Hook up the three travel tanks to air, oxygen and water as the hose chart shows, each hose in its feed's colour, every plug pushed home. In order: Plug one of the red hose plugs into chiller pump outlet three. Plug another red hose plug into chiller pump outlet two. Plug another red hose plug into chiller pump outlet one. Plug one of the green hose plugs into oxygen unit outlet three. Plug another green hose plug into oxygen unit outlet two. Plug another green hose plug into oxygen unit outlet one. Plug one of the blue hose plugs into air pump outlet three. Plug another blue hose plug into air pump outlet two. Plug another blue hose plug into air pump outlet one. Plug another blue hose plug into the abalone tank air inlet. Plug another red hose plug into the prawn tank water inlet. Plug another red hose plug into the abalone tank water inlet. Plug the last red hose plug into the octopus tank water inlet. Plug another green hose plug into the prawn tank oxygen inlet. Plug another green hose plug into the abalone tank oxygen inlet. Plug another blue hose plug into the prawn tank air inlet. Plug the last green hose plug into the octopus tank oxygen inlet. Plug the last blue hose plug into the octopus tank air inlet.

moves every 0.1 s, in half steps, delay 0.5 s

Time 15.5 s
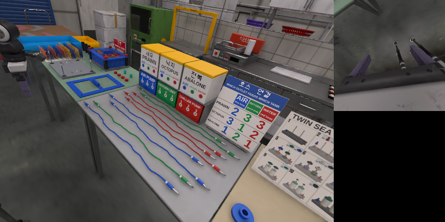C535 R361603403500600500555500416110e279573381

hold
R500496500
R500486500e500486500
R500470500e500470500
R500458500e500458500
R500450500e502454500
R500452500e502458500
R500462500e500464500
R500464500e500464500
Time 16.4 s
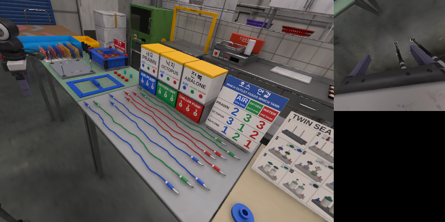C535 R361600403500600500555500416110e279571381

R500466500e500464500
R500464500e500464500
R500466500e500464500
R500462500e500462500
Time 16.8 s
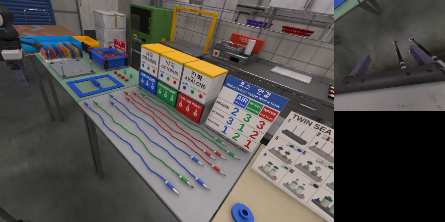C535 R361590403500600500555500416110e279562381

R500462500e500462500
R500462500e500462500
R500464500e500464500
R500472500e498468500
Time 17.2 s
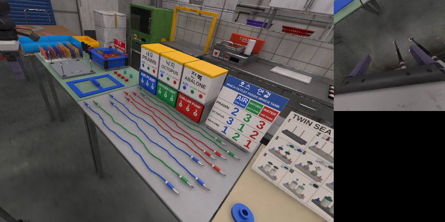C535 R361582403500600500555500416110e279554381

R500484500e498476500
hold
hold
hold
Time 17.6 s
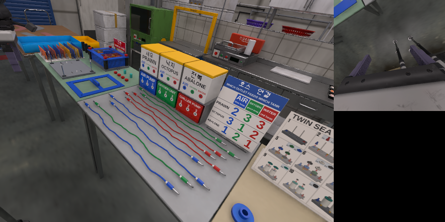C535 R361574403500600500555500416110e279546381

hold
hold
B502498501
B506493503
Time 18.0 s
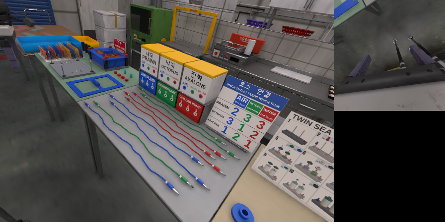C535 R361571403500600500555500416110e279541381

B513487506
B520481510
B526475513
B531469515
B535465516
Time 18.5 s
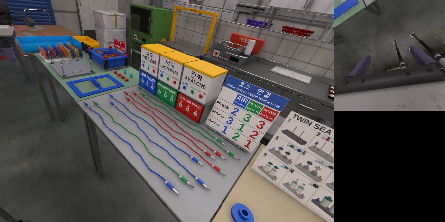C535 R361571403500600500555500416110e279541381

B538463518
B540461520
B541460520
B540460520
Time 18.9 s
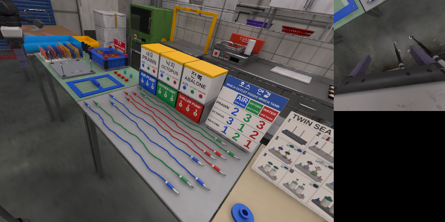C535 R371571402500600500558499418110e287541379

B539461519
B537464518
B534467516
B530471514
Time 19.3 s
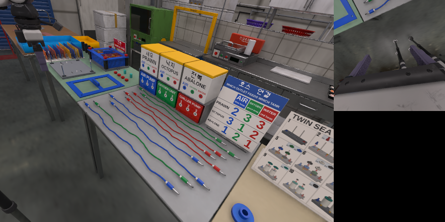C535 R388571402500600500562500422110e305541374

B524476512
B518482509
B512488506
hold
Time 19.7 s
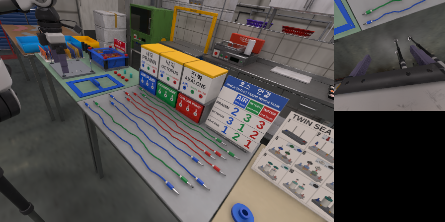C535 R407571403500600500567500426110e328541369

hold
hold
hold
hold
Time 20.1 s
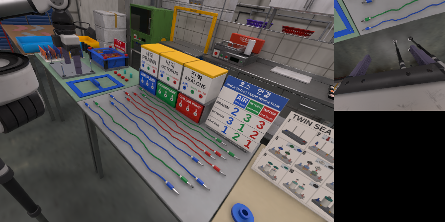C535 R415571403500600500569500427110e337541368

hold
hold
hold
R502500500
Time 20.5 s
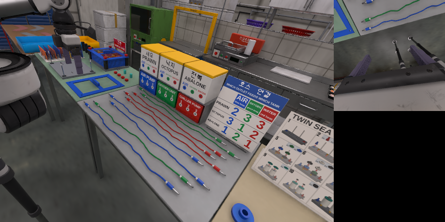C535 R415571404500600500569500428110e338541368

R506502498498498496500
R514504497498496492500
R522508495495494490500e498504500
R530510492493492486500e500502500
R537510490491490480500e500504500
R545510489489486477500e498510502
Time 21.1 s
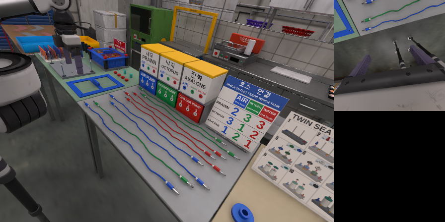C535 R415571404500600500569500428110e338541368

R553508487484482473500e498514504
R561504483482480469500e498518504
R565500480478476467500e498516502
R571496480474472465500e498520504
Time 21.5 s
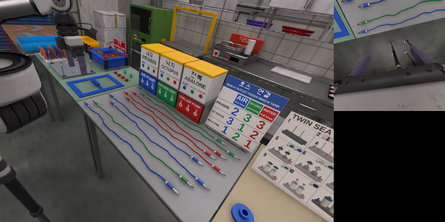C535 R420573402508600497572492431110e338542368

R575488482468470462500e496524504
R579480484464466460500e496522502
R579470488458462458500e498528504
R578460494452460459500e498532506
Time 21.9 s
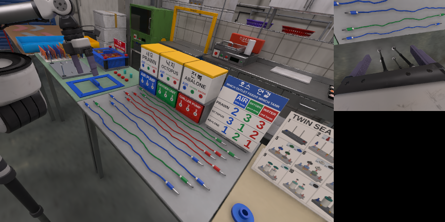C535 R431574399528595488576470442110e338545369

R576452502444458459500e498528506
R571446512438456457500e498530504
R564440527432454458500e496530502
R554438541424452458500e496536502
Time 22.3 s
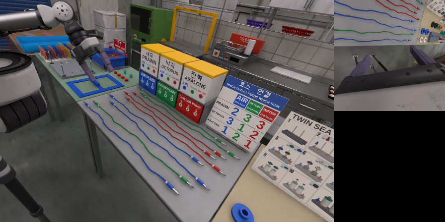C535 R447572396556580477574440470110e337548370

R543442556418452461500e498538504
R532450570414452461500e500536504
R519460587408452461500
R506476600402452461500
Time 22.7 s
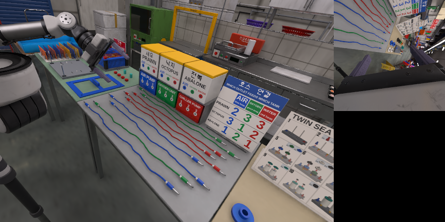C535 R464562396584548473554418521110e337554371

R496496608394452462500
R490518611384456460500
R488538607371460455500
R491558595365464453500
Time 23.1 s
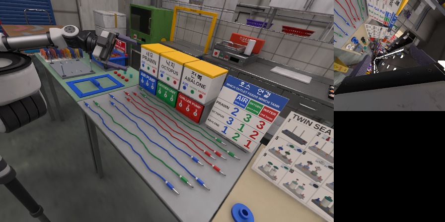C535 R473550407599509490513439578110e337561372

R496572576369470453500e522534527
R499580560377472457500e524528529
R503580546387470458500e526526531
R502578536398468462500e526520531
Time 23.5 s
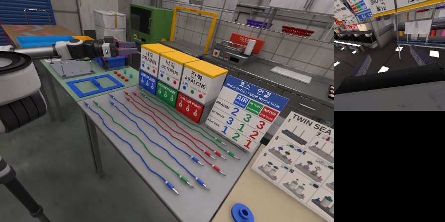C535 R473548430595487527475515596110e338568374

R501576526408466465500e528516531
R499572518414464467500e530514530
R497570510420460468500e526512529
R494570504424458472500e526510529
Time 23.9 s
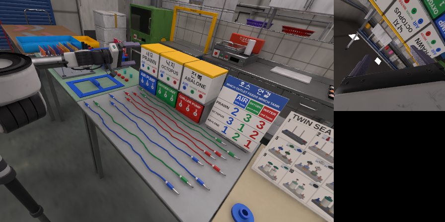C535 R472563447582499557479592533110e342576379

R494568496430458474500e532510528
R491564490435456478500e528510527
R489560487441454479500e530506526
R487554485447452481500e527506525
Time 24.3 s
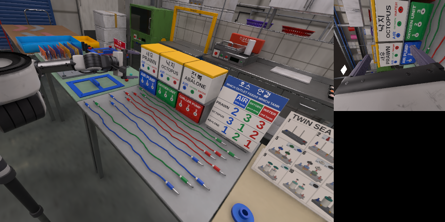C535 R472579453569523568507592461110e347580385

R485546485455452484500e525504523
R483536485461454486500e527504521
R483530487465456488500e527500521
R483526487471456490500e527500521
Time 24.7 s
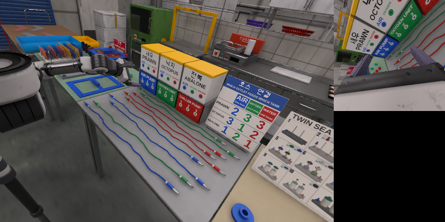C535 R471594452554548569541556428110e353583391

R483520489478458493500e523502519
R483516489480462493500e521502515
R485512489484464493500e523500515
R485508489488466495500e519500513
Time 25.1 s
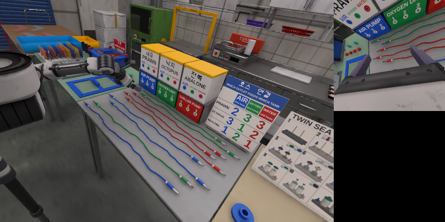C535 R468604449538566565572524434110e359585395

R487506491490470497500e515502511
R487506491490474497500e515500509
R490506493492478496500e512500507
R492504494496482498500
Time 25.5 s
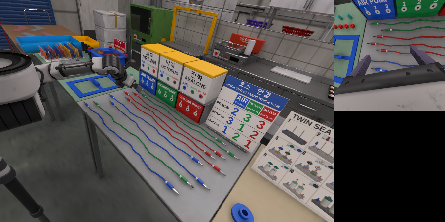C535 R464609446523576561590508457110e364585399

R494502494496486500500
R496502496498490500500
R498500498
R498500498500498500500
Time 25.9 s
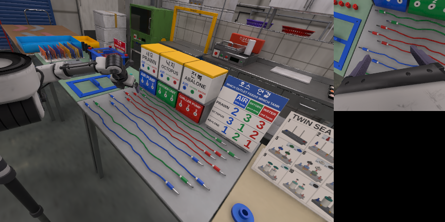C535 R461610444512580559598502478110e367585401

hold
hold
R500504504500496500460
R501506510500490500460
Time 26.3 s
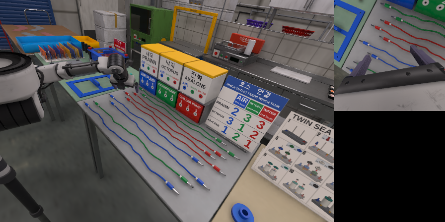C535 R459611443506582557599500489110e369586403

R501512516500482500460e515496511
R499516522500474500500e519482517
R498518528500466500500e523462523
R498520532500462500460e528444527
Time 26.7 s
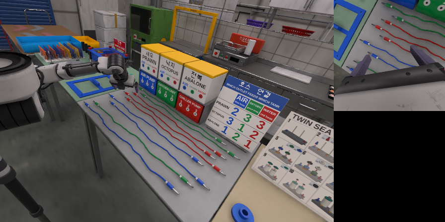C535 R459611443505582557600500490110e369586403

R498520532500462498460e529440524
R498520532500462498460e537442524
R498522532500462500468e541458522
R500524532500462500500e545468520
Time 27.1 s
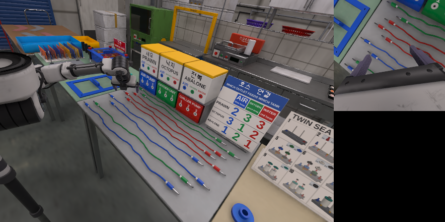C535 R459613446498582557600500503100e373585405

R498526532500462500500e547478517
R498530534500462500500e541500514
R498538532500466498500e541514512
R500542528500472498500e535524508
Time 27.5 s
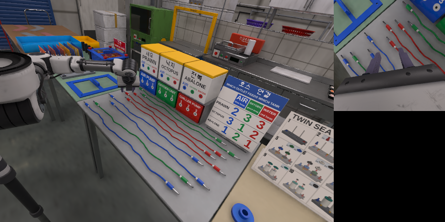C535 R458618453482582555595500532042e380572410

R499534522500482500500
R499524516500488500500
R500514508
R500504502
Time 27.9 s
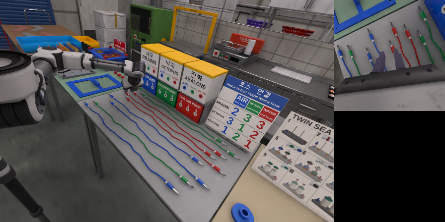C535 R458624460467582547582500557025e390569414

hold
hold
R498512500
R498528500
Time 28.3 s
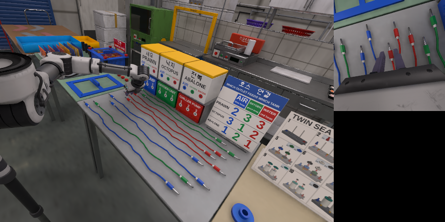C535 R458631465460582541572500570025e396573415

R498540500
R498542500
R498534500e504510500
R500522500
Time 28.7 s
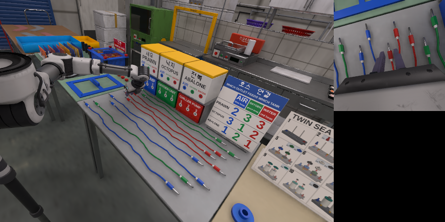C535 R458632465460582541571500570025e396573415

R500510500
hold
R500502500500500500475
hold
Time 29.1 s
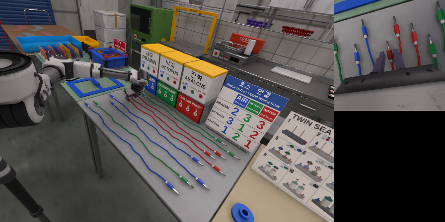C535 R457639465460582541571500570025e396578415

hold
hold
hold
hold
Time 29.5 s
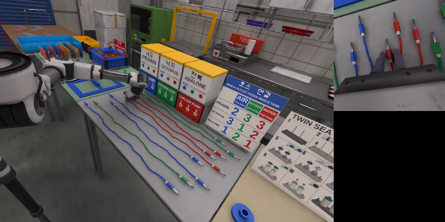C535 R457642465460582541571500570025e396578415

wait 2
R506488500500502500500
R514472497500506500500
R526446497500514500500
R536422494500522500500e506458506
R544408492500528500500e506444506
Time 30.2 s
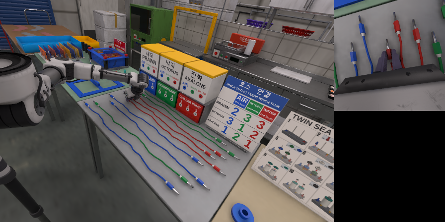C535 R457642465460582541571500570014e396578415

R548404491500534500500e504444504
R550402493500538500500
R550402493500538500500e504448500
R550404491500538500500e502448498
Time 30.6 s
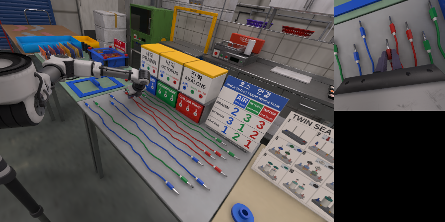C535 R461634465463582544576500565014e397575415

R551408489500540500500e506452498
R555416485500540500500e510458497
R557426481500538500500e512464497
R561440475500538500500e518474499
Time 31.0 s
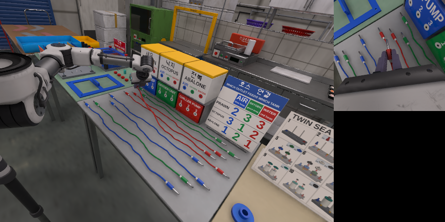C535 R471613463476582552590500543014e397564416

R566454468500538500500e522482501
R572470462500538500500e522486501
R576486456500538500500e526496503
R579504450500538498500e530506504
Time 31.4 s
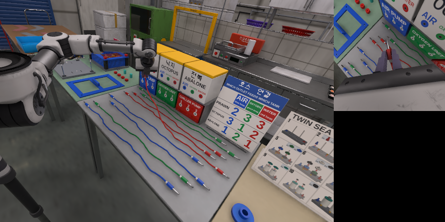C535 R483594461492582557599500515014e399553416

R583522443500538498500
R581538439500534500500
R579548440500530500500e544524506
R573554444500528500500e544522504
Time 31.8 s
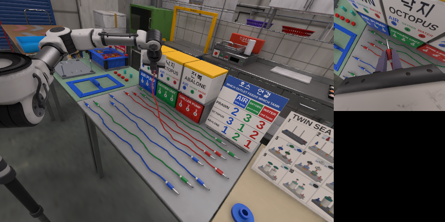C535 R498585453508582557599500486014e403549416

R569556446500526500500
R567558450500524500500
R564560456500522500500
R558562461500520500500e540530498
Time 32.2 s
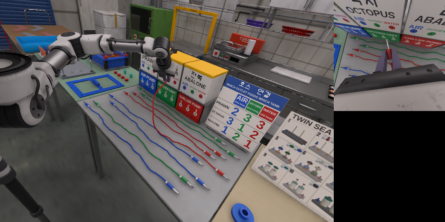C535 R515590441523582553592500461014e412552417

R554562465500518498500
R552564469500516498500
R549566473500516500500e536532494
R545566479500512500500e536530492
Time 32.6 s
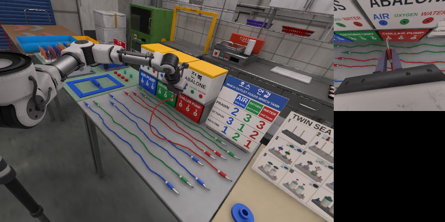C535 R530603430532582548583500444014e422558417

R539560482500510500500e530530492
R529548486500508500500
R518534493
R508514498500502498500
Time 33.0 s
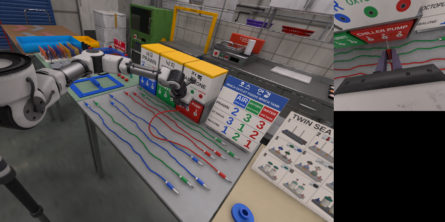C535 R542617423538582543575500434014e431566417

R502504498
R500500500
hold
hold
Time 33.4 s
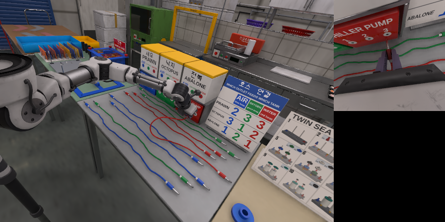C535 R550629419541582540570500428014e438572415

hold
hold
hold
hold
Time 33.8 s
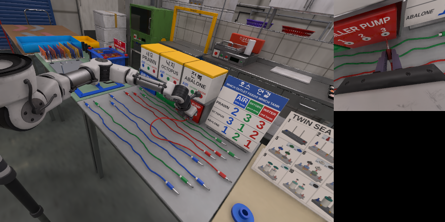C535 R550630419542582540569500428014e438573415

hold
hold
hold
R504500504
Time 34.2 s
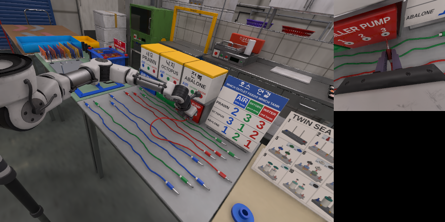C535 R550630419542582540569500428014e438573415

R508500508
R513502511
R515500515500502500500
R519500519
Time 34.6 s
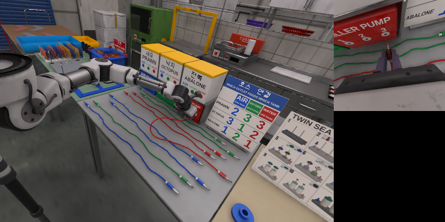C535 R550630419542582540569500428014e438573415

R521500519
R523498523e516492495
R523498523
R521498519
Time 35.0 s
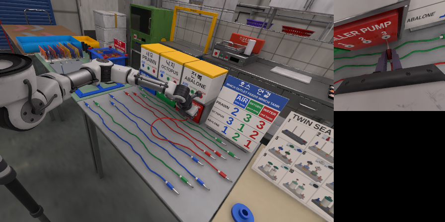C535 R552630421542582540569500428014e439573414

R519498517
R513498511
hold
R502498502
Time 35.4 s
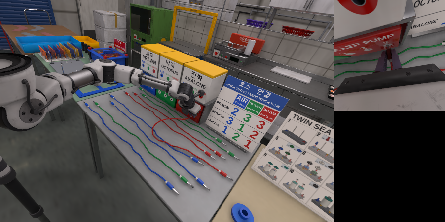C535 R556630425541582539569500428014e443573413

R498498496
R496498494
hold
hold
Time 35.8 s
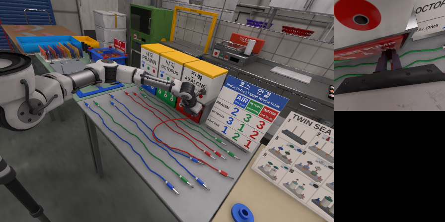C535 R558630427541583539569500428014e445573413

hold
R496498496500500500514
R496498496500500500512
hold
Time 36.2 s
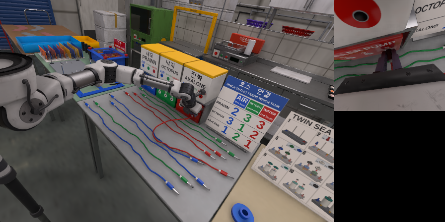C535 R558630427542582539569500428014e444573413

hold
hold
hold
hold
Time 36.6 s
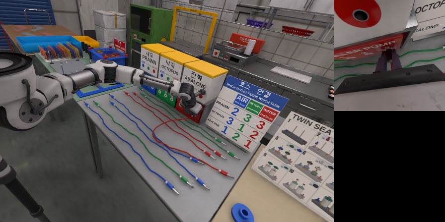C535 R558630427542582540569499428014e444573413

hold
hold
hold
hold
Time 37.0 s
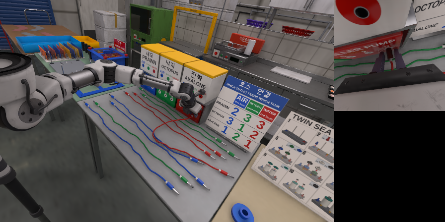C535 R557630426542582539569500428026e444573413

hold
R496490496
R490480493
R476468495500494500500
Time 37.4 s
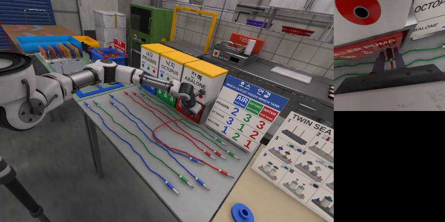C535 R557630426542582539569500428026e444573413

R458460500500488500500
R439460511500480500500e461474512
R423466522500474502500e453474513
R412476535500468502500e445478513
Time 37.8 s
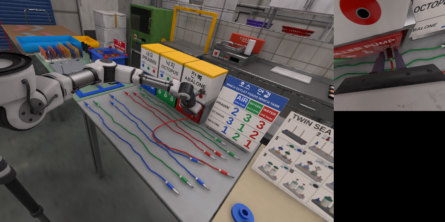C535 R557629426542582539569500427026e444573413

R406486543498462500500e443488513
R405490549498460500500e440490509
R403492549500460500500e442490507
R403494549500460502500e444496505
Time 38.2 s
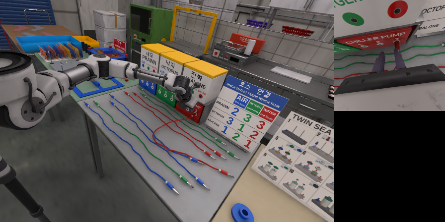C535 R546620427537582544577500436026e437569415

R405492551500462502500e448498503
R407494553498462500500e448498501
R409494555500460500500e452496499
R409494555500460500500e456498498
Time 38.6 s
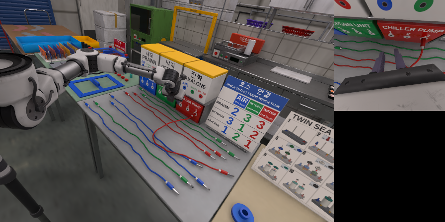C535 R526617436524582552591499459026e425566418

R409496557500462500500e458498496
R411498559500462500500e462498496
R411498561500460502500e468500496
R413500561500460502500e472500496
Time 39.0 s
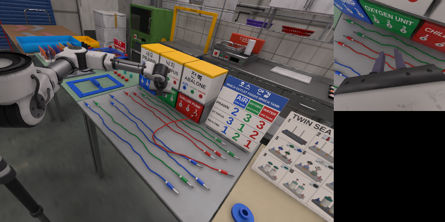C535 R506616447508582557599499486026e412565418

R415500561500462500500e474500497
R415506561500462500500e478502497
R417516559500462500500e484506497
R423532554500462500500e492516498
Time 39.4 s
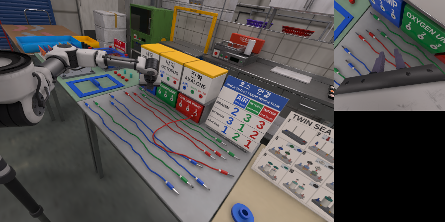C535 R486615460492582557599499516026e403565417

R431546548500462500500e496524498
R444556537500468500500
R458556528500474500500
R473546518500482500500
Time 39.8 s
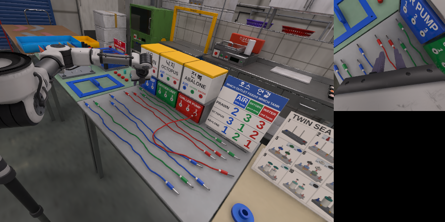C535 R468616473475582552590500544026e397565416

R486532509502490500500
R494516502502496500500
hold
R500500500
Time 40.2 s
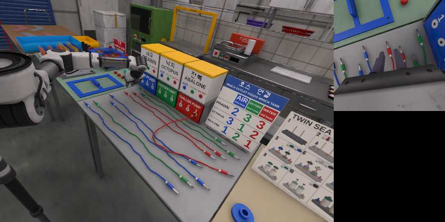C535 R454626482463582543576500565026e396570416

hold
R500502500
R500514500
R500526500
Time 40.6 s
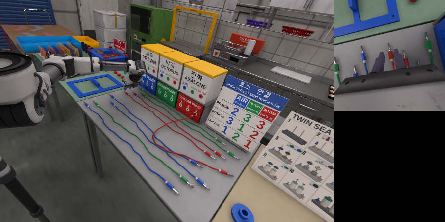C535 R451632484460582541571499570026e397574416

R502538500e506514500
R502542500e506512500
R500534500e506514500
R498522500
R500512500500500500500
hold
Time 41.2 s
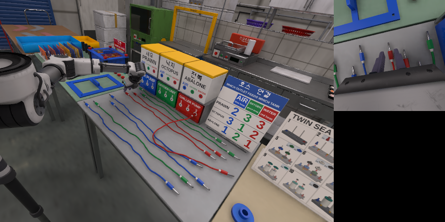C535 R451635484460582541571500570026e397576415

hold
R500502500500500500474
hold
hold
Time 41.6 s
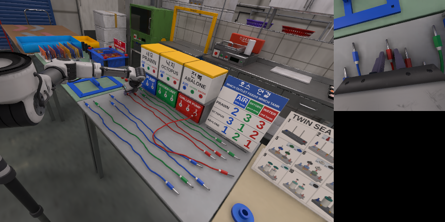C535 R451642484460582541571500570026e398579415

hold
hold
hold
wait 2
R504494500
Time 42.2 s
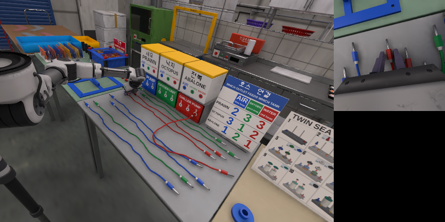C535 R451642484460582541571500570015e398579415

R508482498500504500500
R516462495500510500500
R522446491500514500500
R531428488500520500500e496460504
R539414486500526500500e492450502
R545404481500532500500
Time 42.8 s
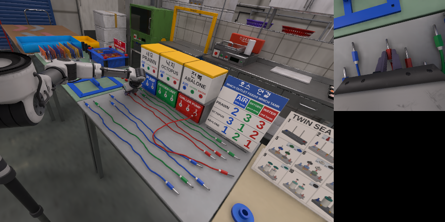C535 R451642484460582541571500570014e398579415

R545402481500536500500
R547404481500536500500e494446498
R547404481500538500500e498446498
R551408477500538500500e498452496
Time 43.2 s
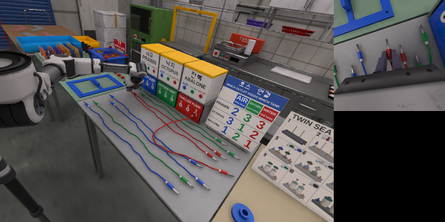C535 R456631482464582545578500562014e397573416

R553416473500538500500e500460496
R558426469500538500500e508462498
R560440465500538500500
R566456458500540500500
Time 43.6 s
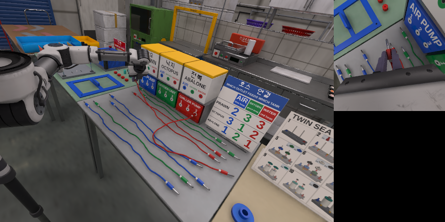C535 R466610478477582553591500541014e395562416

R569470452500540500500
R575488446500538500500e520494503
R577502442500536500500e526498505
R579518436500534500500e528510506
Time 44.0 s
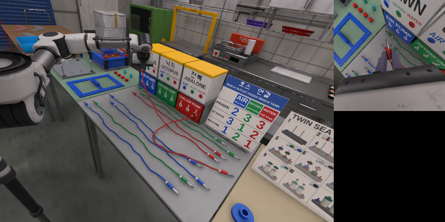C535 R477592473493582557599500513014e396553415

R579532436500534500500e535522508
R575544438500532500500e537526508
R573550440500528500500e534522506
R569554442500526498500
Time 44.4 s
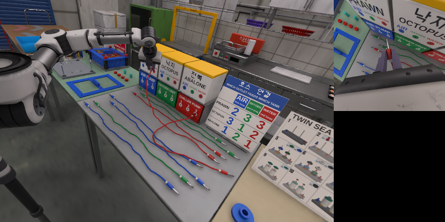C535 R492585462510582557599500484014e399551415

R565558446500526500500
R560560455500524500500
R556564461500520500500e534534502
R552566465500518500500e534532502
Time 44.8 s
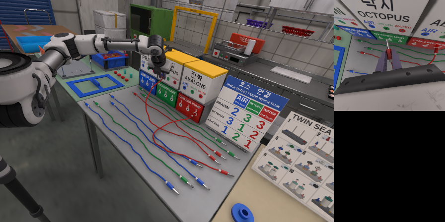C535 R509591449523582553591500459014e406554417

R548568469500518500500e534532498
R543568478500516500500e526534499
R537568484500512498500e528536496
R531560488500510500500
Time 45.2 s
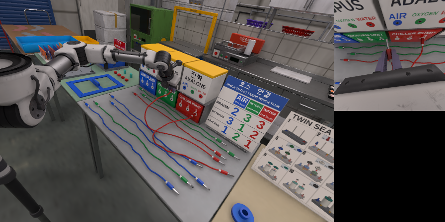C535 R523603437533581548582500443014e415561418

R524548493500508500500
R516538493
R510524497500502500500
R504510500500502500500
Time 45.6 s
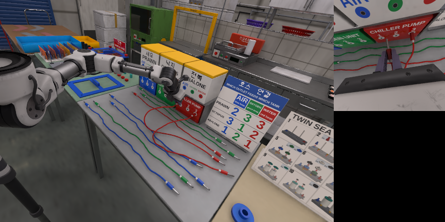C535 R534618431539582543574500433014e422568418

R500502500
hold
R500500500
hold
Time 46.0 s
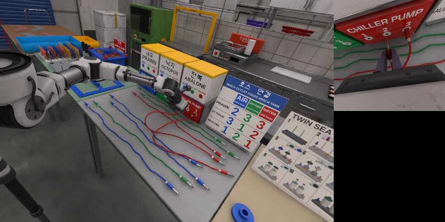C535 R539629429541582541570500429014e426574417

hold
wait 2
R504500506
R511500509
R515500513500500498500
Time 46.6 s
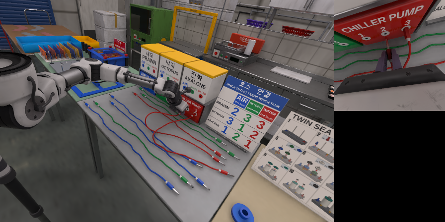C535 R540630429542582540569500428014e427575417

R517500515e510494499
R517500519
R519498521
R523500523
R523500523
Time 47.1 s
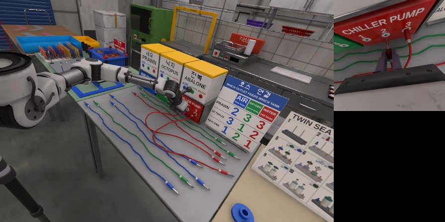C535 R541630430542582540569500428014e428575417

R521500521
R519500521
R513500513
hold
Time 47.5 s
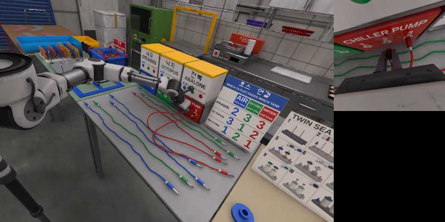C535 R545630434542582540569499428014e431575416

R504500504
R500500500
R498500498
hold
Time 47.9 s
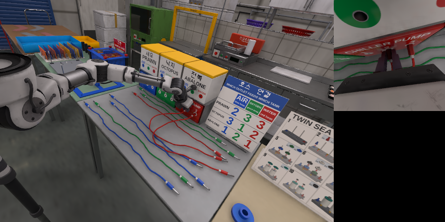C535 R548630437541582539569500428014e434575415

hold
hold
R500500498500500500514
R500500498500500500512
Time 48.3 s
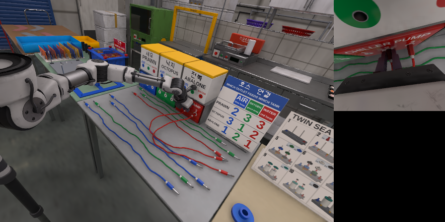C535 R548630437542582540569500428014e434575416

hold
hold
R498498500
hold
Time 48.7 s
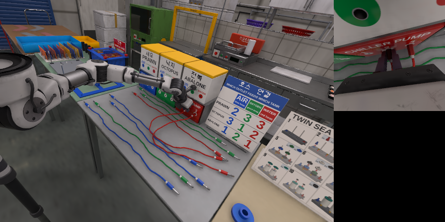C535 R548630437542581540569499428014e434575416

hold
hold
R498492496
R492482494e492486502
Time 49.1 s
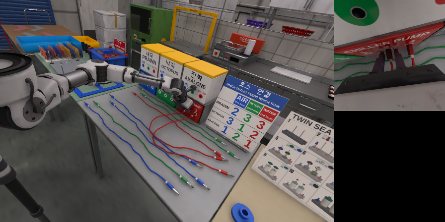C535 R548630437542581540569499428026e434576416

R478470495500494500500e482478505
R464464496500488500500e472474508
R446462503500482500500e462476508
R434464510500476502500
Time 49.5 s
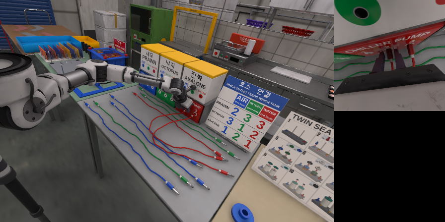C535 R548630437542581540569499428026e433575416

R425472520500468502500
R419484527498464500500
R418488533498462500500e456492502
R418492537500460500500e462486502
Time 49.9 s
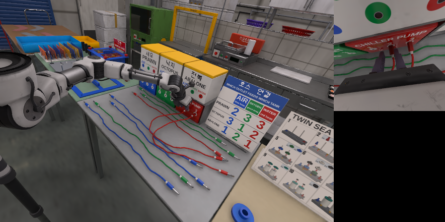C535 R543624436541581542572499431026e430571417

R420492539500460502500
R422492538498462502500
R424490542500462500500
R426496544500460500500e472496498
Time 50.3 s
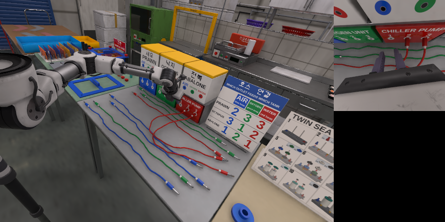C535 R528618439530581550586499448026e420569418

R431496548500460500500e478490499
R431496552500460500500
R433498556498462502500
R437494560498462500500
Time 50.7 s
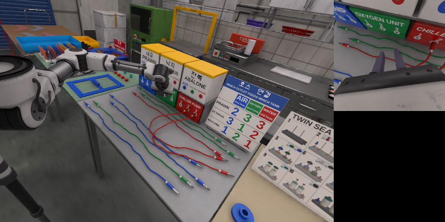C535 R510616447515582556597500475026e412567418

R439498559500462500500e498496500
R441502561500462500500e500496500
R443510561500462500500e508504502
R445522557500460500500e512510501
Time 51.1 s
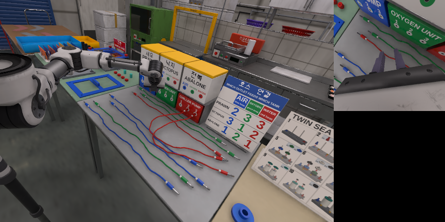C535 R495615457498582558600499505026e406566418

R449536551500462500500
R452546545502464500500
R460556534500468500500
R469554526500474500500
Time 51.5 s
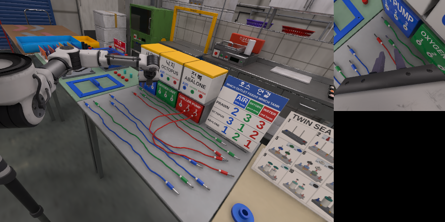C535 R481615471482582554594500533026e405566417

R481542515500482500500
R488528509502490500500
R494514504502496500500
R498504502500498500500
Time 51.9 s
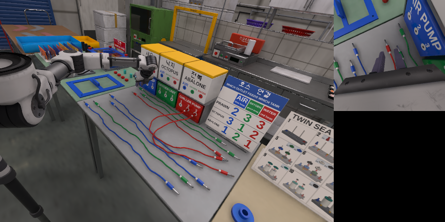C535 R470622482467582546581500558026e408570418

Re504492502
hold
hold
R500514500
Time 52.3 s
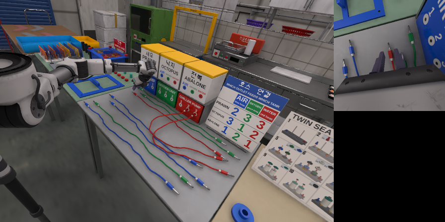C535 R465631486461582541572500570026e410576417

R500528500
R500540500
R500542500
R500534500
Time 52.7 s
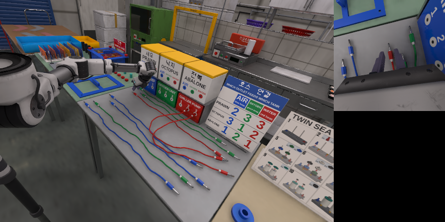C535 R465632486460582541571500570026e411575417

R500522500
R500512500
hold
hold
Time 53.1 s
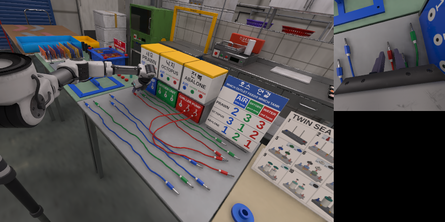C535 R465637486460582541571500570026e411578417

R500502500500500500474
hold
hold
hold
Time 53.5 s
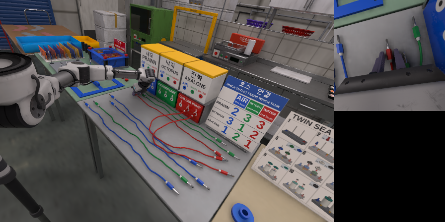C535 R465642486460582541571500570027e412581416

hold
hold
R504492500500502500500
R508478496500506500500e494482502
R514452491500510500500e492472504
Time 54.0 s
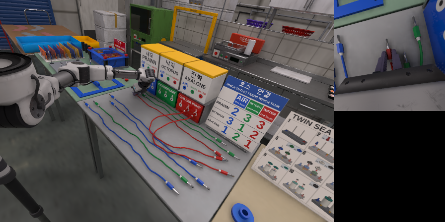C535 R465642486460582541571500570015e412581416

R519432487500516500500e488466505
R527416482500524500500e484454505
R531406480500530500500e480450503
R533398480500534500500e478444501
R535398478500538500500
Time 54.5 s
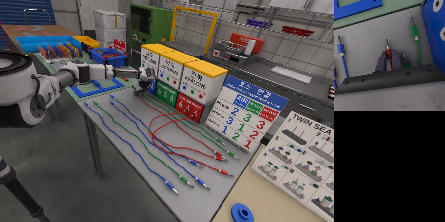C535 R466640485461582542573500569014e411580417

R535398478500538500500
R537400478500538500500e488448497
R539406474498538500500
R540414472500538500500
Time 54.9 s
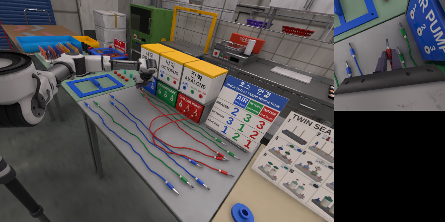C535 R471623482468582548583500556014e408570417

R542428470500538500500
R544442465500538500500e498472496
R548458459500538500500e502478498
R552474455500538500500e504492500
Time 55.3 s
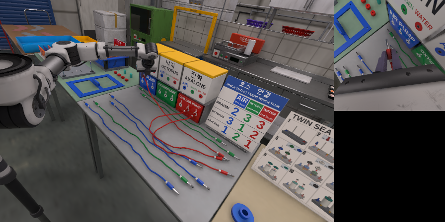C535 R479601477483582555595500530014e404559417

R557494451500538500500e506506502
R559514447500538500500e504510502
R561534443500538500500
R561548443500538500500
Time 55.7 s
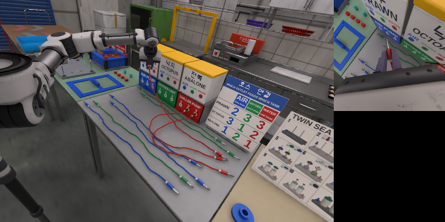C535 R488585471499582557600500502014e402552416

R561560447500534500500
R557568449498530500500e518536505
R554572455498528500500e516534503
R548574463500526500500e518540503
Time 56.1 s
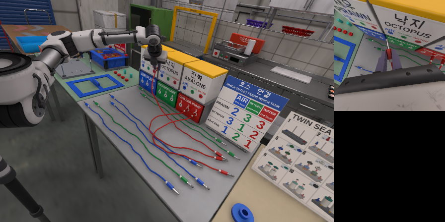C535 R500583460515582555596500473014e404552416

R544576469500522500500
R541576476500518500500
R535578482500516500500e518542499
R531574488500514498500e514536497
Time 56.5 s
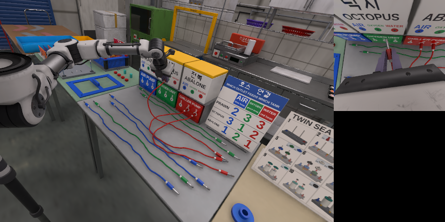C535 R513595448529582549586500450014e407559417

R528570492500512498500e514534497
R524562495500508500500e516532497
R516546497500506500500e512524497
R508528500
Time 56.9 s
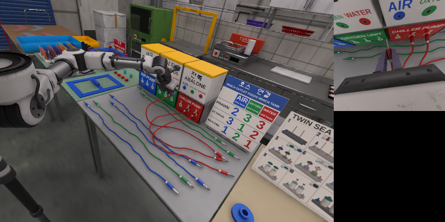C535 R523611441536582544577500436014e412569418

R502514500
hold
hold
hold
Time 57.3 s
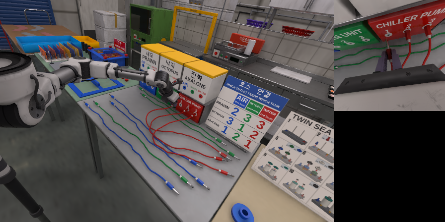C535 R529627439540582540571500429014e415576417

hold
hold
hold
hold
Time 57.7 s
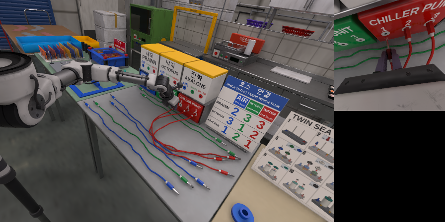C535 R530630439541582540570500428014e416578417

hold
hold
R504500504
R508498508500502500500
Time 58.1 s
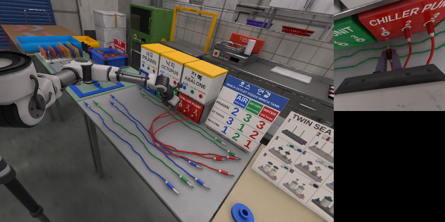C535 R530630439541582540570500428014e416578417

R515498511
R517500515
R519500517
R519500521
R523500523
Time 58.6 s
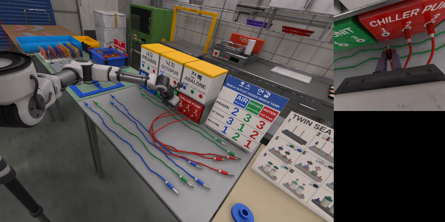C535 R531630440541582540570500428014e416578417

R525500523e524496499
R521500519e518494499
R519500517e514496499
R513500511
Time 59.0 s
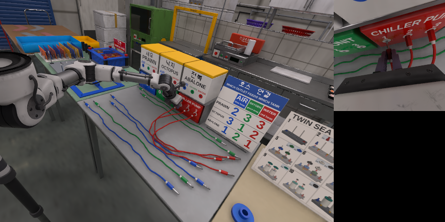C535 R534630443541582539569500428014e420578417

hold
R504500502
R500500498
R498500496
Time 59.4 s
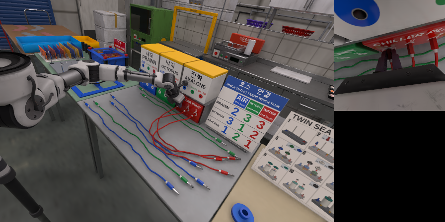C535 R538630447541583539569500428014e424578417

hold
hold
R500498498500500500515
R498498498500500500512
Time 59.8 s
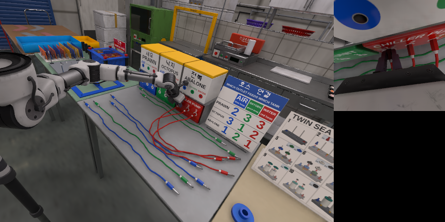C535 R538630447541582539569500428014e425577417

hold
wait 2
R500502500
hold
hold
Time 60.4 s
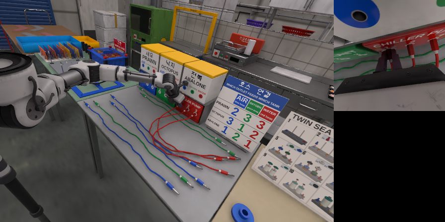C535 R538630447541582540569500428014e424578417

hold
R496488496
R487476491
R469462488500494500500
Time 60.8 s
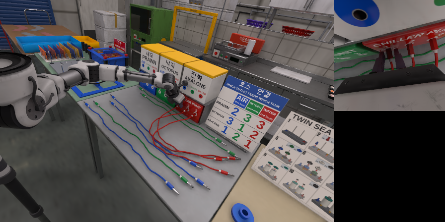C535 R538630447542582540569500428026e424578417

R451456485500488500500e458478504
R429460488500480500500e446478503
R413470493500470500500e440480501
R404482499500464500500e440486499
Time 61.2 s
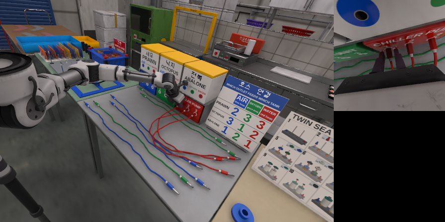C535 R537629446541582540569500428026e424577417

R398488504498462500500e438494495
R396490504498462500500e435498492
R396492504500460502500e441494491
R396494502500460502500e443496489
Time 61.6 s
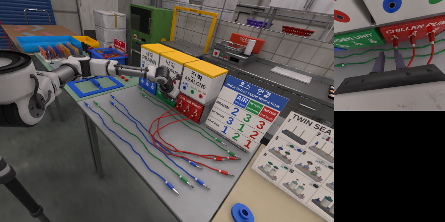C535 R525620443537582544577500436026e415573418

R396494504498460502500e443498487
R394494504498460500500e441498483
R394496502500460500500e441500481
R394496502500460502500e441502479
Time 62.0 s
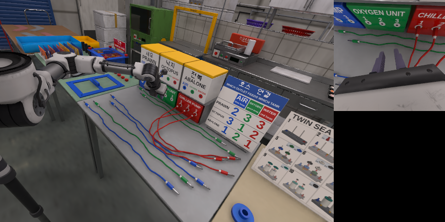C535 R503617443524582552592499460026e401572417

R394498504498460502500e443502477
R394498504498460500500e440500473
R396500502500460500500e444482473
R396500502500460502500e446458473
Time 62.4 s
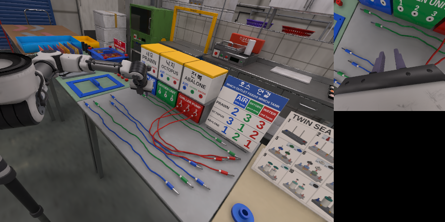C535 R481615444507582557599499488026e388571414

R396500500500462502500
R396504502500462500500
R400512502498460500500e454442467
R406526501498460500500e464426470
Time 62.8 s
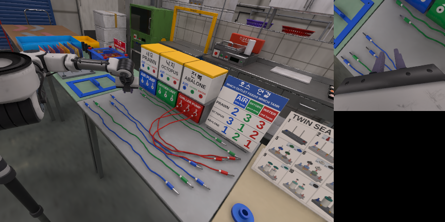C535 R458615444491582556598499518026e375571408

R412538499500462500500e468474472
R428558498500466500500
R442562501500470500500
R462554500500478500500
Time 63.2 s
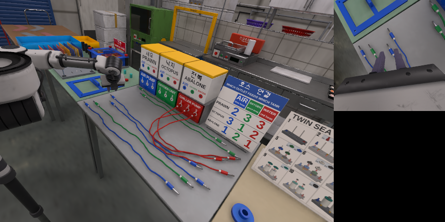C535 R433616444473582550588499548026e361562399

R478538499500486502500
R492518500
R498506500
hold
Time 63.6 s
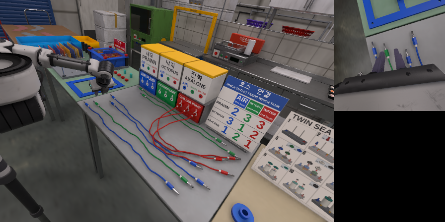C535 R418625444462582543574499567026e356561395

hold
R500512500e502498502
R500526500
R502538500
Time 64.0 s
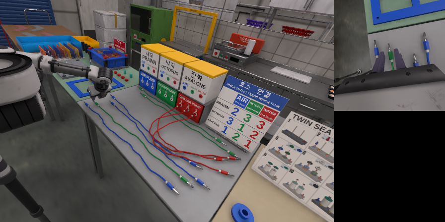C535 R414632444458582539568500574026e355566395

R502542500
R500534500
R500522500
R500512498
hold
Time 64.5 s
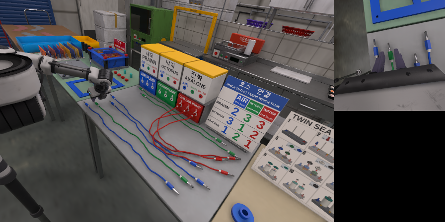C535 R414635444458582539568500574026e355567395

R500504500
R500504500498500498474
hold
hold
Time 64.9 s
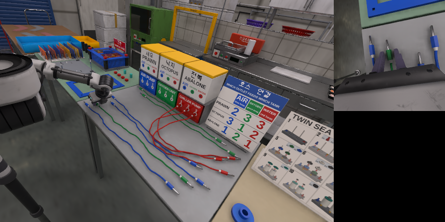C535 R414642444458582539568500573026e356571395

hold
hold
hold
hold
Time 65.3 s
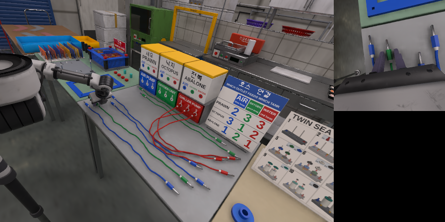C535 R414642444458582539568500573026e356571395

hold
hold
hold
R504494502
R510480503500504500500e504486504
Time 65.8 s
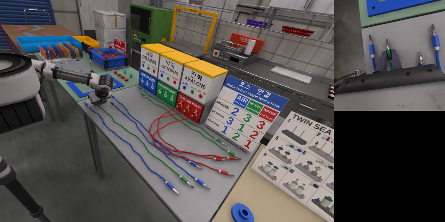C535 R414642444458582539568500574014e356571395

R520456503500510500500e504466506
R530438504500518500500
R538424506500526500500
R546416507500532500500
R550414507500536500500e506450502
R552416507500538500500e506448500
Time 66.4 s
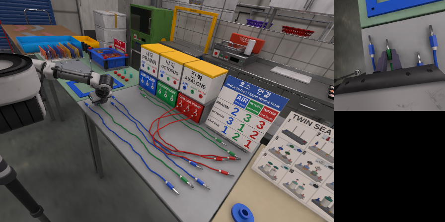C535 R415640444459582539569500573014e356570396

R555420509500538500500e506456500
R561426509500538500500e510462503
R566434506500538500500e514468507
R570442506502538500500e521476511
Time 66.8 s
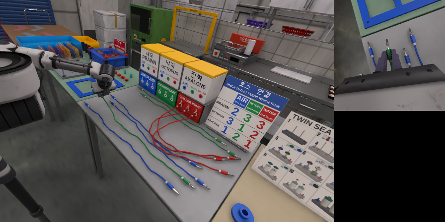C535 R423624446466582546581500559014e357561396

R578454504500540500500e527484517
R584462503500540500500e531486520
R590472503500538498500e541494526
R596482503500538498500e548502529
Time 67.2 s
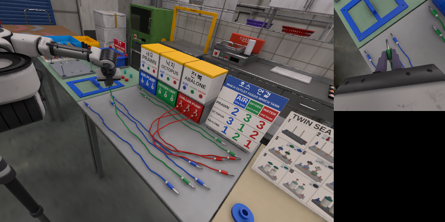C535 R435607447481582553594500534014e359551397

R602490502500538500500e550502531
R606496500502538500500e558506533
R606506500502538500500e558512531
R604516500500538498500e560518529
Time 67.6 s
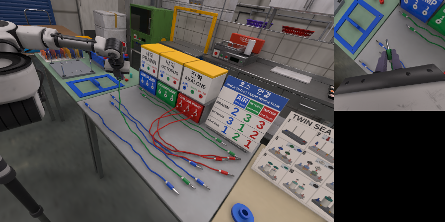C535 R454596449499582557600500502014e367547402

R600526502500536498500e558526527
R594534503500534500500e559528525
R584546503500530500500e555532521
R574552506500528498500e545534516
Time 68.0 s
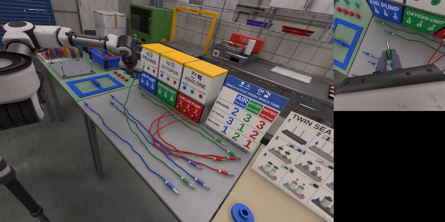C535 R473594449513582556597500477014e377547407

R562562507500524498500
R554566507500520500500
R544572508500518500500
R535574508502516500500e524540507
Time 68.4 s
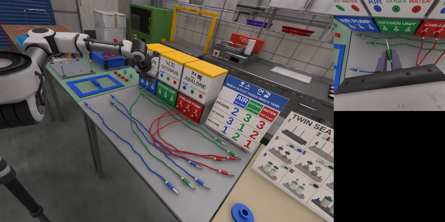C535 R495599449527582550588500452014e390552413

R527570509502512500500e520534503
R518560507500508500500e514534501
R512546505e508528500
R506528504500504500500e504514500
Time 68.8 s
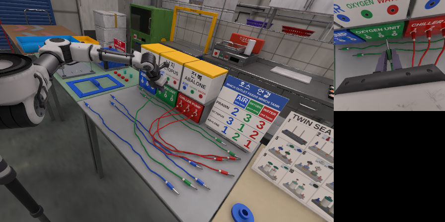C535 R510612451536582544577500436014e399560416

R502514502
hold
hold
hold
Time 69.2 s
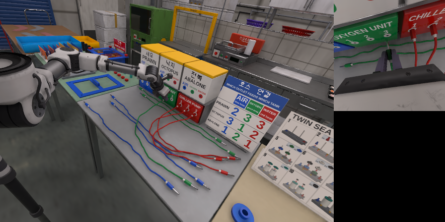C535 R516626452540582540571500429014e404568417

R504498504
R508498508
R513498513500500498500
R517498517
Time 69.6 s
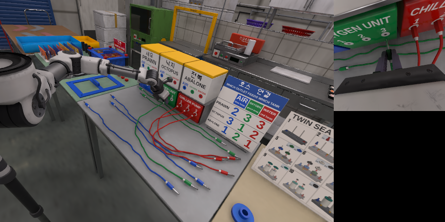C535 R517630453541582540569500428014e405571417

R519500519
R521500519
R523498521
R523498523e524498501
R521498521e522496501
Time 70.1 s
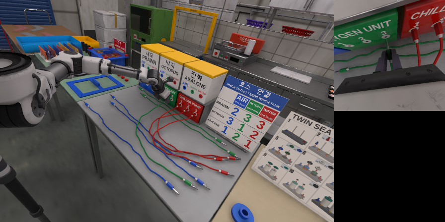C535 R519630454541582540569500428014e406571417

R519498519e520500501
Re506502500
hold
R502498504
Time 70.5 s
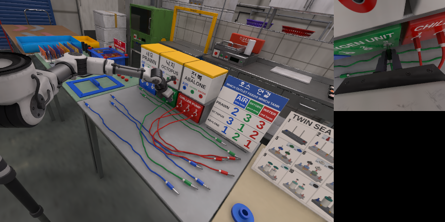C535 R523630458541582539569500428014e411572418

R498498498
hold
R498498498
hold
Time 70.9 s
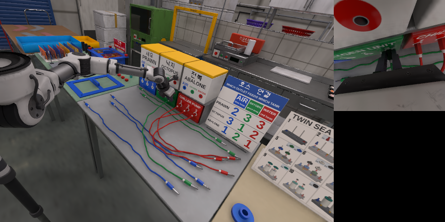C535 R525630461541583539570500428014e414571418

hold
R498498498502500500514
R498498498502500500512
hold
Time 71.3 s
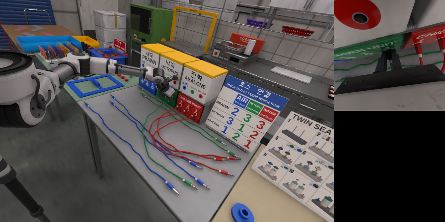C535 R525630461541582539569500428014e413571418

hold
hold
hold
hold
hold
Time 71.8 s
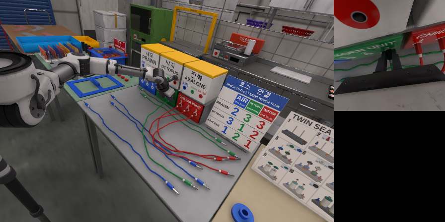C535 R525630461541582540569500428014e413571418

hold
R494486494
R487472489500498500500
R473458491500490500500e480470501
R464452496498482500500
R460464506498472500500
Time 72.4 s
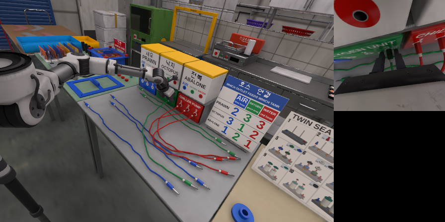C535 R525630460542582540569500428026e413571418

R461480518500464500500
R463494524500462500500
R464498528500462500500
R464498528500460500500e506490502
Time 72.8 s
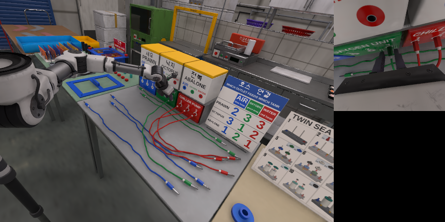C535 R522625459540581542572500430026e410568418

R463498526500460500500
R463498524500462500500
R461500524498462500500
R461496526500462500500
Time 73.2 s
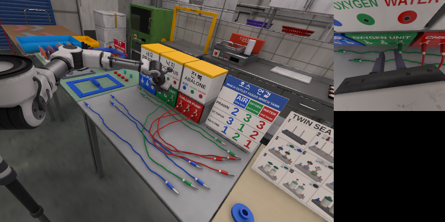C535 R513619462529582550586500450026e408565418

R463496526500462502500
R463496526500460500500
R463498524500460500500
R461498524500462500500
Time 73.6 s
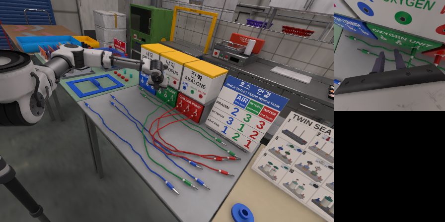C535 R505619467514582556597499477026e409564418

R463500524500462500500
R463504524500462500500
R465510522500462500500
R467520522500460500500e526496501
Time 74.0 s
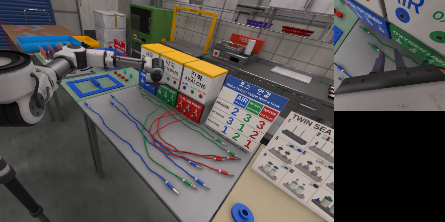C535 R497618473497582557600500506026e412564418

R469532520500460500500e528502498
R473540518500462500500e532520498
R475550513500466500500e530528498
R481544511500472500500
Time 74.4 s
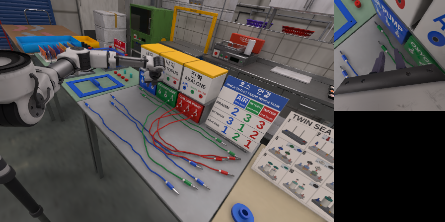C535 R489618478481582554594499534026e415566418

R488530507500482500500
R494514502500492500500
hold
hold
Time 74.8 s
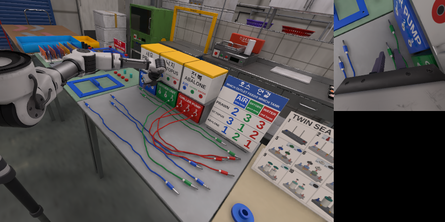C535 R482625483466582546580499560026e421568418

R502514502500500500500
R504528504
R504538504
R502540502
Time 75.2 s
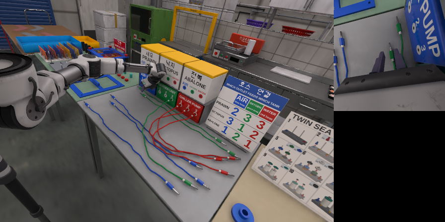C535 R479632484460582540570500571026e425572417

R500534502
R500524500
R500512500
hold
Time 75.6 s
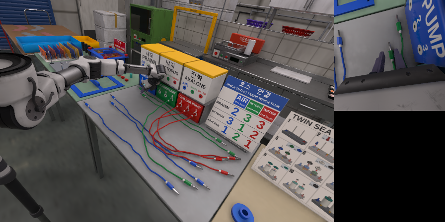C535 R479635484459582540570500571026e426574417

R500502500500500500474
hold
hold
hold
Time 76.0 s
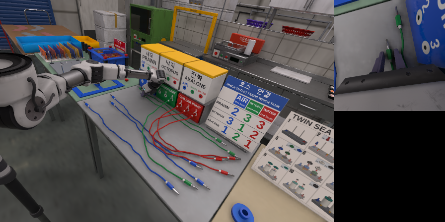C535 R480642485459582540570500571026e427578416

hold
hold
hold
hold
R502488500e496486500
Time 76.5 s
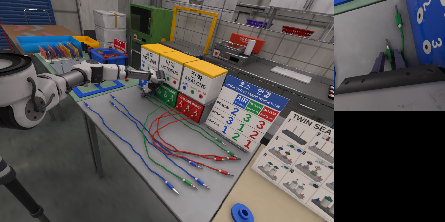C535 R480642485459582540570500571020e427578416

R506472496500504500500e492476502
R511446489500512500500
R515426483500520500500
R519412479500528500500
R523408477500534500500e462446506
R525408475500538500500e464442502
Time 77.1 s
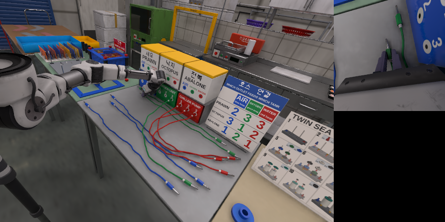C535 R480642485459582540570500571014e427577416

R525410475498538500500e470446500
R525418475498538502500
R525426477500538500500
R523440477500538500500
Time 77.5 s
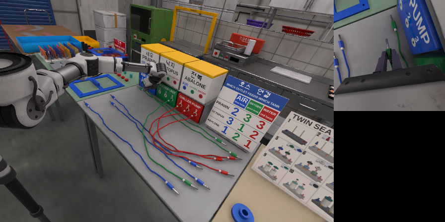C535 R483627481466582546580499560014e421569418

R521454477500540500500
R519466477500540500500e468480496
R517478477500538500500e468486496
R517492477500538500500e468496496
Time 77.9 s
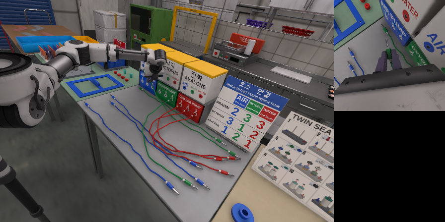C535 R488608476480582553594500535014e414558418

R517504479500538500500
R517514481498538500500
R515524479498538500500
R515534481500540500500
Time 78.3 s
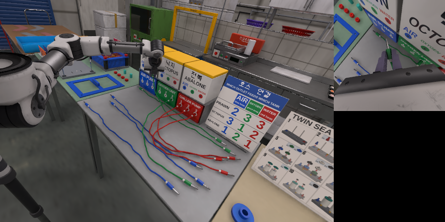C535 R493597471496582557600500506014e408553417

R515542481500540500500e474528497
R517552485500538500500e478528497
R519560489500538500500
R520572493500534500500
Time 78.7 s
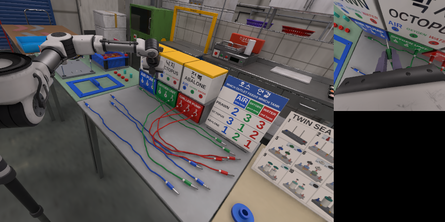C535 R497597466513582556598500478014e401554416

R520578497500530500500
R520578503500526500500e504540500
R520570507500520500500
R514552505500512500500
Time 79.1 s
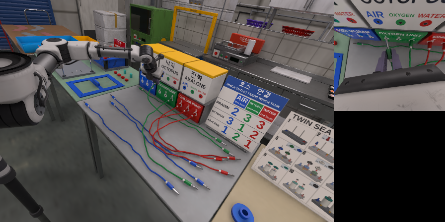C535 R500606462528582550587500451014e395560416

R508534504500506500500
R502516502
hold
hold
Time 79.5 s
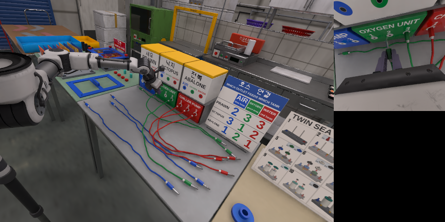C535 R505622462539582542573500432014e395570415

R500500500
hold
R502500502500502500500
R506500508500502498500
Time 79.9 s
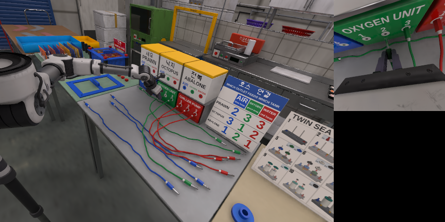C535 R507630463541582539569500427014e396575415

R513500511
R517500515
R519498517502502500500
R519498519e522492505
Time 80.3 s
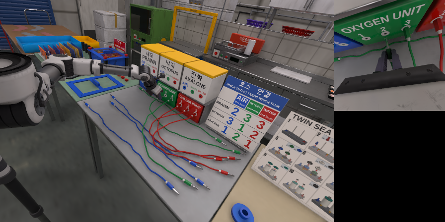C535 R507630462541582539569500427014e396575415

R521500521500500500500
R523500523
R523500521
R521500519
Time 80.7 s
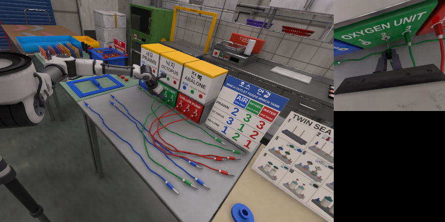C535 R510630465542582539568499427014e399575416

R517500515
hold
R506500506
R500500500
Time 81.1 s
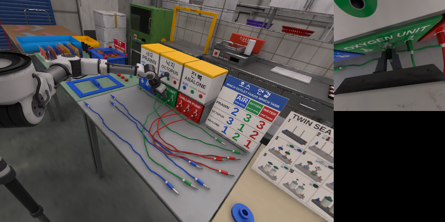C535 R513630469542582538568500427014e404574417

R498500498
hold
hold
R500500498500500500515
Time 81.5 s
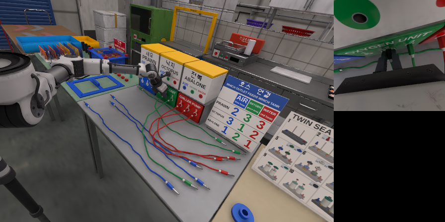C535 R515630470541583538568500427014e407575417

R500500498500500500512
hold
hold
hold
hold
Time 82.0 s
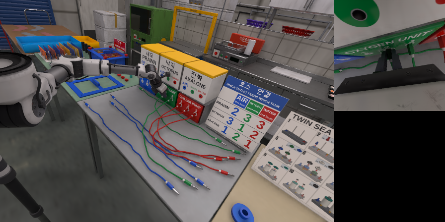C535 R515630470542582539568500427014e406575417

hold
hold
R494488496
R485474491
R469460488500494498500e468476498
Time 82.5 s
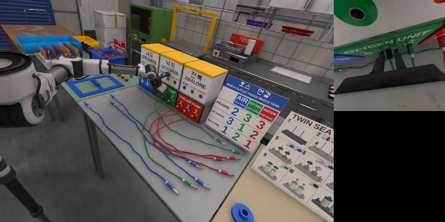C535 R515630470542582539568500427026e405575417

R453452487502486498500e454470495
R434456494502478498500e445474491
R422466502502470498500e441480487
R419476513502464498500e447482487
R421484518502462500500
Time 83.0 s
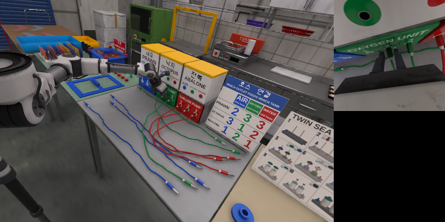C535 R513628469542582539568500427026e404574417

R427490528502462500500
R438488540504462498500
R451492551504460498500
R463494560504460500500e520490507
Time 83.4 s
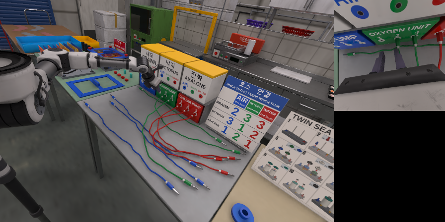C535 R500619468537580547579500438026e392569415

R474498570504462500500
R478504575504462500500
R480520575504462500500
R482532571506462500500
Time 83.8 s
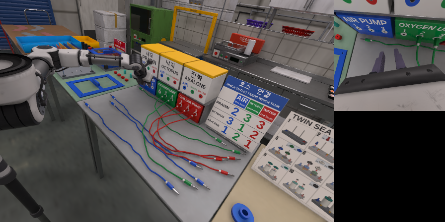C535 R484615474523579557593500463026e385567413

R479550561506464502500e555520509
R479560549504468502500
R484552533502476500500
R489540517502486500500
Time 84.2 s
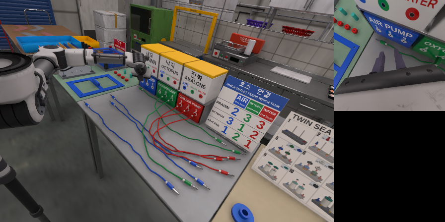C535 R477615488506577563600500492026e392567415

R494520506502494500500
hold
R500500500
hold
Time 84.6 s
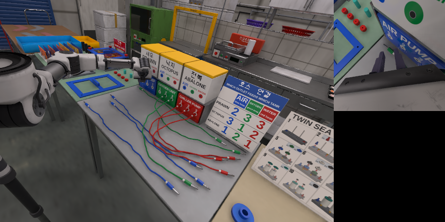C535 R473625502488575565598500518026e404572417

R500502500
R504508500500504500500
R510518499500510500500
R516530501500516500500
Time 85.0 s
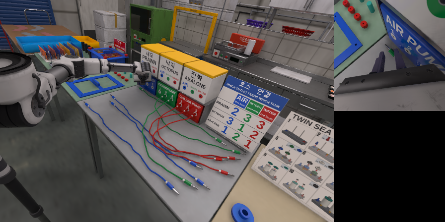C535 R471630504484575565597500525026e407575417

R518538501500518500500e498514498
R514538499500514500500e498510498
R508534500500508500500
R504526502
R502518500
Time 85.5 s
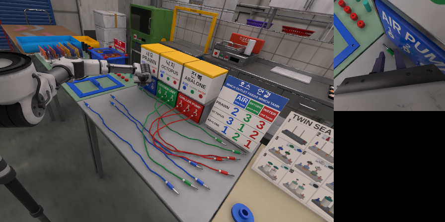C535 R473633504487575565598500520026e406576417

R496508494
R489502489
R483496485
R481488483500498500508
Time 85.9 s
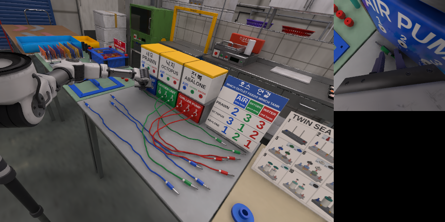C535 R475640504493575566599500512026e406579416

R481476489498492500500
R486468495494484500500
R486470501492476498500
R484478505490468497500e535484508
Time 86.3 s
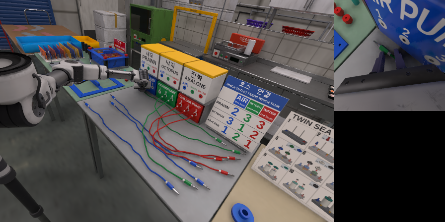C535 R474642502493575566599500512026e405580416

R484484507490464497500e542484508
R484484507490464497500
R488488503492472496500
R492492502496482498500
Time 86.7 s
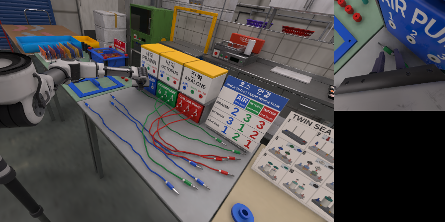C535 R470637500487576563598500520029e402579416

R496496502498492498500
R498498500
hold
hold
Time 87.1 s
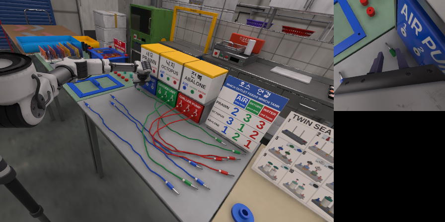C535 R467633502475581553590500544034e410576417

R506512508500510502505
R511526513500518502500
R513538513500520500500
R509542512500516500500
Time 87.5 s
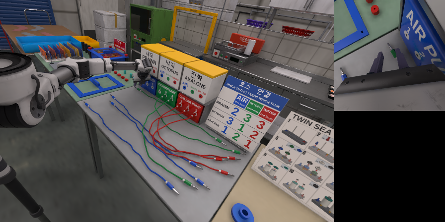C535 R466632502473582550587499549034e412575417

R504536506500510500500
R502524502
R500512500
hold
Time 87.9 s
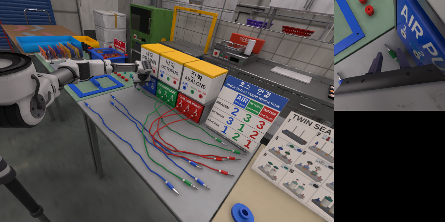C535 R468636504476582552591500541039e412577417

R500502500500500500461
hold
hold
hold
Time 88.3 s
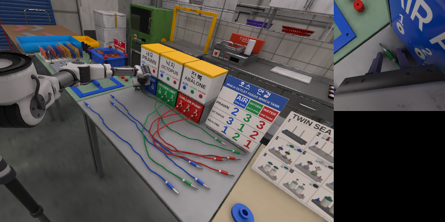C535 R469642505480582553593500536040e412581417

hold
hold
hold
hold
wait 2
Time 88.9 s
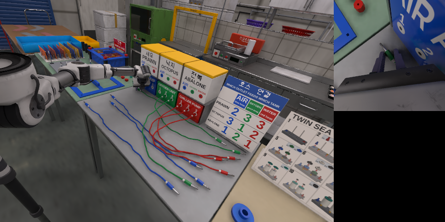C535 R468642505479582553593500536019e412581417

R504490496e496488500
R507474490500504498500e486478503
R515448479500510500500
R524430467500514500500
R534416458502520500500
R539414452502528500500e470458502
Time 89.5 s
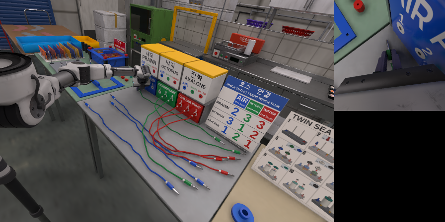C535 R469642505479582553593500536014e412581417

R543416450500532502500e474456499
R543420448500534502500e474458497
R539434448500536500500e470470496
R537450450500538500500
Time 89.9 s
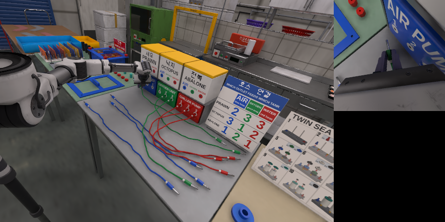C535 R472632500484582555596500529014e408575417

R532470456500538500500
R528488460500538500500
R522504467500538500500e468504494
R518516471500540500500e470506494
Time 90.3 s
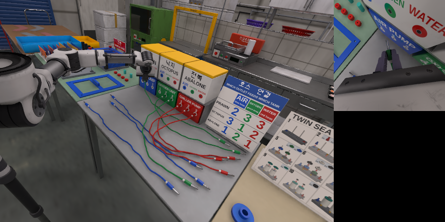C535 R481614490496581558600500507014e402567417

R517528473500540500500
R517538477500538500500
R517548483500538500500
R517558487500538500500e484532493
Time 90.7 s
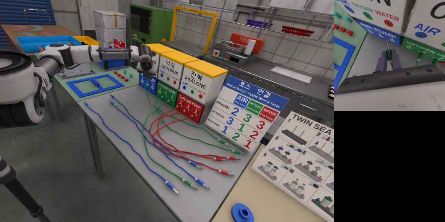C535 R488607480512581557598500479014e396565416

R520564495500534500500
R520566503500528500500
R518554505500520498500
R510536505500510500500
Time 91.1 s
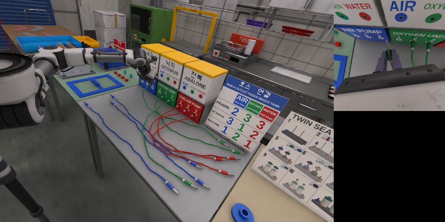C535 R492612474528581552587500451014e390568414

R504516504500504500500
hold
hold
hold
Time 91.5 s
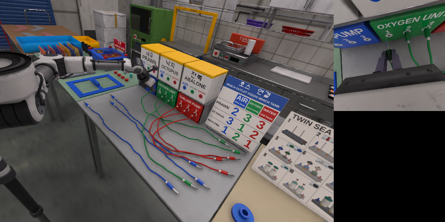C535 R496626472541581543572500431014e389576413

R504498504
R508498508
R513500511
R517500515e520492507
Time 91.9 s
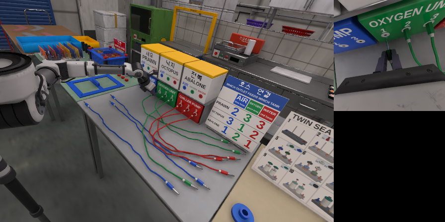C535 R497630473543581540569500427014e390579413

R521498517
R519498521
R523498521
R523498523
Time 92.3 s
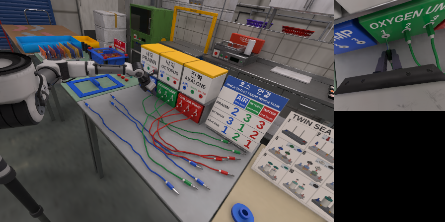C535 R498630474543581540569500427014e391579414

R521498519
R519500517
R513500511
hold
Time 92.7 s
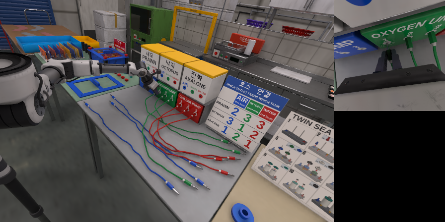C535 R502630478543581540569500427014e396578415

R502498502
R498498498
R498498496
R498498496
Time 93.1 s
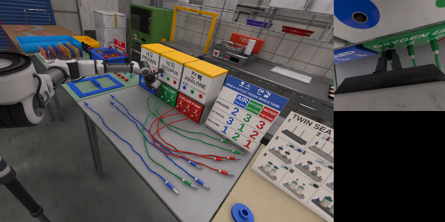C535 R505630481542582540569500428014e401578416

hold
hold
R498498496500500500514
R498498496500500500512
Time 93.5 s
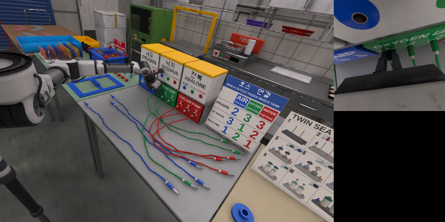C535 R505630481542581540569500428014e401578416

hold
hold
hold
hold
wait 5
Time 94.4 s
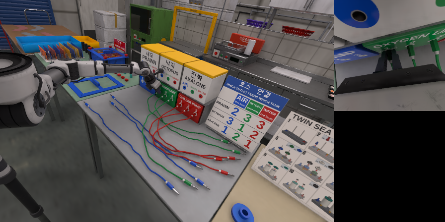C535 R505630481543581541569500428014e400579416

R494488494
R485472489500498500500e482482499
R471456484500492500500e470470498
R455450480500484500500e458466494
R443460483498474500500
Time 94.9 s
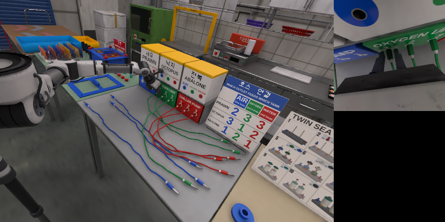C535 R505630480543581541569500428026e400579416

R439474487498466500500
R437484491500462500500
R438488493500462500500
R438490493498462500500
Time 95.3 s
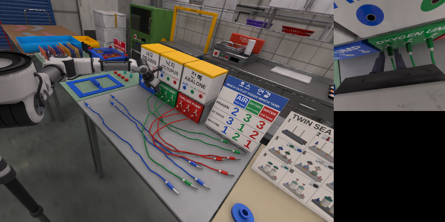C535 R500623478541581542572500431026e393573415

R438492493498460500500e475488491
R436492494500460502500e482486493
R438492493500462502500e482490493
R436496494498462500500e482490493
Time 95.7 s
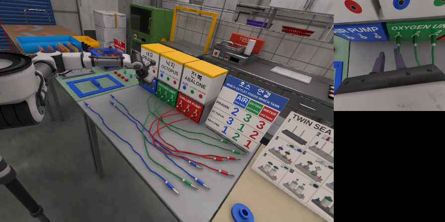C535 R489618475531581550585500448026e387571413

R436496494498462500500
R435496492498460500500
R437496491500460500500
R435500492500462500500
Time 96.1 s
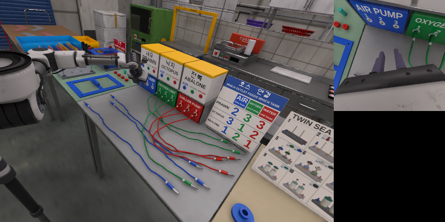C535 R475616474515581557597500475026e381569411

R437502491498462500500
R439506491498462500500e490496495
R440514493498460500500
R444526493500460502500
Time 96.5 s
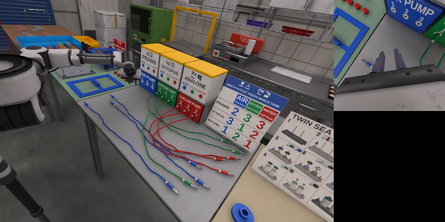C535 R461615472498582558600499504026e377568409

R450540493500462502500
R458554492498462500500
R462562494498464500500e508536500
R474554495500472500500e506524500
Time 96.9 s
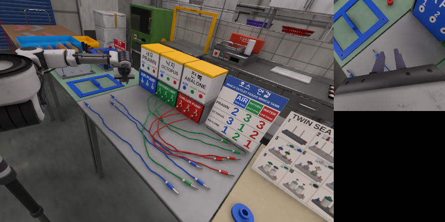C535 R448615470482582555595499532026e373568408

R484538497500482500500
R492520498500492500500
hold
hold
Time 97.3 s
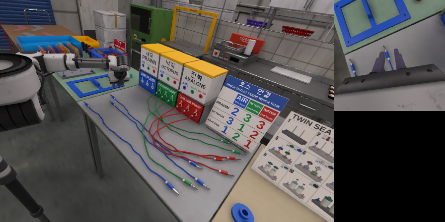C535 R436623468467582547581500558026e373574407

hold
R500514500
R500528500
R502538500
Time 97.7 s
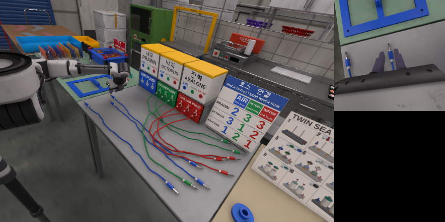C535 R432632468460582541572500569026e374578407

R502540500
R500534500
R500522500
R500512498
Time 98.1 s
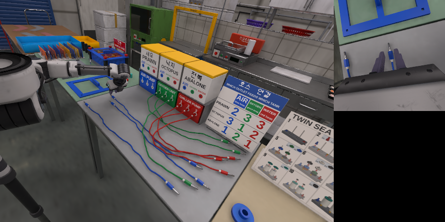C535 R432634468460582541572500569026e374579407

hold
hold
R500502500500500500474
hold
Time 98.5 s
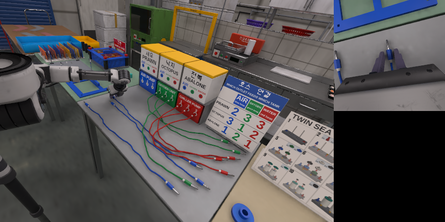C535 R432642468460582541572500569026e375584406

hold
hold
hold
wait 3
R504492502e500490502
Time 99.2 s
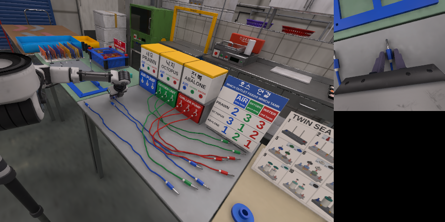C535 R432642468460582542572500569026e375584406

R510478503500504500500e500482504
R518456505500512500500e502476506
R528440506500520500500e502464508
R539432510500528500500
R547434511500534500500
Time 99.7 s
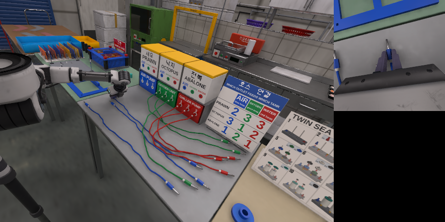C535 R432642468460582541572500570014e375584406

R549438511500536500500
R549444511500538500500
R549454513500538500500e502466504
R547462513502538500500
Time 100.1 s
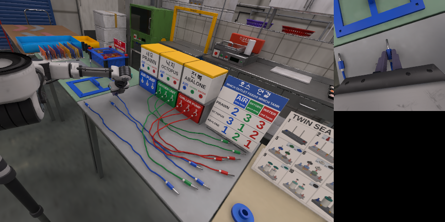C535 R436634469464582545577500563014e375578407

R545474514502540500500
R545482514500540500500
R543492516500538500500
R543498516500538500500e500498500
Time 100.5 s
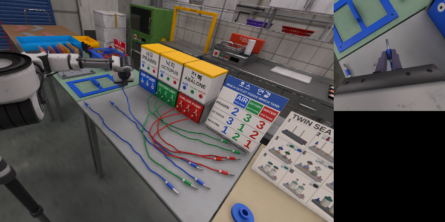C535 R446620471477582552591500541014e376571409

R541506514500538500500
R539512514500538500500
R539518514500540498500
R539520516500540498500e502514500
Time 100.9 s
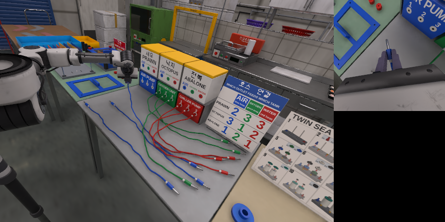C535 R456614474493582557599500512014e376567409

R539522516502538500500e508508504
R539526516502538500500
R539528518500538500500
R539530518500538500500
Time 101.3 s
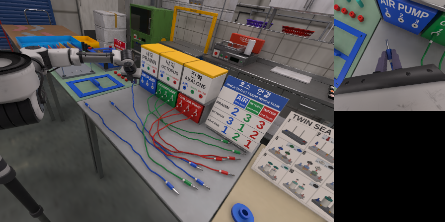C535 R465615477509582557599500484014e377568409

R535534518500536500500
R531536518500534500500
R523530517500524500500e516514503
R515522511500516500500e516506505
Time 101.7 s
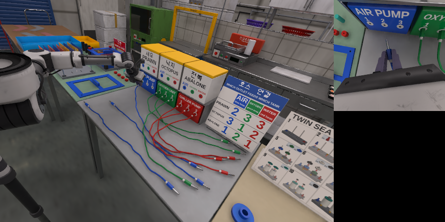C535 R474620481525582552590500456014e379571410

R508510504
hold
hold
hold
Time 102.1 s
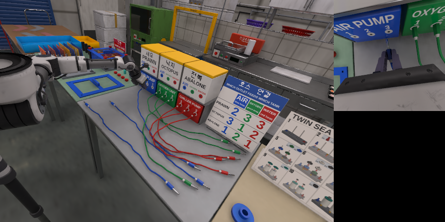C535 R482627485538582543575500433014e383576411

R502500506
R507500510502502498500
R513500513
R517500515
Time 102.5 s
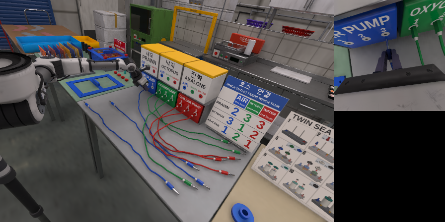C535 R484630486542582540570500428014e386577412

R519500519
R519500521
R521498523
R523498523
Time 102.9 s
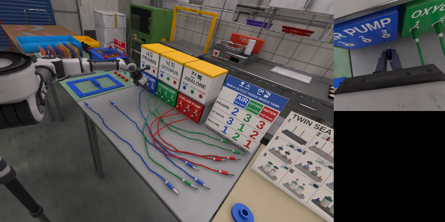C535 R485630488542581540569500428014e386578412

R521498521
R519500519
hold
hold
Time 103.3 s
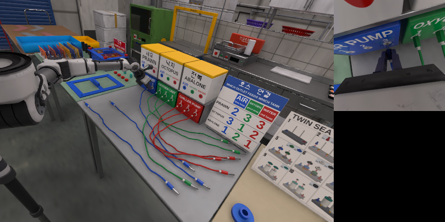C535 R489630491543581540569499427014e392578414

R502500504e496494500
R498500498
hold
R498498498
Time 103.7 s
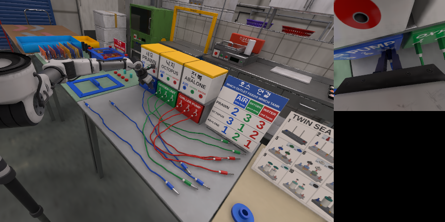C535 R492630494542582539569499428014e397578415

hold
hold
R498498498500500500514
R498498498500500500512
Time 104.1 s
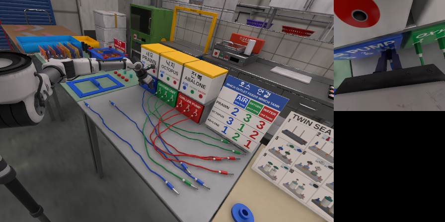C535 R492630494542581540569500428014e396577415

hold
hold
hold
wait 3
R494486494
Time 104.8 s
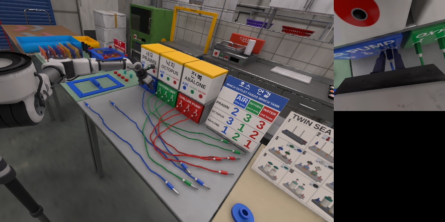C535 R491630494542581540569500428028e396577415

R485472487500498500500
R473456477500492500500
R464450466500484500500
R456460462500474500500e449468487
R452476463498466500500e455472486
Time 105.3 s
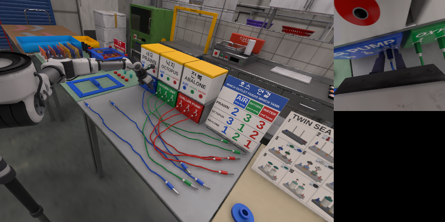C535 R491630494542581540569500428026e396577415

R452486463498462500500e461480486
R454488463498462500500e469488488
R454490465498462500500e477486491
R454492465498462500500
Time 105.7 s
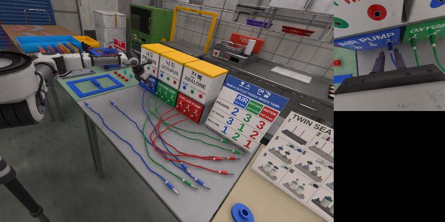C535 R485620488539581544575500434026e388573413

R452494463500460502500
R452492463500460502500
R454496463498462500500
R454496465498462500500e488488497
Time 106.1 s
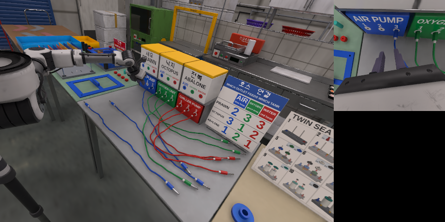C535 R474617480525581553590499457026e379569410

R452498463498460500500
R452498461498460500500
R454502463498462500500
R454502463500462500500e494496496
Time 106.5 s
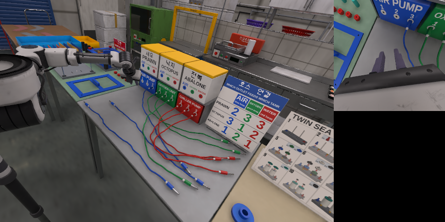C535 R464615472509581558599500486026e375567408

R454508463500462500500
R456514464498460502500
R460528468498460502500e502506502
R464540470498462500500e506486504
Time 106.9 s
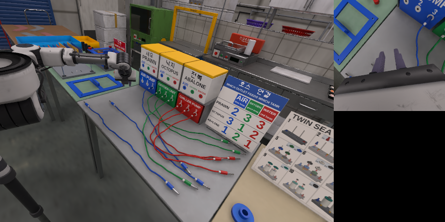C535 R454614463492582557599499515026e372566407

R468552474500462500500e508476506
R473560477500464500500e510492507
R479554483498472500500e510512505
R487538489498482500500e510506505
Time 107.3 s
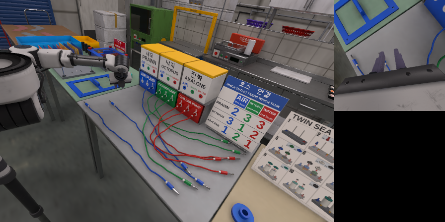C535 R444617456476582552590500543026e370567406

R494518494500490500500e506494504
R498506498
hold
hold
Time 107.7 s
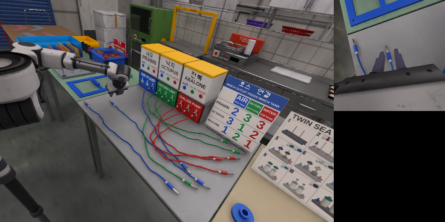C535 R437628450463582544576500565026e372564407

R500512500
R500526500
R500538500
R500542500
R500534500e504512502
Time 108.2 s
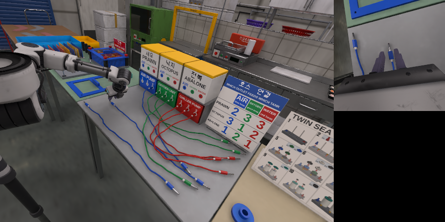C535 R436632449460582541571500570026e374565408

R500524500
hold
hold
R500502498500500500474
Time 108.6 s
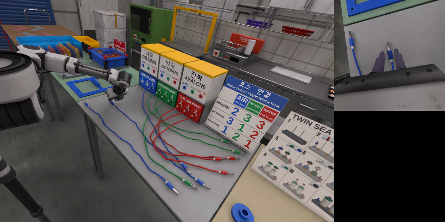C535 R436637449460582541571500570026e374568408

hold
hold
hold
hold
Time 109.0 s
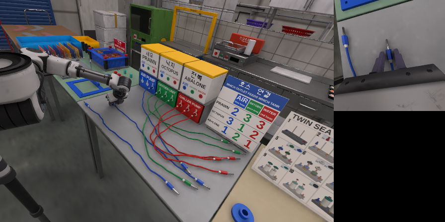C535 R436642449460582541571500570026e375570408

hold
hold
hold
R504492506500502498500
R507478510500504498500
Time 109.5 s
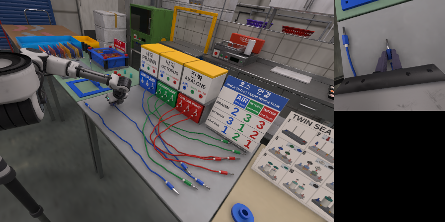C535 R436642449460582541571500570014e375570408

R511454519500512500500
R518436529500520500500
R522428539500526500500e502450500
R527430547500532502500e498450498
R531434548500538502500e498456496
R531440548502540500500e492464492
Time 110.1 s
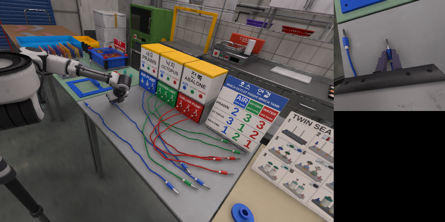C535 R437639450461582542573499568014e374569408

R531448546502540500500e492472492
R531458544502538500500e494480494
R530472542500538500500e496490496
R530484540500538500500e494496496
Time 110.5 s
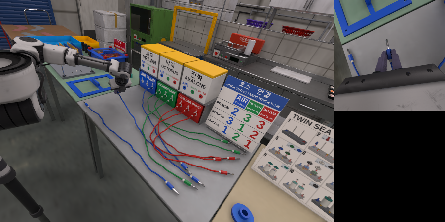C535 R442624459471582549586500551014e374560408

R530492540502538500500e496502498
R532500538502540500500e498508500
R532510536500540500500e500514502
R532516534500538498500
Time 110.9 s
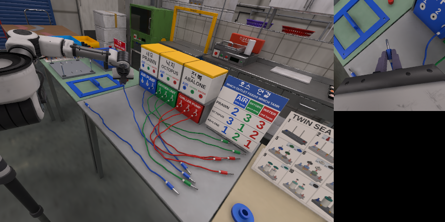C535 R449614469486582556597500524014e373554407

R530520534500538498500
R530524534500540500500
R532528534502540500500
R532530532502538500500e512522507
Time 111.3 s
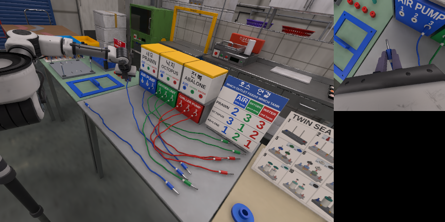C535 R456613478503581558600500495014e373554407

R532532532500538500500
R532532532500538500500
R532534532500536500500
R530536528502534500500
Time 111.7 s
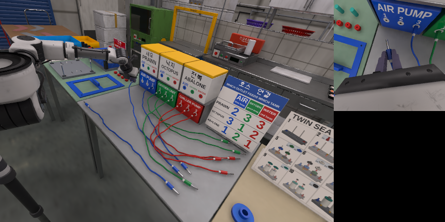C535 R463618485520582554594500466014e374559408

R521530521502526500500
R513520513500516500500
R506508506500508500500e512502505
hold
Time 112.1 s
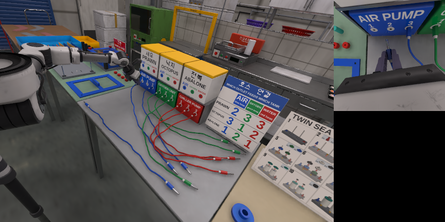C535 R470626493536582545579499439014e380567411

hold
hold
hold
hold
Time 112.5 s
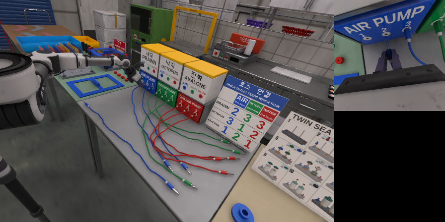C535 R474630496542581540570499428014e383572412

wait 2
R504500504
R509500510
R513500513500502500500
R515500515
R519500519
R521500521
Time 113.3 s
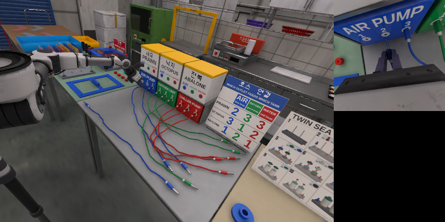C535 R474630496542581540570500428014e384571412

R523500521
R523500523
R521500521
R519500519
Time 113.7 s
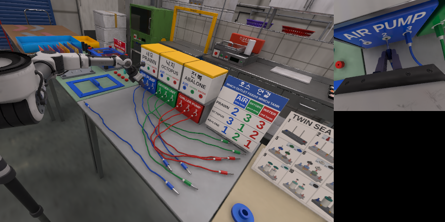C535 R476630499542581540569500427014e388572413

hold
hold
R504500504504500498500
R498500498
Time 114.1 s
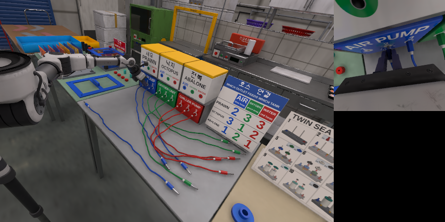C535 R480630503542582539569499427014e394573415

hold
R498500498
hold
hold
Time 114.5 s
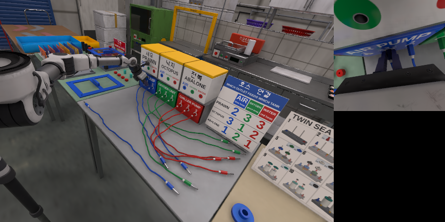C535 R482630504542582539569499427014e397573416

R498500498500500500515
R498500498500500500512
hold
hold
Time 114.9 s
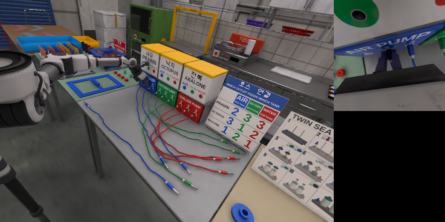C535 R482631504542581540569500428014e395573415

hold
hold
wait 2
R496490496e494488500
R489480491e484482499
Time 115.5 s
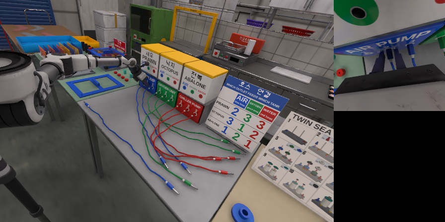C535 R481631504542581540569500428026e395573415

R479466481500494500500e468474494
R466460470498488500500e453466489
R452458461500482500500e437460481
R443466453500474500500e433460476
R437476449498468500500e434462472
R435482448498464500500e442464471
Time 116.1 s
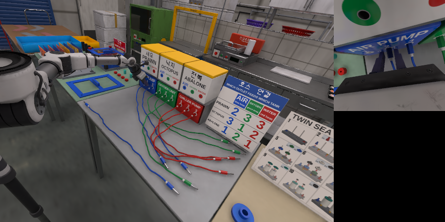C535 R480628503542581540569500428026e393571415

R433490448498462500500e444472469
R433492448500460500500e452474471
R433492448500460500500e456476470
R433494448498462500500e462480472
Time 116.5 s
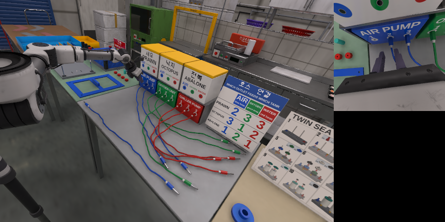C535 R471620495536581546578500438026e381564411

R433492450498462500500e464482472
R433494448498460500500e466484472
R433496448498460500500e470486474
R433496448500460500500e472486473
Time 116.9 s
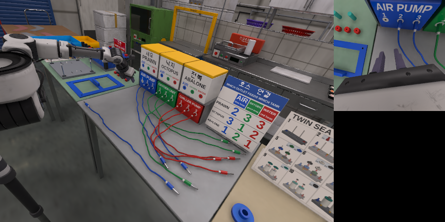C535 R456617484522581554593500462026e368557404

R433498446500460500500e470488472
R431498446498460500500e472490471
R431498448498460500500e472492471
R433502448498462500500e476494473
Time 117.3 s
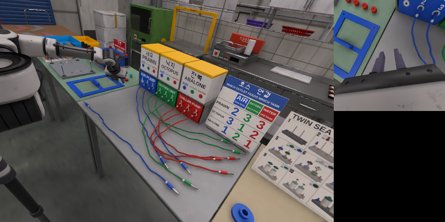C535 R442615472506582558600499490026e360553398

R435510448498462500500e479498475
R437518449498460500500e481504479
R441532453498460500500e487516487
R446546457498462502500e490526493
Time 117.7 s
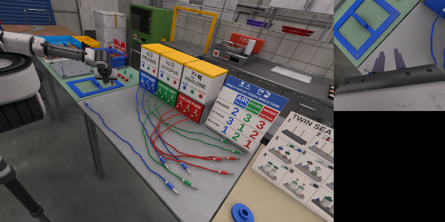C535 R428615460489582557598499520026e353550391

R454558463500466502500e494532498
R464558472500470500500e498534502
R477546481500478500500
R487532489500486500500
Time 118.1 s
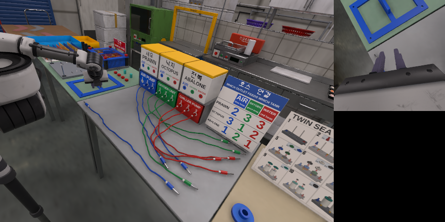C535 R414616449474582551588499547026e347550385

R494516494
hold
hold
hold
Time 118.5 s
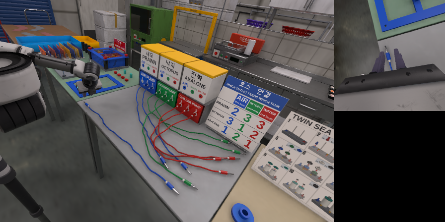C535 R404627441461582542574500568026e345556384

R502514500
R502528500
R502538500
R500540500e506516508
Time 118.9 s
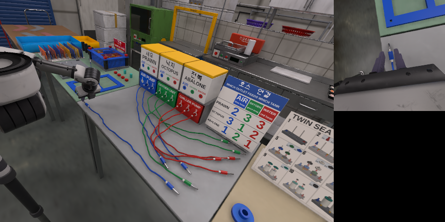C535 R402632439459582540569499572026e345559384

R500534500
R500522500
hold
R500502500
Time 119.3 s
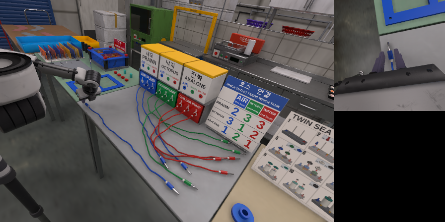C535 R402636439459582540569499572026e346561385

R500502500498500500474
hold
hold
hold
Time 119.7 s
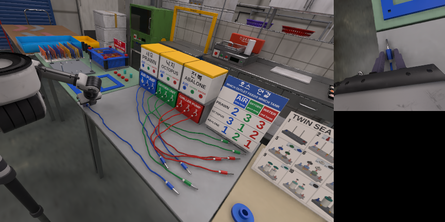C535 R402642439459582540569500572026e346565386

hold
hold
hold
hold
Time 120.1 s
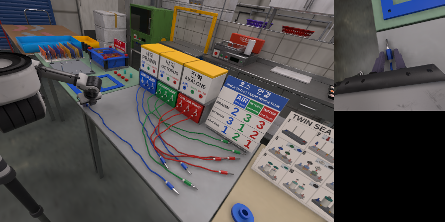C535 R402642439459582539569500572023e347565386

R502494504
R506484508500502498500
R513466515500508500500
R519452523502514500500
R528436534502520500500e508456506
R537426544500526500500
R543422552500532500500
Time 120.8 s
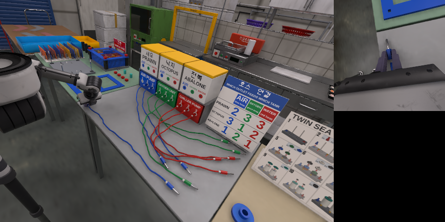C535 R402641439459582539569500572014e347564386

R547426553500536500500
R547434557500538500500e517464509
R549444557500540500500e515472509
R551456557502540500500e515482511
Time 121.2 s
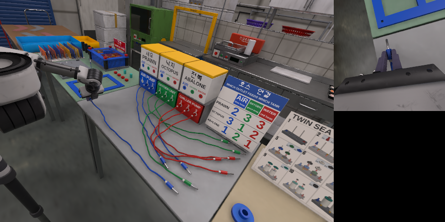C535 R406632444463582544576499565014e348559387

R551470557502540500500e515494513
R551482557502538500500e517502517
R551492557500538500500e519510521
R553504557500538500500e523516525
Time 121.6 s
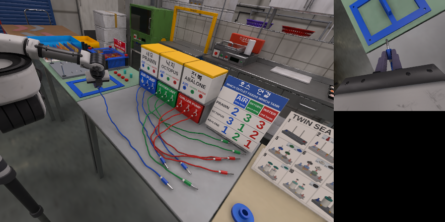C535 R416616456475582551590500544014e351550389

R555514557502540498500e523522525
R553522557502540500500e526530527
R553526557500538500500e530530528
R555534555500538500500e536530530
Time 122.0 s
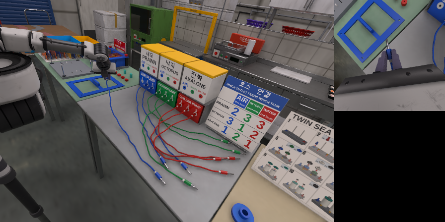C535 R427609469491582557599500515014e354548392

R555536555500538500500
R553538553500538500500
R551538553502538500500
R549540549502538500500e548542529
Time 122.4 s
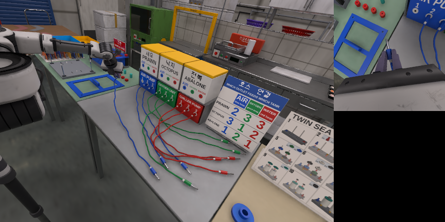C535 R439611481508582557599500486014e360552398

R547542545500538500500e551544525
R540538540500534500500e551540523
R532534530500526500500e543534516
R521524519500518500500e531528510
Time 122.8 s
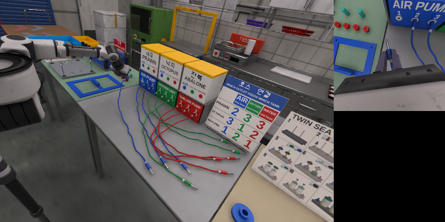C535 R451619493524582552591500459014e369560405

R515512511500512500500e523514509
R506508504500506500500
hold
R498500500
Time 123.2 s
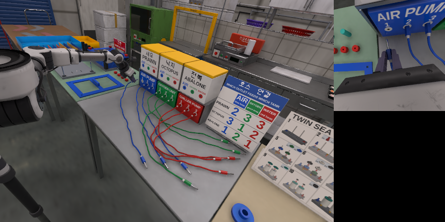C535 R461627503537582544576500435014e380569411

hold
hold
hold
R504500504
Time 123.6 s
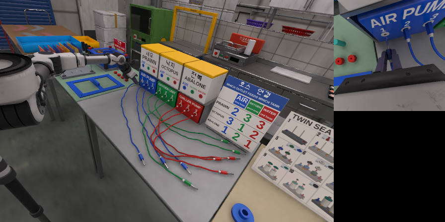C535 R464631506541582540569500428014e385573412

R511500509
R515500513500502500500
R517500515
R519500519
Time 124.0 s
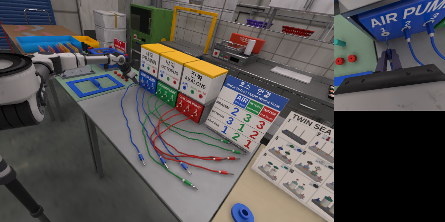C535 R464631506542582540569500428014e385573412

R521500521
R523502521
R525500523
R523500521
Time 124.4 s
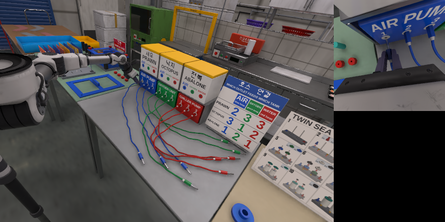C535 R466631508542582539569500427014e388573413

R521502519
hold
hold
R506502504
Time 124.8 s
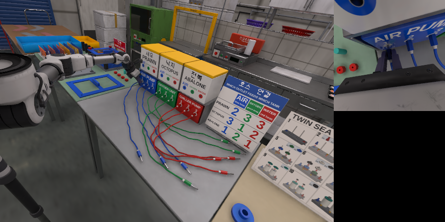C535 R470631513542582539569500427014e395574415

R500502498e488496499
Re490496497
hold
hold
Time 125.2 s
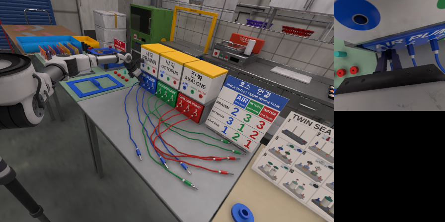C535 R472631514541583538569500427014e400575416

hold
R502500498500500498515
R500500498500500498512
hold
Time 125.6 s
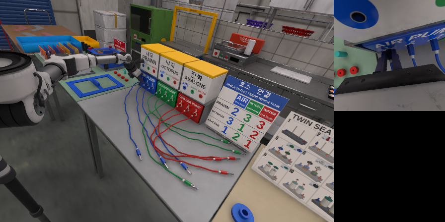C535 R472631514541582540569500428014e398574416

hold
hold
hold
R500500500
hold
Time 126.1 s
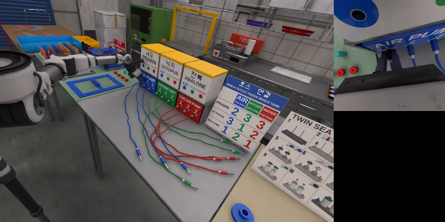C535 R472631514542581540569500428014e398574416

hold
R496490496
R493478488500502500500
R488464471500506500500
R489458453500512500500
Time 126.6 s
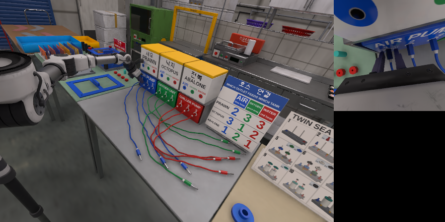C535 R472631514542581540569500428026e398574416

R494460430500520502500e437478481
R503468412498528502500e437480477
R508480397498536500500e439492477
R514490391498540500500e447506477
R516494389498540500500e455508478
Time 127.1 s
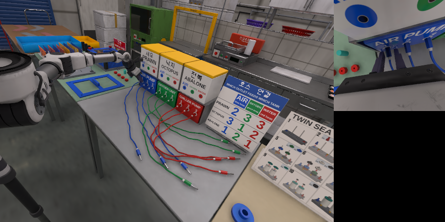C535 R470626511543581539568500426026e393572415

R518490389500540500500e459502478
R516494387500540500500e467508482
R518492387498540500500e473510483
R518494387498540500500e477512485
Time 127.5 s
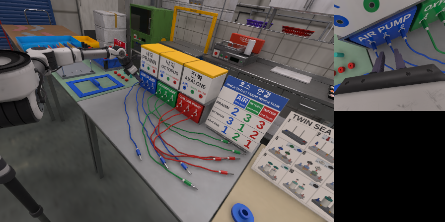C535 R471619493549582530552500415026e379569410

R516496387498540500500e477510485
R516496389498540500500e483508489
R516496389500540500500e490504493
R518496387500540500500
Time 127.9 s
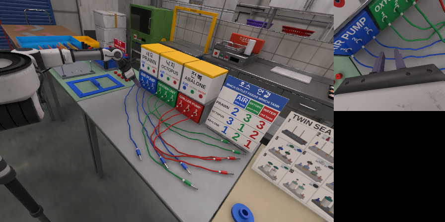C535 R474617469556582515526501403026e370570406

R516496387498540502500
R514498389498540502500e504508502
R514500389498540500500e506504504
R516500387498540500500e510504507
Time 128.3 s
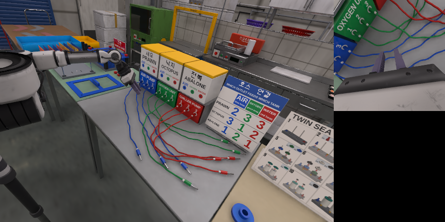C535 R477616445558582498497500400026e365571402

R516500389500540500500e519510511
R516500389500540500500e525508515
R514502389498540500500e533506518
R512506391498540500500e537506520
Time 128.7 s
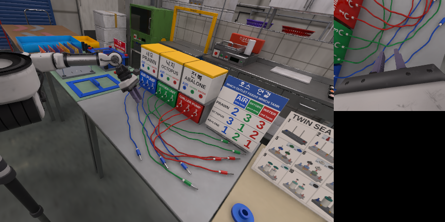C535 R481615421554582482468500405026e364573402

R512512395500538500500e545508522
R513528401500538500500e549518521
R511544409500538500500e553524521
R508558425500534500500e549528517
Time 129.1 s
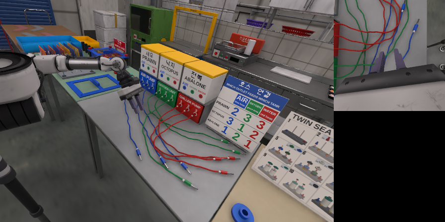C535 R484615397547582467442500419026e368574404

R507562444500528500500
R504550464500518500500
R503536480500510500500
R500518494500506500500
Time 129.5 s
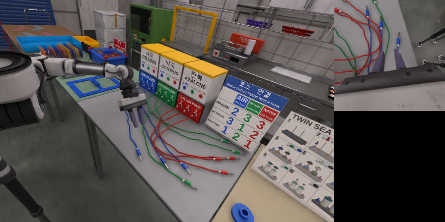C535 R487618374535582455421500439026e377576409

R500506498
hold
hold
R500510498
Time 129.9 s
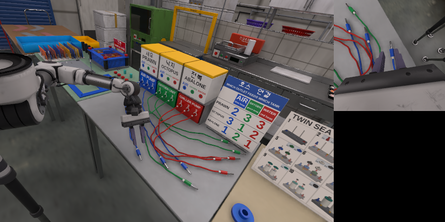C535 R488630361525582449410500457026e386583411

R500524496
R498534496
R498538496e500512496
R500532498
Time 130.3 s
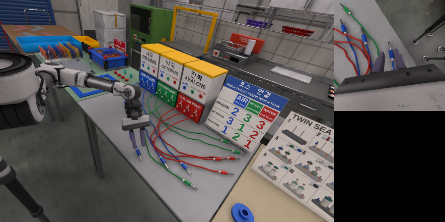C535 R488632360523582448409500459026e387584411

R500522500
hold
hold
R500502500500500500474
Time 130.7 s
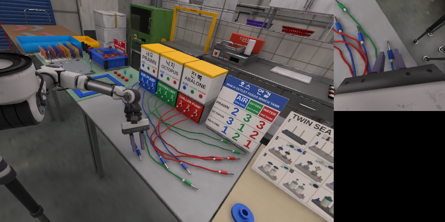C535 R488638360523582448409500459026e387586411

hold
hold
hold
hold
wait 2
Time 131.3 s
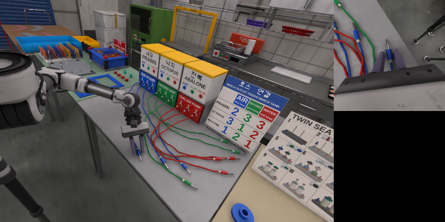C535 R488641359524582448409500459026e387588410

hold
hold
hold
R500494502
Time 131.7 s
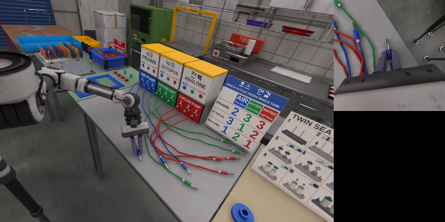C535 R488641359523582448409500459014e387588410

R502482504500498502500
R505460510500494500500
R507442514500490500500
R509422518500486500500e494460506
R513408523500482500500e494448508
R516400529500476500500e492444506
R518400533500472500500e492446504
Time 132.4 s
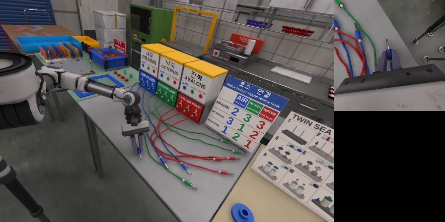C535 R488637360524582448410500457014e386586411

R520406539500470500500e492450502
R522414543500468500500e494450502
R527428547500464500500e494452500
R529444548500462498500e498460498
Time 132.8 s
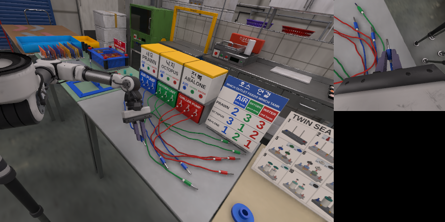C535 R491618366531583453416500445014e385576412

R529456552500462498500e498462498
R527468555500462500500e498466498
R529476554500460500500e504464498
R531482552500460500500e504462498
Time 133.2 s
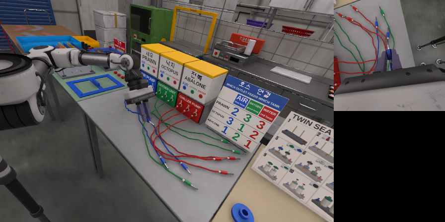C535 R495602373539583461429500429014e384567412

R531486554500462500500e508464500
R529492554500462500500e510466499
R529496554500460500500
R529496554502460498500
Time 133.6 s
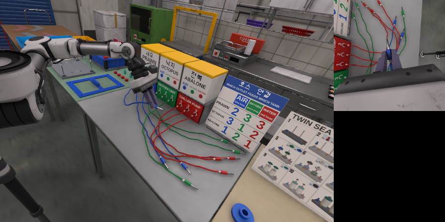C535 R501593385549583473453500412014e384559412

R529496554502462498500
R529498554500462500500e526466501
R529498554500462500500e530464500
R529498554500462500500e532468500
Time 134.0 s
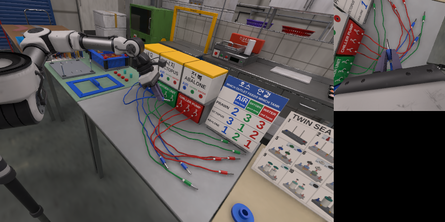C535 R507591397555583488480499402014e386551412

R529500554500460500500
R529504556500460500500
R531508556502462500500
R531516558502462500500e550484503
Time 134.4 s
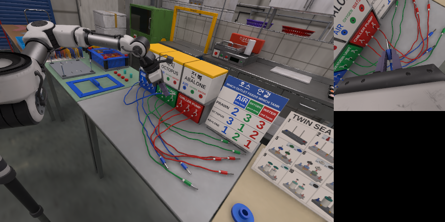C535 R514590409556583505509499400014e391545412

R533522560500462500500
R533528558500464500500
R529530550500470500500
R524528541502474500500
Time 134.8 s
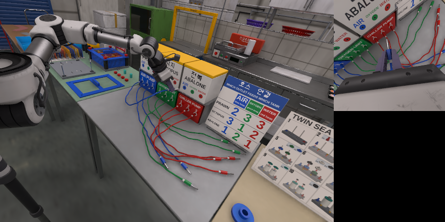C535 R520591421552583520538499407014e399539413

R518522529502482500500e532506502
R511514517500490500500e520502501
R504506508e508500500
R500502502
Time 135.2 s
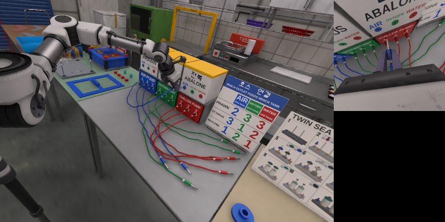C535 R527596433544583534561500421014e410538414

hold
hold
R504500504500498498500
R509500510
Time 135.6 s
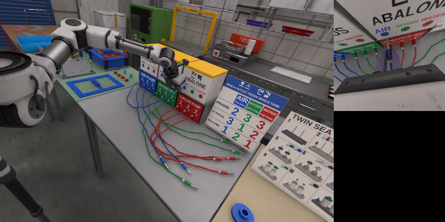C535 R531600439540583539570500429014e418540414

R511502515502498500500
R513502517502498500500
R519500517
R521500519
R523498523
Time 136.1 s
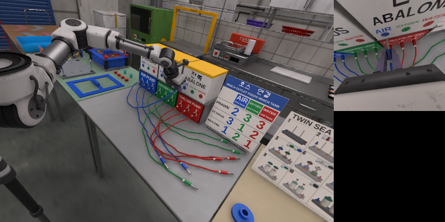C535 R531600440540583539570500429014e418540414

R523498523e524504499
R521498521e522502499
R519500519e514502499
R513500513
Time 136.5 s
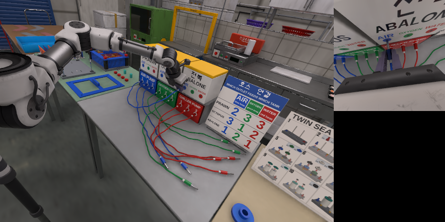C535 R534601443540582540571500430014e421542415

hold
R504500504
R498500498
hold
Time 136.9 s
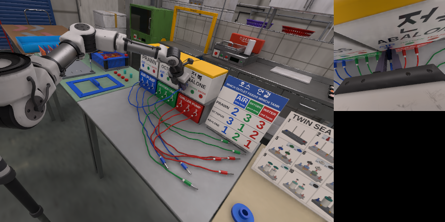C535 R538601447539583540571500430014e426543415

hold
R498498498
hold
R498498498500500500514
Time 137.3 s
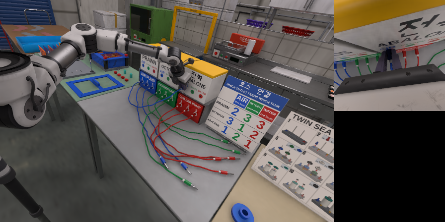C535 R538601447539583540571500430014e426543415

R498498498500498500512
hold
R498498498500500500500
hold
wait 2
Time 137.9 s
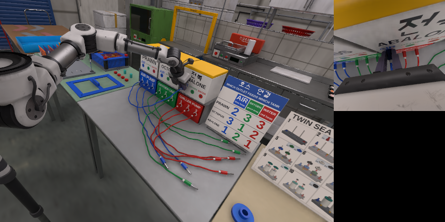C535 R538601447540582540571500430014e425543415

hold
R496490494
R493478486
R494464468500504500500
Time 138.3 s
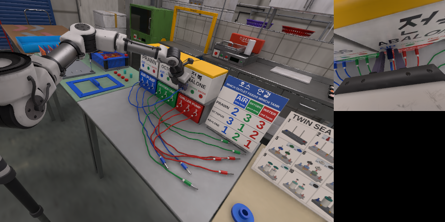C535 R538601447540582540571500430026e425543415

R497458450500508500500
R510464429500514500500e498474492
R525478412500518500500e512476491
R538490400500522500500e526486493
R542498397500524500500e532496494
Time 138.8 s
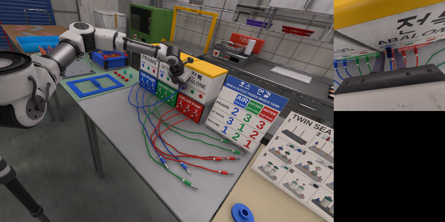C535 R537598446540582540571500430026e424541414

R544504397500524500500e538500494
R544508397500524500500e544502494
R546512397500526500500e548504491
R546516399498526500500e552510491
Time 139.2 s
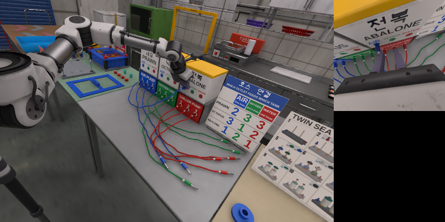C535 R539591431544582537564500423026e424536413

R547520401498526500500e555514489
R547524401500524500500e559516487
R547532403500524500500e561520485
R547536403500524500500e563524482
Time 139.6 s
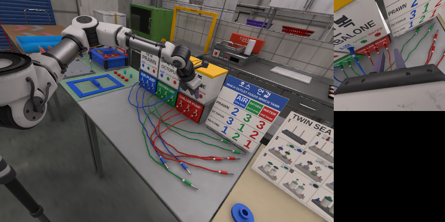C535 R549591409550582529550500413026e432536412

R549538407500526500500e561526481
R547542409500526500500e563528476
R545550411500524500500e559534477
R543556413500522498500e561538473
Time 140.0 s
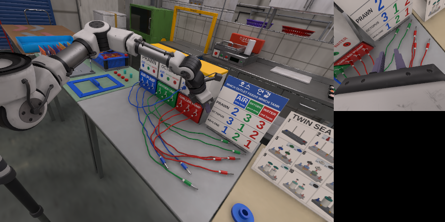C535 R560596385554582517530500405026e447539408

R540566424500522498500e553544475
R534574434500522500500e549552475
R527580446500520500500e537552480
R520580459500518500500e529548482
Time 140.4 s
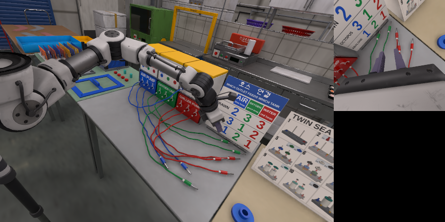C535 R569604367556582508514500401026e458544405

R513562473500512500500e519534487
R507538486500508500500
R502518494
R500506498
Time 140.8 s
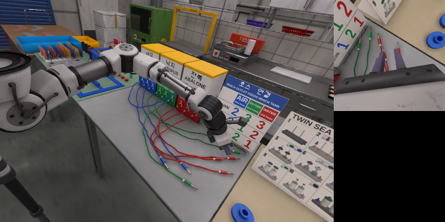C535 R578618350557582498497500400026e470553399

hold
hold
R500512502
R498526502
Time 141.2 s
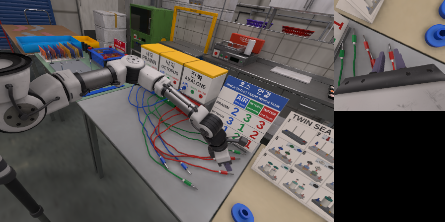C535 R581631344556582493487500401026e475561396

R498538500
R500542502
R500536502
R500524500e502510498
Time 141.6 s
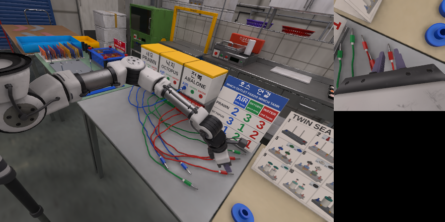C535 R581632344556582492487500401026e475562395

Re502500498
R500502500
hold
R500502500500500500474
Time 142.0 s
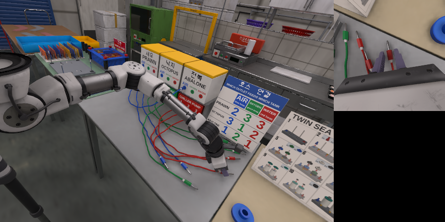C535 R581641344556582492487500401026e475566395

hold
hold
hold
hold
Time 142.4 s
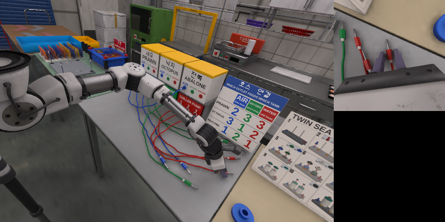C535 R581642344556582493487500401026e476568395

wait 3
R496492502
R490478509500498500500
R483454519
R473436528500496500500e467456526
R464422536500494500500e460444528
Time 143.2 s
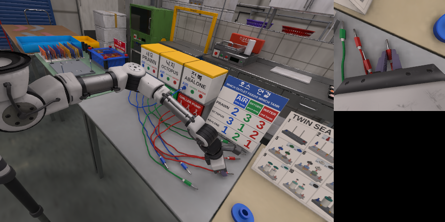C535 R581642344556582493487500401014e476568395

R458416542498492500500e450442531
R455412547498490500500e442442531
R453412549500490500500e439442527
R449418553500490502500
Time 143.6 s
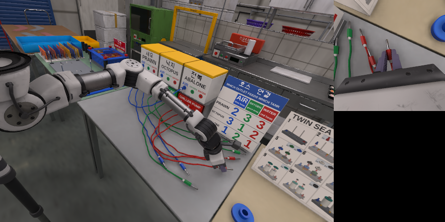C535 R578636347557582493488500401014e473565397

R447424559500488502500
R444434567500488500500e425460522
R442442571500486500500e419462521
R438452578500486500500e419470517
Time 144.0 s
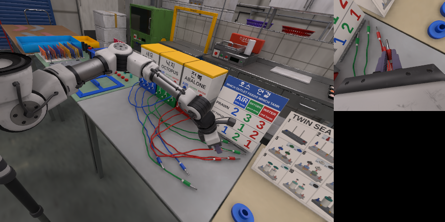C535 R569617356557582497495499400014e462553404

R436460582500486500500e415476515
R435470586500484500500e413484513
R435476586500484502500e414488509
R435482588500484502500e416494505
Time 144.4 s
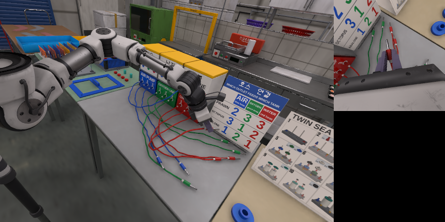C535 R557602369557582502504500400014e447543409

R433488588500484500500e416500503
R433490590500484500500e418504501
R435494592500484500500e424502496
R435498592500484500500e429502492
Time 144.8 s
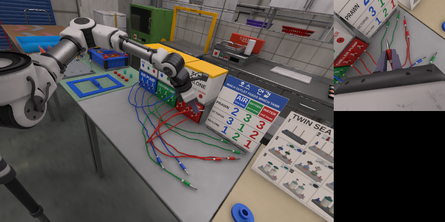C535 R543594387557582508515500401014e428537413

R433500590500484502500e431508492
R433500590500484502500e435508490
R435498592500484500500e441506487
R435498592502484500500e445510487
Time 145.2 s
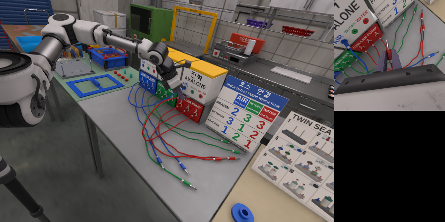C535 R529591406555582515527499404014e410537413

R433500590502484500500e449510487
R433500590500484500500e457512488
R435500590500484500500e461510488
R437500590500484502500e471512492
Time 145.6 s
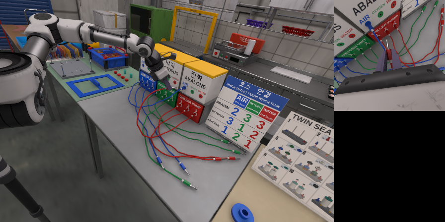C535 R514591425553582521538499407014e395538412

R439502590500484502500e478512493
R447508589500484500500e486512497
R457516589502484500500e496516502
R471522586502484500500e511518509
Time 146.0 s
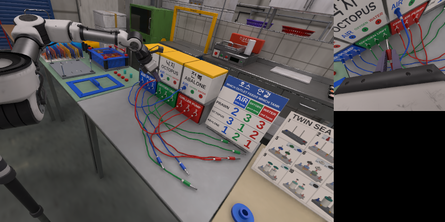C535 R500590445550582527549499413014e384541409

R480526581502484500500e519518513
R490530575500486500500e525520515
R496530564500488500500e527520515
R501524546502490500500
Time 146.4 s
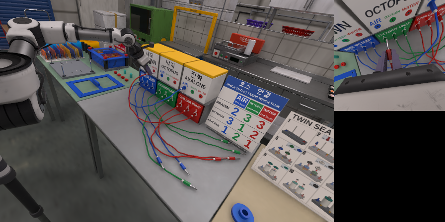C535 R488592464547582533558499419014e379544407

R504516528502494500500
R503506512
R500502504
hold
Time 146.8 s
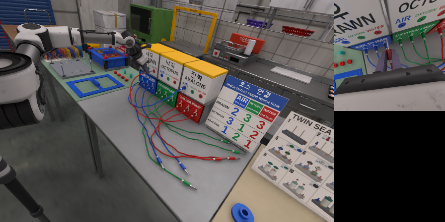C535 R484598481543582538567499425014e382548410

hold
R504500504500498500500
R508500508
R513500513
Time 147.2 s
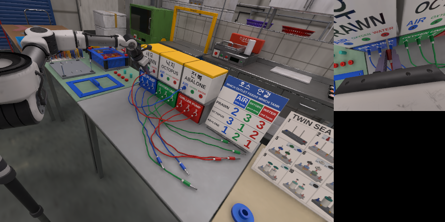C535 R484601486541582540569500428014e386551412

R515500515
R519500517
R521500519
R523498523
R525498523e535498508
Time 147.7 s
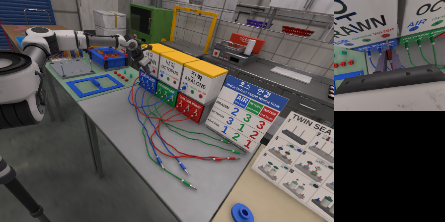C535 R485601487541582540570500429014e387551412

R523498519
R519500517
R513500511
hold
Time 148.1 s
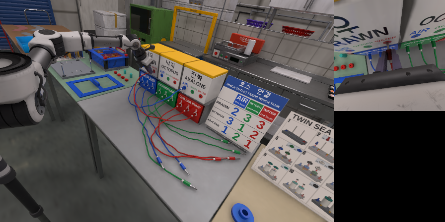C535 R488601491541582540570500429014e392552414

R504500502
R500500498
R498500496
hold
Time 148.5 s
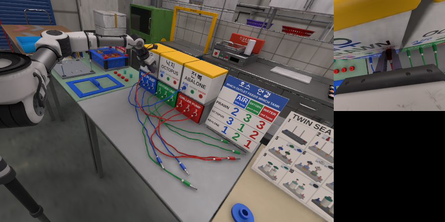C535 R492601494540583539570500429014e398552415

R500498496500500500500
hold
hold
R500498496500500500515
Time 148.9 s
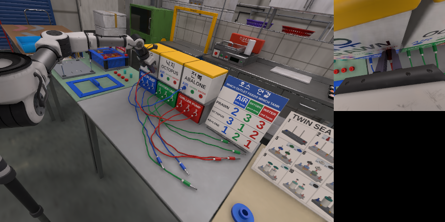C535 R492601494541582540570500429014e397552415

R500498496500500500512
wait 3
R498500500
hold
hold
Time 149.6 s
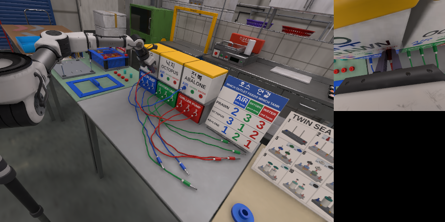C535 R492601494541582541571500429014e397552415

hold
R496492496
R493480488
R497466474500502500500
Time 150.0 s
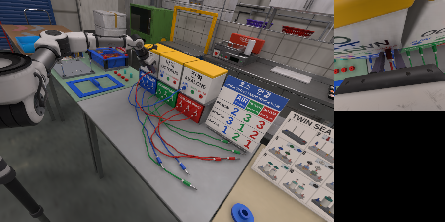C535 R492601494541582541570500429026e396552415

R502462456500504500500
R517464437500508500500e481468489
R532474422498510500500e489468491
R547486409498512500500e498476494
R553496405500514500500e504484498
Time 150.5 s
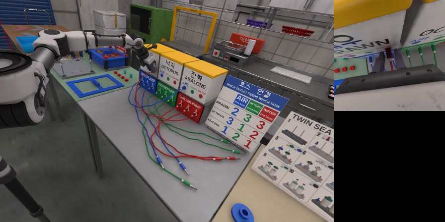C535 R491599493541582541570500429026e395551415

R557500405500514500500e512486499
R559500405498514500500e518486501
R561500404498514500500e524488503
R559500405500514500500e530490504
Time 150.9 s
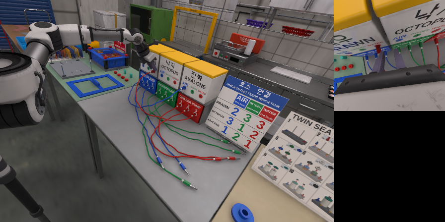C535 R494591480543582538567500426026e391545412

R559502405500514500500e534490504
R561504406500514500500e542492506
R565508408500514500500e548492505
R567510410498514500500e556492505
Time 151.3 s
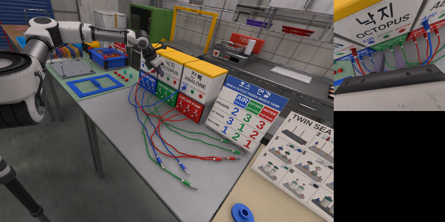C535 R506591460546582534559500419026e393541412

R569510412498514500500e562496505
R571512416500514500500e566502504
R574516418500514500500e572504502
R576518420500514500500e576508500
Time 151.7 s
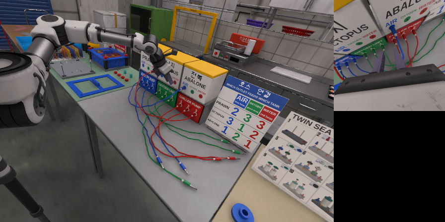C535 R519591439549582529551500414026e401539413

R578520424500514500500e582510495
R578522426500514500500e582512491
R580526427500514500500e585516487
R582526427500514498500e587520483
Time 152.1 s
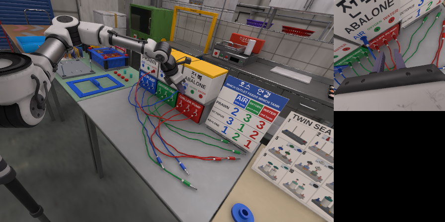C535 R534593420552582524541500409026e414538414

R582526429500514498500e587526479
R582528431500514500500e587526473
R582530433500514500500e582528469
R582530433500514498500e582526463
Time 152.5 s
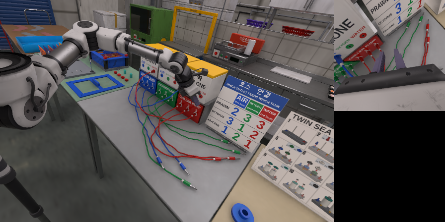C535 R551598404554582518532500405026e432540413

R578536434500514498500
R575544436500514500500
R567560442500512500500
R557570451500512500500e560548459
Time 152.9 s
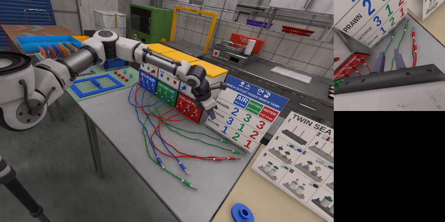C535 R569604388556582512522500402026e451545408

R544574461500510498500e546544465
R532570470500508498500e529540474
R519554481500506498500
R510536491500504500500
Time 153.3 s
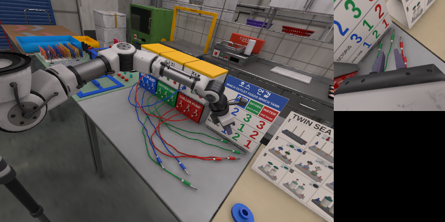C535 R586612374556582506511500401026e468553400

R504518498
hold
hold
hold
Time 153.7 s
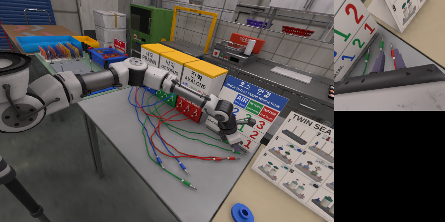C535 R596627365557582502503500400026e479562392

R498512502
R498526502
R498540502
R498542500
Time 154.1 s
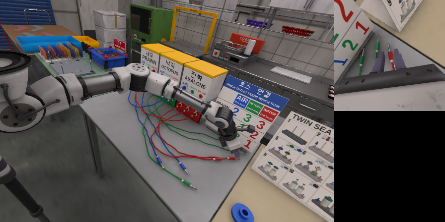C535 R598632363557582500502500400026e480566390

R498534500e500514498
R498524500e502506498
hold
R500502500
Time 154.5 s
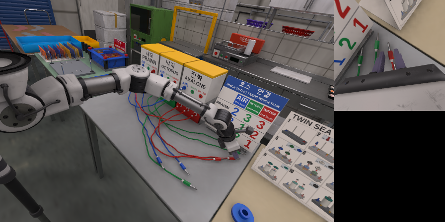C535 R597636364557582500502499400026e480567391

hold
R500502500500502500474
hold
R500502500500500500500
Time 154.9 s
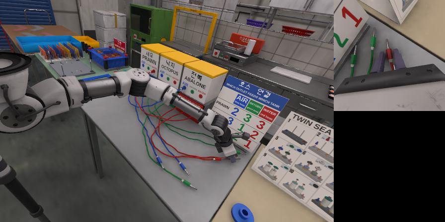C535 R597643364557582500502499400026e481571390

hold
hold
hold
hold
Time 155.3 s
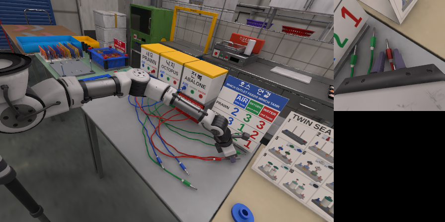C535 R597643364557582500501500400026e481571390

hold
R498492500
R494478502
R488454505500498500500
R482434505500496500500e483458519
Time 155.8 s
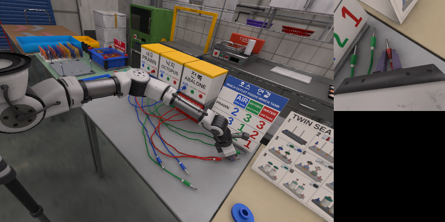C535 R597643364557582500501500400014e481571390

R476416507500494500500e477446521
R470406510500492500500e469438524
R465400512500490500500e465438524
R461398514500488500500e461436522
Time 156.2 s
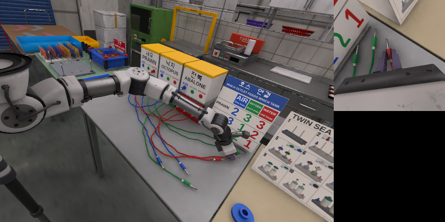C535 R596640364557582500501500400014e480570391

R455404521500486500500e459438520
R450410529500484500500e453440521
R442422541500480500500e447442521
R435434552500474500500e439450523
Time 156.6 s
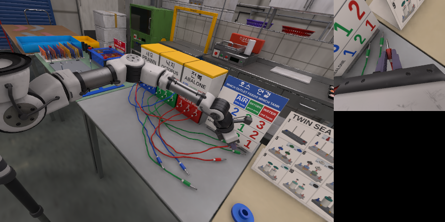C535 R590621366557582504506500400014e475559395

R429452564498470500500e435458524
R426468572498468502500e433470524
R426484578500468502500e438502530
R428496580500468500500e440514529
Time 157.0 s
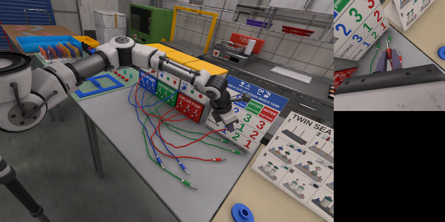C535 R580600371557581510518500402014e466546400

R439506586500468500500e445508523
R449514585500470500500e457502514
R463522582500474502500e469506512
R476530579500478502500e480512509
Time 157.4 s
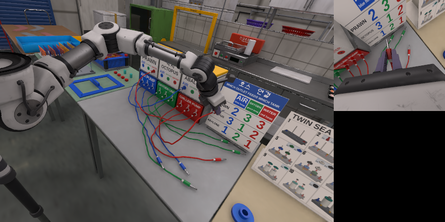C535 R562591387553582524542500409014e449537407

R490532571500482500500
R497530558500486500500
R500522542502490500500
R503514524
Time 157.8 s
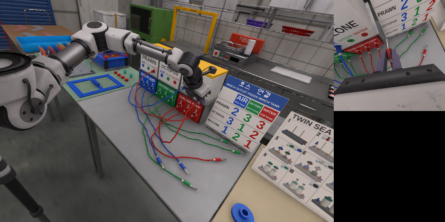C535 R552593403547581534559499419014e440539410

R503506510500498500500
hold
hold
hold
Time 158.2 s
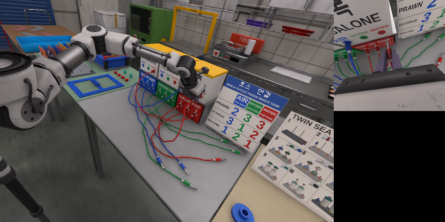C535 R550599417542582539568500427014e437542412

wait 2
R502500504
R507500510
R511500513
R515500517
R519500519502500498500e512502497
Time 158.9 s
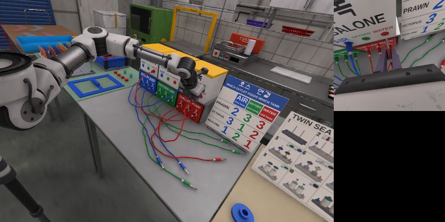C535 R550600419542582540569500428014e438543412

R521500521e516498495
R521498521
R523498521
R521498519
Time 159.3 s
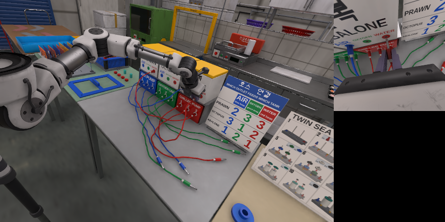C535 R552600421542582540569500428014e439544412

R519498517
R513498513
R506498506
R502498500
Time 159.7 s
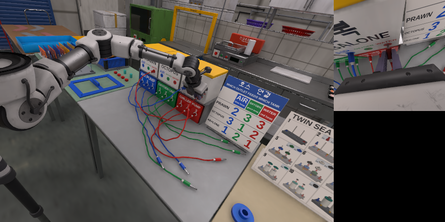C535 R556601425542582540570500428014e442545412

R496498496
hold
R496498496
hold
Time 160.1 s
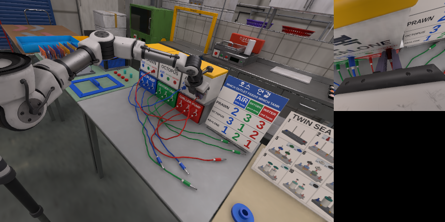C535 R558601427541582540570500428014e444546411

hold
R496498496500500500515
R496498496498500500512
hold
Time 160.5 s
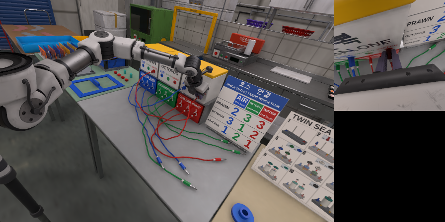C535 R558601427542581541569500428014e444546411

hold
hold
hold
hold
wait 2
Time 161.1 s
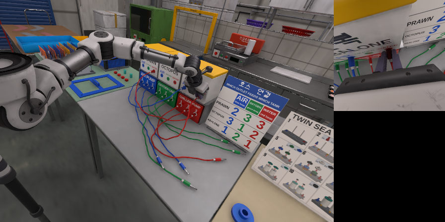C535 R558601427542581540569499428023e443546411

hold
hold
R498490494
R493478486
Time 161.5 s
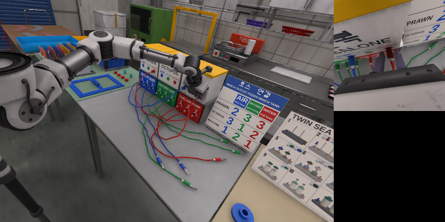C535 R557600427542581540569499428026e443546412

R490466470502504500500e490474497
R489460453500508502500e490468495
R498466428500514502500e498474494
R507476409500518500500e506484494
R516494399500522500500e520492491
R526506394500524500500e529498488
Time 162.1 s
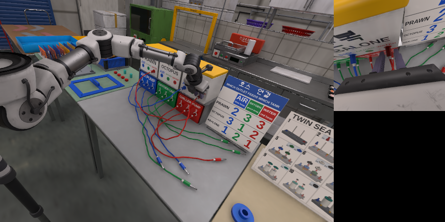C535 R556597424542581540569499428026e442545411

R532518396498526502500e539508488
R536530400498528502500e545516487
R543544407500528500500e551524485
R547554415500526500500e553532483
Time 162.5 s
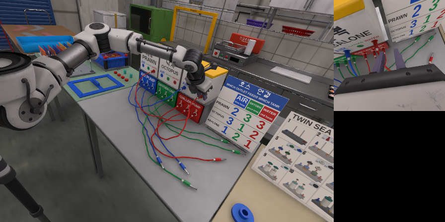C535 R556591408546581535561500421026e442539410

R546564423500524500500e553542483
R544572431500524500500e549546483
R539582440500524500500e545552483
R531590448498522500500e539552484
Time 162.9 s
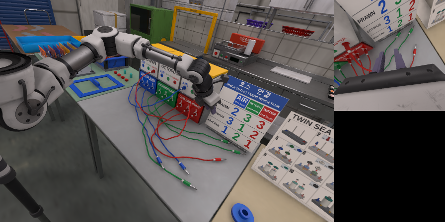C535 R564596386552582525544500410026e450541408

R524588459498520500500e527550488
R516580467500518500500e520546491
R509560479500512500500
R505540488500506500500
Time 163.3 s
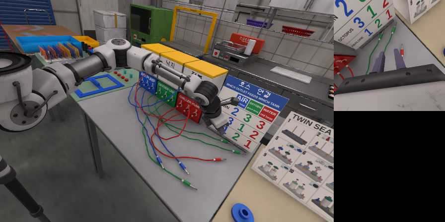C535 R575613368555582514524500403026e464552403

R502518496
hold
R500500500
hold
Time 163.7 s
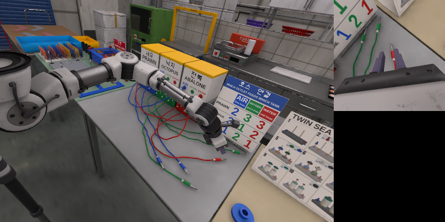C535 R578628361556582507513500401026e468560401

R500502500
R500512500
R500526500
R502538500
R502544500e506522496
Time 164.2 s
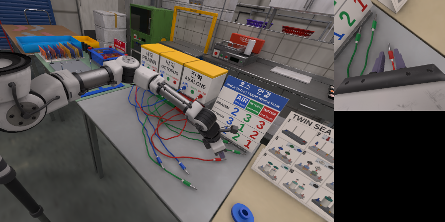C535 R579632360557582506511500401026e469563400

R500536500e502514498
R498522502
R500510502
hold
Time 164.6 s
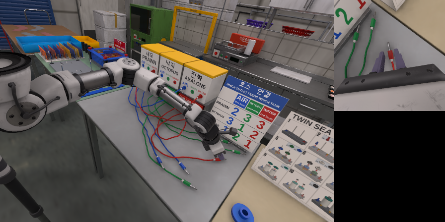C535 R579636360557582506511500401026e470565400

hold
R500502500500500500474
hold
hold
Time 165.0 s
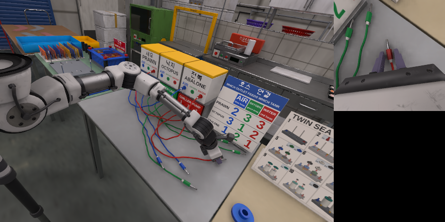C535 R579642360557582506511500401026e470569399

hold
hold
hold
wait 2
R498492500
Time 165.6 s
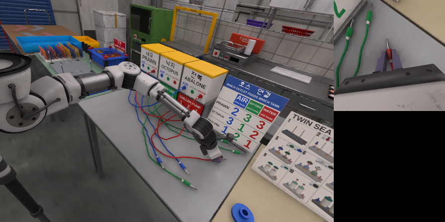C535 R579642361557582506511500401015e470569399

R494482502
R488460509
R478444509500498500500
R469426514500494500500e473448518
R463412518500494500500e461438522
R459404522500492500500e455440523
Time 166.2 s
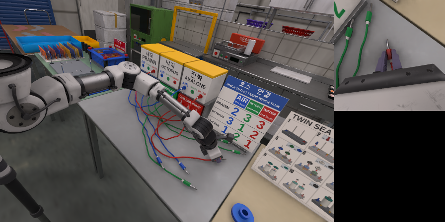C535 R578641361557582506511500401014e470569400

R453406527500492500500e451442521
R450410533500490500500e445442519
R448416539500488500500e441446517
R445424551500486500500e435454518
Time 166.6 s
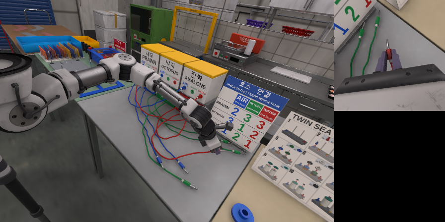C535 R573628363557582508514500401014e465562403

R441434561500486500500e427462518
R438448572500484500500e423470516
R436460580500482502500e421476514
R437470588500480502500e421482512
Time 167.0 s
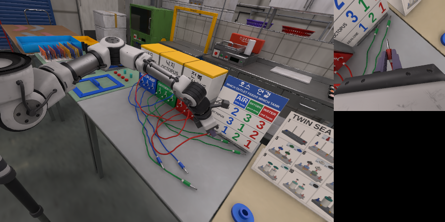C535 R563608370557582512521500402014e455549407

R437480590500480500500e422490510
R439488592500482500500e424494508
R439494594500482500500e428498504
R439496594500480500500e432500502
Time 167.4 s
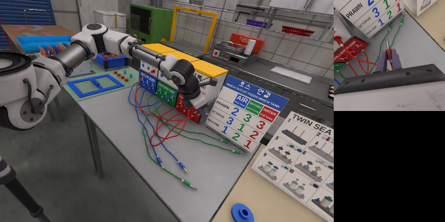C535 R550595383555581518532500405014e439540411

R441498593500480500500e436502500
R445502595500480500500e444506499
R449508595500480502500e454508499
R457512591500482502500e466512500
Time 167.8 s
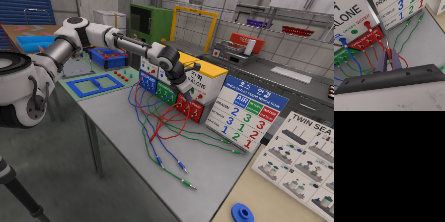C535 R536591403552582526545500411014e422538414

R467518588500484500500e476514501
R477524585502486500500
R486528579502486500500
R494528566500488500500
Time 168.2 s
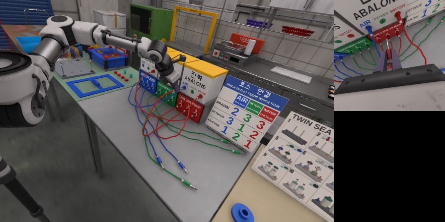C535 R524591423548582533558499418014e408539414

R499526554500492500500
R500518538502494500500
R501512522e508502502
R503506510
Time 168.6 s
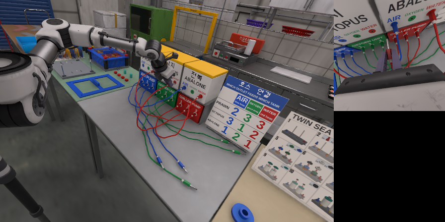C535 R517596444542582539568500426014e402543414

hold
R500500500
hold
hold
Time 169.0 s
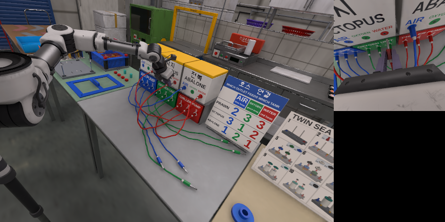C535 R517600452541582541571500430014e404546415

R502500504
R507500510
R513500513
R517500515
R519500517
R519498521
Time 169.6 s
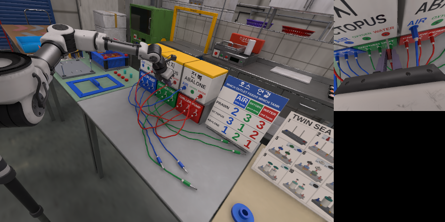C535 R517600453541582541571500430014e404546415

R523498523
R523498523e524502501
R521500521502498498500e524500501
R519500519
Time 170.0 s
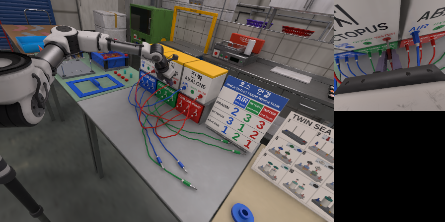C535 R520601456541582541571500430014e407547416

hold
hold
R502500504
R498500498
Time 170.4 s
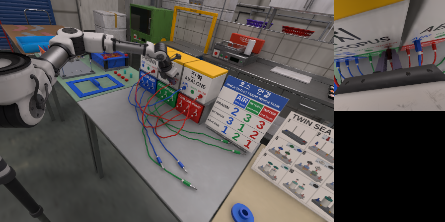C535 R524600460540582540571500430014e412548416

hold
R498498498
hold
hold
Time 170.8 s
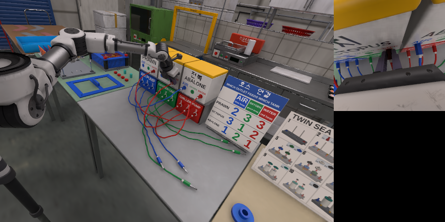C535 R525601461540582541571500430014e414548416

R498498498500500500514
R498498498500500500512
hold
hold
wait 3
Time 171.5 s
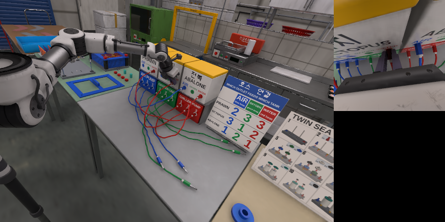C535 R525601461541582541571500430014e413548416

hold
R496492496
R493482488500502500500
R490470472500504500500
R489462455500508500500e478474493
R494464432500514500500e475470491
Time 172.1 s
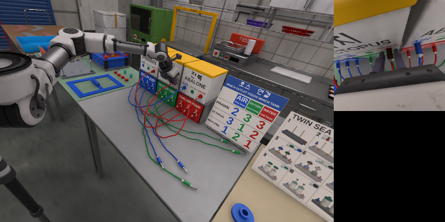C535 R524600460541582541571500430026e413548416

R499472414498520500500e478480493
R508484399498526500500e484488495
R514496393500530500500e490492497
R518502389500530502500
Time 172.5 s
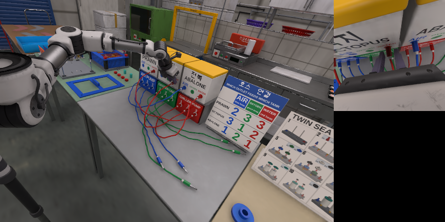C535 R523597457541581541570500429026e411546416

R518502389500530502500
R518504389498532500500e508502502
R516506389498532500500e512500501
R516510389500530500500e520504503
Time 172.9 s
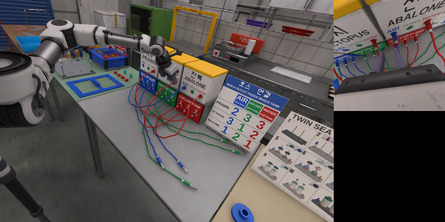C535 R523590437548581533557500418026e405541414

R518514389500530500500e524508505
R518516389498532500500e532504502
R516518389498532500500
R514520389500530500500
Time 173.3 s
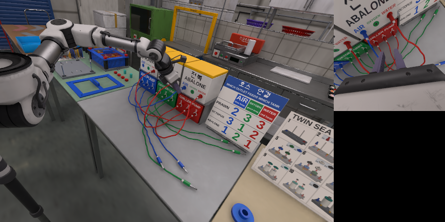C535 R527591416553582523540500408026e407541414

R516524391500530500500
R516528393500530502500e558508499
R516530393500530502500e562508497
R514532393500532500500e562518497
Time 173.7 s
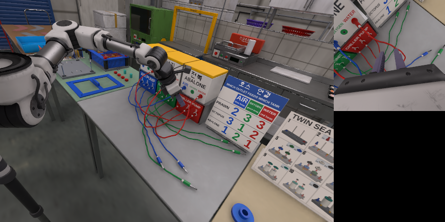C535 R530593392557582510518500402026e412542415

R514536395498532500500e564522494
R513546401500530500500e566526492
R511558409500530500500e564534490
R510572423500530500500e556542491
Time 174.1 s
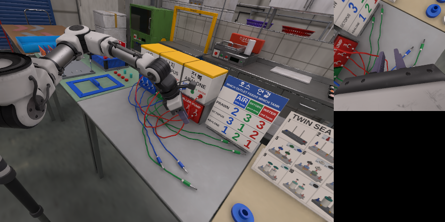C535 R534598368557582497495500400026e423544415

R509582439500528500500e549550489
R505582454500524500500e538552492
R504574468500518500500e526544495
R501556480500514500500
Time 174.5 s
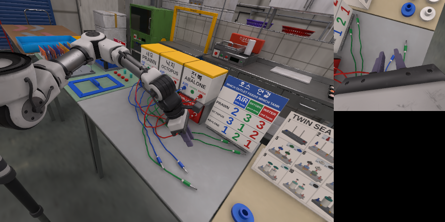C535 R537607346555582484472500404026e437549414

R501536490500508500500
R502516496
R500506500
hold
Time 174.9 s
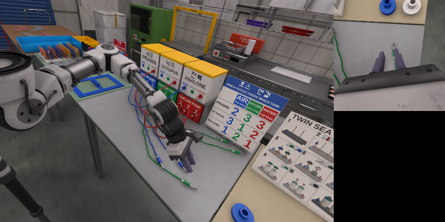C535 R539623332550582473453500412026e448559412

hold
R500512500
R500526500
R500536500
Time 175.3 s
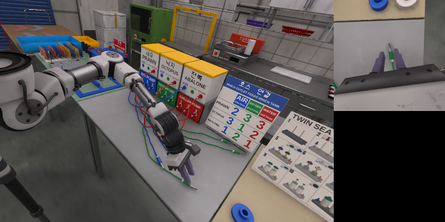C535 R539632329549582470447500415026e451564411

R500540502
R498534502
R500522500e504508498
R500512500e502500500
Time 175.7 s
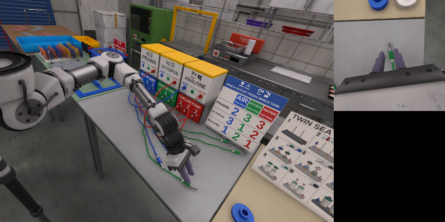C535 R539633329548582470447500415026e451565411

hold
R500504500500500500474
hold
hold
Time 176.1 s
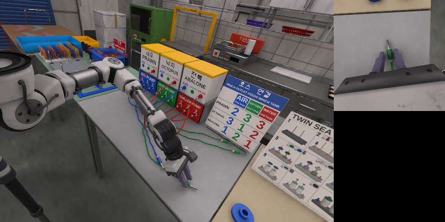C535 R539641329548582470447500415026e451571411

hold
hold
hold
hold
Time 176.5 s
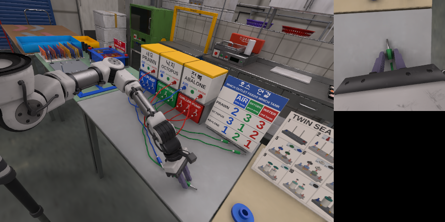C535 R539642329549582470447500415026e451571410

hold
R498496504
R497484510
R491464517500496500500
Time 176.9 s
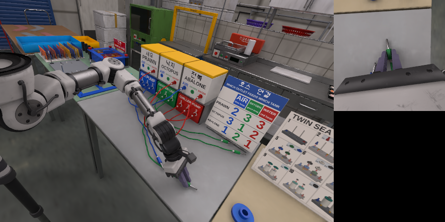C535 R539642329549582470447500415014e451571410

R485448525500494500500
R478432535500492500500
R473422548500490500500e445438515
R469416554500488500500e435434514
R467416556500486500500e427440512
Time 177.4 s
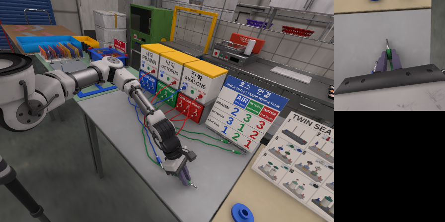C535 R538639330549582470448500415014e450569411

R463418560498486500500e418446507
R464422566498484500500
R462430574500482500500
R460438580500482500500
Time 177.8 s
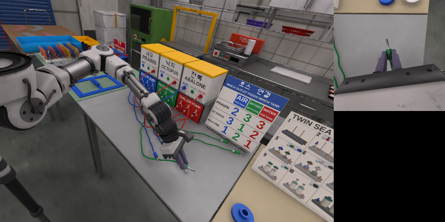C535 R533624339551582474454500411014e441560414

R459446586500482500500e407478491
R459456592500480500500e409482487
R457466597500478502500e413490485
R457472599500478502500e421496482
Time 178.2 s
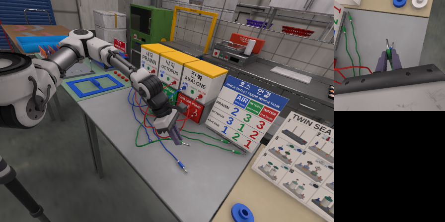C535 R525607352554582479465500406014e423548416

R458478601500478500500e425502480
R458484603500476500500e431506480
R458488603500476500500e437506479
R458492605502478500500e445510481
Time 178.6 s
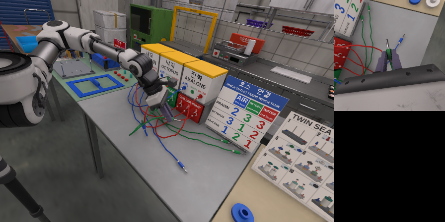C535 R516596371557581487479500402014e403543414

R458496605502478500500e455512482
R458498605500476500500e459508482
R458498605500476500500e467506484
R458498605500478500500e471504486
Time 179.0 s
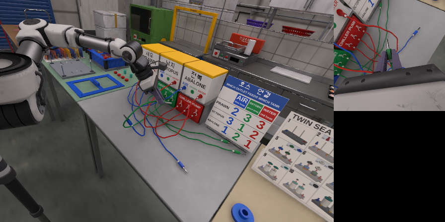C535 R507591393558582497496499400014e386544410

R458500605500478500500e479506489
R458500605502476500500e483504491
R458500605502476502500e488506495
R456498605500476502500e492504496
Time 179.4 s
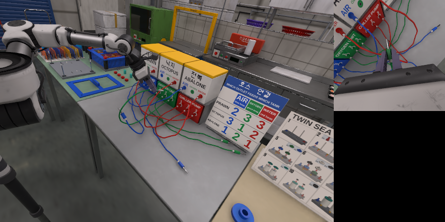C535 R498591416557582507513499401014e375546406

R458498603500478500500e496502498
R460500602502478500500e502502502
R464504600502476500500e508502506
R467508598500476500500e515504509
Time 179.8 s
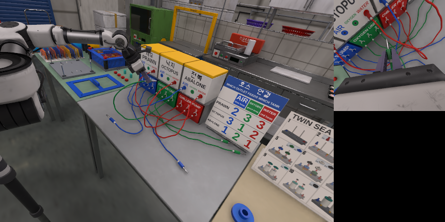C535 R488590438555582517530500404014e370547404

R473510596502478500500e521506513
R479516593502478500500e527508517
R487524587502478500500e535508520
R494528578500480500500
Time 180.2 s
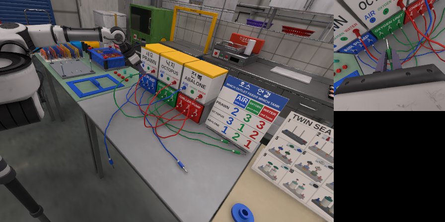C535 R479591461552582526545499411014e369549404

R500528566500482500500
R503524552502486500500
R504518536502490500500
R503512522502494500500
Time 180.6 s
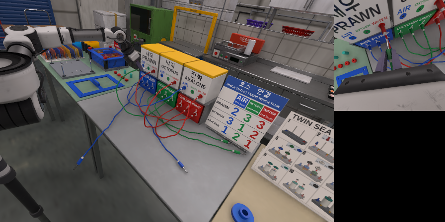C535 R474594481547582534559499420014e374550407

R501506510
hold
hold
hold
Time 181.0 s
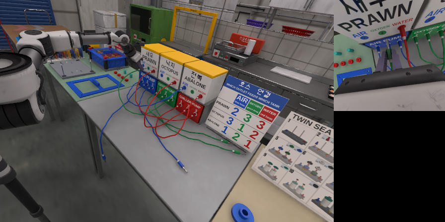C535 R473599494542582539568500427014e381553411

hold
hold
hold
hold
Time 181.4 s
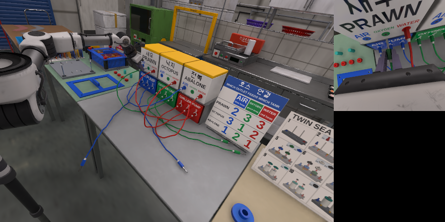C535 R474600496542581540570500428014e383554411

hold
hold
hold
hold
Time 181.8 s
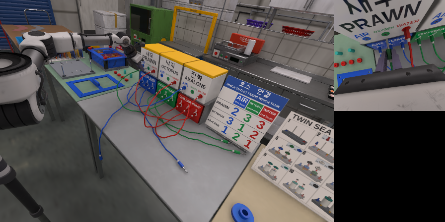C535 R474600496542581540570500428014e383554411

R504500504500498500500
R509502510
R513502513502498498500
R515500517
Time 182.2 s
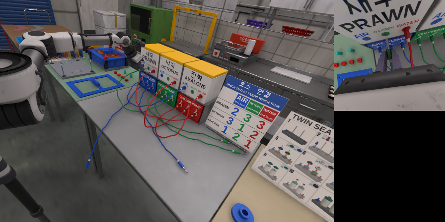C535 R474600496542581540570500428014e383554411

R519498519
R521498519e531498510
R523498523e535496510
R523498523
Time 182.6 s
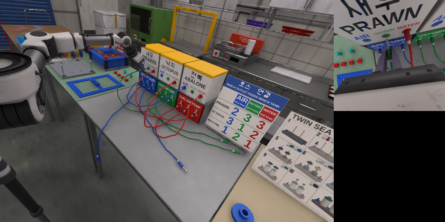C535 R475601498541581541570500429014e385554412

R521498521
R519500519
R513500513
R508500508
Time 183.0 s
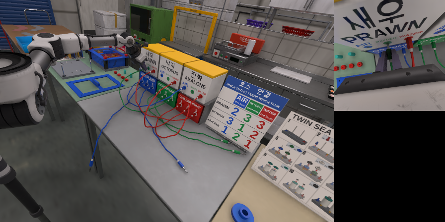C535 R479601502542581541571499429014e390555414

R504500504
R500500498
R498500498
hold
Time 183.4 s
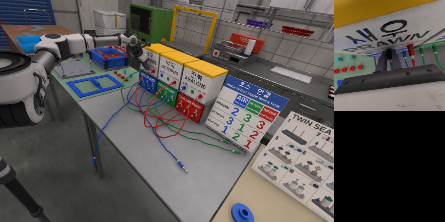C535 R481601504541582540571500429014e396556415

hold
hold
R500500498500500500515
R500500498500500500512
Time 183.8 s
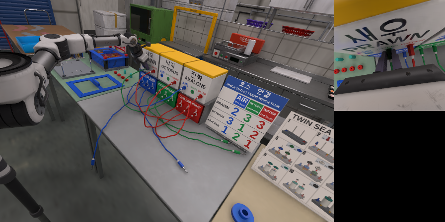C535 R481601504541581541571500429014e395556415

hold
hold
hold
hold
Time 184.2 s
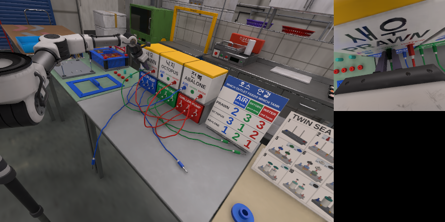C535 R481601504542581541571500429014e394556415

hold
hold
R496488494
R493476486
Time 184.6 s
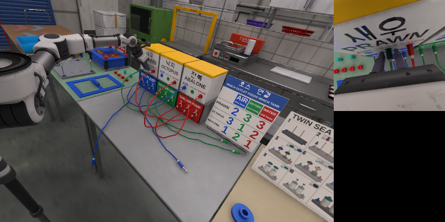C535 R481601504542581541571500429026e394556415

R494464470500504500500
R503458454500506500500e471472488
R520464433500510500500e473468487
R537478418500514500500e479474489
R551490409498516500500e490480493
R557498407498516500500e496490496
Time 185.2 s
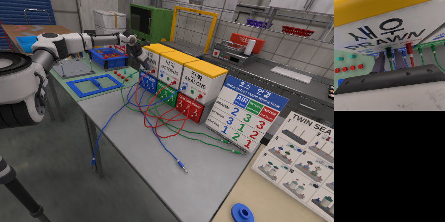C535 R480597502542581541570500429026e391553414

R561500404500518500500e504492500
R561500404500518500500e510490501
R561500404498518500500e516488503
R561502404498518500500e520490505
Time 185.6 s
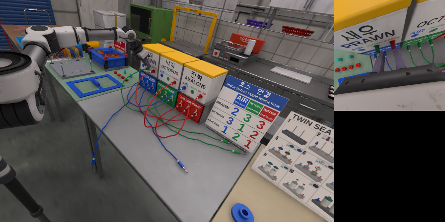C535 R485591489545581539565500424026e387549412

R563502406500518500500e522492505
R563502408500518500500e530492506
R565504410498518500500e538492508
R567506412498518500500e547494509
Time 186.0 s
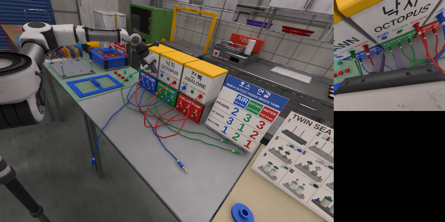C535 R497591469549581533556500417026e387546411

R571508414500518500500e555498511
R575510416500518500500e563502511
R578512422500518500500e571506510
R580514425500518500500e575508508
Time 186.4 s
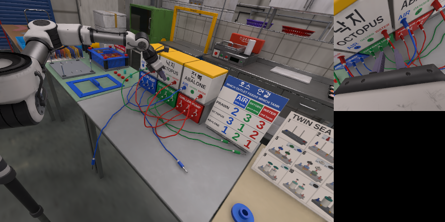C535 R511591448553581526544500410026e392544412

R584518429500518500500e580506504
R586520431500518500500e586514501
R589520435500518500500e588516497
R589522439500516500500e588520493
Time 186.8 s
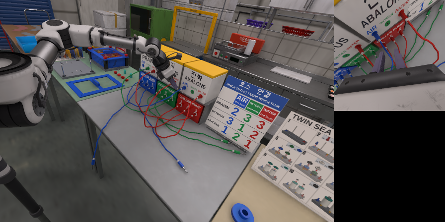C535 R526592430555581519532500405026e404543414

R591524441500516500500e591522487
R593524443500518500500e593522481
R593524445500518500500e595524475
R591526445500516500500e589532471
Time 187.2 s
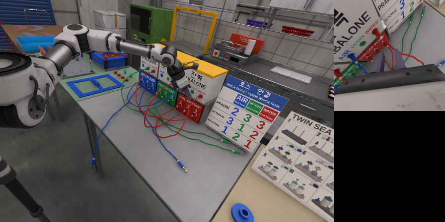C535 R544596414557581511519500402026e421545416

R591526445500516500500e592530463
R591526445500516500500e588532457
R589530445500518498500e589534451
R587538447500518498500e581536445
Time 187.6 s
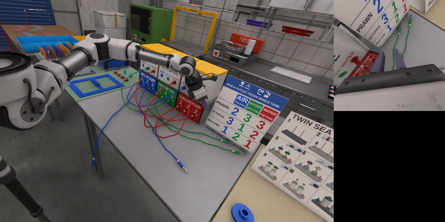C535 R564601401557582503506500400026e441549413

R579554452500516500500
R570564456502514500500
R554574463502514498500
R538574472500512498500
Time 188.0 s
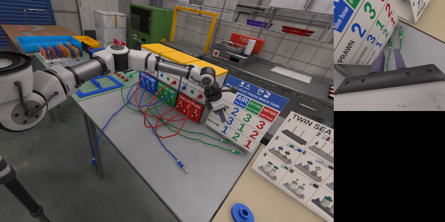C535 R584607389557582496493500400026e462556405

R523560485500508500500
R514540491500504500500
R506518496e506504492
hold
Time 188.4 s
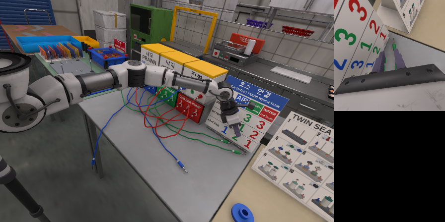C535 R601618378555582489480499402026e479565392

hold
hold
R500516502
R500530502500502500500
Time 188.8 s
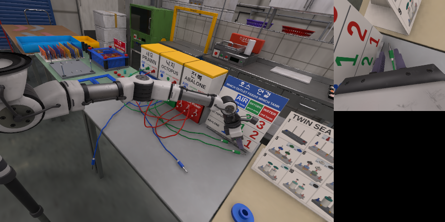C535 R607631374555582485474499404026e486574384

R500540500
R502542500
R500536500
R500524502
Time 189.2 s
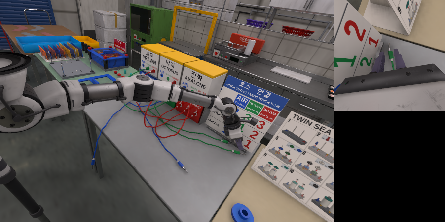C535 R607632374555582485474499404026e486574384

hold
R500504498
hold
R500502498500500500474
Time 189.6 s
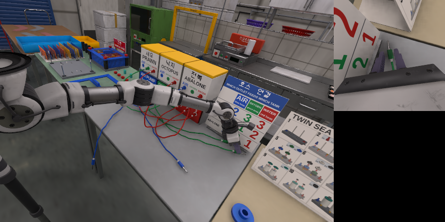C535 R607640374555582484473499404026e486578382

hold
hold
hold
hold
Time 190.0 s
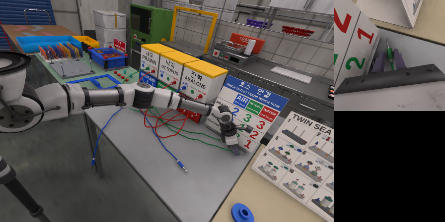C535 R607643374555582484473500404027e486580382

hold
hold
hold
R496490500
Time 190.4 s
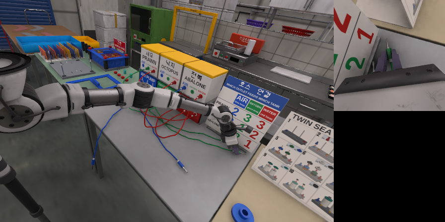C535 R607643374555582484473500404014e486580382

R490474499500498500500
R478448499500496500500e476462537
R466430498500494500500e467448548
R456416496500492500500e457440552
R448410495500490500500e453436553
R444408495500490500500e447436547
R440406497498488500500e446432541
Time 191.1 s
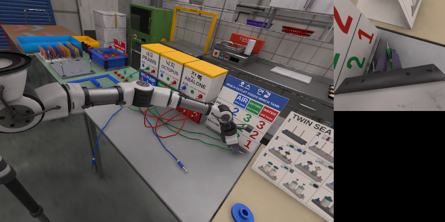C535 R606640374555582485474500404014e485579384

R436410504498484500500e446430535
R433414512498482500500
R427422524500478500500
R424432536500472502500e431438526
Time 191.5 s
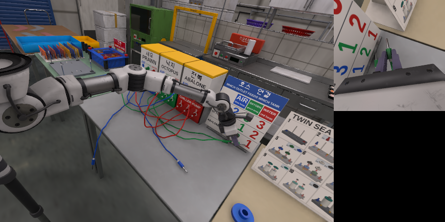C535 R597623373556582489480500402014e476566395

R421448548498466502500e427440522
R417462561498464500500e425450520
R420474569500464500500e423462518
R422484574500462500500e429476516
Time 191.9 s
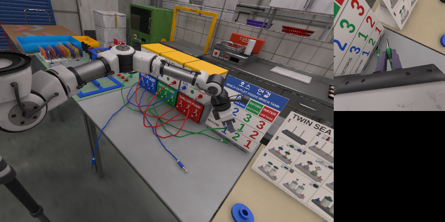C535 R584604374558581495491500400014e464552403

R424494578500460502500e435506522
R428500580500462502500
R436508582500464500500
R445514583500464500500
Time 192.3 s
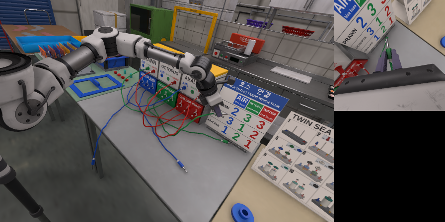C535 R566593383557581508515500401014e448540408

R459520584500468500500e468504506
R473526582500472500500e482504503
R484530575500476500500e492512504
R494532566500482502500e502516504
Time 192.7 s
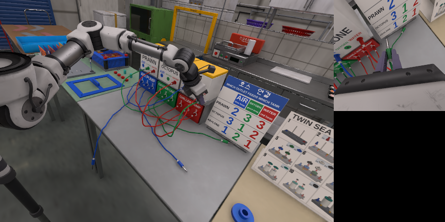C535 R550591400553582524542500409014e433539412

R499526550500488502500
R502518530500494500500
R501506514
R500502504502498500500
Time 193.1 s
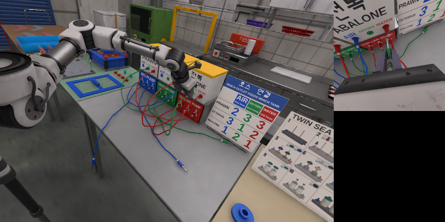C535 R541595418546581536562499422014e426540414

hold
hold
hold
hold
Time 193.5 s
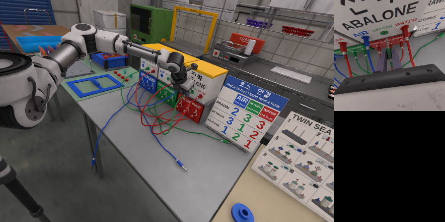C535 R540600428541582540570500428014e427543415

hold
hold
hold
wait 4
R504500506
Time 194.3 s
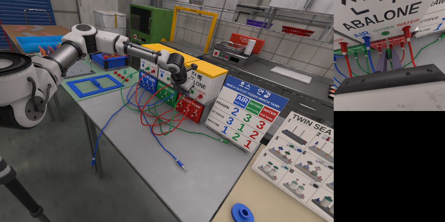C535 R540601429541582541570500429014e427543414

R511500511
R515500513
R517500517
R517500519
R519500521500498498500e518500497
R523500523
R523500525
R521500523
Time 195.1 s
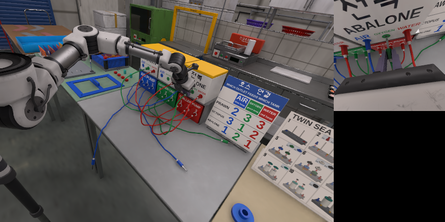C535 R542601431541582541570500429014e429544414

R519500521
R513500513
hold
R504500506
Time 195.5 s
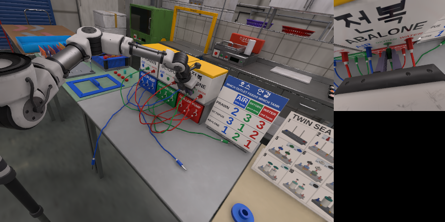C535 R546601435541582541571499430014e432545414

R500500502
R500500500
hold
hold
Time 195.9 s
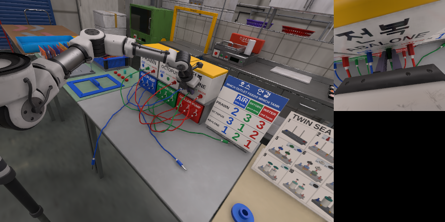C535 R548601437540582540571500430014e435546414

R500500500500500500514
R500500500500500500512
hold
hold
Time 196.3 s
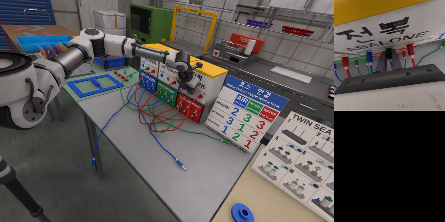C535 R548601437541582541571499430014e434546414

hold
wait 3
R494486496
R483472489
R465460478498498502500e470466498
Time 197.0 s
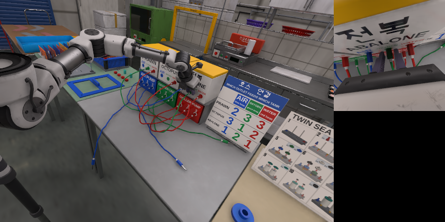C535 R548601437541582541571499430026e434546414

R444456469496494504500e458458496
R422466466494490506500e442462497
R404486467492486508500e432468496
R396498468490484509500e426496502
R394502468488484509500e424518506
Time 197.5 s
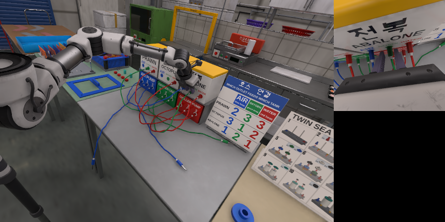C535 R544596434540582541571499430026e430542414

R392504470488482509500e424510500
R392506470488482509500e423494490
R392506468488484509500e421490484
R392506468486484509500e419494482
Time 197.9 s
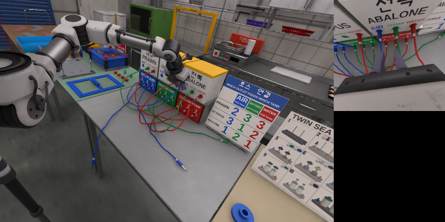C535 R527591428534585540577500436026e420536413

R392508468486482507500e419498478
R392510468486482507500e416500473
R392510468486484507500e416502467
R392512468486484507500
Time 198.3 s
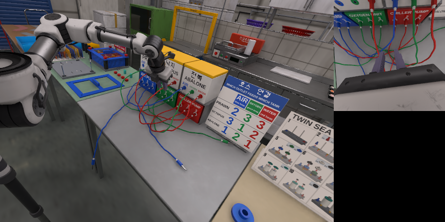C535 R505591421524590537584499446026e404537413

R394518468486482507500
R396526470486482507500
R406544473486482507500e426524458
R419564478486482505500e436526460
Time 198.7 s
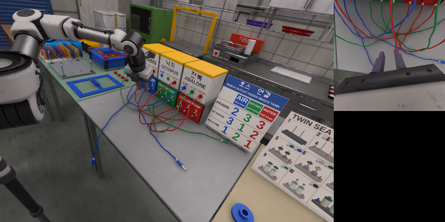C535 R482593414516594531590499457026e385537408

R439586489486482505500
R458600496486484505500
R470604496488484503500
R475598491490486503500e488550501
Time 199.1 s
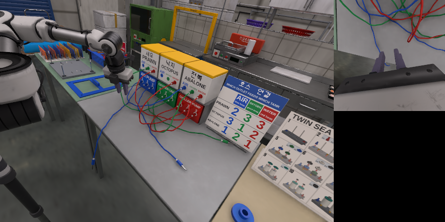C535 R459597407509597524595499468026e367540399

R481576489492490502500e492536500
R487550491494494500500e492522496
R494524494
hold
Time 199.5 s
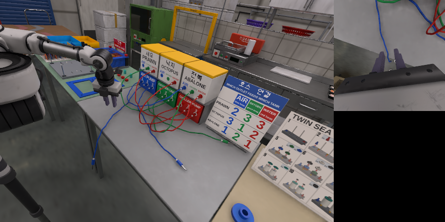C535 R447616405503599515598500481026e356548394

hold
R500500500
R500502500
R498508500500502500500
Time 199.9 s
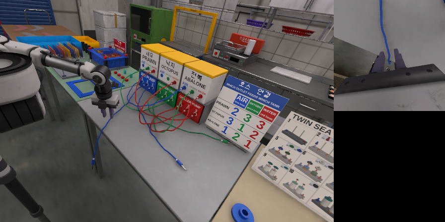C535 R444631403502600510599499487026e354557394

R498518502500506500500
R496532502500508500500
R496540500500510500500
R496540500
R498536500
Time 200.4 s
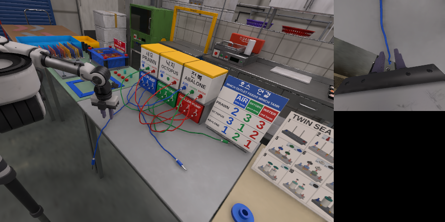C535 R444631402502600510599499487026e354557394

R500528500500502500500
R500518500
R500508500
R500506500500500500474
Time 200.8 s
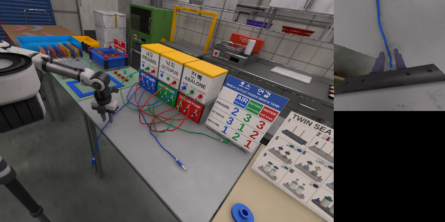C535 R443638403503600509598499481026e354561393

hold
hold
hold
hold
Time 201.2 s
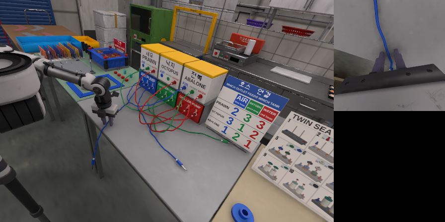C535 R443643403503600510598499480026e354564394

hold
hold
hold
hold
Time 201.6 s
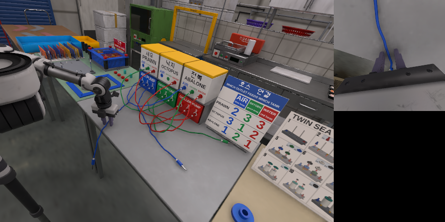C535 R443643403502600510598500480023e354564394

hold
hold
R508498502500498498500
R510486503500494498500
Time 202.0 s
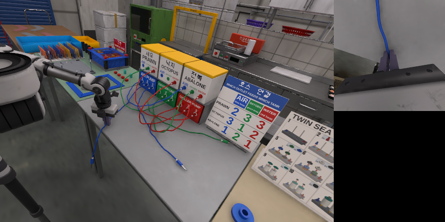C535 R442643403502600510598500480005e354564394

R511466509500490500500e508478508
R511448513502488500500
R513436519500484500500
R515430523500480500500
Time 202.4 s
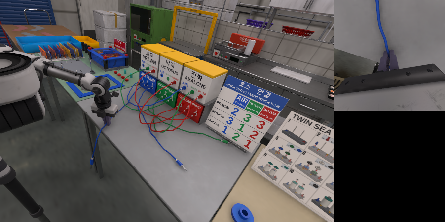C535 R443643403502600509598500480005e354564394

R515428525500476500500
R514428527500474500500e519462509
R510430532500472500500e518460507
R510430534500472500500e514462505
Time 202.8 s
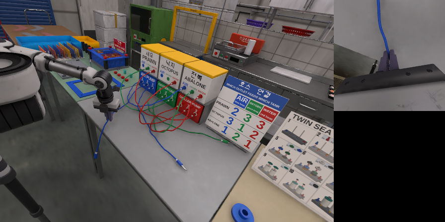C535 R445635405502599510599499488005e355560395

R510432535500472500500e516462505
R510432535500470500500e518462505
R510432535500468500500e520462505
R508432534500470500500e520464503
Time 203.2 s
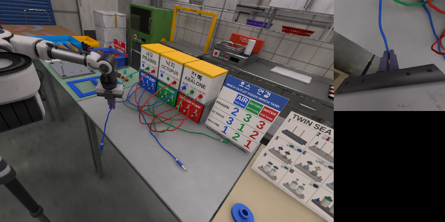C535 R448619411500599510600500506005e359553397

R508438532500472500500e516466501
R508448528502476500500
R505462520502484500500
R505476512500490500500
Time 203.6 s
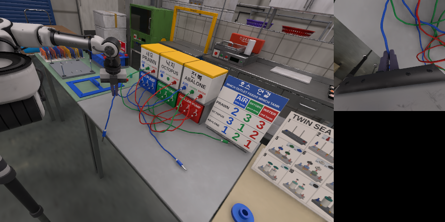C535 R450604419497600510596500528005e362545398

R500490506500494500500
R500498502
hold
hold
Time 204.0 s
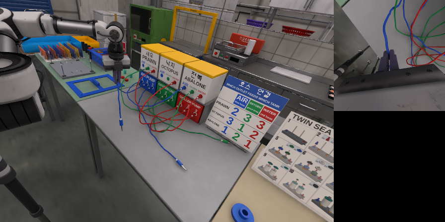C535 R451592425495599509589500546005e366538399

hold
hold
hold
hold
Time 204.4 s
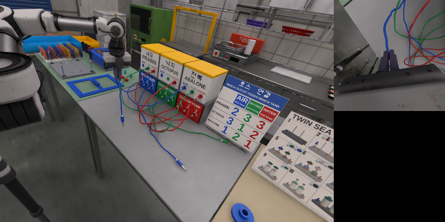C535 R452590426495599509587500550005e368536399

hold
R500508500500496500500
R498518500500492500500
R498532498500486500500
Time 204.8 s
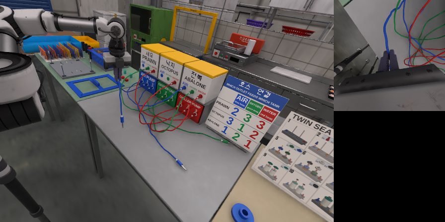C535 R452590426495599509587500549005e368536399

R500544498500480500500
R502554498500480500500e504512508
R504558496500482500500e504514508
R506560494500484498500e507520510
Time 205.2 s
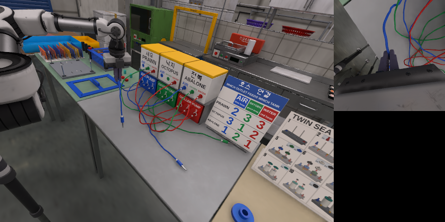C535 R452592426495599509585500552005e368537399

R508560494500488498500
R512562491500492500500
R513564489500494500500
R515564489500496500500
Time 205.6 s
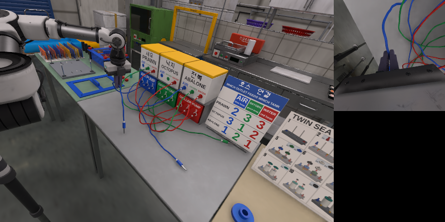C535 R452601426493599508578500562005e368539400

R513564487e517530515
R515564487e519526515
R515564487e519532515
R515562487e515532513
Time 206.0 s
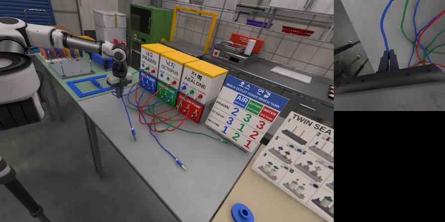C535 R454614424493599507573500569005e370544403

R513558489502498500500e519532513
R512544491e513524509
R508528494e506516506
R502512498e502506502
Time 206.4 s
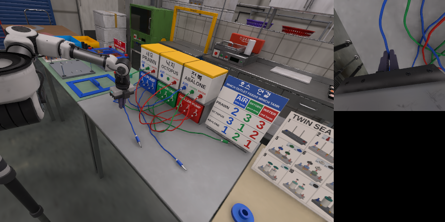C535 R457628421493599507572500570005e373551406

hold
hold
R502500500
hold
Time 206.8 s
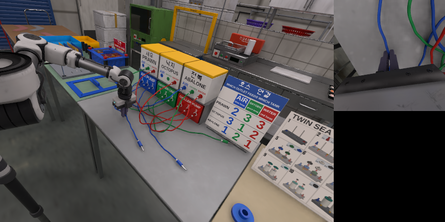C535 R460640419493599508571500570005e377557409

R500500500498500500540
R500500500498500500540
R500500500500500500540
R500500500502500500540
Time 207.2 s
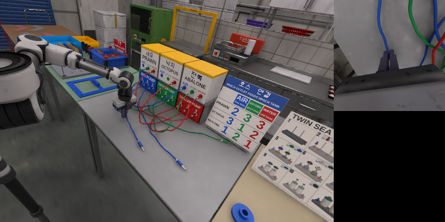C535 R460640419493599508571500570005e377558409

R500500500500500500540
R500500500500500500540
R500500500500500500530
hold
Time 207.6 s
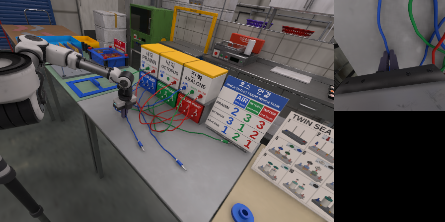C535 R460640419493599507571500570005e377558409

hold
hold
R500494500
R500482500
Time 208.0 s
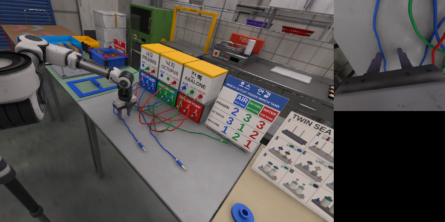C535 R460640419493599508571500570045e377558409

R500464500502500502500
R500446500506500506500
R502432498513500511500e520440501
R502426498519500519500
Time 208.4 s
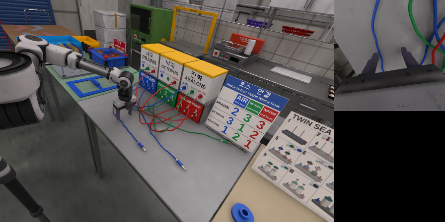C535 R460640419493599507571500570064e377558409

R502430498521500523500
R502442500521500521500
R500458500517500517500
R500472500513500513500
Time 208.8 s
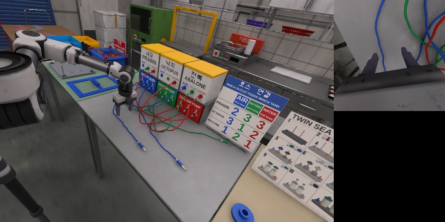C535 R460631419490599511571499570064e378554409

R500484500508500508500
hold
hold
hold
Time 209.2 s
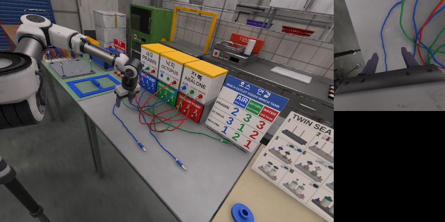C535 R460617419476593526571499570064e387541410

R504500496500504502461
R506500492500510502500
R511500483500520500500e504492498
R515500479500530500500
R519500475502536502500
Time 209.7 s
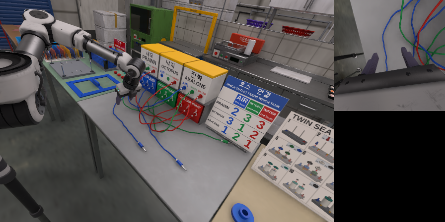C535 R460615419471591530571499570064e391537410

R521500473502538502500
R520500471502538502500
R520500471502538500500e496528508
R520500471502538500500e495532510
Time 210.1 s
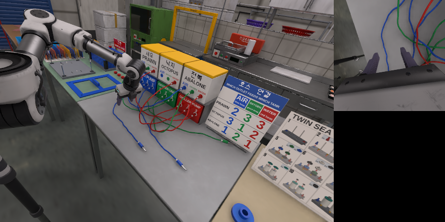C535 R462615416474591534579500562053e392536410

R521500473502538500500
R523496475502538502500
R527494476502538502500
R533492484502540500500
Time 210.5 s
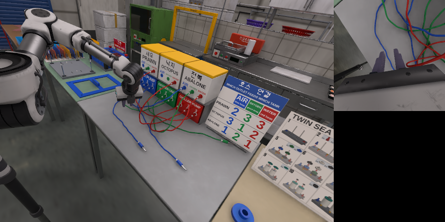C535 R466614410484590541593500537025e393535410

R537490488502540500500
R539488490502538500500e502492500
R540488492502538500500e502492498
R538484492502538500500e498496498
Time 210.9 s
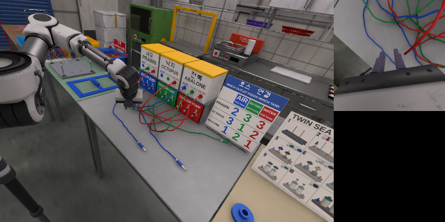C535 R471614404496589545600500509025e393539411

R537482490502538498500e494498498
R533480488502538498500e492496496
R531480488502538500500e488498499
R527478486502538500500e486500497
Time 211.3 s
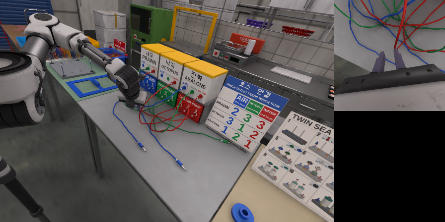C535 R479612402510588546598500480025e394539411

R525478485500538498500e482502495
R523478485500540498500
R521478485502540498500
R517478481502538498500
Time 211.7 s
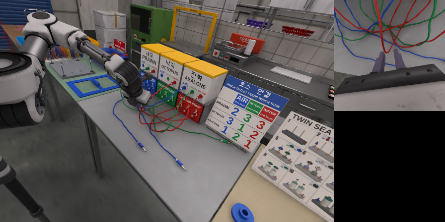C535 R487608399523588543588500453025e393538411

R515478477502538498500
R513480477500538498500e480508495
R511484477500538498500e478508495
R507492480502538498500
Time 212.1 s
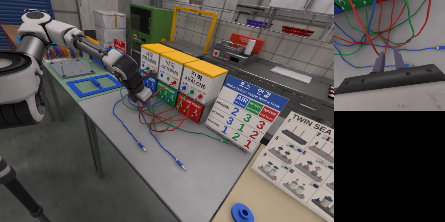C535 R492603396535587535570500429025e390538410

R503500480502538498500
R499512480500538498500
R497522482500538498500
R495530482500540498500
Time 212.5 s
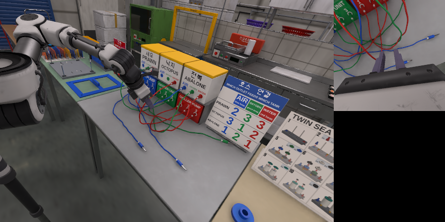C535 R495598392545586524548500412025e386540409

R491536482500540498500e476538495
R487540481500538498500
R487540477500538498500
R484540473500538498500
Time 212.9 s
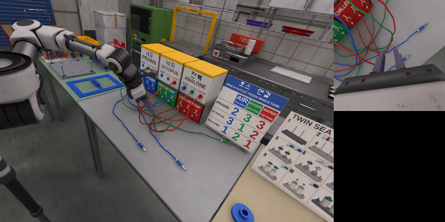C535 R496599387551585511520500402025e381545409

R484542471500538498500
R482542469500538498500
R484542469500538500500e496528500
R489542475500540500500
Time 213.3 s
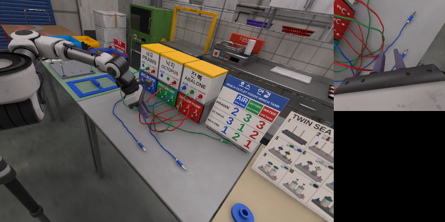C535 R494607383554584495491500400025e376554408

R493542480498540498500
R497540486498538498500
R499540490500538500500
R502538492500536500500
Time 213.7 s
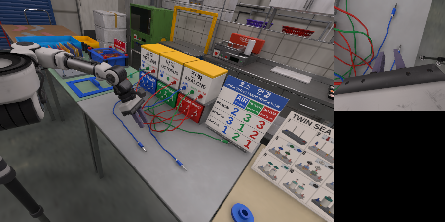C535 R490616376551583480463500407025e372564407

R502534494498532498500e527520509
R500526496500524500500e518514507
R500516498500516500500e516508505
Re506506502
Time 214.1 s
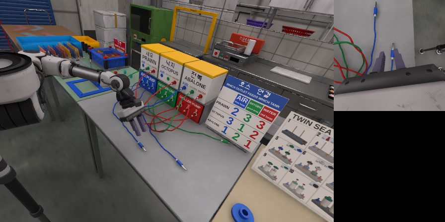C535 R489625372544583465438500422025e374572408

R500502500
hold
hold
R500512500
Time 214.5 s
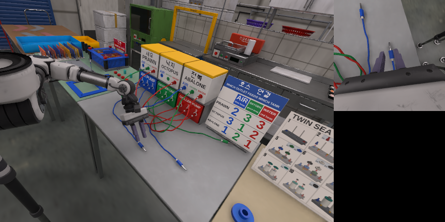C535 R489631371536582456422500437025e379577410

R500526498500498500500
R500536498
R500540500502498500500
R500532500
R500522500
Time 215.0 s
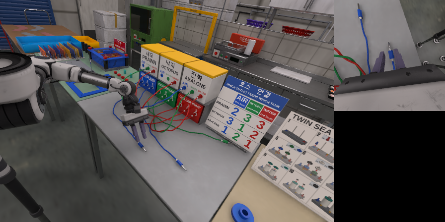C535 R489632371535582455421499438025e380578410

hold
R498504500
R498502500500500500475
hold
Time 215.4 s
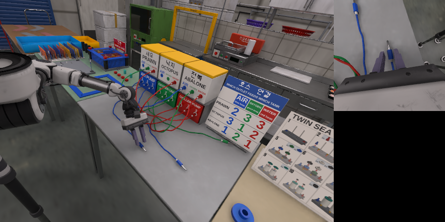C535 R489639371536582455422500437025e380581409

hold
hold
hold
hold
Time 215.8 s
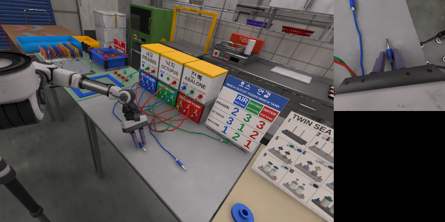C535 R490641371536582456422500437025e380583409

hold
hold
hold
R500490504500498500500e500488502
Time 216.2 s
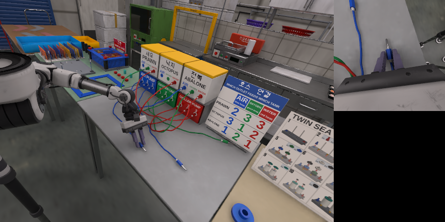C535 R489641370536582456422500437015e379583409

R499474510
R493450520500494500500
R488428531500490500500
R486414539500486500500e471452492
R484408545498484500500e463452488
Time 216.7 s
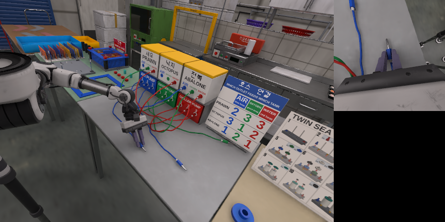C535 R489641370536582456422500437014e379583409

R483406551498480500500e461452484
R481408555500478500500e463454482
R480414565500476500500
R478422575500472500500
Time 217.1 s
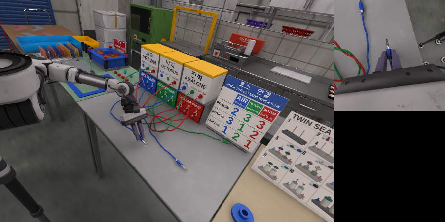C535 R487629376538582458426500432014e374574408

R479436585500470500500e471466480
R479448593500466500500e477468481
R478458601500464500500e479476483
R476468606500462500500e483478485
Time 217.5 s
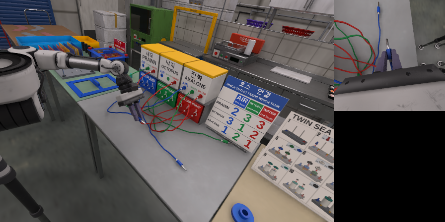C535 R484612386544582463436500423014e369566405

R476476608500462500500e487480489
R478484607502462500500e494482492
R478488611502462500500e498482496
R478492611500460500500e500484498
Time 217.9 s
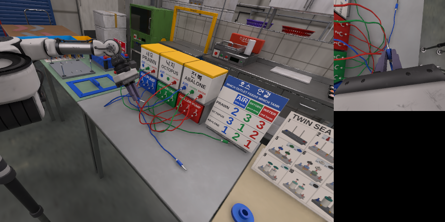C535 R479597404550582474455500411014e362559401

R478496611500460500500e508482504
R478498611502460500500e512486507
R478498611502462500500e517484509
R478500609502462500500
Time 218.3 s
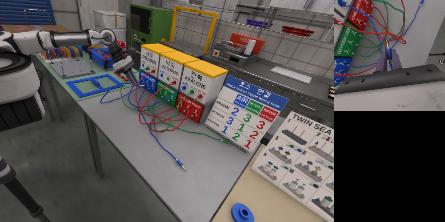C535 R474592427556582489481499402014e360555398

R480500609502460500500
R482502607500462500500e531488518
R486508603500464500500e537488522
R489514599502466500500e541492524
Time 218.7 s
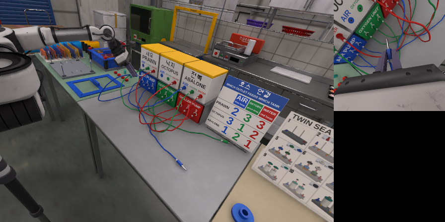C535 R469590451557582506511499401014e361552399

R495520592502468500500
R499526586502470500500
R502532578502472502500
R506532568502476502500
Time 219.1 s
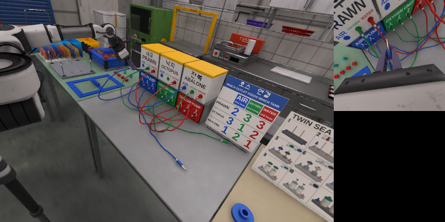C535 R465591475553582521538499408014e367550402

R507526548500482500500
R506518530500490500500
R503510514502496500500
hold
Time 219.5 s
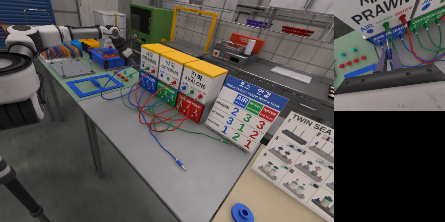C535 R463595495546582533559499419014e376550408

hold
hold
hold
hold
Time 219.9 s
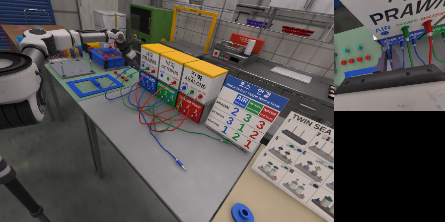C535 R463600506541583539570499428014e385553412

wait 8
R504500504
R511500509500498500500
R515500513
R517500515e527496509
R519500517
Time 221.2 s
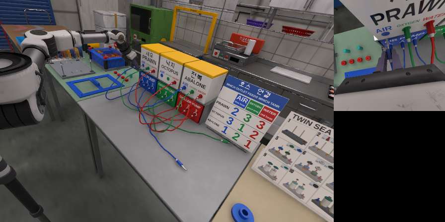C535 R464601507541582540570500429014e385553412

R521500521
R523500523
R525500523
R523500521
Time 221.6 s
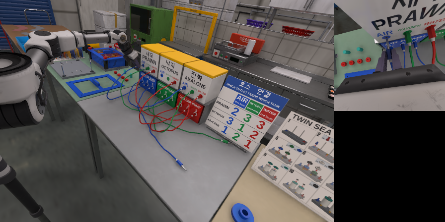C535 R466601509541582540571500429014e388554413

R521500519
hold
hold
R506500504
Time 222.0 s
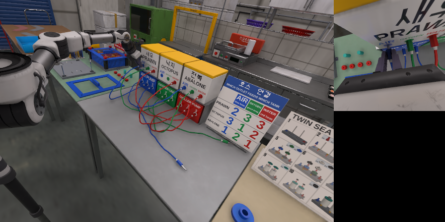C535 R470601513540583539571500429014e395554415

R500500498
hold
R500500498
hold
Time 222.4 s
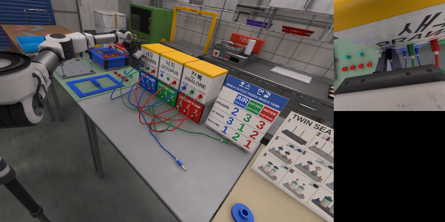C535 R471601514540583539571500429014e400555416

hold
R500500498500500500514
R500500498500500500512
hold
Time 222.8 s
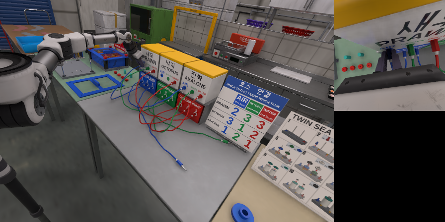C535 R471601514540582540571500429014e398555416

hold
hold
hold
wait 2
R498488494
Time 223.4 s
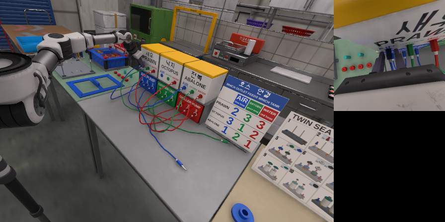C535 R472601514540582540571500429027e398555416

R493476486
R496462468500504500500e471470490
R503458450500506500500e461462484
R522464431500510500500e461468484
R539478416498514500500e467472484
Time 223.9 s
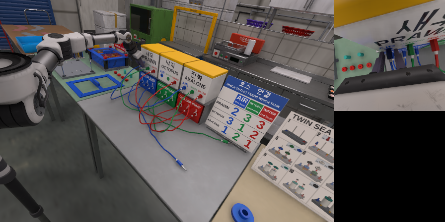C535 R471601514540582540571500429026e398555416

R553492407498516500500e475478487
R559498405500516500500e481482489
R561500404500516500500e490486493
R559502407498516500500e496486494
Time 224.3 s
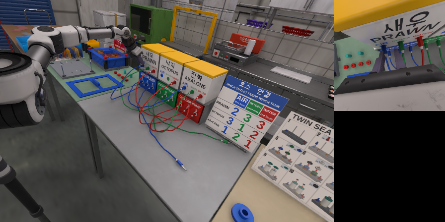C535 R471593506541582540569500427026e392549413

R559500405498518500500e500486496
R561500404500518500500e506486498
R563502406500518500500e514486501
R565504408498516500500e520486503
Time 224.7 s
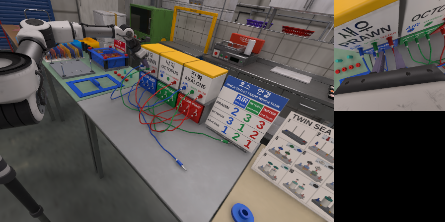C535 R483591486545582535560500420026e386544410

R567504410498516500500e528490506
R571504412500518500500e537496510
R574506418500518500500e545496512
R578508422500516500500e553496511
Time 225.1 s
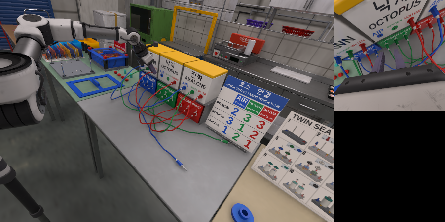C535 R497591463550582528548501412026e386540409

R582510423498516500500e563500513
R584512427498518498500e569504512
R588512433500518498500e573506510
R591514437500516500500e579510508
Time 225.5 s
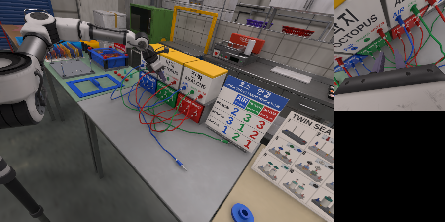C535 R511592446552582522538500408026e392538411

R593516441500516500500e586516505
R595516443500516500500e588518501
R595516445500516500500e592522497
R595516447500516498500e592522491
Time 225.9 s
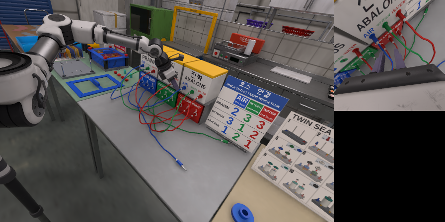C535 R528594430555582515526499404026e405538413

R595518449500516498500e591524485
R595518447500516500500e593526479
R593518447502516500500e591530475
R591522449502516498500e590530469
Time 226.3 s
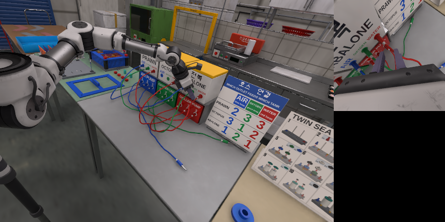C535 R549597417556582508514500401026e424541414

R590532453500516498500e586540465
R584544455500516500500e582544459
R570562460500516500500e568552462
R556578465502514498500e554558467
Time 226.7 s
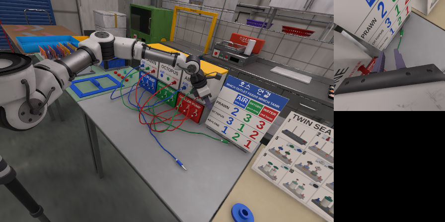C535 R570601406556583501502499400026e444546411

R539588474502512498500e541558474
R527590480500512500500e533556474
R517570489500508500500
R510544495500504498500
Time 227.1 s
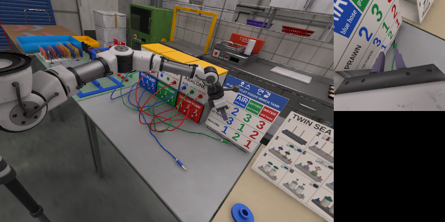C535 R588610396556582494490499401026e463555403

R504520500
hold
hold
hold
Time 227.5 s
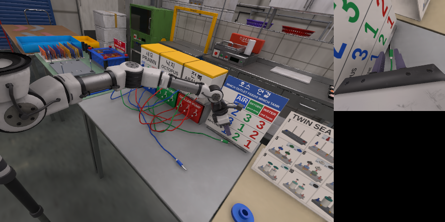C535 R596628390555583488480499402026e474567397

R500514502500502500500
R502528504
R504540502
R504542502
R502536500
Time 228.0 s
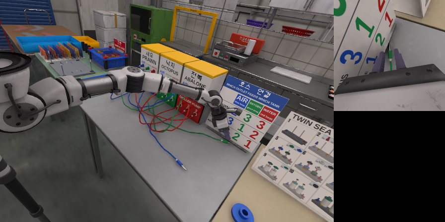C535 R597632390556582488479500402026e475571395

R500524500
R500516502500500500474
R500516502500500502500
hold
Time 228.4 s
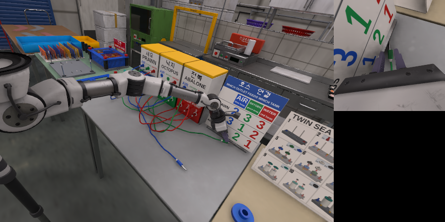C535 R598638390556582487478499402026e476575394

hold
hold
hold
hold
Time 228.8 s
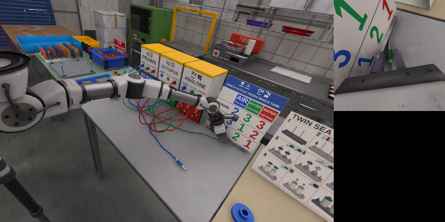C535 R598641390557581487478500402026e476577393

hold
R496496502e496486506
R488484501
R476462497500496500500
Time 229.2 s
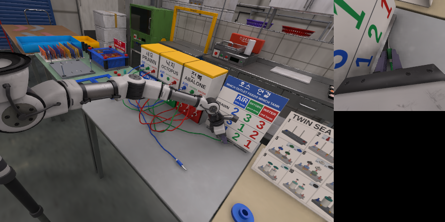C535 R598642390556582487477500403015e477578393

R459444490500496500500
R443432485500494500500e445440547
R433426482500492500500e438430545
R427424480500492500500e436430540
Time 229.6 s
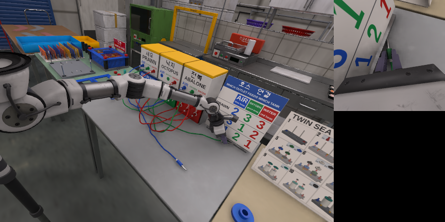C535 R597642390556582487478500403014e476577393

R423422480498492500500e434432534
R421424484498490502500e429434528
R421424488500490502500e433432520
R418428497500488500500e427434516
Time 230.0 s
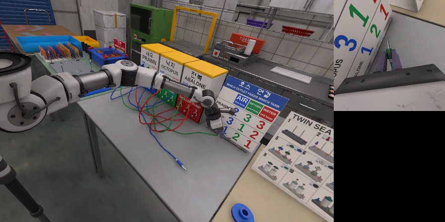C535 R587629388557582490482500402014e468568401

R414432507498484500500e421438512
R413438523498480502500e416444509
R414446537500478502500e414470511
R417456553500476500500e411496515
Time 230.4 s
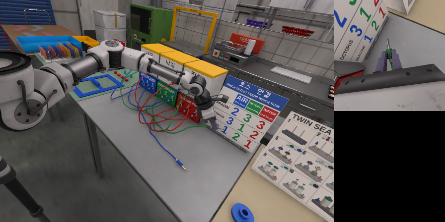C535 R571613384557582494490500401014e453553409

R418466567498472500500e412494509
R422474578498470500500e414484501
R426480582500470502500e424486496
R431488588500470502500e430518504
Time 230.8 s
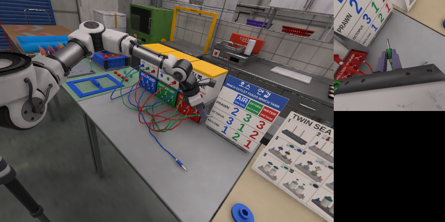C535 R553598387558582502503500400014e436539412

R433492592500470500500
R435498594500470500500
R437498594502470500500
R441500593502470500500e457498490
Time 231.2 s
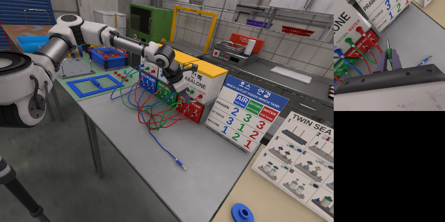C535 R535592401557581513523499403014e417537413

R445504593500472502500e465494490
R453508593500472502500e476498493
R461514590500474500500e486506499
R473522586500476500500e496510502
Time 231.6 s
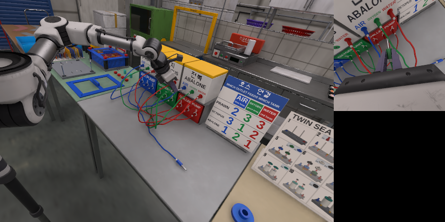C535 R521590421552582525544499410014e402540413

R483526583500478500500e506514506
R492530573502482500500
R497528562502486500500
R502522542500490500500
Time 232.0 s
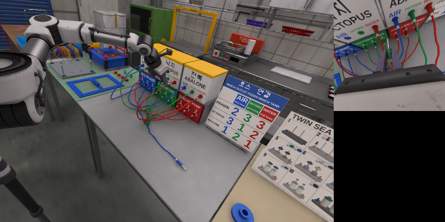C535 R510591441545582536562500422014e394540412

R501514526
R501508512
R500502504
hold
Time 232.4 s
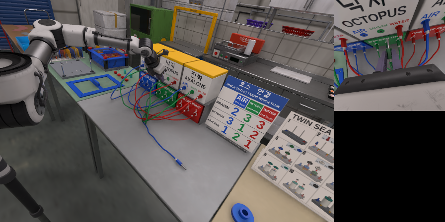C535 R506597458539582542573500432014e395543413

hold
R504500504502502500500
R508500508502504500500
R513500513500506500500
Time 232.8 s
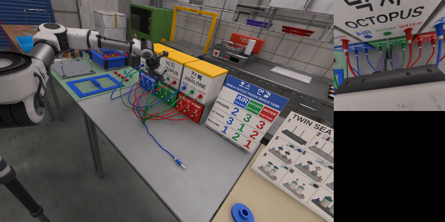C535 R507600463538582543575500434014e398546414

R517498515
R519498519e520500503
R521500521e522500503
R521500523e526504505
R523498523e526506505
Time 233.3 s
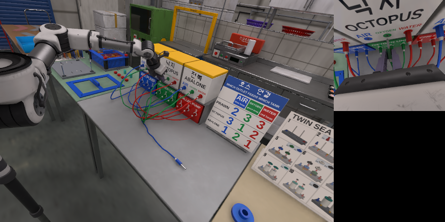C535 R508600464539581543574500433014e398546414

R521498521502500498500e520504503
R519500519
R513500513
hold
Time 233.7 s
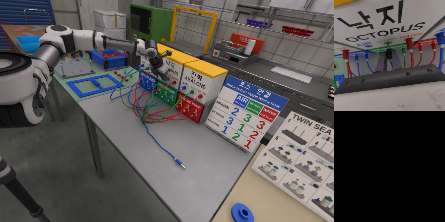C535 R512600468539582542573500432014e403547415

R502500504
R498500500
R498500498
hold
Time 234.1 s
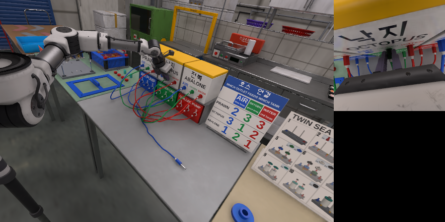C535 R514600470539582541573500432014e407548416

hold
R498498498500500500514
R498498498500500500512
hold
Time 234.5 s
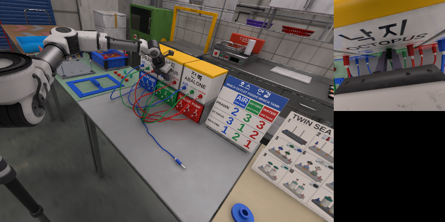C535 R514600470540582542573500432014e406548416

hold
hold
hold
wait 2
R496486494
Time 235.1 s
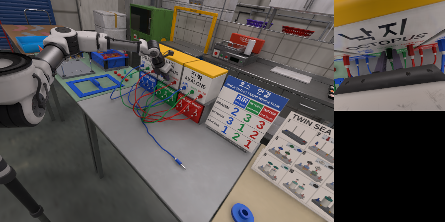C535 R514600470540581542573500432024e406548416

R491472484500502500500
R488460461500508500500
R491456438500516500500e467470488
R501466416500526500500e469478490
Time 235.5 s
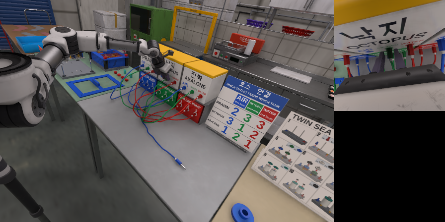C535 R514600470540581542573500432026e406548416

R514484399500532502500e476490493
R520498391498536502500e484500497
R524502389498540500500e490504499
R524502389500540500500
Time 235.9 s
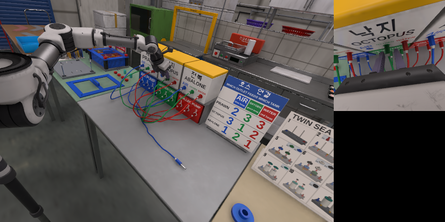C535 R512593464542581541570500429026e403546415

R524502389500540500500
R522504389498540502500e506508504
R522506389498538502500e514508505
R524506389500538500500e520512507
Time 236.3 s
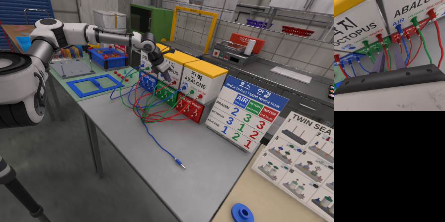C535 R515590443550581530551500414026e397542413

R524508389500540500500e525516509
R522510389498540500500e529514508
R522510389498538500500e538512508
R520512389500538500500e542514508
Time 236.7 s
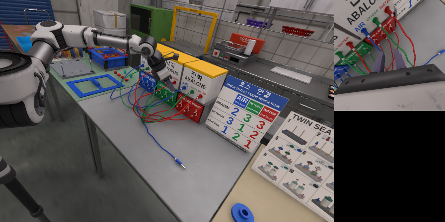C535 R521590415556582512520500402026e398544414

R520514391500538500500e548516507
R520520397500538500500e556518505
R519530401500540502500e558522505
R515546413498540502500e554536505
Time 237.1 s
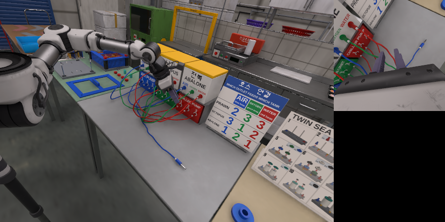C535 R525592394558582497495500400026e402547415

R514564429498538500500e550546503
R509582447500536500500e542556502
R506596460502534500500
R504604472500534500500e526572499
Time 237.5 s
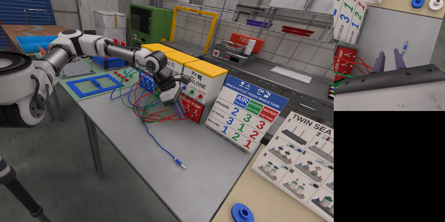C535 R529596371554582481466500406026e413549417

R503602480500530500500e520566497
R501580486500522500500e518546495
R499552490500516500500
R500524496
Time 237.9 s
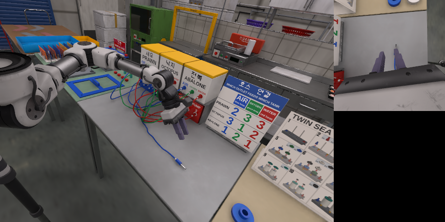C535 R532611357546582466441500419026e424559417

hold
R500502500
hold
R500502500
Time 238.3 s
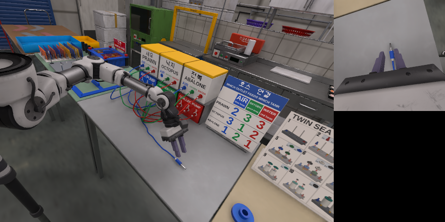C535 R533630352538582457426500433026e429572417

R500512500
R500524500500502500500
R500536500
R498540500
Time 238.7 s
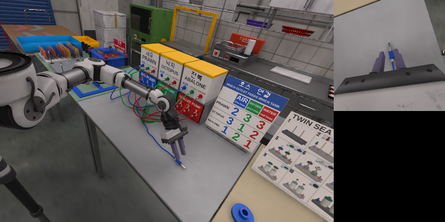C535 R532632352538582457425500434026e430575416

R498534500
R500522500
R500512500
hold
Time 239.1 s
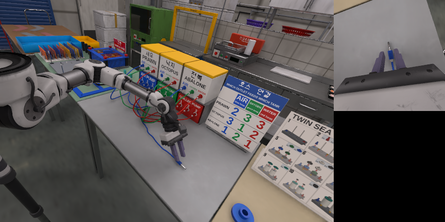C535 R533636352537582456424500435026e430576416

hold
R500504500500500500474
hold
hold
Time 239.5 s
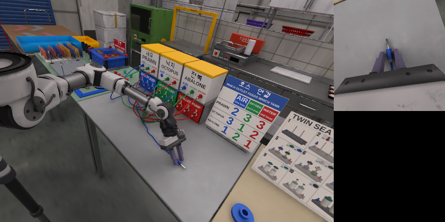C535 R532642352537582456424500435026e430581415

hold
hold
hold
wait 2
R498494502e502484502
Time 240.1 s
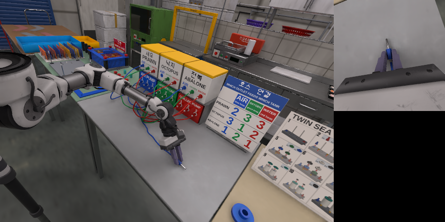C535 R532642352537582456424500435015e430581415

R496482506502498502500e496480504
R493458512500494500500e482474507
R487438519500492500500
R479420527500488500500
R476410533500486500500
R474406541500482500500e446444507
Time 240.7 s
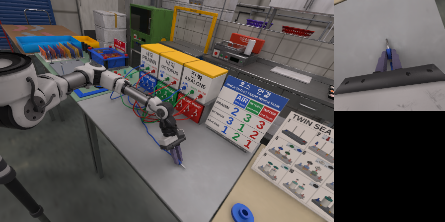C535 R532641352537582456424500435014e430580416

R472406546498478500500
R471410552498476500500
R467418560500474500500e434454496
R468428572500470500500e431454492
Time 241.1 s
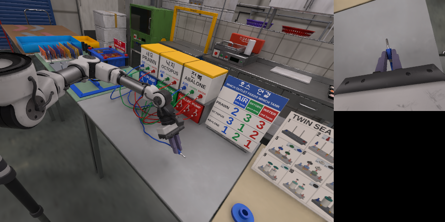C535 R529627357541582460430500429014e424573417

R467440582500466500500e431462488
R467454592500464500500e433472486
R469464596500462500500e437474483
R469474598500462500500e443478483
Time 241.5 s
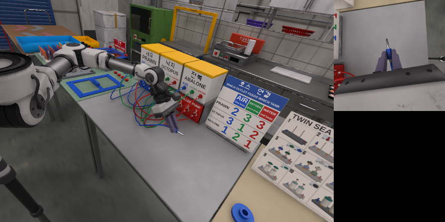C535 R522607368547582467443500418014e412562418

R470480600500462500500e449480483
R470486602500462500500e459484484
R470492602500462500500e463486484
R472496604500460500500e469486486
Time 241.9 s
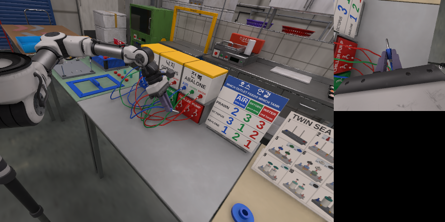C535 R515595386554582480466500406014e397554415

R472498604502460500500e475484487
R472498602502462500500e479484489
R470500602500462500500e490488493
R472502602500462500500e498490496
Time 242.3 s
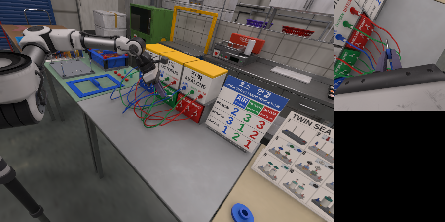C535 R508591408557582496494499400014e386550412

R476506602500462500500e502488498
R479510597502462500500
R485514595502464500500
R491522589500468500500
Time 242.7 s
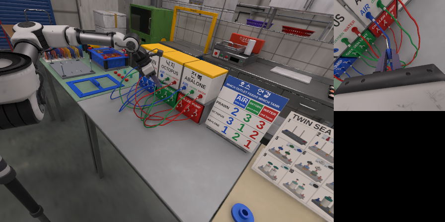C535 R502590430556582513523500403014e381547409

R497530582500472500500e531502512
R502530570502476500500e531504512
R503526556502480500500e531508512
R504520538500486500500
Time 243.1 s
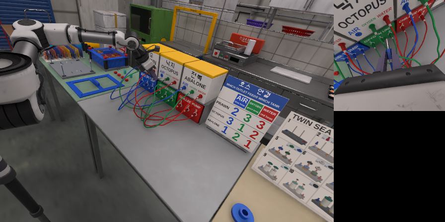C535 R497592452550582528549500413014e381545409

R503512524500492500500
R503506510
R500502504
hold
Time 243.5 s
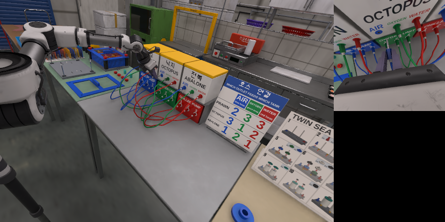C535 R496598468544582537566500424014e387546411

hold
hold
hold
hold
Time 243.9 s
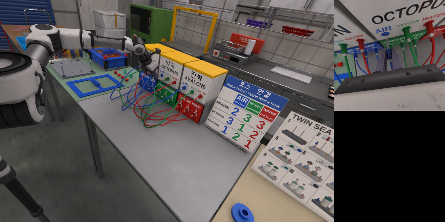C535 R497601473542582540569500428014e391548413

R504500502500498500500
R508500508
R513500511502498500500
R515500515502498500500
R519500519
R521500521
R523500521
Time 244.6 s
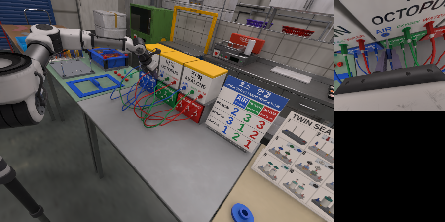C535 R498601473541582540570500429014e391548413

R523500523e530500506
R521500521
R519500517
R513500511
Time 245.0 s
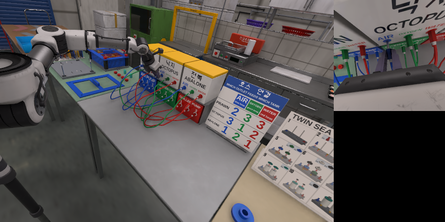C535 R501601477541582541571500429014e395549414

R508500508
R502500502
R498500498
R498500496
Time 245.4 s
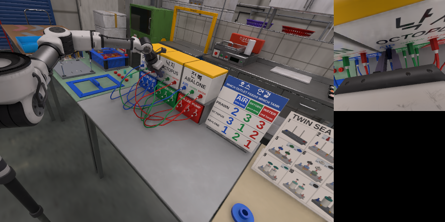C535 R504601481540582540571500429014e401549415

hold
hold
R498500496498500500514
R498500496498500500512
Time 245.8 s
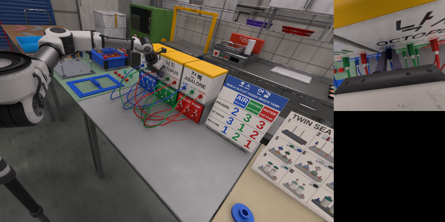C535 R505601481541582541571500429014e401549415

R498500496500500500500
hold
hold
hold
hold
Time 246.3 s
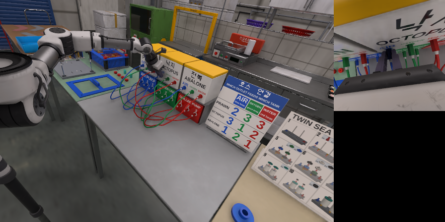C535 R505601481541582541571500429014e400549415

hold
R496490496
R491480490
R481464481
R468452472500500500534
R456444456e447460477
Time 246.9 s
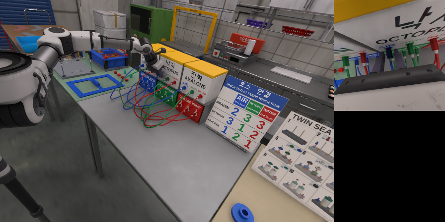C535 R504601480541581541571500429026e400549415

R445442445e436454470
R436444437e428458462
R432448434e423462456
R430452432498500500500e423476456
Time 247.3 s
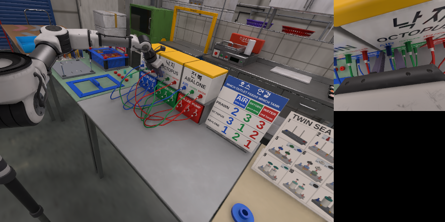C535 R502596478541581541571500429026e397547414

R432454432e426504462
R436460437e434512464
R445464447e444502463
R462474462e462494472
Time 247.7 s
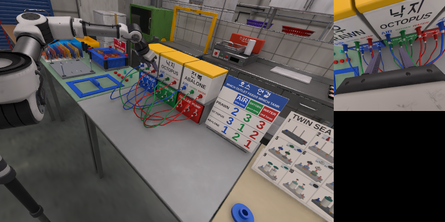C535 R491584467541581542571500429059e384538408

R477482477e477494481
R489494489
hold
R500500500
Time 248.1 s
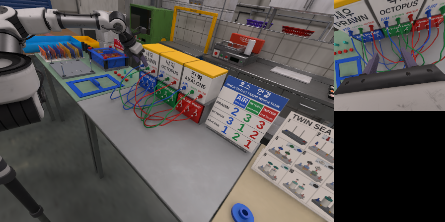C535 R476574452541581542571500430060e368537399

hold
hold
hold
hold
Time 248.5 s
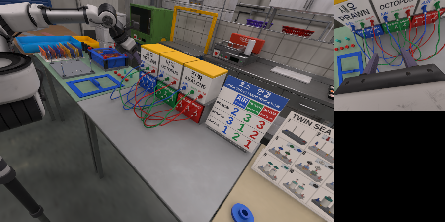C535 R470570447541581541571500430060e362535394

hold
hold
hold
hold
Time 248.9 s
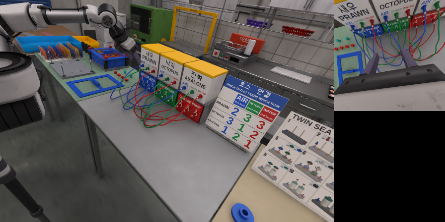C535 R470570447541581541571500430060e362536394

hold
hold
hold
hold
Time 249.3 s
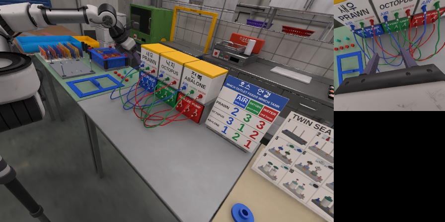C535 R470570447541581541571500430060e362536394

done
